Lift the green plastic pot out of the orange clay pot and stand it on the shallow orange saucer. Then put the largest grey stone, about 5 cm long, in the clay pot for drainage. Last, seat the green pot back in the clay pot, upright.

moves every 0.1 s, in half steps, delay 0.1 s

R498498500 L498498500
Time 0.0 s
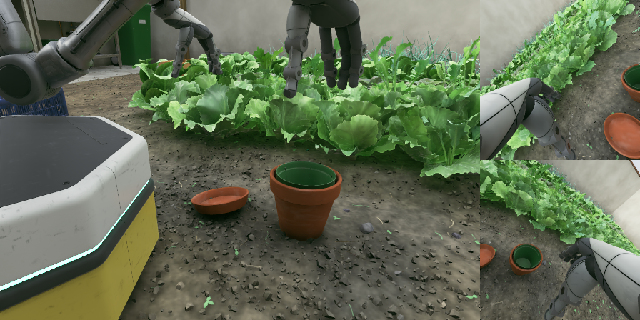C522 R526515362500600500575500566104t509490633i525612635m507613635r489613631e522410277 L473519448500600500425500434104t509510633i525388635m506387635r489387631e385520419

Ri499500500m500498500
Ri497500500m499479498r500489501
Ri494500500m498453484r499455493
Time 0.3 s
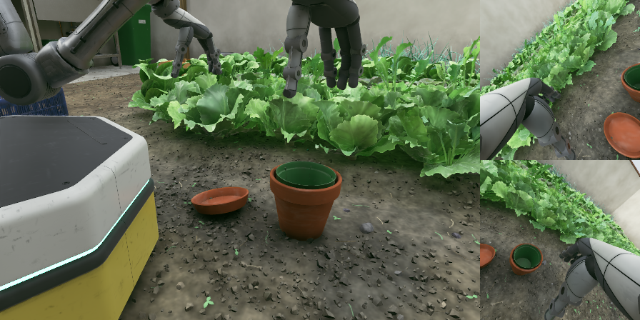C522 R526515362500600500575500566104t509490633i524612635m507611635r489613631e522410277 L473519448500600500425500434104t509510633i525388635m506387635r489387631e385520419

R500498500i493500499m500442458r499437468
Rm501458454r500446443
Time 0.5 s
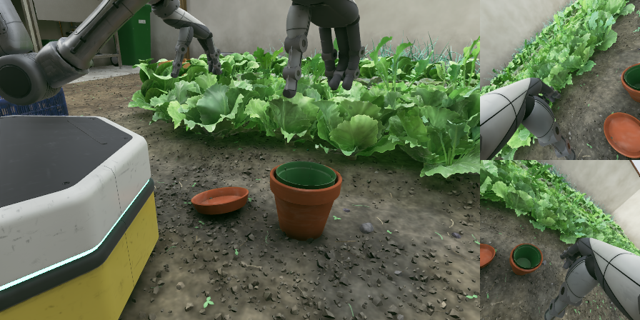C522 R526515362500600500575500566088t509490633i520612635m505576626r488582629e522410277 L473519448500600500425500434104t509510633i525388635m506387635r489387631e385520419

Rm502482467r501475449
Rr501495476
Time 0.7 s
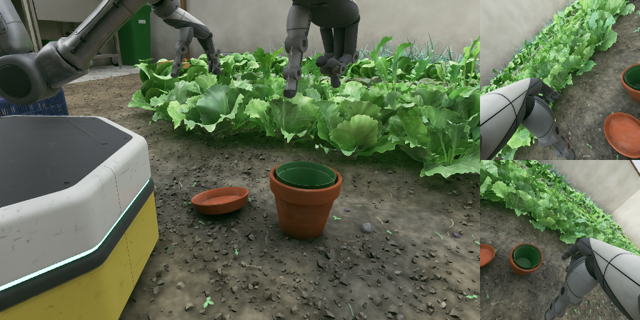C522 R526515362500600500575500566074t509490633i517612634m506549592r488544588e522410277 L473519448500600500425500434104t509510633i525388635m506387635r489387631e385520419

Rm500499493r501499493
Rm500500495r501501497
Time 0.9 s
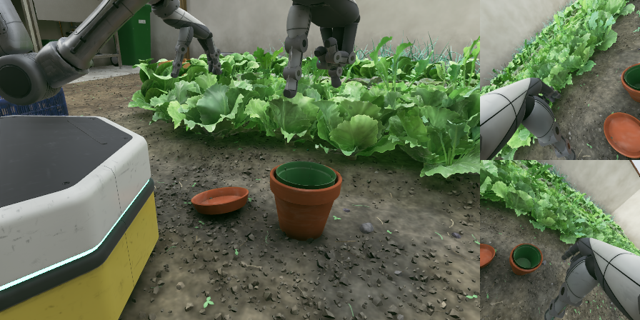C522 R526515362500600500575500567073t509490633i517612634m507547585r489543574e522409277 L473519448500600500425500434104t509510633i525388635m506387635r489387631e385520419

L500500500
R498504500e500508502 L500506500e500506500
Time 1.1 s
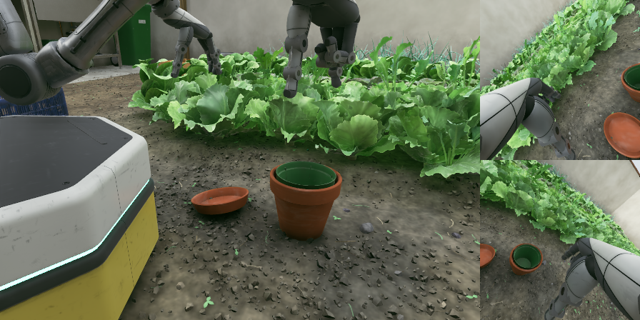C522 R526515362500600500575500567073t509490633i517612634m506547581r489543572e522409277 L473519448500600500425500434104t509510633i525388635m506387635r489387631e385520419

R498518500e500520502 L500518500e500520500
R500530500e500532500 L498530500e502532500
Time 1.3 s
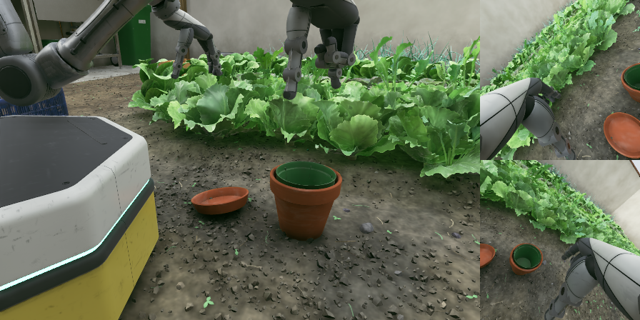C522 R526516362500600500575500567073t509490633i517612634m507547581r490544571e522410277 L473520448500600500425500434104t509510633i525388635m506387635r489387631e385520419

R500530500e500534500 L498530500e502534500
R498518500e500522500 L500518500e502522500
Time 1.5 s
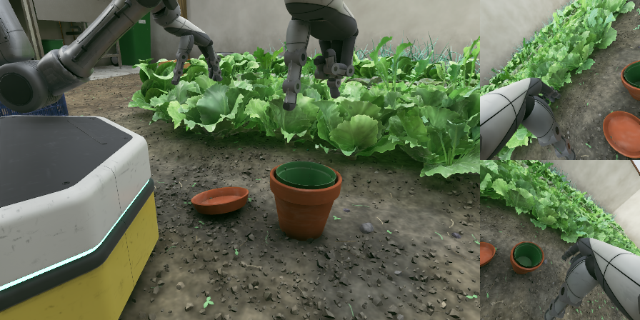C522 R526520362500600500575500567073t509490633i517612634m507547581r490544571e522414278 L473524448500600500425500434104t509510633i525388635m506387635r489387631e385523419

hold
hold
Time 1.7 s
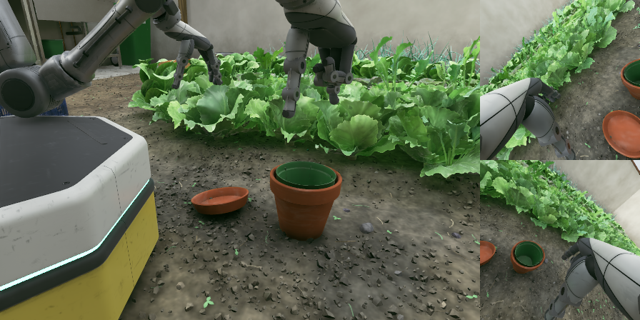C522 R526522362500600500575500566073t509490633i517612634m507547581r490544571e522416277 L473526448500600500425500434104t509510633i525388635m506387635r489387631e385526419

hold
R500498500
hold
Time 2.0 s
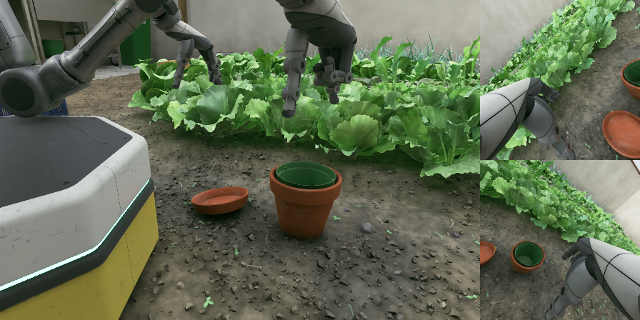C522 R526522362500600500575500567073t509490633i517612634m507547581r490544571e522416277 L473526448500600500425500434104t509510633i525388635m506387635r489387631e385526419

hold
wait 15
L508502494500504500500t500499500i500501500m500501500r500501500e503500510
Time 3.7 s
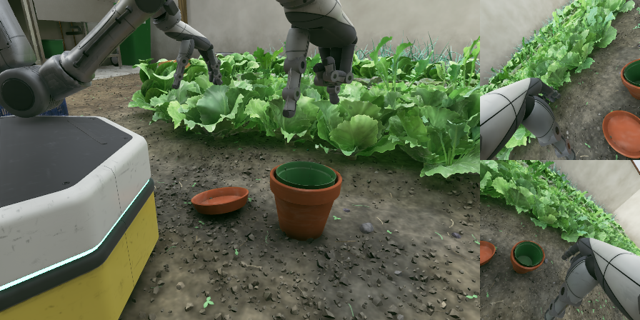C522 R526522362500600500575500567073t509490633i517612634m507547581r490544571e522416277 L473526448500600500425500434104t509510633i525388635m506387635r489387631e385526419

L519506485500508500500t501496501i500504501m500504500r500504500e505498524
L534512472498512502500t501493501i500507501m500508500r500507500e511496543
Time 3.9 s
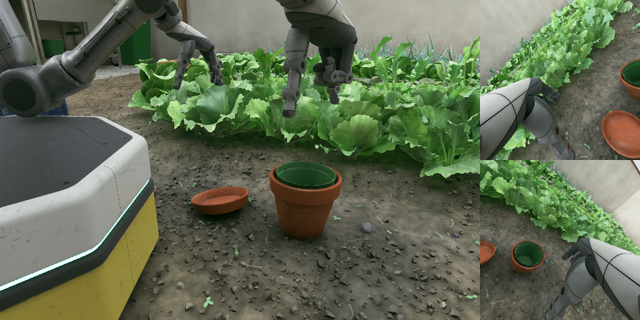C522 R526522362500600500575500567073t509490633i517612634m507547581r490544571e522416277 L474526447499600500424500435104t509509633i525389635m506388635r489388631e386526420

L548516459498518502500t501491500i500509500m500510500r500510500e518490561
L561522450498524502500t502490500i500510500m500511500r500511500e529484574
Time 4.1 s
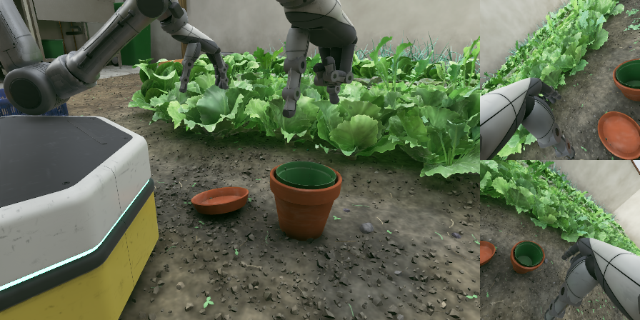C522 R526521362500600500575500566073t509490633i517612634m507547581r490544571e522416277 L479528444498600500421498439095t510504634i525394636m506393635r489392631e387526424

L571526444498528502500t502490500i500510499m500511500r500511500e541474582
L574528439496530504500t502490500i500510500m500511500r500510500e553464583
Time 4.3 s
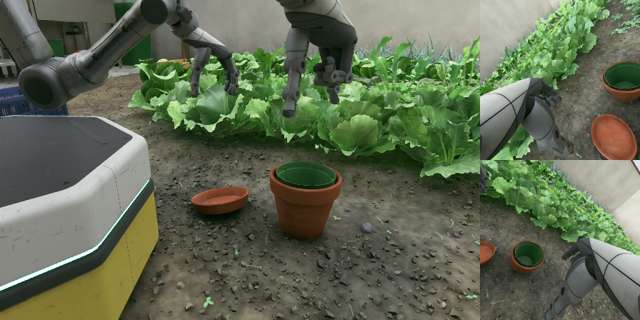C522 R526522362500600500575500567073t509490633i517612634m507547581r490544571e522416277 L486531438497600500415497447081t511498634i525400636m506400635r489400631e390524432

L576528437496530504500t502490500i500510500m500511500r500510500e563456578
L576526437496530502500t502490500i500510500m500511500r500511500e568450566
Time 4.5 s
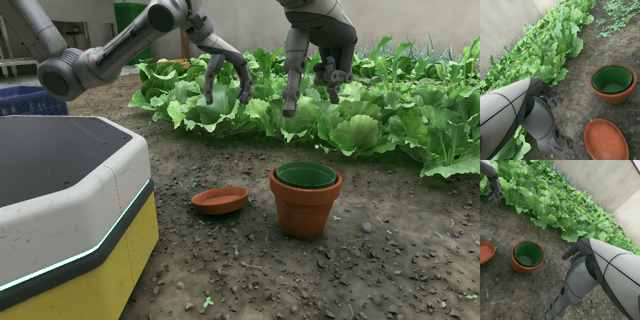C522 R526521362500600500575500566073t509490633i517612634m507547581r490544571e522416277 L494534431494600500410495457068t512492634i525407635m506407635r489406631e396520441

L574526439496528502500t502490500i500511500m500511500r500511500e568456532
L576526439496528502500t502490500i500511500m500511500r500511500e566466498
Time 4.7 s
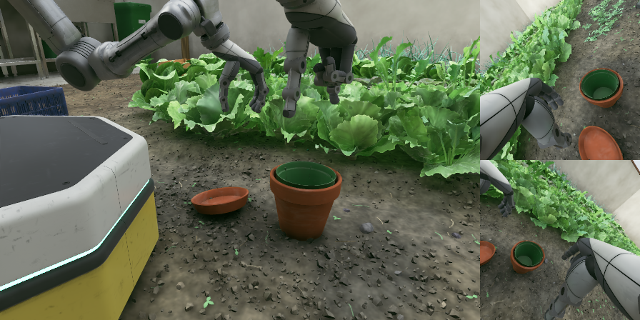C522 R526521362500600500575500567073t509490633i517612634m507547581r490544571e522416277 L502538424492600500406493467056t513486634i525413635m506414635r489413631e403515448

L576528437496530502500t502491500i500506500m500505500r500505500
L576526437496530502500t501497500i500505500m500505500r500505500e569458486
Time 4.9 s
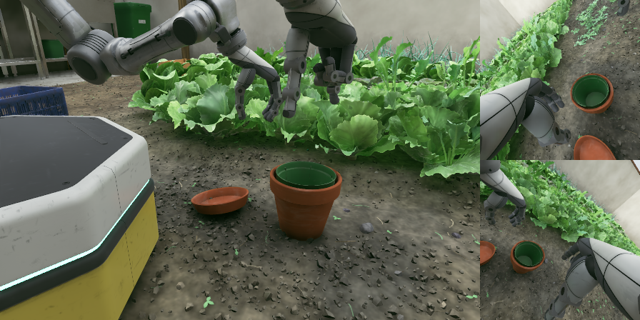C522 R526522362500600500575500566073t509490633i517612634m507547581r490544571e522416277 L511541418490600500403491477043t514479634i525420636m506421635r489420631e411511448

L576526435496530502500t500498500i500504500r500504500e580438505
R498498500 L572530439496528502500t500497500e583426511
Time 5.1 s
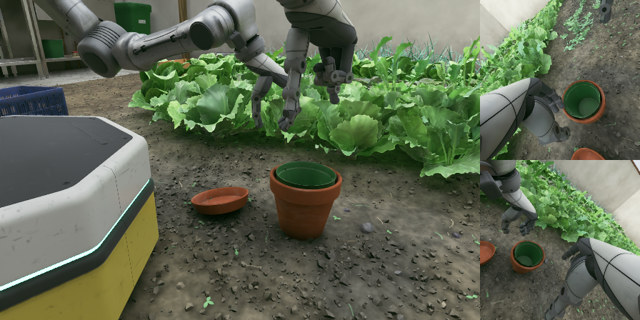C522 R526521362500600500575500566073t509490633i517612634m507547581r490544571e522416277 L519544411488599500401488488038t514477634i525422636m506423635r489422631e419506446

L563536448496524500500t500492499i500505499m500502499e576426503
L546542463496518498500t500500501i500501500m500501500e556442497
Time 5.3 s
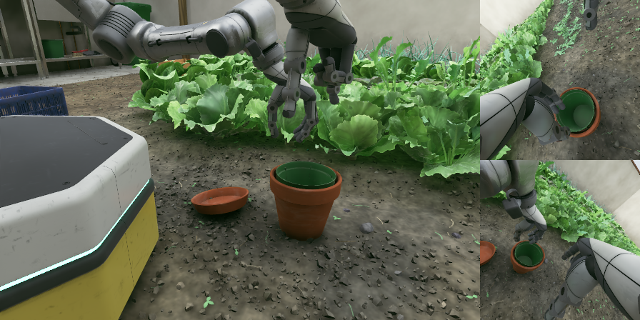C522 R526522362500600500575500566073t509490633i517612634m507547581r490544571e522416277 L526548405486599501401486499034t514475634i525425636m506424635r489424631e429498447

L529548478498512498500t500499500e538462492
L513540491t500502500i500498500e519480491
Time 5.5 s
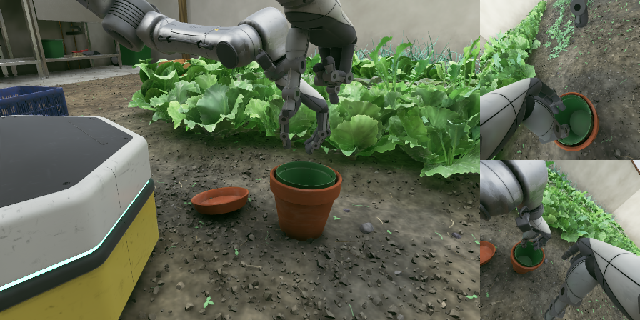C522 R526522362500600500575500567073t509490633i517612634m507547581r490544571e522416277 L531554401486599501401486505031t515473634i525426635m506425635r489425631e435491446

L504526496i500499500e508492494
L500512498498500498500e502498498
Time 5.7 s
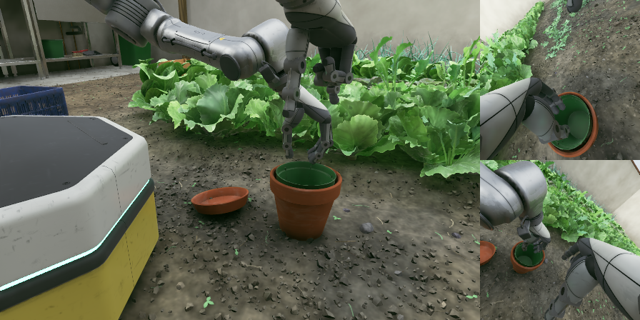C522 R526521362500600500575500567073t509490633i517612634m507547581r490544571e522416277 L532558401486599501401486506032t515474634i525425635m506425635r489425631e438488445

hold
hold
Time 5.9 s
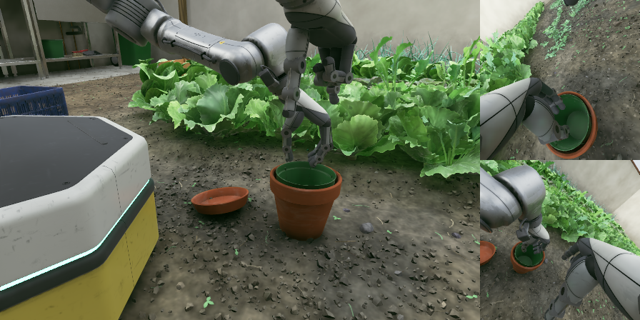C522 R526522362500600500575500567073t509490633i517612634m507547581r490544571e522416277 L532559401487599501401487506033t515474634i525425635m506425635r489425631e438488445

hold
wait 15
L498508500500506500500t500499500i500502500m500502500r500502500
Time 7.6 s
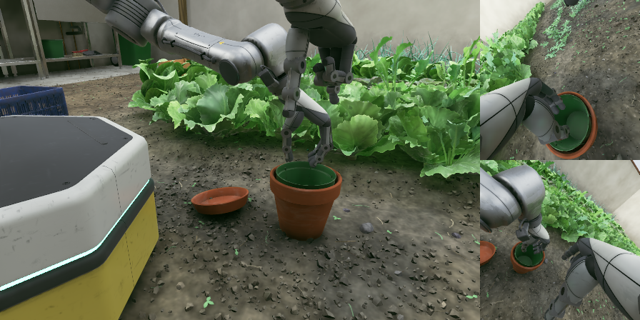C522 R526522362500600500575500566073t509490633i517612634m507547581r490544571e522416277 L532559400487599500401487506033t515474634i525425635m506425635r489425631e438488446

L498520500500512502500t501496500i500505500m500505500r500505500e510488499
L498538502500520502500e520476499
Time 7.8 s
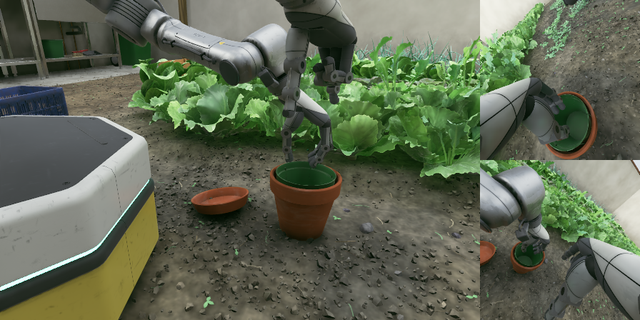C522 R526521362500600500575500567073t509490633i517612634m507547581r490544571e522416277 L532560400487599501401487508032t515474634i525425635m506426635r489425631e438488445

L498552506500526502500t501496500e524472493
L496562506500524502500t500499500e523478479
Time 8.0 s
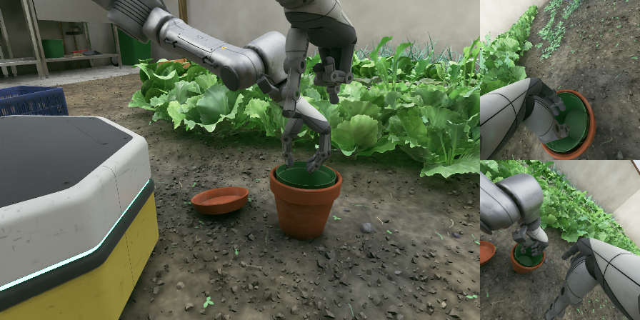C522 R526521362500600500575500566073t509490633i517612634m507547581r490544571e522416277 L532564401486599502402486515026t515471634i525429635m506429635r489429631e440486445

L496564506500518502500t501489497i499507498m500504498e516494463
L496558504500512500500t500499500i500501500m500501500e505512456
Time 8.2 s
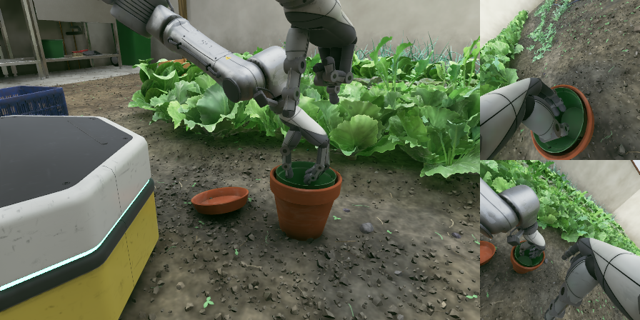C522 R526522362500600500575500566073t509490633i517612634m507547581r490544571e522416277 L531571401485599504404484524023t515470634i525430635m506430635r489429631e442483444

L496550502e497522454
L496538500t498509501i501493501m500494501r500496500e495518458
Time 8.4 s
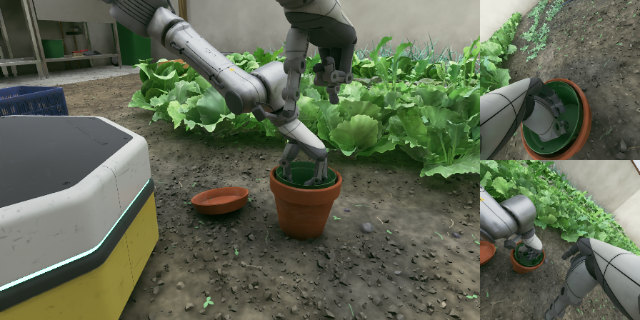C522 R526522362500600500575500567073t509490633i517612634m507547581r490544571e522416277 L531578402484599504406484529015t516464632i524434634m506432634r489429631e443484439

L498526500t497514501i500486501m500486501r500487500
L498510500t497518500i500482500m500484500r500484500
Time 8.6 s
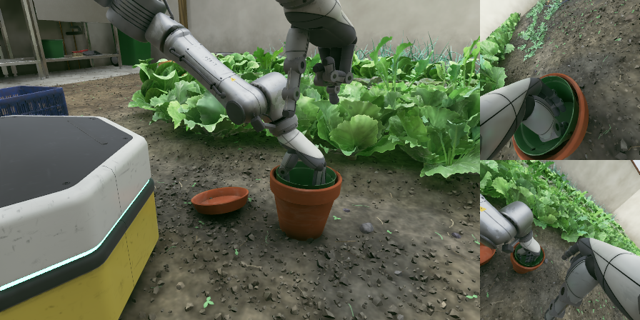C522 R526521362500600500575500567073t509490633i517612634m507547581r490544571e522416277 L531583402485599504406484529022t515469634i525430635m506430635r489429631e443486435

L498502500t497516500i500485500m500485500r500487500
Lt497518500m500489500r500491500
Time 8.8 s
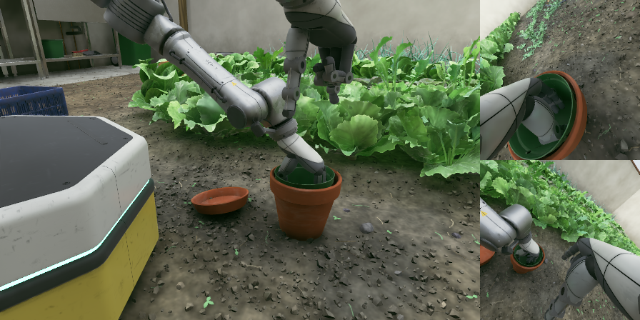C522 R526521362500600500575500566073t509490633i517612634m507547581r490544571e522416277 L531584402485599504406484529036t515473634i525419636m506421636r489422631e442487432

Lt496522500m500488500r499489500
L498498500t496526500m500486500r499488500
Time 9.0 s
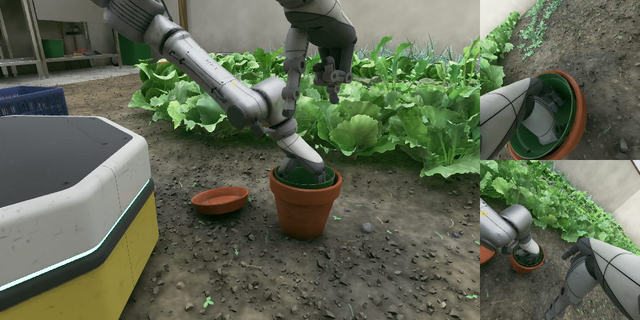C522 R526521362500600500575500567073t509490633i517612634m507547581r490544571e522416277 L531584402484599504406484529039t515471633i525412636m507420635r489420632e442487432

L496498500t495530500m500485500r499487499
Lt495534499m499483499r498486499
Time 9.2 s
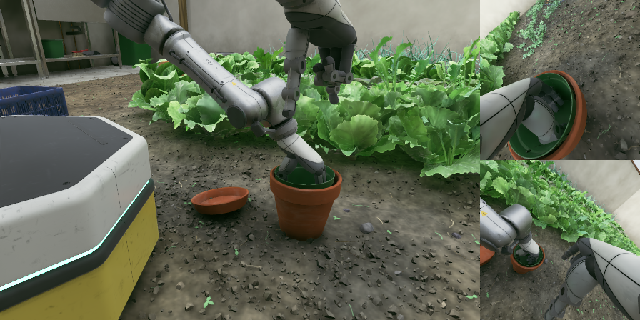C522 R526522362500600500575500567073t509490633i517612634m507547581r490544571e522416277 L531584402484599504406484529038t515470633i525411636m507420635r489419632e442487432

Lt494538499m499482499r498484498
L496500500t493543497m499481498r498483498
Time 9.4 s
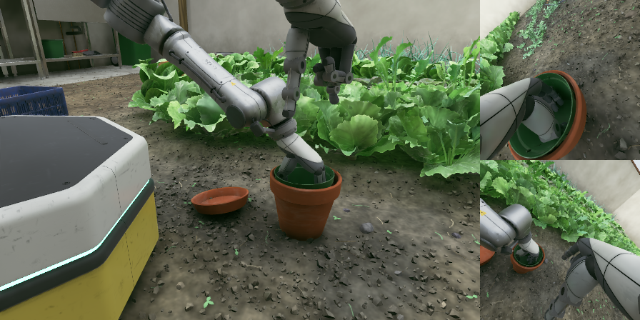C522 R526522362500600500575500567073t509490633i517612634m507547581r490544571e522416277 L530584402484599505406484529037t516468633i525411636m507419636r490419632e442487433

L498500500t493546497m499480499r498481498
Lm499479498r498480498
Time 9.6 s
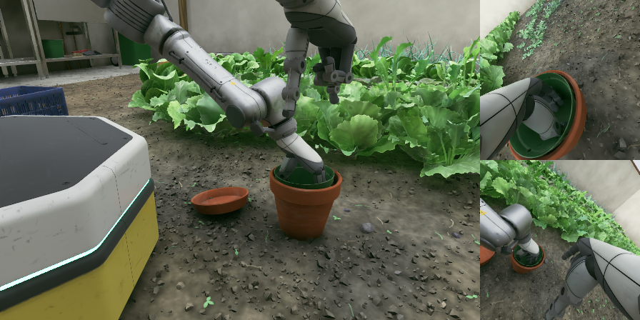C522 R526521362500600500575500567073t509490633i517612634m507547581r490544571e522416277 L530584402484599505406483529036t516467633i525411636m507418635r489418631e442487433

Lm499478498r497479497
Lt494539498m499485499r498486499
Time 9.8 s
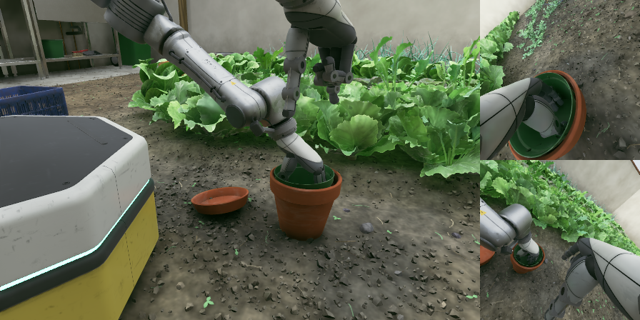C522 R526521362500600500575500567073t509490633i517612634m507547581r490544571e522416277 L530584402484599505406483529035t516466634i525411636m507417635r489417632e442487433

Lt496527500m500491500r499492499
L500500500t496524500m500493500r499493500
Lt497520501i500501500m500494501r499494500
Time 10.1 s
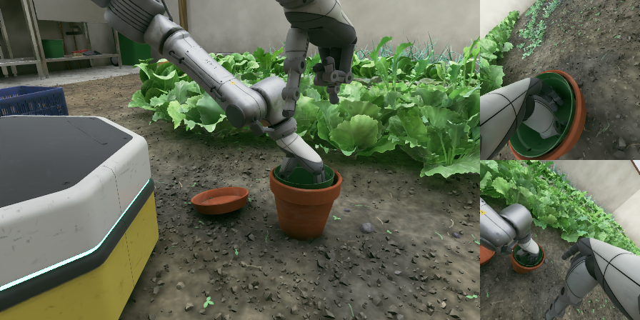C522 R526522362500600500575500567073t509490633i517612634m507547581r490544571e522416277 L530584402484599505406483529036t516467633i525411636m507418635r489417632e442487433

Lt497512500i500504499m500496500
Lt498507500i499507500m500497500
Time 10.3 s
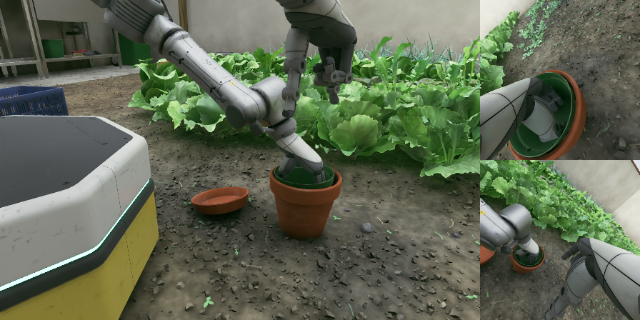C522 R526522362500600500575500566073t509490633i517612634m507547581r490544571e522416277 L530584402484599505406483529038t515469633i525412636m507417635r489417632e442487433

Lt498509500i500504500m500497500
Lt497512501i500500501m500495500
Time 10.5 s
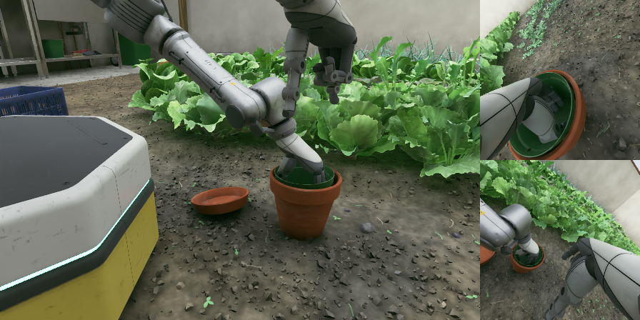C522 R526522362500600500575500566073t509490633i517612634m507547581r490544571e522416277 L530584402484599504406484529034t516468632i525416635m507418635r489416632e442487433

Lt497514501i500497500
Lt497515502i500497500
Lt497516501
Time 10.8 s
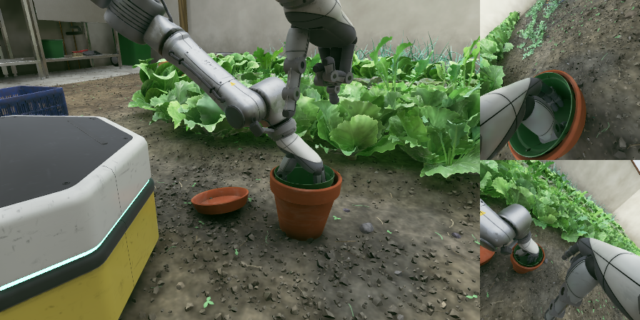C522 R526522362500600500575500566073t509490633i517612634m507547581r490544571e522416277 L530584402484599504406484529035t516468632i525415636m507418635r489416632e442487433

Lt497517501i500498500m500494500
hold
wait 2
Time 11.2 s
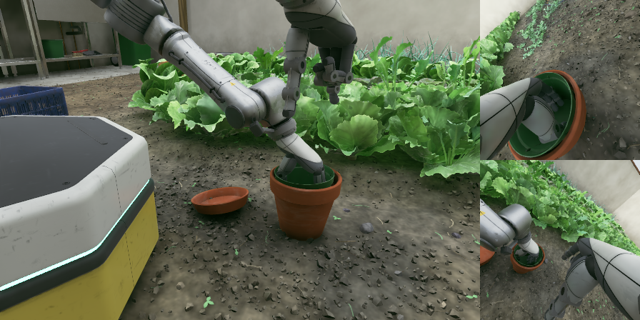C522 R526521362500600500575500566073t509490633i517612634m507547581r490544571e522416277 L530584402484599504406484529037t516469633i525413636m507418635r489416632e442487433

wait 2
Lt497518502
hold
R500498502t500504501i499493502
R508504506500506500500t501507501i499489502 L498488500t497517501
R519510513500512502500t502510500i500487501 L498472500
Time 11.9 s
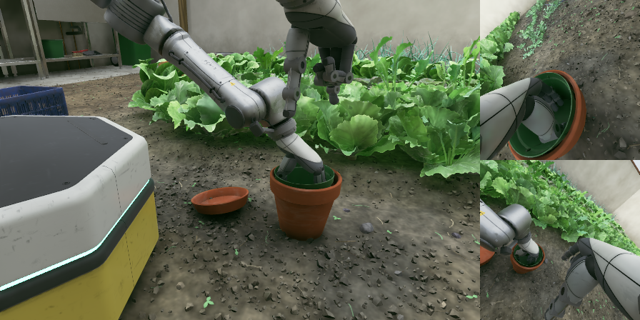C522 R526522362500600500575500566070t509492634i516609635m507547581r490544571e522416277 L530584402484599504406484529038t515469633i525413636m507418635r489416632e442487433

R533518522498520502500t502510500i500489500 L500448500i500499500
R544524529498528504500t501510500i500490500 L500426500
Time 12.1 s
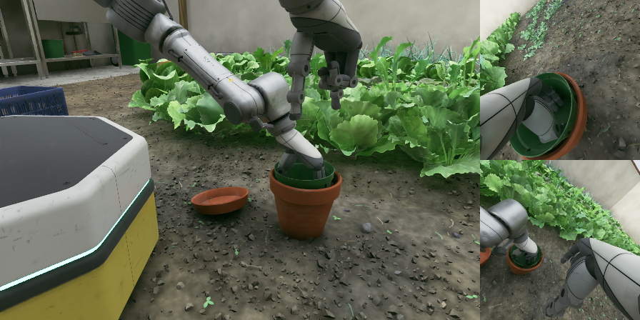C522 R529523364498600500579501562058t510499634i516599636m507547581r490544571e524417279 L530581402485599505406484529037t515469633i525413636m507418635r489416632e442486437

R552530535500532504500t502510500i500490500 L500408500
R554532537500534504500t502510500i500490500 L496398502e510448566
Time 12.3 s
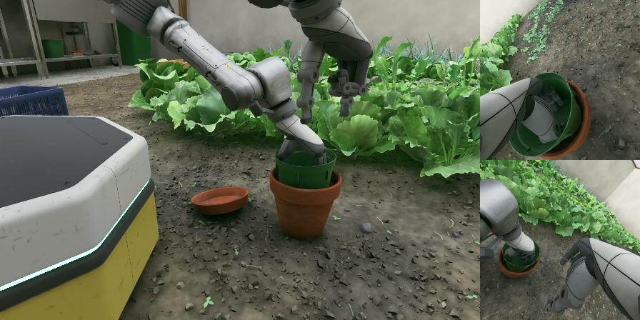C522 R534527367496600500585503552049t511505634i516593636m507547581r490544571e527420284 L530572402485599505406485529038t515469633i525412636m507418635r489416632e442483444

R556532537498534504500t502510500i500491500e534524568 L480398507498496500500e500450574
R556530537498534502500t502510500i500496500e530522570 L463408516496492500500e483462581
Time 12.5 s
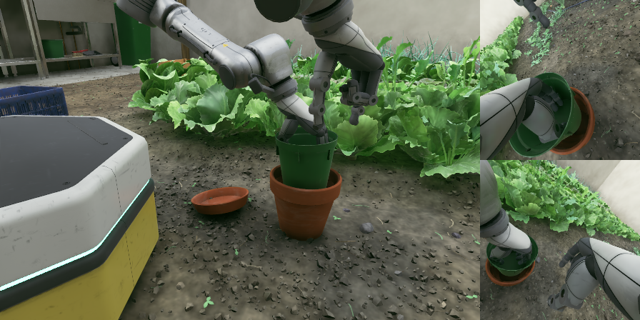C522 R540531371494600500591506541040t512511634i516587636m507547581r490544571e531423291 L529561403486599505405485529038t515469633i525412636m507418635r489416632e443478451

R556530537498536502500t500503500i500497500 L438436528492490498500e459486589
R556530537498536504500t500501500 L416466539490486499500
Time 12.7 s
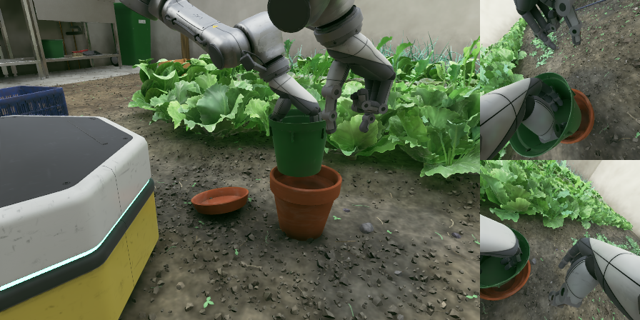C522 R546535375492600500596507529032t513517634i516584636m507547580r490544571e534425298 L525552405486599502404486525038t515469633i525412636m507418635r489416632e441474460

R556530539498534504500t500501500 L404488544488484501500
R556532537500534502500 L402500544488484501500
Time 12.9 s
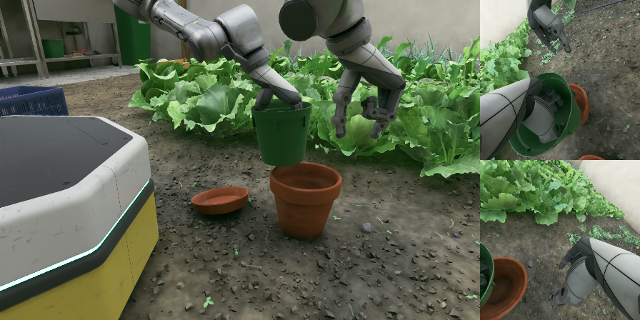C522 R553538379490599501598510515032t513517634i516583636m507547580r490544571e536427305 L515549409488599497403488520038t515469633i525412636m507418635r489416632e434475471

R556532535500534502500i500496500e514526569 L400506544488482499500
R554532535498534504500t500508499i501489498m500500497r500500498e510526570 L400510544488482499500
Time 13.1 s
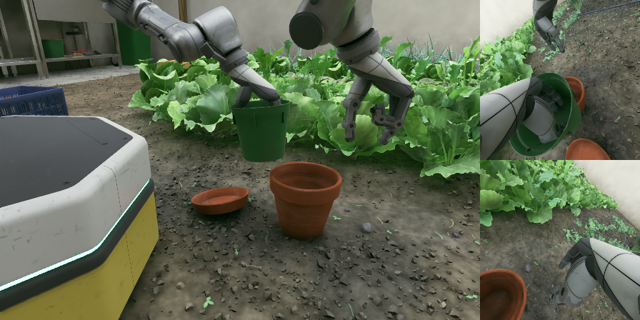C522 R559542383489599503599511502031t513518634i516583636m507547580r490544571e538431311 L504549414489599492402490515038t515469633i525412636m507418635r489416632e424478479

R554530537498534504500t499500500i500499500m500500499r499500500e508532570 L404520542488484501500e399532546
R556532537498534502500t500500501i500503500m500500501 L410536540490486501500e402538534
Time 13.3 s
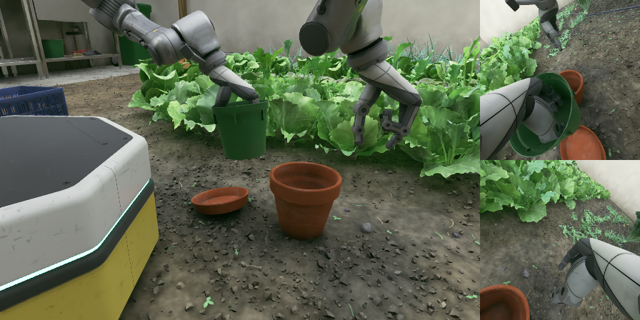C522 R565546387486599504598514489024t514521634i517576635m507547579r490544570e539433319 L494550418491599487401492508038t515469633i525412636m507418635r489416632e412482485

R556534537498534502500t499498501m500500502 L428558532492488500500e413544515
R554532535498534502500 L447568523494490498500e432542496
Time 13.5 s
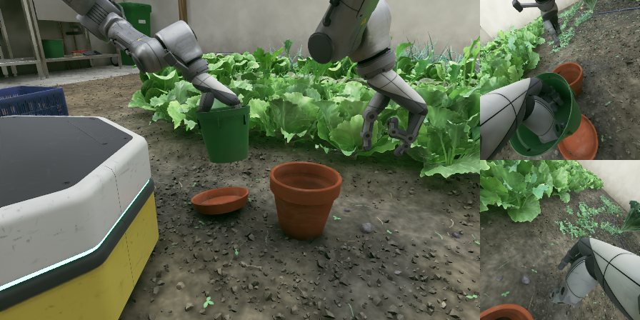C522 R571550391485599505596515477028t513519634i517581635m507547580r489544571e540437326 L485555422492598483400492503038t515469633i525412636m507418635r489416632e401487489

R542548530498528502500 L467576512496494500500
R526560524500520502500t500500499 L484572505
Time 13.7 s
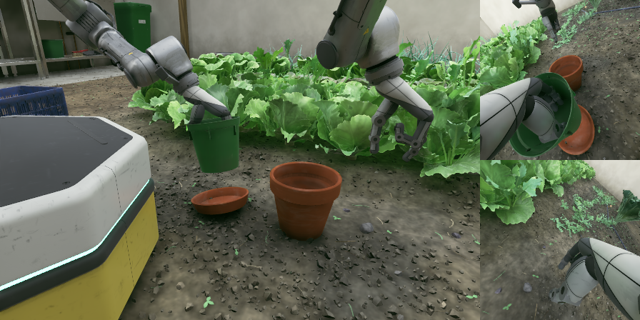C522 R577554395484599506592517465029t513520635i517582635m507547580r489544571e540441334 L480564424492598481400492500038t515469633i525412636m507418635r489416632e393491489

R507570516500510500500 L494554502
R494572506 L498532502
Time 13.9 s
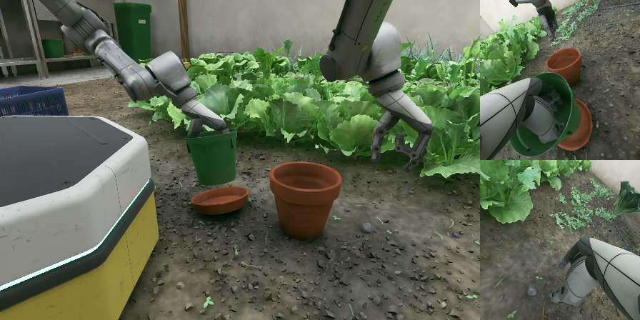C522 R579562398483598507589518459028t514520634i517582635m507547580r489544571e538447340 L479572425492598480400492500038t515469633i525412636m507418635r489416632e390495487

R488570505e480558529 L500514500
R488564505e480552529
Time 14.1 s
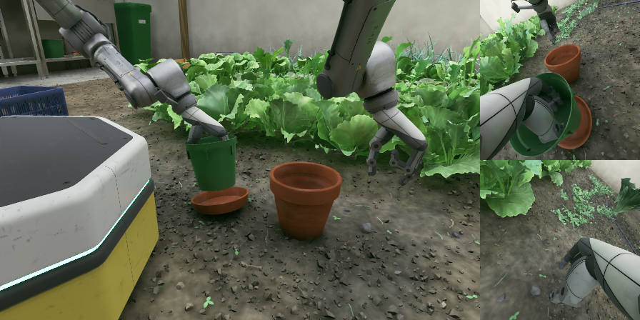C522 R578570398483598507589518458028t514520634i517582635m507547580r489544571e537454343 L479575425492598480400492500038t515469633i525412636m507418635r489416632e389497485

R490548503
R494530500
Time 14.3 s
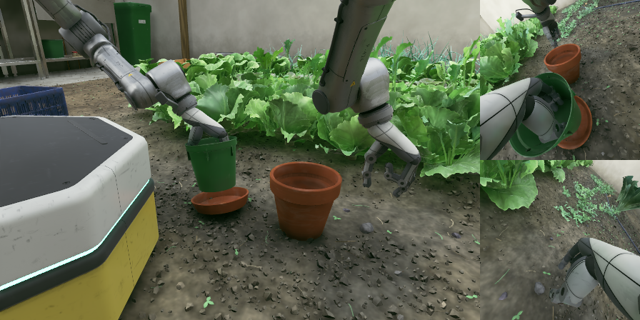C522 R577577399484598507589518459029t514519634i517582635m507547580r489544571e534459347 L479575425492598480400492500038t515469633i525412636m507418635r489416632e389497485

R498512500
hold
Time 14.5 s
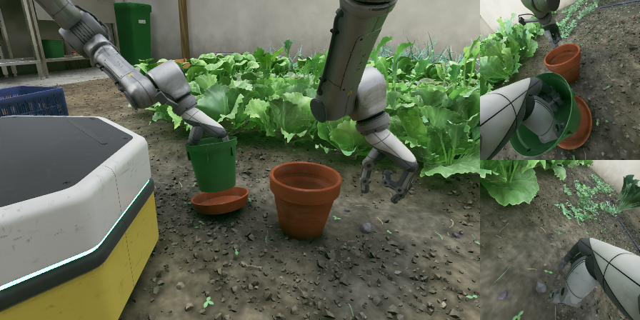C522 R577579399484598507589517459029t514519634i517582635m507547580r489544571e533463348 L479575425492598481400492500038t515469633i525412636m507418635r489416632e389498485

R498498500
hold
hold
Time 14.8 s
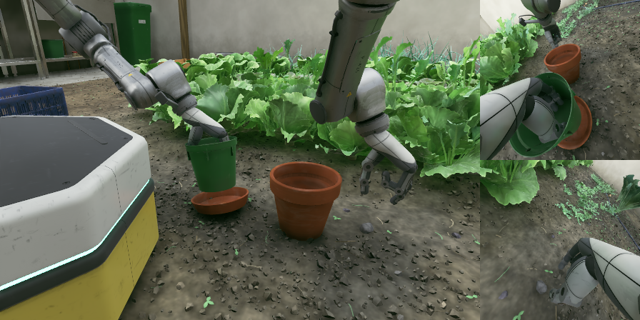C522 R576580399484598507589517459029t514519634i517582635m507547580r489544571e533463348 L479575425492598481400492500038t515469633i525412636m507418635r489416632e389498485

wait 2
R500494500
hold
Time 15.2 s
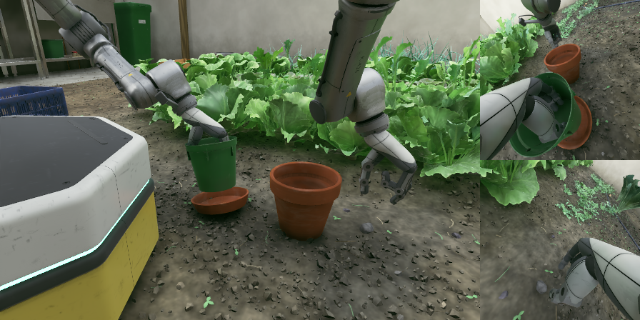C522 R576580399484598507589517459029t514519634i517582635m507547580r489544571e533463348 L479575425492598480400492500038t515469633i525412636m507418635r489416632e389498485

hold
R498498498
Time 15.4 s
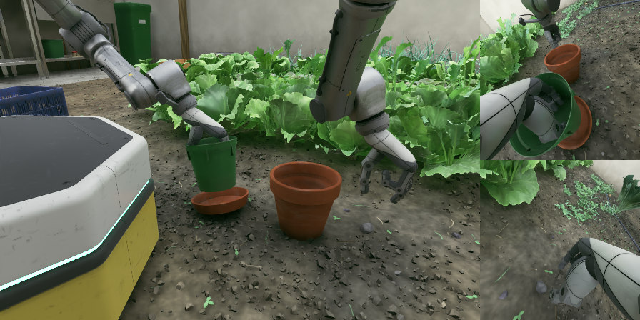C522 R576579399484598507589517459029t514519634i517582635m507547580r489544571e533463348 L479575425492598481400492500038t515469633i525412636m507418635r489416632e389498485

hold
L498502500
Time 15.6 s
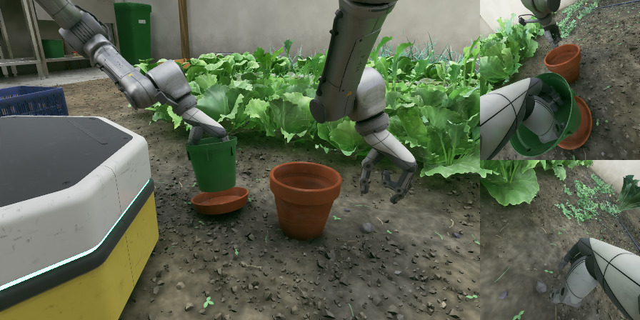C522 R576579399484598507589517459029t514519634i517582635m507547580r489544571e533463348 L479575425492598480400492500038t515469633i525412636m507418635r489416632e389498485

L500510500498500498500
L500522498
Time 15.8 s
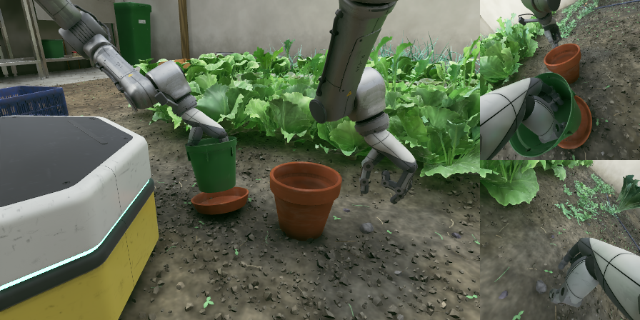C522 R576579399484598507589517459029t514519634i517582635m507547580r489544571e533463348 L479575425492598480400492500038t515469633i525412636m507418635r489416632e389498485

L500534500498500500500
L500536500
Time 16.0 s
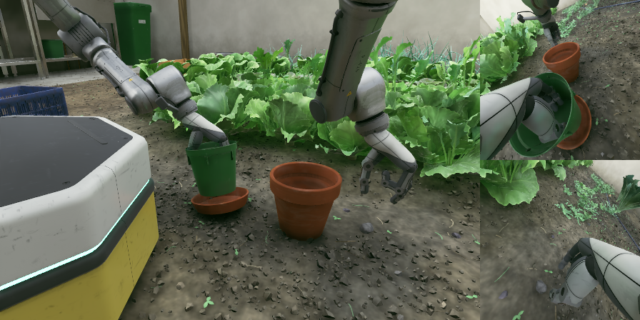C522 R576579399484598507589517459029t514519634i517582635m507547580r489544571e533463348 L479579424492598479400492500038t515469633i525412636m507418635r489416632e388499483

L500528500498500498500
L500520498
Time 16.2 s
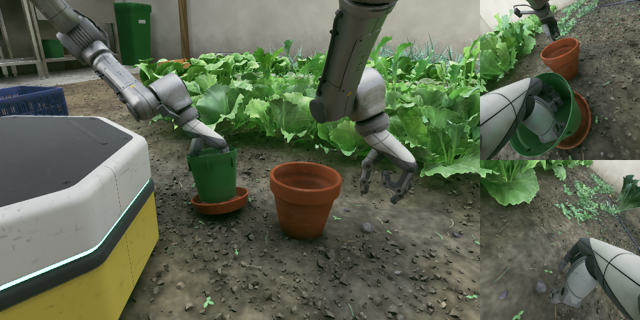C522 R576579399484598507589517459029t514519634i517582635m507547580r489544571e533463348 L479583424492597479400492500038t515469633i525412636m507418635r489416632e388501482

L500514500
L500508500t499503500i500513499m500510500r499512499
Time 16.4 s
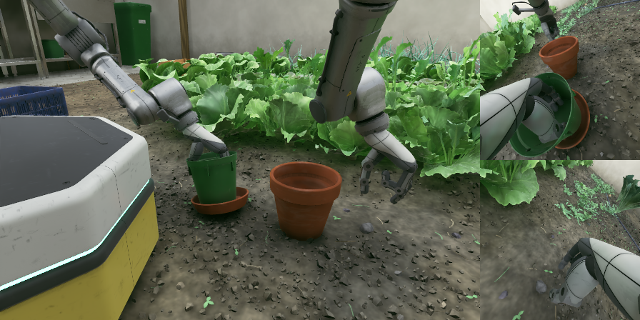C522 R576579399484598507589517459029t514519634i517582635m507547580r489544571e533463348 L479585424493597478400492500038t515469633i525412636m507418635r489416632e388502480

L500504502t500490496i499520497m500514498
L502500500t502476491i499525495m500516497
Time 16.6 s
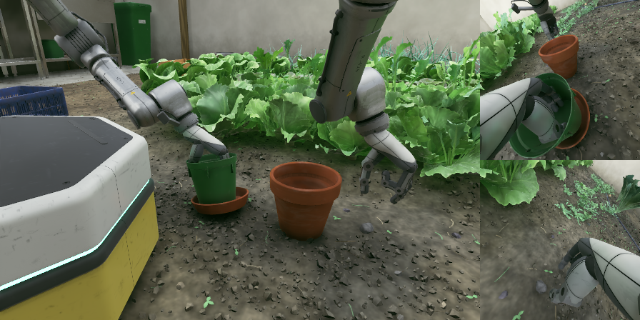C522 R576579399484598507589517459029t514519634i517582635m507547580r489544571e533463348 L479586424493597478400493500034t515471633i525419635m507422635r489422632e388503479

L504498500t503470489i498521495m500513496r500505500
L504498500t501479492i499514497m499510498
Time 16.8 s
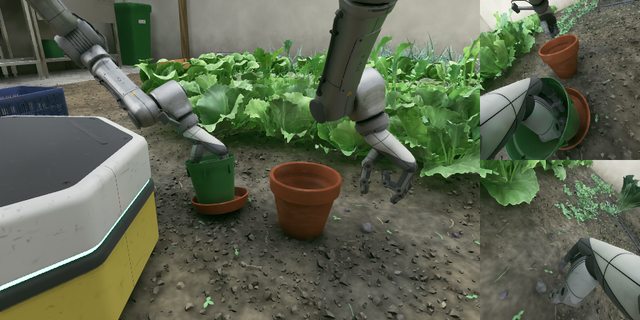C522 R576579399484598507589517459029t514519634i517582635m507547580r489544571e533463348 L479586424493597478400493500004t518454628i524435632m507433633r488428631e388503479

Lt499490497i499509498
Lt496522509i501492504m500492504r500499500
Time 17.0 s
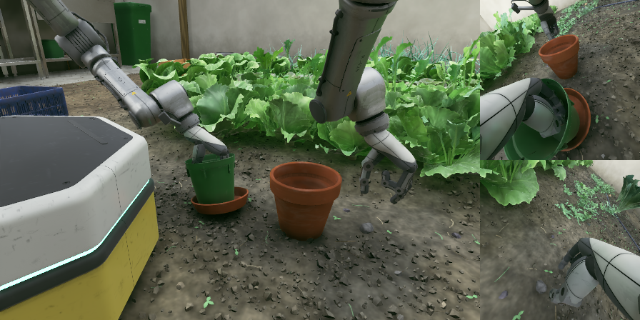C522 R576579399484598507589517459029t514519634i517582635m507547580r489544571e533463348 L480586424493597478400493500000t520447626i524438632m506439631r488430631e388503479

Lt496521508r501500500
R498500500t500502500i499498500 Li501493502r501500500
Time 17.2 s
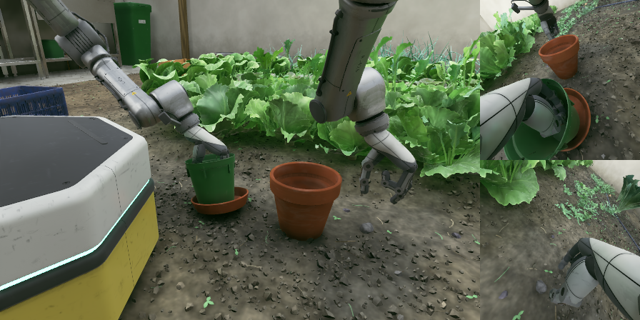C522 R576579399484598507589517459029t514519634i517582635m507547580r489544571e533463348 L480586424493597478400493500004t518456631i524435634m506435634r488429631e388503479

R498508502496502498500t500505500i500495500 Lr500501500
R496522506490506499500t500499500i499500500
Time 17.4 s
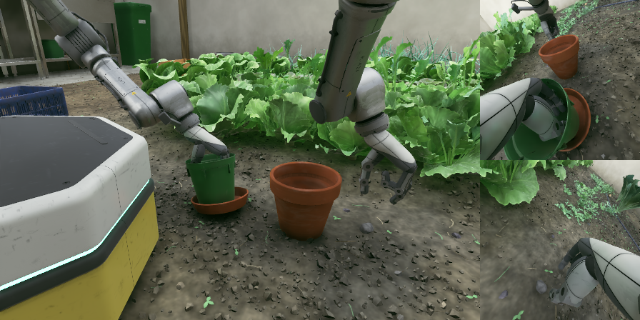C522 R576580399484599507589517459027t514520634i516581635m507547580r489544571e533463348 L480586424493597478400493500020t516467634i524431635m506431635r489430631e388503479

R493538510482510499500t500501500i500499500
R489550511480510497500
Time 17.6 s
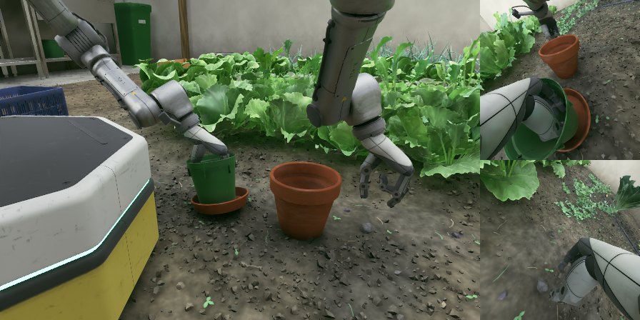C522 R576583400484599502588515455026t514521634i516580635m507547580r489544571e531466351 L480586424493597478400493500021t516468634i524431635m506430635r489430631e388503479

R489556509484508497500
R490556503488506497500 Li501499501
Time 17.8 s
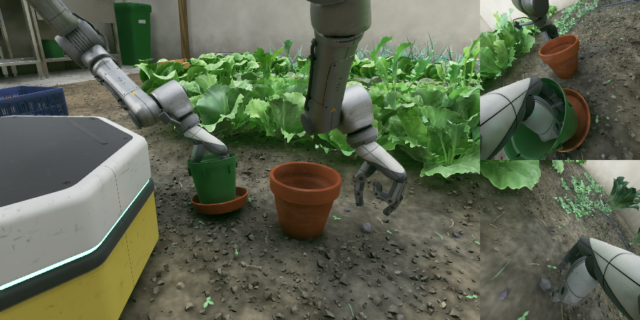C522 R575590401485599496587511451025t514522634i516579635m507547580r489544571e526473358 L480586424493597478400493500021t516468634i524431635m506430635r489430631e388503479

R492544500
R494532498
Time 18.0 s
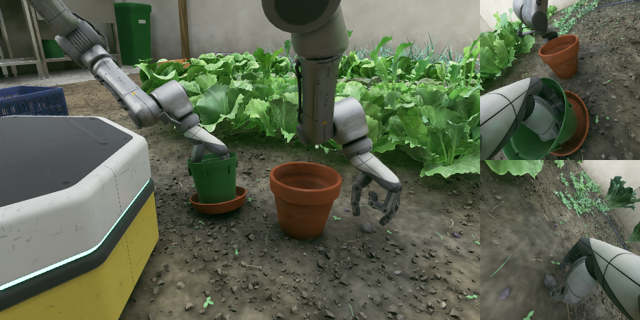C522 R574596401485599493586509449025t514522634i516579635m507547580r489544571e519481364 L480586424493597478400493500022t515468634i525430636m506430635r489430631e388503479

R496524498
R496516498
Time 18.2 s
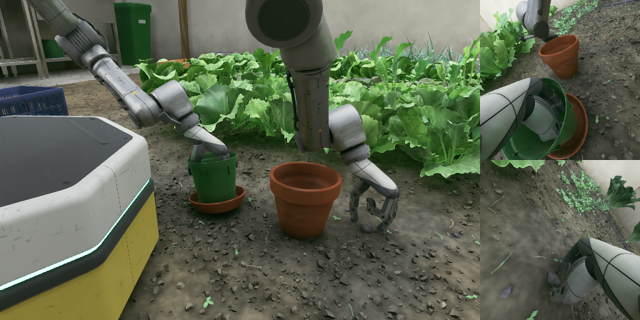C522 R573599400485599492586509449025t514522634i516579635m507547580r489544571e514486367 L480586424493597478400493500022t515468634i525430636m506430635r489430631e388503479

R498506498
Li500501499
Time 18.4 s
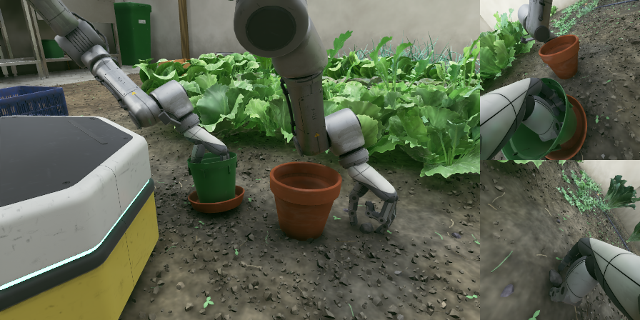C522 R573601401486599492586508449025t514522634i516579635m507547580r489544571e510490369 L480586424493597478400493500022t515468634i525430636m506430635r489430631e388503479

R496500498
hold
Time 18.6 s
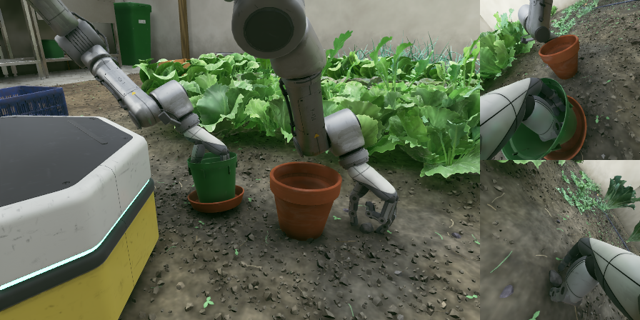C522 R573601400486599492586508449024t514522634i516578635m507547580r489544571e509490369 L480586424493597478400493500021t515468634i525431635m506430635r489430631e388503479

hold
Li499499500
Ri500501500
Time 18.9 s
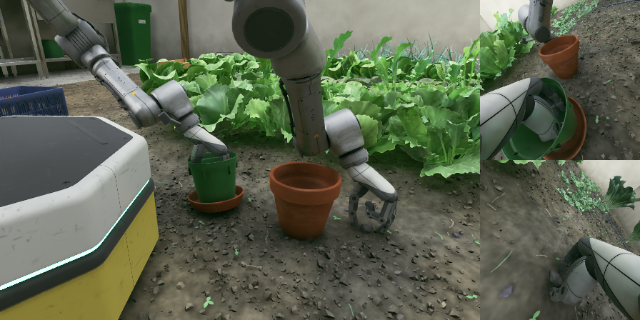C522 R573601401486599492586508449024t514522634i516578635m507547580r489544571e509490369 L480586424493597478400493500021t515468634i525431635m506430635r489430631e388503479

R496498498
R496496498t500499500
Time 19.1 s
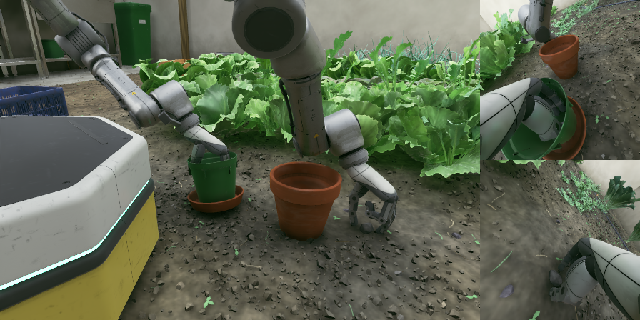C522 R573601401486599492586508449024t514522634i516578635m507547580r489544571e509490369 L480586424493597478400493500022t515468634i524431635m506430635r489430631e388503479

Rt500503500i500497500 Li500500501
Rt501504500i500496500
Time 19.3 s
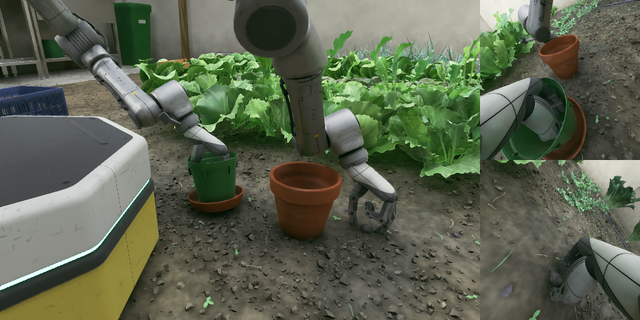C522 R573601401486599492586508449025t514522634i516579635m507547580r489544571e510490369 L480586424493597478400493500022t515468634i524430635m506430635r489430631e388503479

Li501500500
Rt501504500i500496500
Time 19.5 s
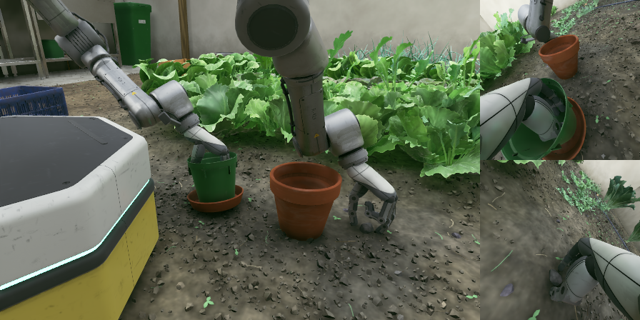C522 R573601400486599492586508449022t514524634i516578635m507547580r489544571e510489368 L480586424493597478400493500022t515468634i524430636m506430635r489430631e388503479

Ri500496500
Rt501503500i500496500
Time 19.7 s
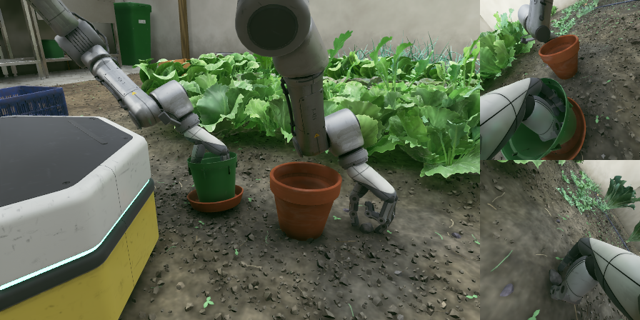C522 R573601400486599492586508449019t515526634i516576635m507547580r489544571e510489368 L480586424493597478400493500022t515468634i525431635m506430635r489430631e388503479

Rt501503500i500495500
Ri500495500
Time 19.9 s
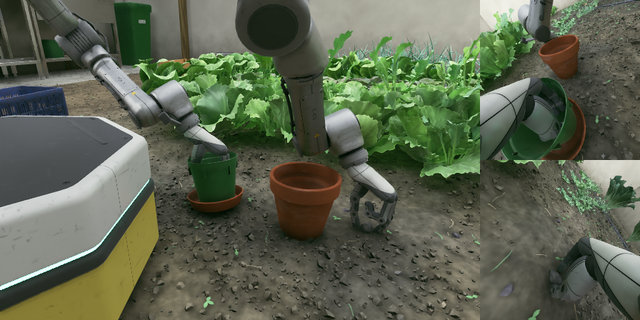C522 R573601400486599492586508449017t515528634i516574635m507547580r489544571e511489368 L480586424493597478400493500022t515468634i525430635m506430635r489430631e388503479

Rt500503501i500495500
Rt500503501i500495500
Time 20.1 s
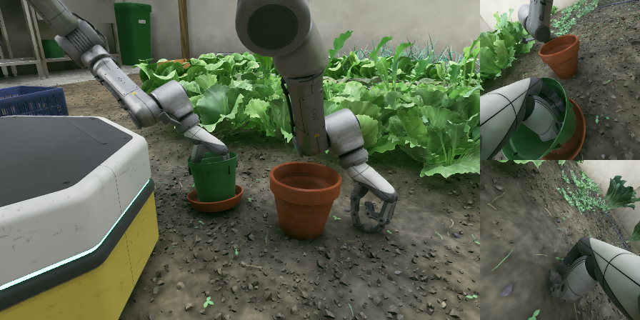C522 R573601400486599492586508449014t515529634i516572636m507547580r489544571e511489368 L480586424493597478400493500022t515468634i525430635m506430635r489430631e388503479

Rt500504500i500495500
Rt500502499i500497499
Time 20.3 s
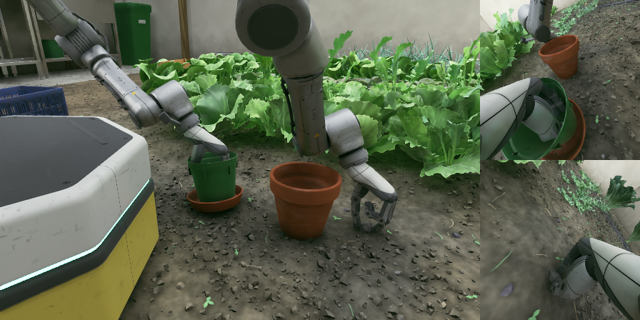C522 R573601400486599492586508449011t515530635i516570636m507547580r489544571e511489368 L480586424493597478400493500022t515468634i525430635m506430635r489430631e388503479

Rt501508497i501492497m500500498r500500499 Li499500500
Rt501515495i502486495m500500496r500500497
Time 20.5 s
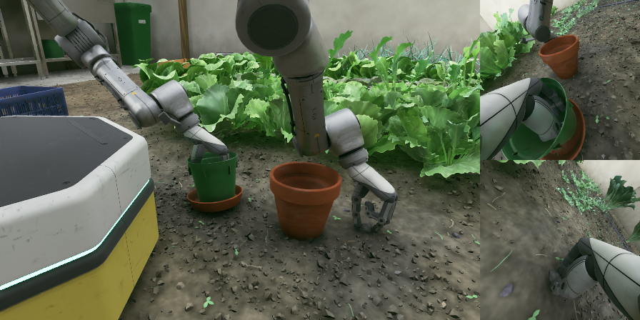C522 R573601400486599492586508449011t515531635i516569636m507547580r489544571e511489368 L480586424493597478400493500022t515468634i525430635m506430635r489430631e388503479

Rt502518495i503484495
Rt501517495m500500497r500500497
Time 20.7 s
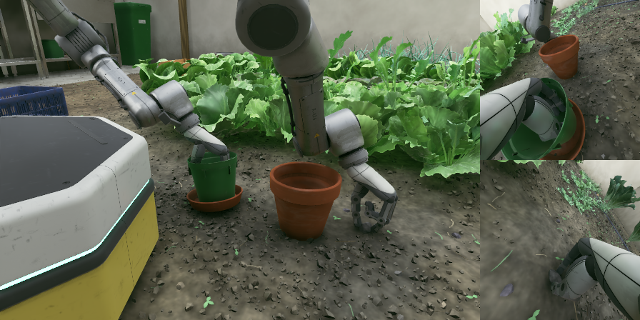C522 R573601400486599492586508449009t516532634i517567635m507547579r489544570e511489368 L480586424493597478400493500022t515468634i524430635m506430635r489430631e388503479

Rt501516495m500500497r500500497
Rt501516496m500500497r500500497 Li501500501
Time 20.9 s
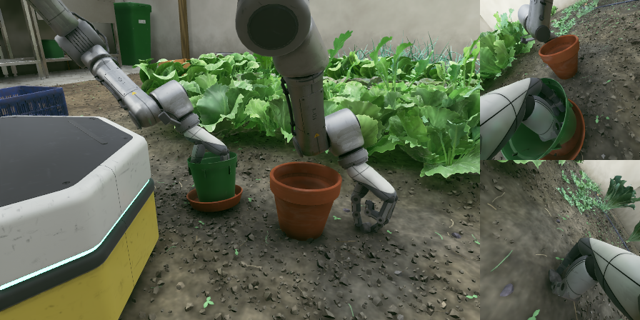C522 R573601400486599492586508449008t516533634i517567635m507547576r489544568e511489368 L480586424493597478400493500022t515468634i524430635m506430635r489430631e388503479

Rt501516496m500500497r500501497
Rt501516496m500500497r500501497 Li501500500
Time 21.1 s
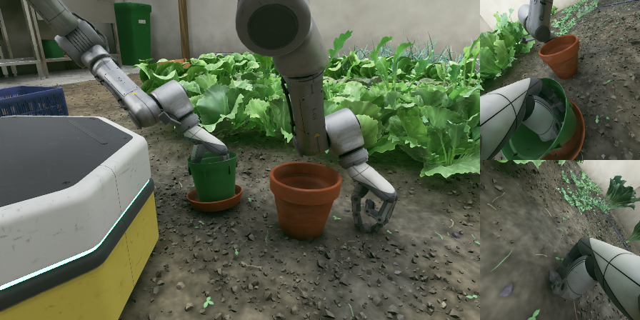C522 R573601400486599492586508449008t516533634i517567635m507547574r489544566e511489368 L480586424493597478400493500022t515468634i524430635m506430635r489430631e388503479

Rt501516495m500500497r500501497
Rt501516495m500500497r500501497
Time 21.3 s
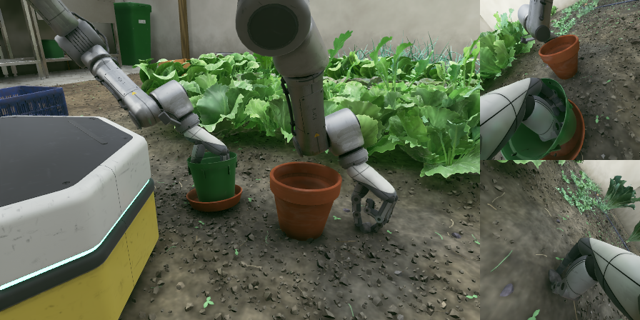C522 R573601400486599492586508449008t516533634i517567635m507547573r489545564e511489368 L480586424493597478400493500022t515468634i525431636m506430635r489430631e388503479

Rt501516495m500500497r500501497
Rt501516495m500501497r500501498
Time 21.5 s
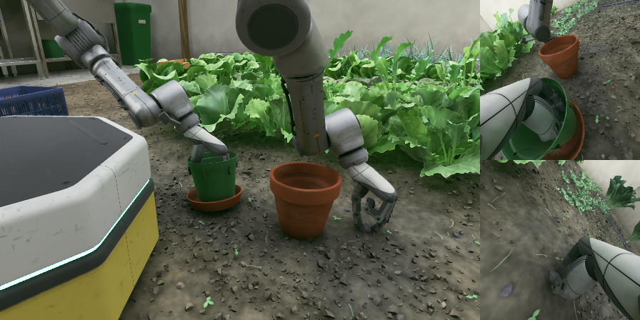C522 R573601400486599492586508449008t516533634i517567635m507547571r489545562e511489368 L480586424493597478400493500022t515468634i525431635m506430635r489430631e388503479

Rt501515495r500501499 Li499500500
Rt501515495m500501499
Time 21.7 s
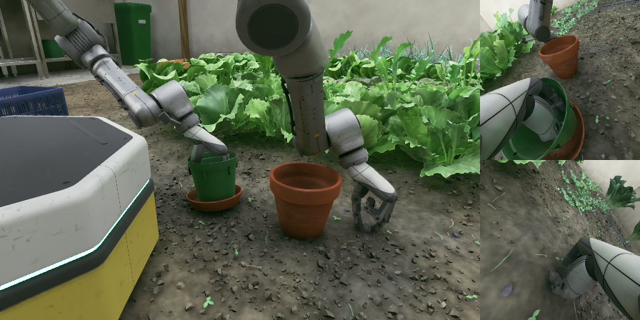C522 R573601400486599492586508449008t516533634i517567635m507547569r489546561e511489368 L480586424493597478400493500022t515468634i525431635m506430635r489430631e388503479

Rt501515495
R500492500t501516496 L500494502t500502500i500497500m500498500r500498500
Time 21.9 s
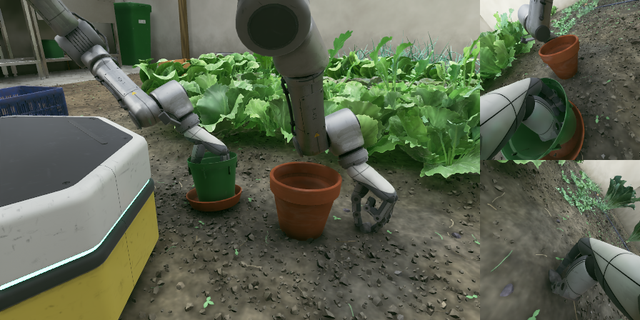C522 R573601400486599492586508449009t516533634i517567635m507548568r489547560e511489368 L480586424493597478400493500022t515468634i524431635m506430635r489430631e388503479

R502482500t501516496 L498482504
R504464502t501515496e539458486 L496468508r500498500
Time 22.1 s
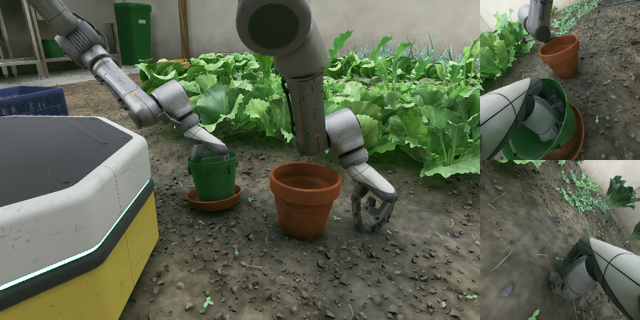C522 R573600400486599492586508449008t516533634i517567635m507548568r489547560e511489368 L480586424493597478400493500022t515468634i524430635m506430635r489430631e388503479

R504442504t501514496i502485495e557436479 L497454514
R508422504t501514496e561424474 L495442516
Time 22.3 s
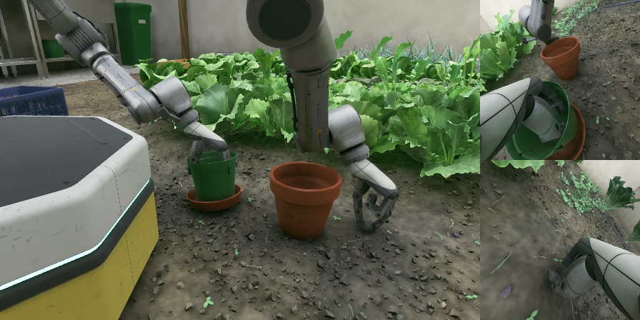C522 R574597401486599492586508449007t516534634i517567635m507548568r489547560e516484366 L479582425493597478400493500026t515470634i524428635m506428635r489428631e388501481

R512406505500500502500t501514495e558418472 L493440516i500501500
R512396507t501514495e551416475 L495440516
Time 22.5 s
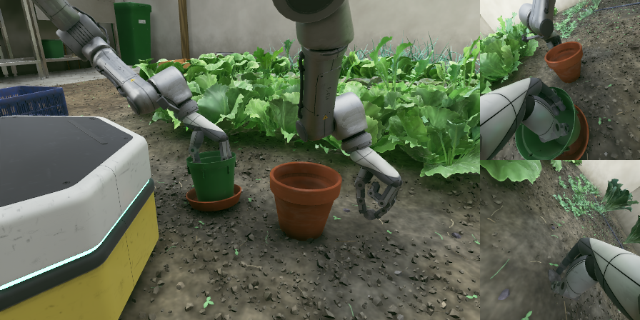C522 R574589401487599492586508449007t516534634i517567635m507548568r489547560e523476363 L479576427493597478400493500026t515470634i524428635m506428635r489428631e387498485

R515392509t501514496e543416479 L495440516
R508396507500498502500t501514496 L495444516
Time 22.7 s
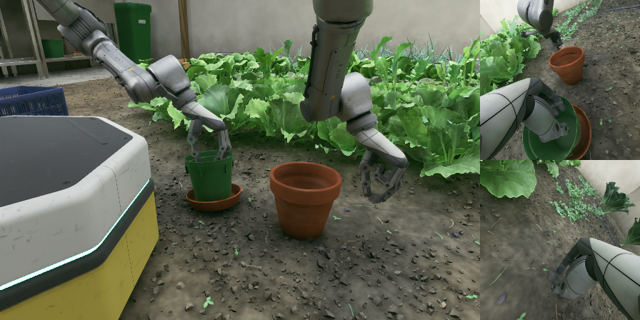C522 R576578402486599492586508449007t516534634i517567635m507548568r489547560e529466360 L478570429493597478400493500025t515470634i524428635m506428635r489428631e387494489

R492408506500490502500t501514496 L497456512
R476428505502480502500t501515496 L498470508
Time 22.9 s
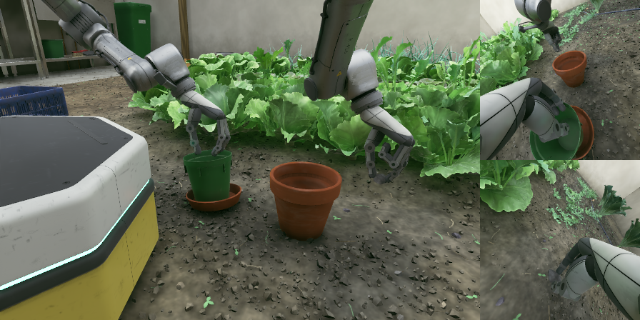C522 R577567403486599493586508450007t516534634i517567635m507548568r489547560e533457357 L478564431493597478400493500025t515470634i524429635m506428635r489428631e386490492

R458458503504472502500t501515496
R446484499504468500500t502515496e512472467 L500496500
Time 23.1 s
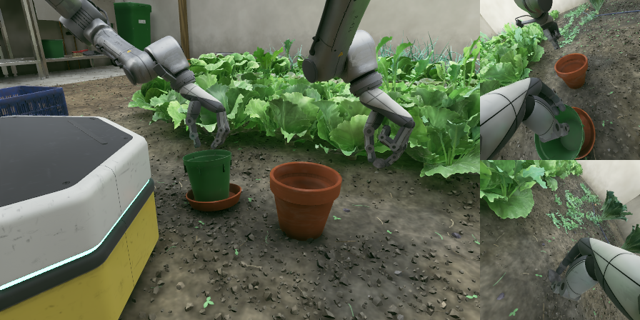C522 R575559404487599492589509456007t516534634i517567635m507548568r489547560e536450353 L478560432493597478400493500025t515470634i524429635m506428635r489428631e386488494

R442498500506466500500t502514496e508484471
R440502502506464502500t502514495e504492474
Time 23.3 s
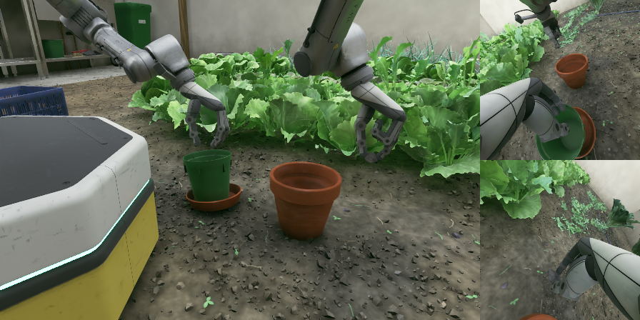C522 R569557403488599492594509467007t516534634i517567635m507548568r489547560e537447349 L478560432493597478400493500025t515470634i524429635m506428635r489428631e386488494

R440502500506466502500t502514495
R440504498506466502500t502514496
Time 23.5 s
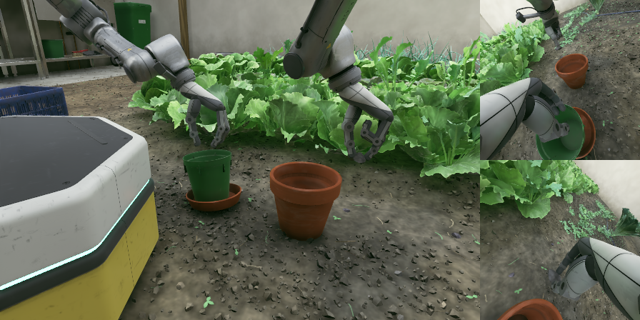C522 R562558404489599493598509481007t516534634i517567635m507548568r489547560e538445346 L478560432493597478400493500025t515470634i524429635m506428635r489428631e386488494

R440506498506466502500t502514496
R440504500506466502500t502514496
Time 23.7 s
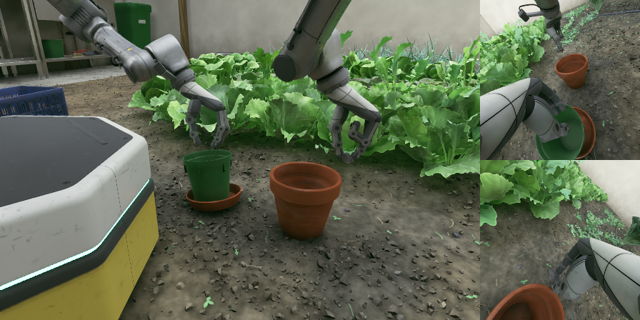C522 R556558404490599494599510494007t516534634i517567635m507548568r489547560e538445342 L478560432493597478400493500025t515470634i524429635m506428635r489428631e386488494

R442502500506466500500t502515496e501504484
R442502498506466500500t502515496
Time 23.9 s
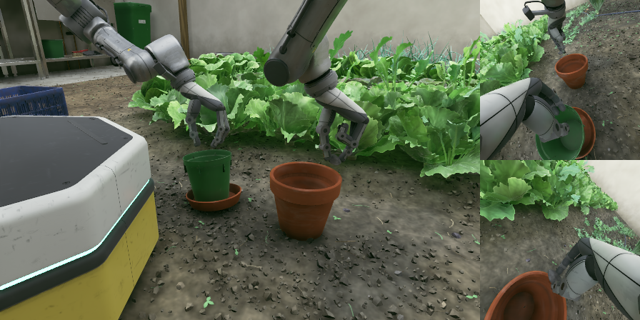C522 R549559404490599494599510507007t516534634i517567635m507548568r489547560e539446339 L478560432493597478400493500025t515470634i524429635m506428635r489428631e386488494

R442504500506466502500t502514496
R446504499504468502500
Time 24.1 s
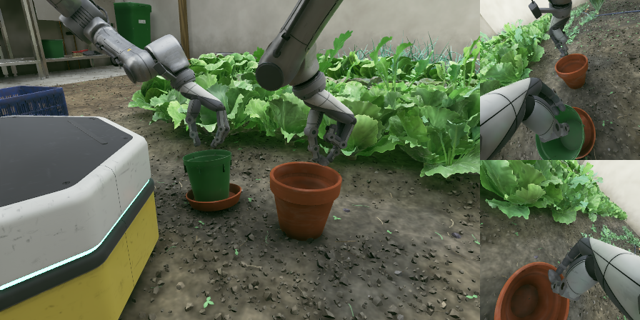C522 R543559404492600495597509520007t516534634i517567635m507548568r489547560e539446338 L478560432493597478400493500025t515470634i524429635m506428635r489428631e386488494

R458502499504476502500
R472500500504484500500
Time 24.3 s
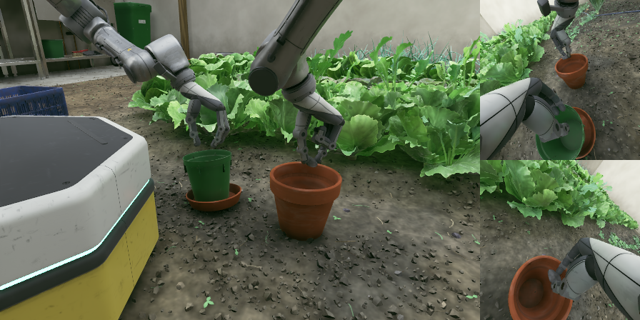C522 R537560404492600496594509533007t516534634i517567635m507548568r489547560e539447336 L478560432493597478400493500025t515470634i524429635m506428635r489428631e386488494

R486500499
hold
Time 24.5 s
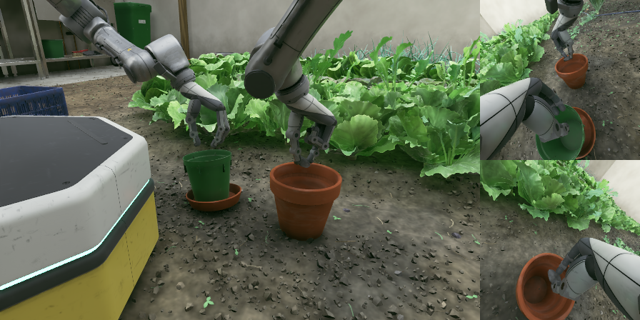C522 R534560404492600497592509539007t516534634i517567635m507548568r489547560e538448334 L478560432493597478400493500025t515470634i524429635m506428635r489428631e386488494

R500498500500500502500
hold
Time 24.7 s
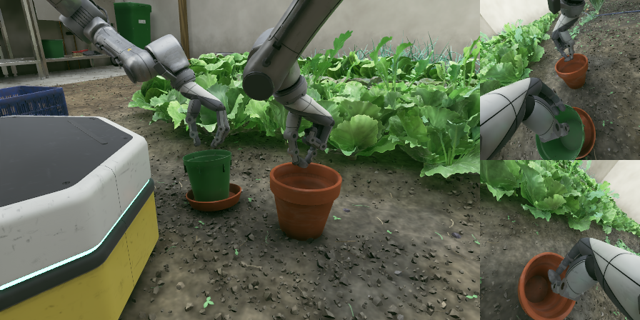C522 R533560404492600497591508539007t516534634i517567635m507548568r489547560e538448334 L478560432493597478400493500025t515470634i524429635m506428635r489428631e386488494

hold
hold
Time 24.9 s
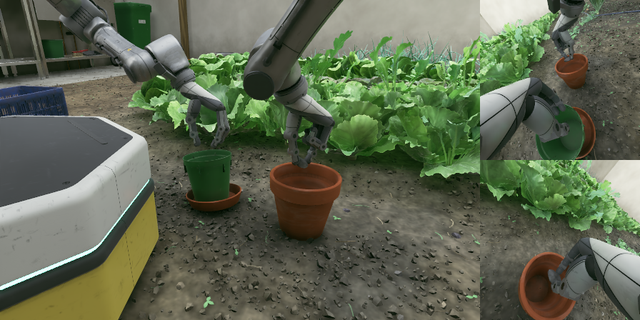C522 R533560404491600497591509540007t516534634i517567635m507548568r489547560e538448334 L478560432493597478400493500025t515470634i524429635m506428635r489428631e386488494

R502508500500498500500
R502524500500494498500e497516512
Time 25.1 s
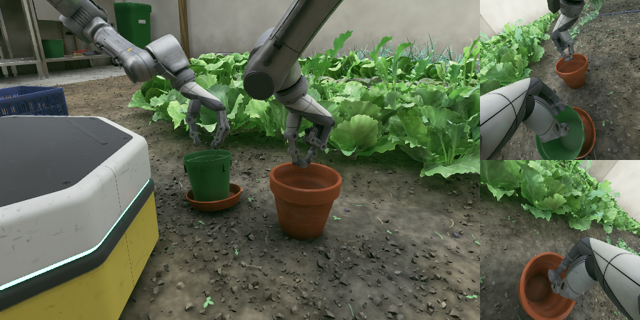C522 R533560404491600497591509540007t516534634i517567635m507548568r489547560e538448334 L478560432493597478400493500025t515470634i524429635m506428635r489428631e386488494

R500546498500488498500
R500562498500484500500
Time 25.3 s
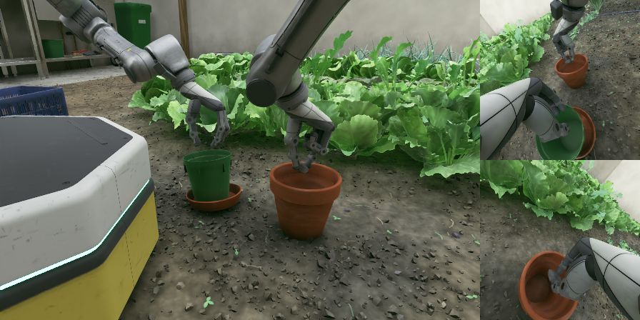C522 R534564404492600496590509543007t516534634i517567635m507548568r489547560e538450335 L478560432493597478400493500025t515470634i524429635m506428635r489428631e386488494

R500576498500486500500e485558509
R500584500500490498500e479566515
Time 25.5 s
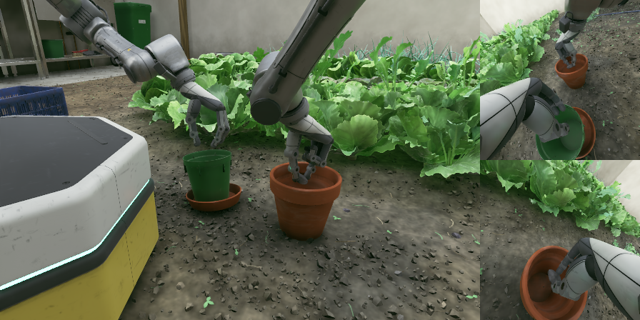C522 R534572403492600495587509548007t516534634i517567635m507548568r489547560e537454335 L478560432493597478400493500025t515470634i524429635m506428635r489428631e387488494

R500586498e475570514
R500580498e473568512
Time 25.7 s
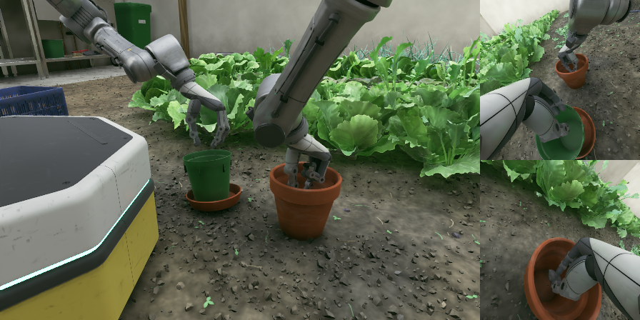C522 R534582403493600495586509551007t516534634i517567635m507548568r489547560e535461337 L478560432493597478400493500025t515470634i524429635m506428635r489428631e387488494

R500564500502500500500e477554509
R500546500
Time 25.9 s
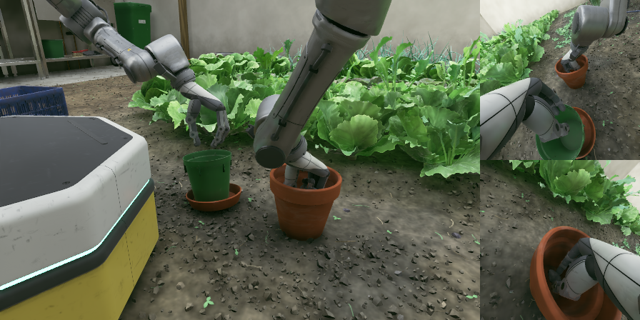C522 R534591403493600495586509551007t516534634i517567635m507548568r489547560e532469338 L478560432493597478400493500025t515470634i524429635m506428635r489428631e387488494

R500532500
R500524498t501511497i501489497
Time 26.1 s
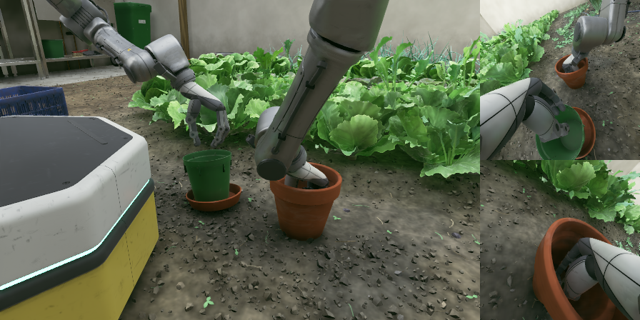C522 R534595403492600495586509551007t516534634i517567635m507548568r489547560e530473339 L478560432493597478400493500025t515470634i524429635m506428635r489428631e387488494

Rt500504499i500496499
Rt500499500i500501500
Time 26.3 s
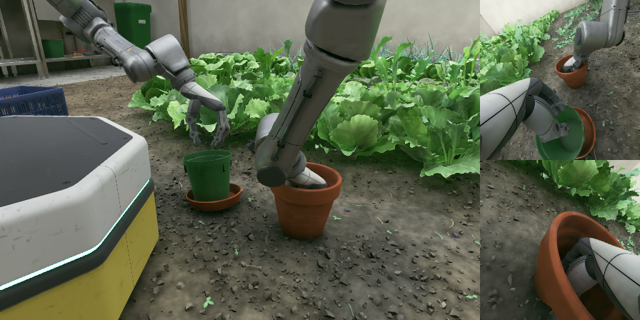C522 R534598403493600495586509551008t516534634i517567635m507548568r489547560e529476339 L478560432493597478400493500025t515470634i524429635m506428635r489428631e387488494

R500494500
R500494500t500499500
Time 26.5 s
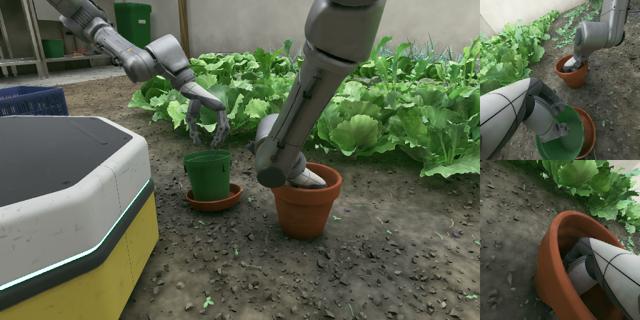C522 R534598403493600495586509551009t516533634i517568635m507548568r489547560e528476339 L478560432493597478400493500025t515470634i524429635m506428635r489428631e387488494

Rt500499500i500501500
Rt499497500i500503500m500500501
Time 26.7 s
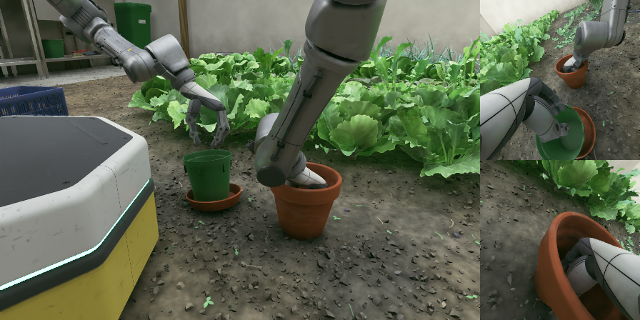C522 R534597403493600495586509551009t516533634i517568635m507548568r489547560e529476339 L478560432493597478400493500025t515470634i524429635m506428635r489428631e387488494

Rt499495500i499506500m500500502r500498505
Rm500498508r501497507
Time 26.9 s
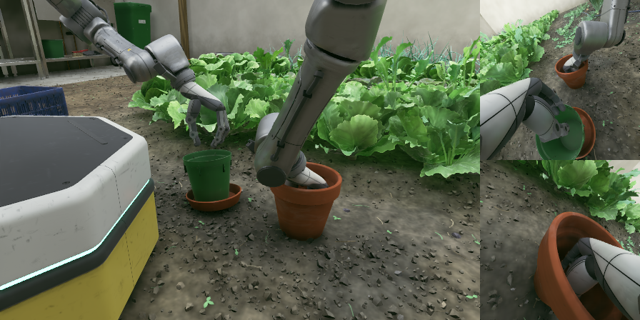C522 R534597403493600495586509551012t515531634i517570635m507548568r489547560e529476339 L478560432493597478400493500025t515470634i524429635m506428635r489428631e387488494

Rm500498508r501497507
R500494500t500498500m500498506r500499506 L498500502500498500500t500498500i500502500m500502500r500502500
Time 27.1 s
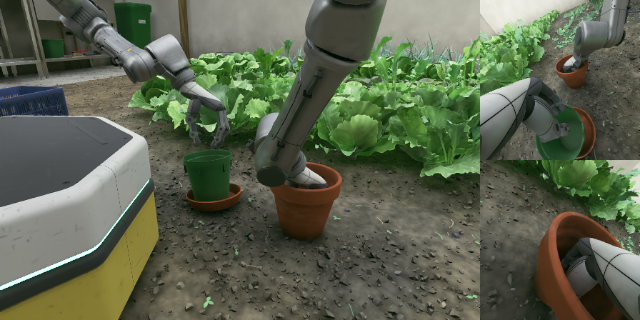C522 R534597403493600495586509551016t515528634i516574635m507547573r489544566e529476339 L478560432493597478400493500025t515470634i524429635m506428635r489428631e387488494

R500482500t500497500i500502500m500499503 L493506510504492504500t500496499i500503499
R500464500m500500502r500500503 L489518519508486507500t500501500i500501500m500501500r500501500
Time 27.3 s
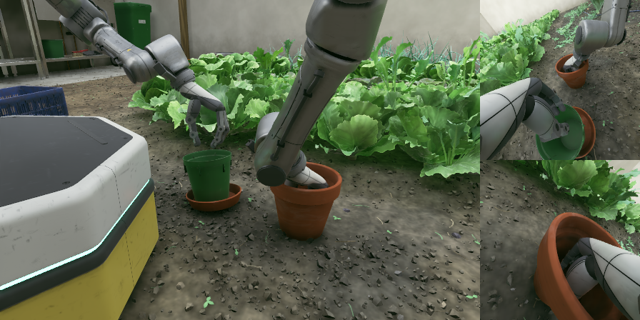C522 R534597403493600495586509551017t515527634i516574635m507546576r489543569e529476339 L477560432493597478400492499024t515469634i524430635m506429635r489429631e386488494

R498440500m500501503e522452497 L487540521511482509500t500501500
R500418500e528436494 L489560517509482509500t500501501
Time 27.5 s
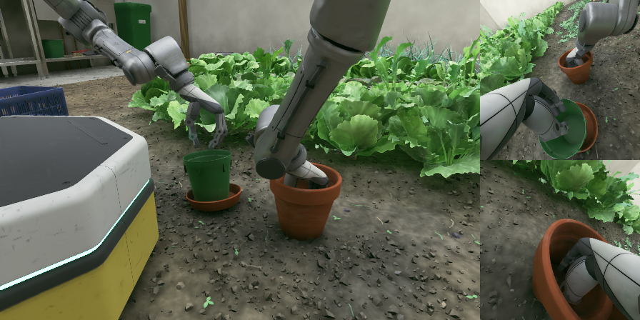C522 R534592403493600496586508551019t514525634i516576635m507546578r489543571e530473338 L476563435491598481401489492022t515468634i524431635m506430635r489429631e386489493

R500400500e530424492 L494572504
R500392500e529416486 L500574494m500501500
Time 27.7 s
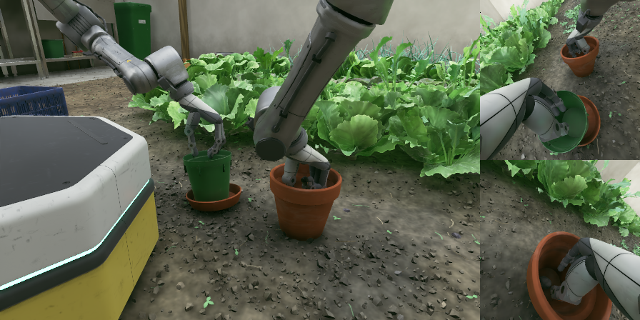C522 R534582403493600496586508551020t514525634i516576635m507546579r489543571e533466337 L475571436488598483402486486023t515469634i524430635m506430635r489429631e385493490

R500388498e525414482 L499568490
R503394486t500497500i500503500e520412471 L497558490t500502500i500498500m500498500r500498500
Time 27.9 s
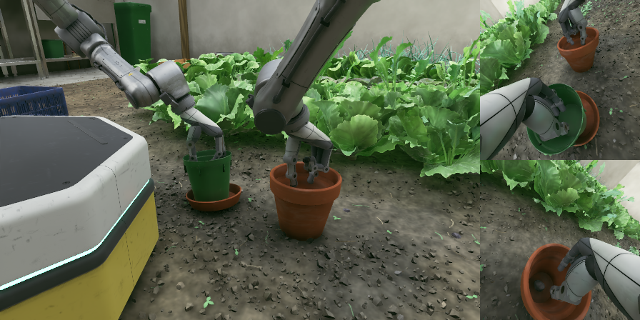C522 R534570403493600496586508551020t514525634i516576635m507546579r489543571e537457335 L475579435488598483402486486023t515469635i524430635m506430635r489429631e385497487

R512406459t499494500i500506500e513422449 L500542492t499505500i500494500m500494500r500495500
R520428433t499491500i500509500e506434428 L500528496t499509500i500491500m500491500r500491500
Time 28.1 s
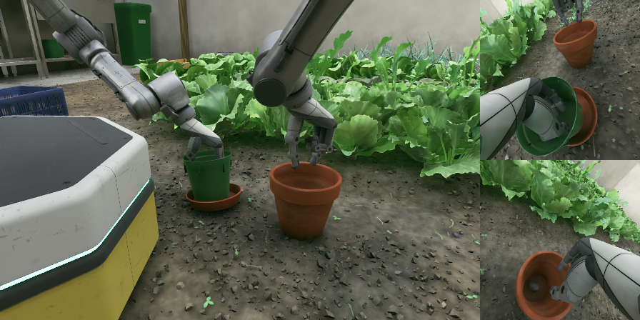C522 R534559401493600496586508551022t514524634i517578635m507547580r489543571e539447332 L475585434488598483402486486024t515470635i524429635m506429635r489428631e385500483

R525456410t498489500i499510500e497452414 L500512498502498500500t498510500i500490500m500489500r500490500
R528478398t498489500i500511500e488468401 Lt498512499i500489500m500489500
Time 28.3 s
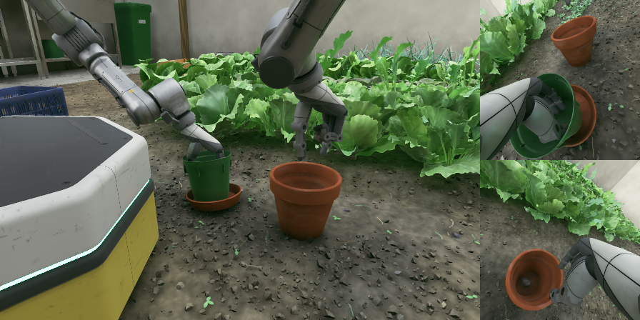C522 R537552393493600496586508551031t513518634i516584635m507547580r489543571e540440324 L475588434488598483402486486034t515474634i525423635m506423635r489423631e385502481

R530486392t498489500i500511500e477482387 Lt497517499i500490500m500489500r500490500
R530488394t499493500e471482394 Lt497521499m500489500r500488500
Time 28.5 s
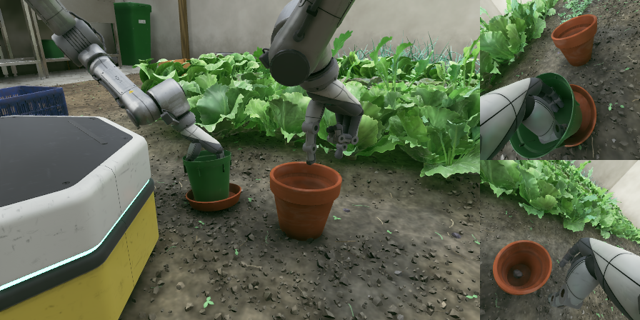C522 R540550381493600496586508551041t512511634i516591635m507547580r489543571e538436313 L475588434488598484402486485037t515471633i525416635m506420635r489422631e385502481

R532486394e470472408 L500498500t496525500m500487500r499487500
R530486398e469466420 L500496500t495530500m500486500r499485499
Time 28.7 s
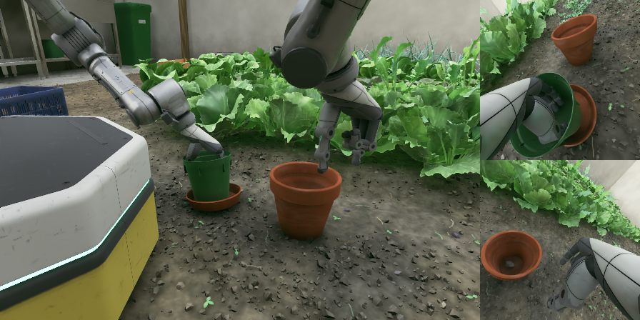C522 R543549369493600496586508551049t511506634i516596635m507547580r489543571e535434301 L475588434488598484402486485037t516469632i525412635m507419635r489420632e385502481

R526488406e470468434 L500494500t494534500m500485500r499484499
R523490420 L500492500t494539499m499484499r498483498
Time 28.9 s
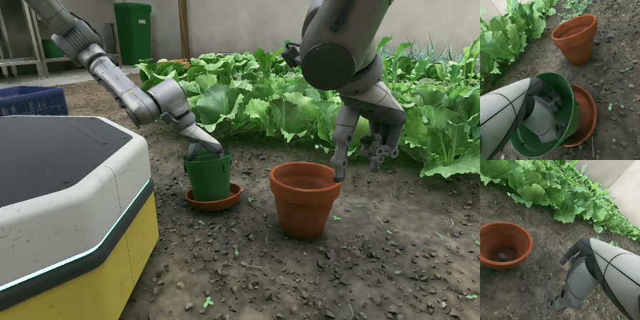C522 R547548358493600496586508551050t511506634i516596635m507547580r489543571e531430292 L475587434488598484402486485037t516468633i525411635m507418636r490419632e385502481

R515492445 L500490500t493543498m499484499r498481498
R508494467 L500488500t493546497m499483498r498480498
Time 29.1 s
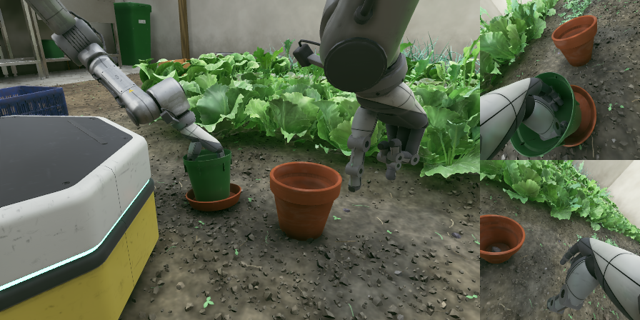C522 R549547350493600496586508551050t511506634i516596635m507547580r489543571e528427285 L475587434488598484402486485036t516466633i525411635m507417635r490418632e385502481

R503496486 Lm499483498r497479497
Lt493545497m499482498r497478497
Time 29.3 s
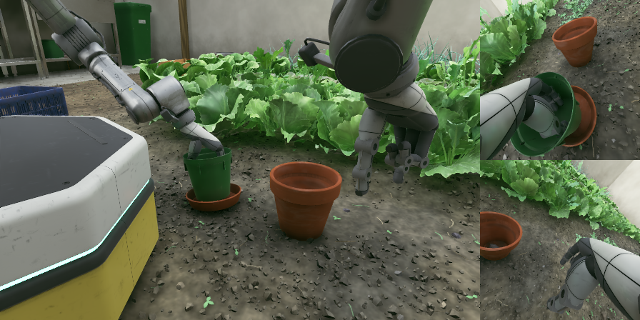C522 R550547348493600496586509551050t511506634i516596635m507547580r489543571e527426282 L475586434488598484402486485035t516465633i525411635m507416635r490416632e385502482

R500498500 Lt493545497m499481499r497478496
Lt493545497m499481498r497478496
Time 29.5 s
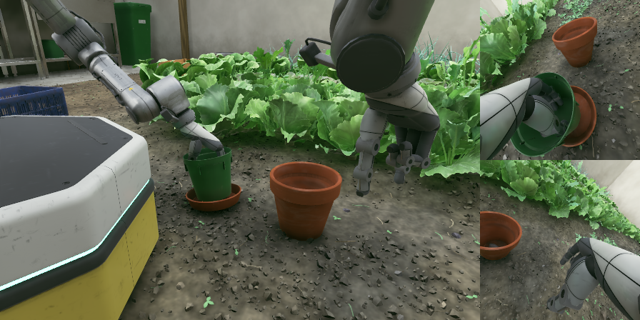C522 R550547348493600496586509551050t511506634i516596635m507547580r489543571e526426282 L475586434488598484402486485035t516464633i525411635m507415635r489414632e385502482

Lt493544498m499481499r496478496
Lt493543498m499481498
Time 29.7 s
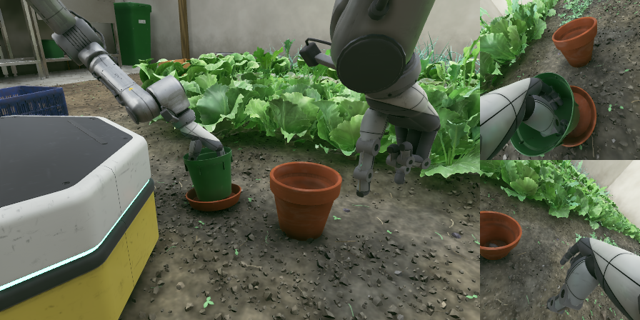C522 R550547347493600496586509551050t511506634i516596635m507547580r489543571e526426282 L475586434488598484402486485034t517462633i525411635m507414635r489413631e385502482

Lt493541498r496479496
Lt494540499m499483498
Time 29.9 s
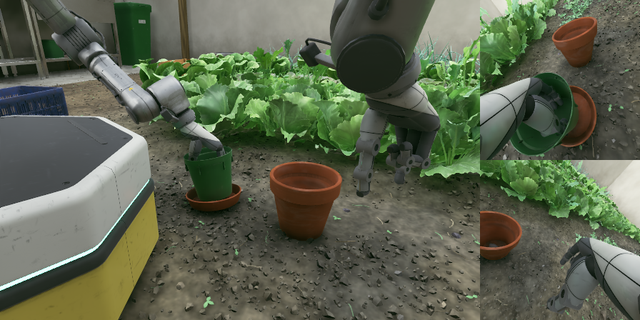C522 R550547347493600496586509551050t511506634i516596635m507547580r489543571e526426282 L475586434488598484402486485033t517461632i525411635m507411635r489410631e385502482

Lt494540500
Lt493540500r496483497
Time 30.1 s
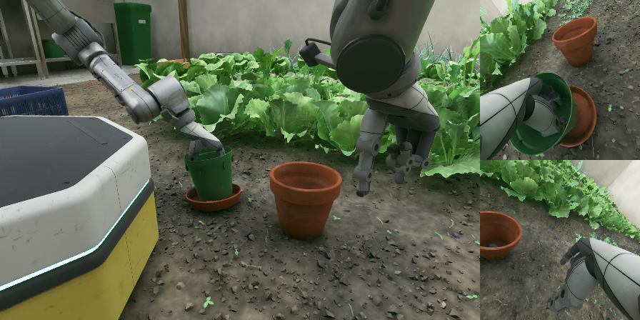C522 R550547347493600495586509551050t511506634i516596635m507547580r489543571e526426282 L475586434488598484402486485032t517458630i525411635m506409635r489408631e385502482

Lt493540501m499486498r496485497
L500492500t493540501m499487498r496486497
L498480502r497487497
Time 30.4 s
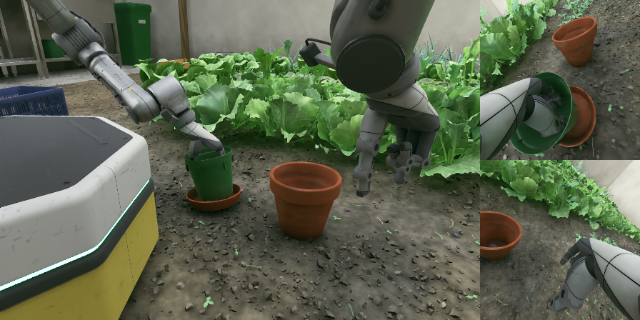C522 R550547348493600496586509551050t511506634i516596635m507547580r489543571e526426282 L475586434488598484402486485031t518457629i525411635m506408635r489406631e385502482

L498460502502502500500m500488498r497488497e505478524
L496436500502504500500m500489498r497489498e510464533
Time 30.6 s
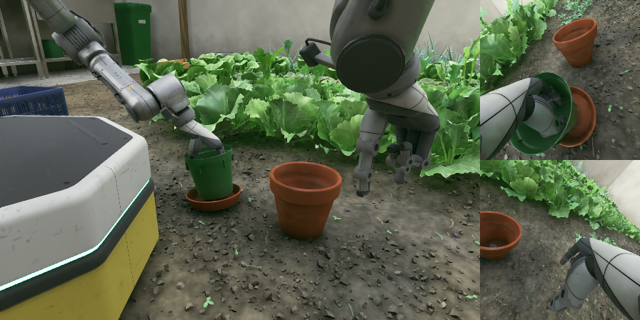C522 R550547348493600496586509551050t511506634i516596635m507547580r489543571e527426282 L475584434488598484402486485030t518456628i525411635m506408635r488407631e385501482

L496414500504504502500
L498398502504506502500m500489499r497489498
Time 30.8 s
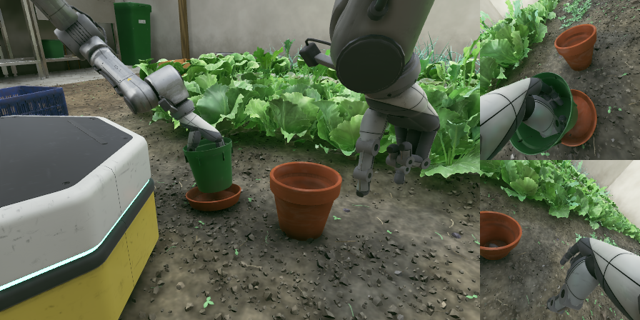C522 R550547348493600495586509551050t511506634i516596635m507547580r489543571e526426282 L474578434488598485402486486030t518456628i525411635m506409635r488407631e386497486

L508396496504506504500r497490498
L527400482504506504500m500489499r497491498e559446522
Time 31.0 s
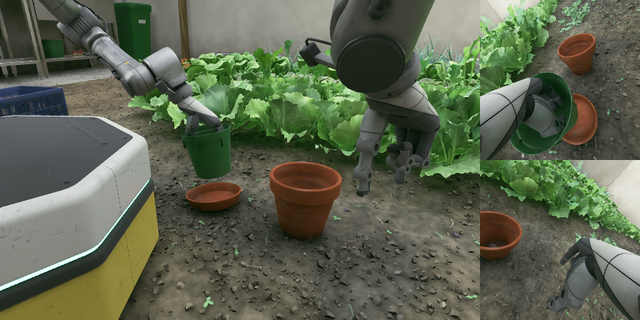C522 R550547348493600496586509551050t511506634i516596635m507547580r489543571e527426282 L474567435487598487402486488030t518457628i525411635m506410635r488407631e387492490

L550416469506506504500
L573440455506506504500r498491498
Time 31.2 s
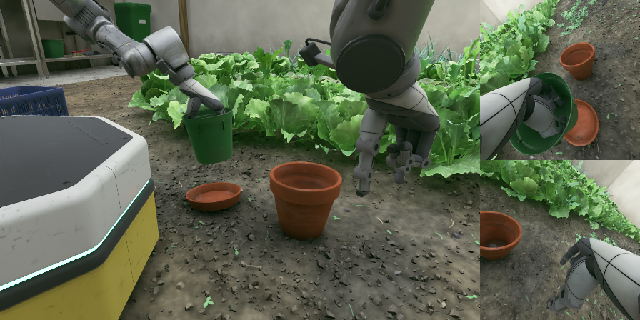C522 R550547348493600495586509551050t511506634i516596635m507547580r489543571e526426282 L477556433486598489402485490030t518457628i525411635m506410635r488409631e392487493

L587466447504506504500m501489499
L591486444504506502500r498490499e601488446
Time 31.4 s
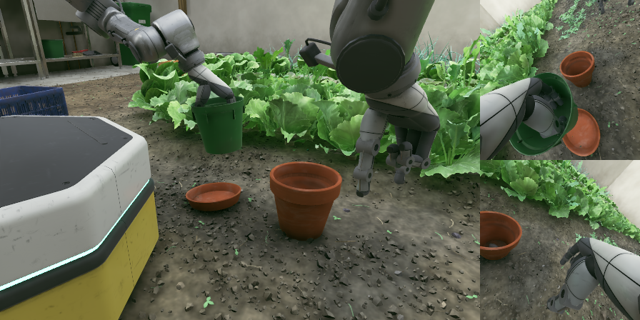C522 R550547348493600495586509551050t511506634i516596635m507547580r489543571e526426282 L484550428484598491402483491030t518458629i525411635m506411635r488409631e403483491

L593494444504504500500r498490499e596488438
L595496444504504500500
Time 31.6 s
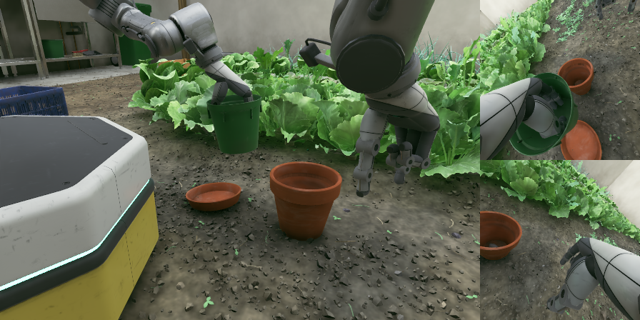C522 R550547348493600495586509551050t511506634i516596635m507547580r489543571e526426282 L494549422482598493402482493031t518458629i525411635m506411635r489410631e414482485

L595498444504504500500
L593498444504504500500r497491499
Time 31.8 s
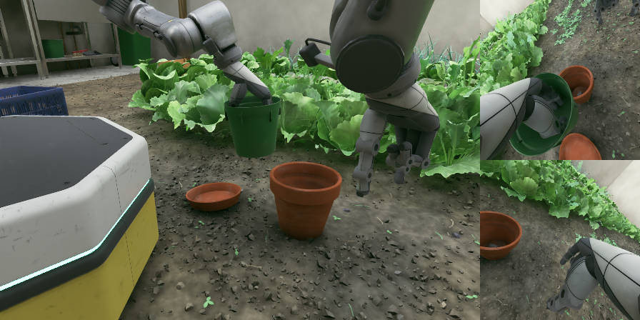C522 R550547348493600495586509551050t511506634i516596635m507547580r489543571e526426282 L505549416481598495402481495031t518459629i525411635m507412635r489410631e424481477

L589496447504504500500
L581496451504504498500e563482418
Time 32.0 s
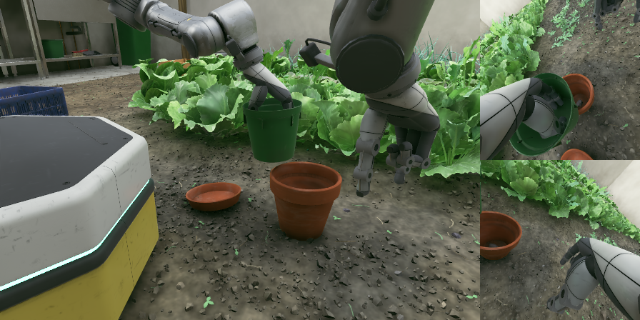C522 R550547348493600495586509551050t511506634i516596635m507547580r489543571e526426282 L515549410480598497402480496031t518459629i525411635m507412635r489410631e433479468

L566498460e552476431
L544498473502502498500m500487499e537472454
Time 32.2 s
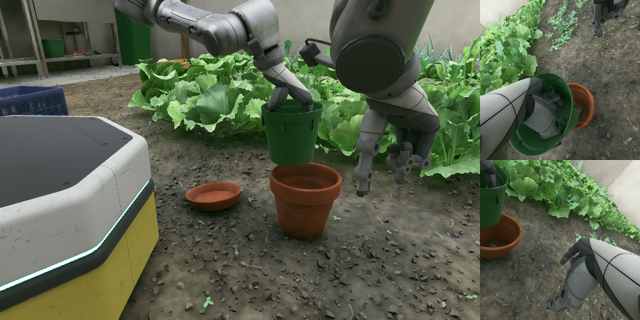C522 R550547348493600495586509551050t511506634i516596635m507547580r489543571e526426282 L524549405479598498402479497031t517459629i525411635m507412635r489410632e440477459

L525496486r497491498e524476474
L510498495m500486499e509488491
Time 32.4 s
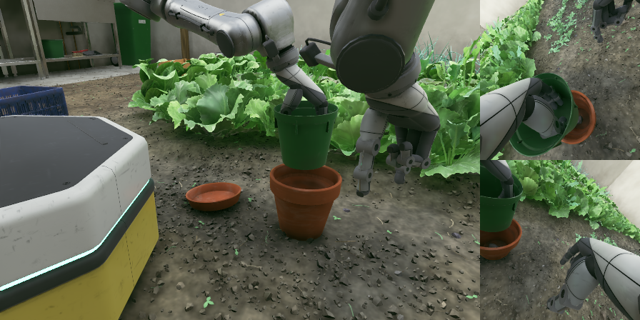C522 R550547348493600496586509551050t511506634i516596635m507547580r489543571e526426282 L529549401479598499402479498031t517459629i525411635m506412635r489410632e445474453

Lr497491498
hold
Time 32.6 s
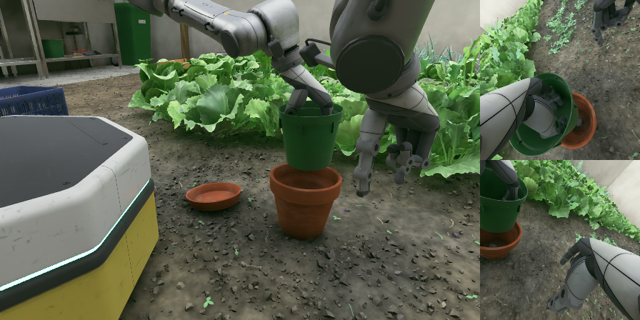C522 R550547348493600496586509551050t511506634i516596635m507547580r489543571e526426282 L531549401479598499402479498031t517459629i525411635m506412636r489411631e446472452

Lr497490499
R500500500 L498500502
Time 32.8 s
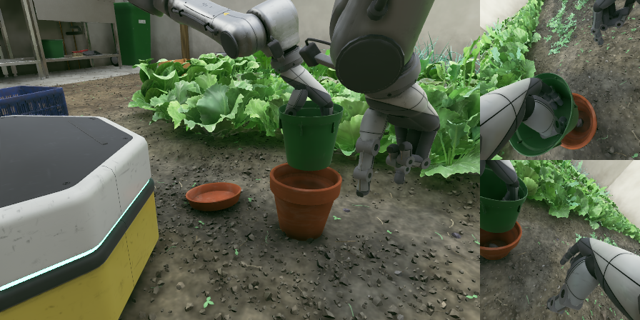C522 R550547348493600496586509551050t511506634i516596635m507547580r489543571e526426282 L531549401479598499402479498031t517459629i525411635m506412636r489411631e446472452

R500512500e502516504 L500510500e500516498
R498528500e502532502 L500526500m501486498e502532498
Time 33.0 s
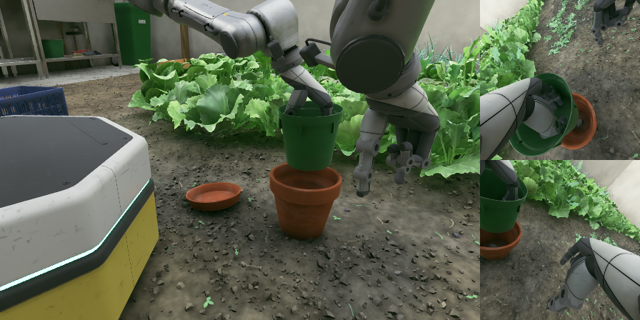C522 R550547347493600495586509551050t511506634i516596635m507547580r489543571e526426282 L531549401480598499402480498031t517459629i525411635m506412636r489411631e446472452

R498542500e500546502 L498542500e500544498
R500548500e502552504 L500550500e500548494
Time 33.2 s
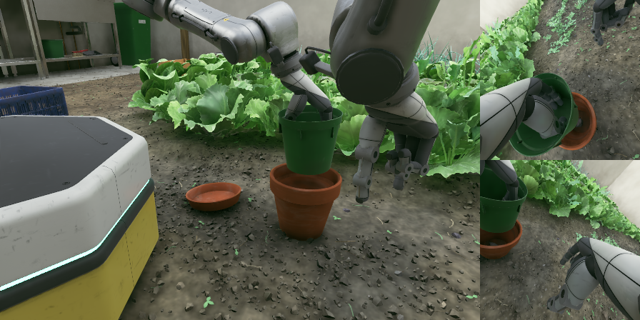C522 R550550348493600496586509551050t511506634i516596635m507547580r489543571e527429282 L531552401479598499402479498031t517459629i525411635m506412636r489411631e446476452

R500548500e502552504 L500548500e500548494
R500544500e502548502 L500542500e500546496
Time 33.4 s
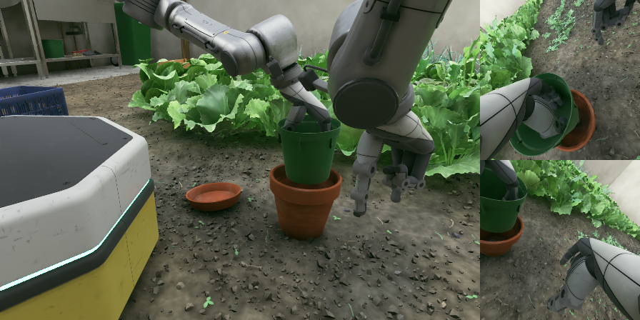C522 R550556347493600495586509551050t511506634i516596635m507547580r489543571e527435283 L531558401479598499402479498031t517459629i525411635m506412635r489411631e446481452

R500540500e502546502 L500538500e500544498
R498540500e502546502 L498540500m501485498e500544498
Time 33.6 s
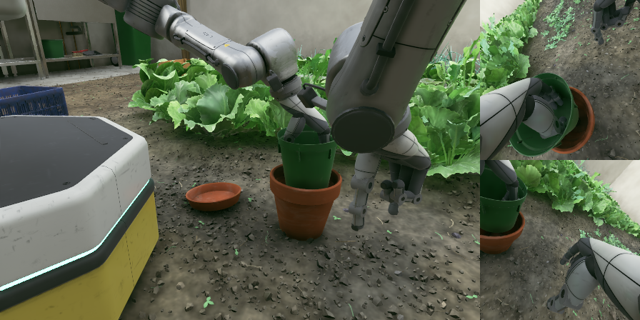C522 R550561347493600496586509551050t511506634i516596635m507547580r489543571e527440283 L531564401479598499402479498031t517459629i525411635m506412635r489411631e446486452

R498534500e500540500 L498534500e500540500
R500522500e498530498 L500520500e502530504
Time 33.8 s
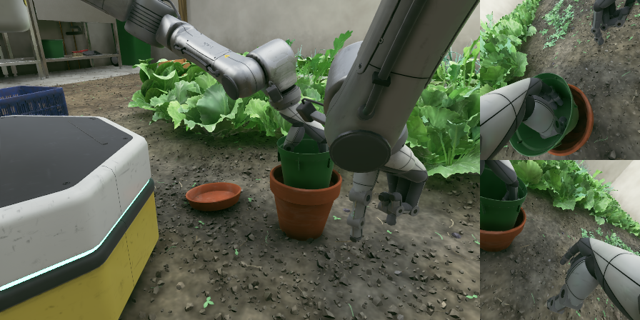C522 R550566348493600496586509551050t511506634i516596635m507547580r489543571e527444283 L531568401479598499402479498031t517459629i525411635m506412635r489411631e446491452

Lm501484498
hold
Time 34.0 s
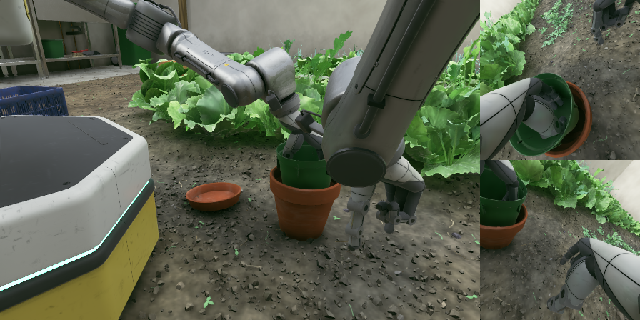C522 R550569347493600495586509551050t511506634i516596635m507547580r489543571e527448282 L531571401480598499402480498031t517459629i525411635m506413635r489411631e446495452

Lm501483498
R498500500
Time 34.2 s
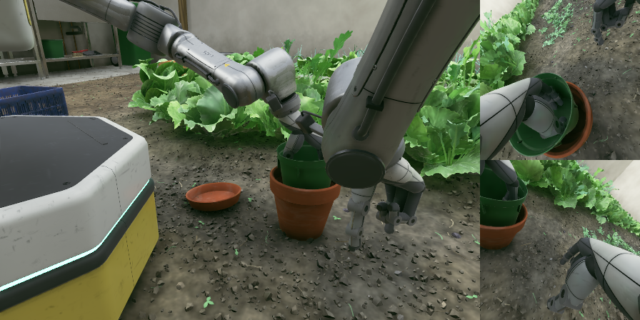C522 R550569348493600496586508551050t511506634i516596635m507547580r489543571e526448282 L531571401480598499402480498031t518459629i525411635m506413635r489411631e446495452

hold
Lm501482499
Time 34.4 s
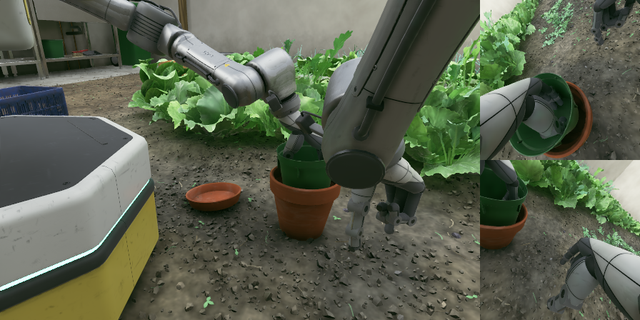C522 R550569348493600496586509551050t511506634i516596635m507547580r489543571e526448282 L531571401480598499402480498031t518459629i525411635m506413635r489411631e446495452

L498504500
L498514498498502502500e504498494
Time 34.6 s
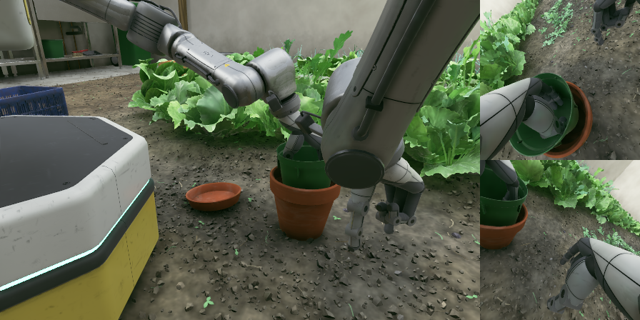C522 R550569348493600496586509551050t511506634i516596635m507547580r489543571e527448282 L531571401480598499402480498031t518459629i525411635m506412635r489411631e446495452

L498526498496504504500m501483498e509492487
L500534496494506506500e509496481
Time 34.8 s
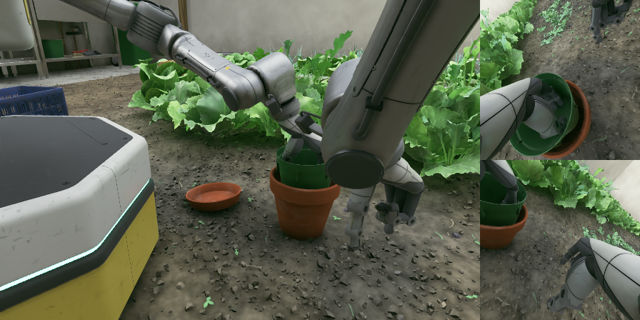C522 R550569348493600496586509551050t511506634i516596635m507547580r489543571e527448282 L530574401478598498402478499031t518459629i525411635m506411636r489411631e446495452

L500536496494506506500m501483497e505508476
L500530498496504502500e501514480
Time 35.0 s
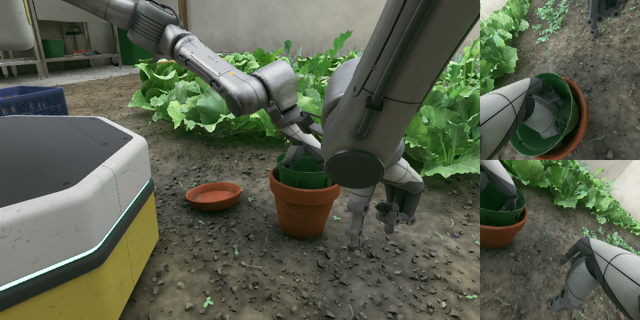C522 R550569348493600496586509551050t511506634i516596635m507547580r489543571e527448282 L530578400475597497403475502031t518459629i525411635m506411636r489411631e447494450

L498522500498502500500
L498518498
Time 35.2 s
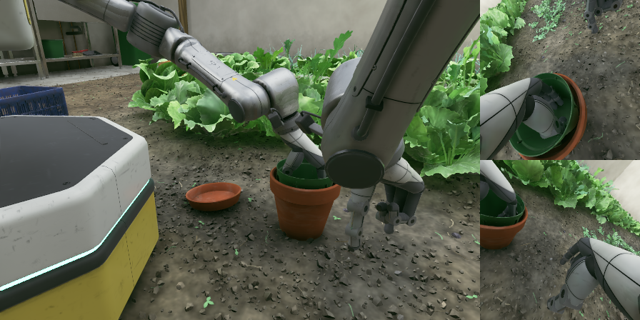C522 R550569348493600496586509551050t511506634i516596635m507547580r489543571e526448282 L530582400474597496403474504031t518459629i525411635m506412635r489411631e447495448

L500512498t495526505i500503500m500499500r499501500
L502506500t496521505i500507500m500505500r500506500
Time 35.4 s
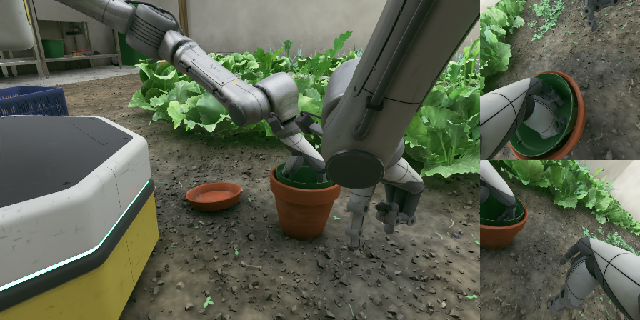C522 R550569348493600496586509551050t511506634i516596635m507547580r489543571e527448282 L530583400474597496403474504031t517459629i525411635m506412635r489411631e447496447

Lt497516505i500510500m500509500r500510500
L500504500t499508502i500511500m500510500r500510500
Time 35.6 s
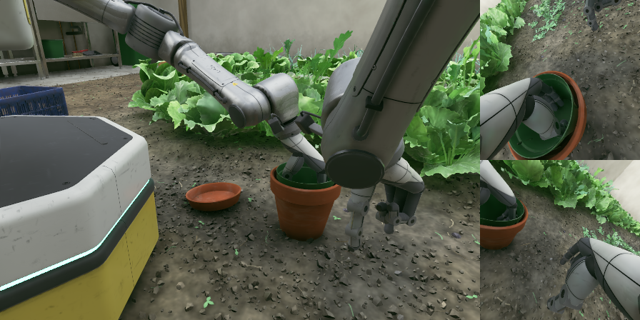C522 R550569348493600496586509551050t511506634i516596635m507547580r489543571e527448282 L531583400475597496403475503033t516466632i525416636m506418635r489416631e447497446

Lt499505501i500511500m500510500r500510500
L502498500t500499500i500505500m500505500r500505500
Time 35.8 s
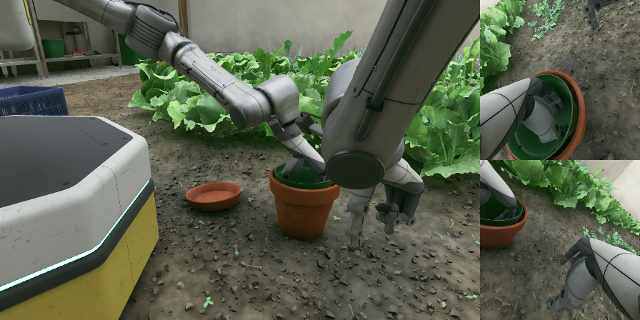C522 R550569348493600496586509551050t511506634i516596635m507547580r489543571e527448282 L531584400474597496403475504032t515472634i525423636m506424635r489423631e447497446

Lt500498500i500505500m500505500r500505500
L502498500i500503500r500503500
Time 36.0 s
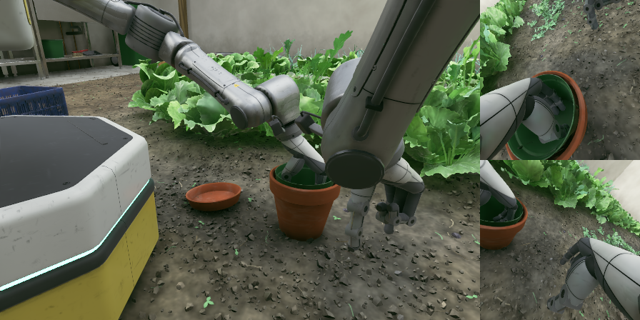C522 R550569348493600496586509551050t511506634i516596635m507547580r489543571e527448282 L531584400474597496403474504028t515472634i525427636m506428635r489426631e447497445

Lt500496499i500504499m500501499r500503500
Lt502482495i499511497m500505498
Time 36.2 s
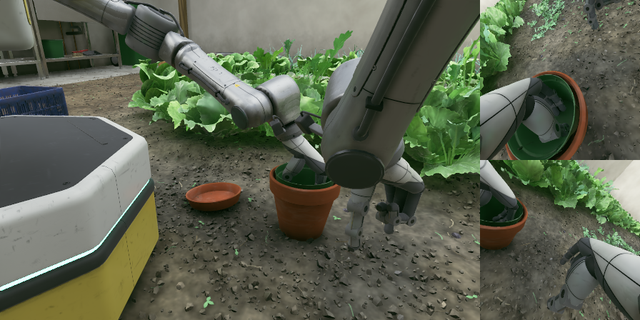C522 R550569348493600496586509551050t511506634i516596635m507547580r489543571e527448282 L531584400474597496403474504024t515470634i525429636m506430635r489429631e447497445

Lt500499500i500501500m500500501
Lt500496499i500502499m500501500
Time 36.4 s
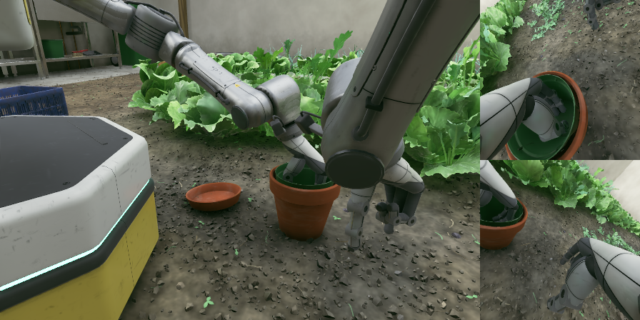C522 R550569348493600496586509551050t511506634i516596635m507547580r489543571e527448282 L531584400474597496403474504011t517461632i524435634m506432634r489430631e447497445

Lt498509503i501495502m500498501
L500490500t499508502i501494501m500496500r500497500
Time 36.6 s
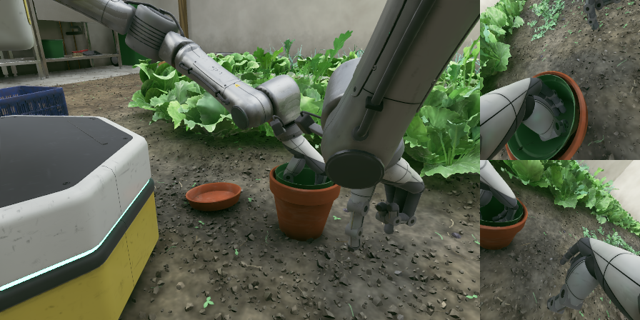C522 R550569348493600496586509551050t511506634i516596635m507547580r489543571e527448282 L531584400474597496403474504014t516463632i524434634m506431635r489430631e447497445

L500478502
L500458502
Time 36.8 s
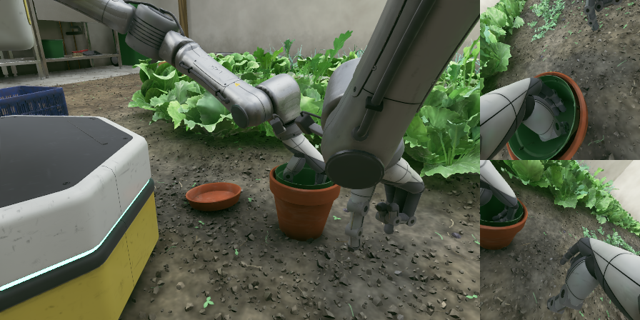C522 R550569348493600496586509551050t511506634i516596635m507547580r489543571e527448282 L531583400474597496403474504023t515469634i525430635m506429635r489428631e447497445

L500436502
L502416504e516442533
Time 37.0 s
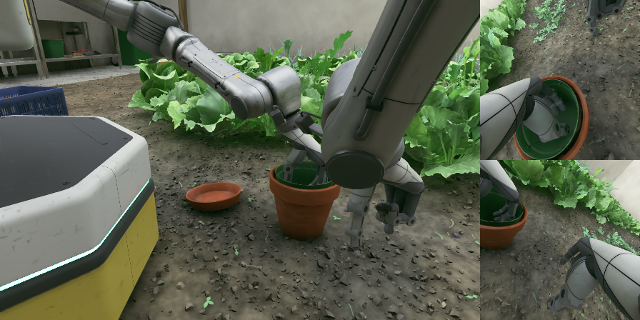C522 R550569348493600496586509551050t511506634i516596635m507547580r489543571e527448282 L531578400475597496403475504027t515471634i525428635m506427635r489427631e448495447

L504400504e518426535
L492394504t500503500i500497500m500498500r500498500e511432541
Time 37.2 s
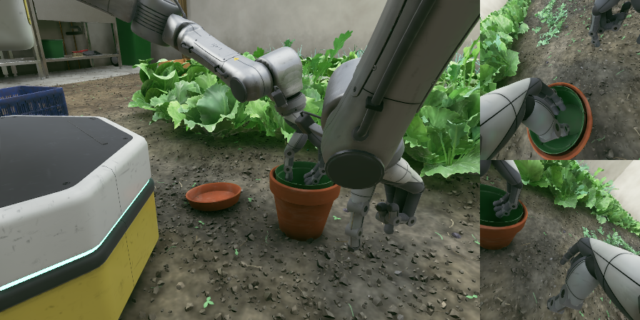C522 R550569348493600496586509551050t511506634i516596635m507547580r489543571e527448282 L532568401475597496403475504027t515471634i525428635m506427635r489427631e449489451

L472398508t499506500i500494500m500494500r500494500e497442552
L446414509t499509500i500491500m500491500r500491500e484454563
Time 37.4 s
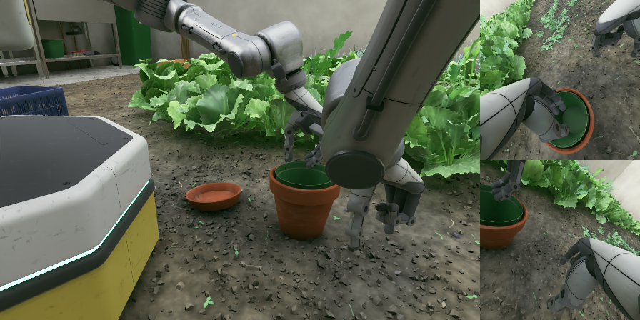C522 R550569348493600496586509551050t511506634i516596635m507547580r489543571e527448282 L530557401475597496403475504030t515472634i525426635m506426635r489426631e450481456

L421436511t498510500i500490500m500489500r500489500e472468570
L411454511t498511499i500489500m500489500r500489500
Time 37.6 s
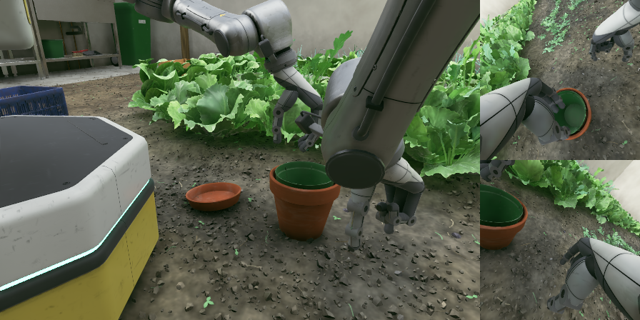C522 R550569348493600496586509551050t511506634i516596635m507547580r489543571e527448282 L524548402475597496403476504042t514478634i525420636m506420635r489419631e448476464

L414466509t498511499i500489500m500489500r500489500
L430476506t499509500i500491500m500492500r500492500
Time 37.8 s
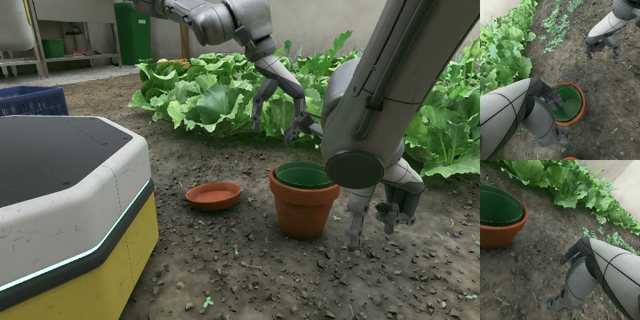C522 R550569348493600496586509551050t511506634i516596635m507547580r489543571e526448282 L514544403476597496403476504055t513485634i525413636m506413635r489412632e444474472

L452484505m500495500
L472490504
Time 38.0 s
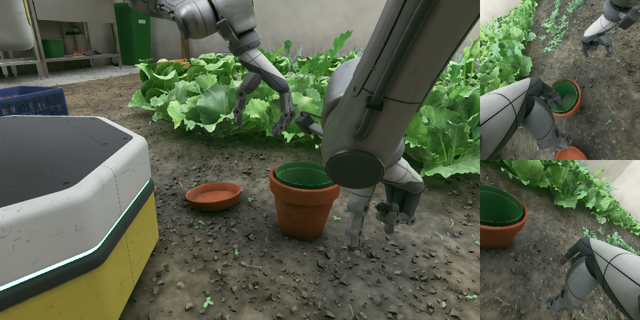C522 R550569348493600496586509551050t511506634i516596635m507547580r489543571e526448282 L507541404476597496403476504067t512491634i525408636m506408635r488407632e441473477

hold
hold
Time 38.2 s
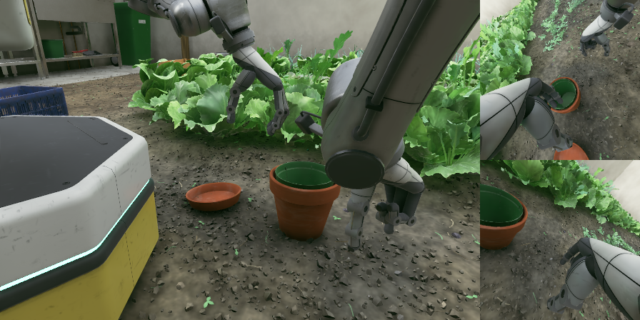C522 R550569348493600496586509551050t511506634i516596635m507547580r489543571e526448282 L505541404475597496403475504069t512492634i525407636m506407635r488406632e440473478

hold
hold
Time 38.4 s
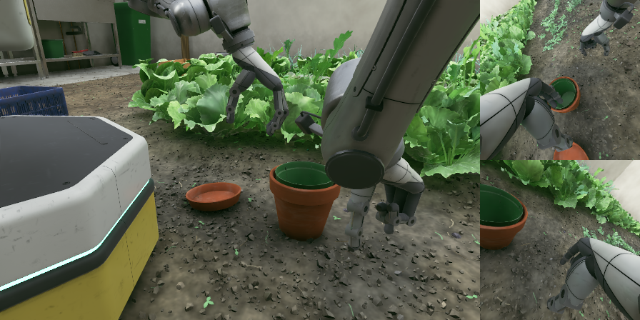C522 R550569348493600496586509551050t511506634i516596635m507547580r489543571e526448282 L505541404474597496403475504069t512492634i525406636m506407635r488406632e440472478

hold
hold
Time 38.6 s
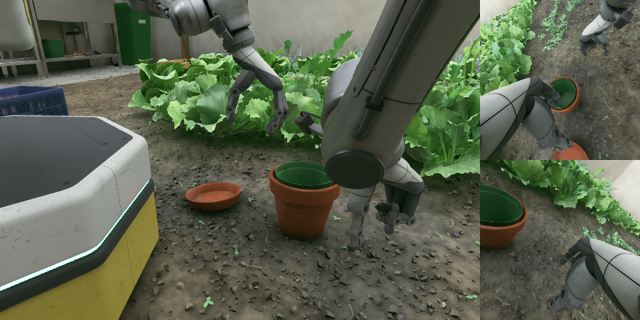C522 R550569348493600496586509551050t511506634i516596635m507547580r489543571e527448282 L505541404474597496403474504069t512492634i525406636m506407635r488406632e440472478

hold
hold
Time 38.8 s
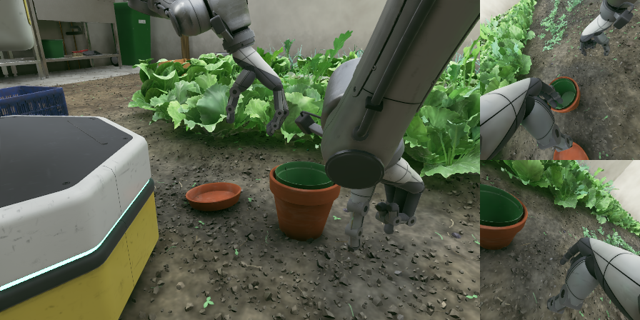C522 R550569348493600496586509551050t511506634i516596635m507547580r489543571e527448282 L505541404474597496403474504069t512492634i525406636m506407635r488406632e440472478

hold
hold
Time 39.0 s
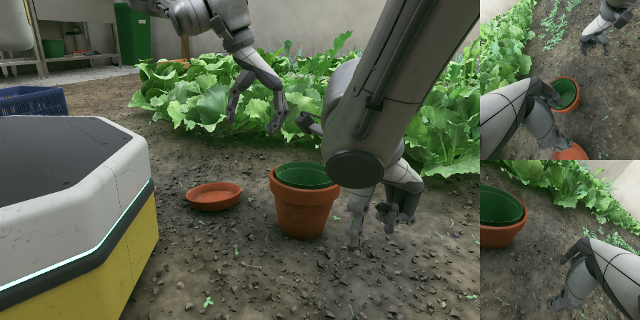C522 R550569348493600496586509551050t511506634i516596635m507547580r489543571e527448282 L505541404474597496403474504069t512492634i525406636m506407635r488406632e440472478

done
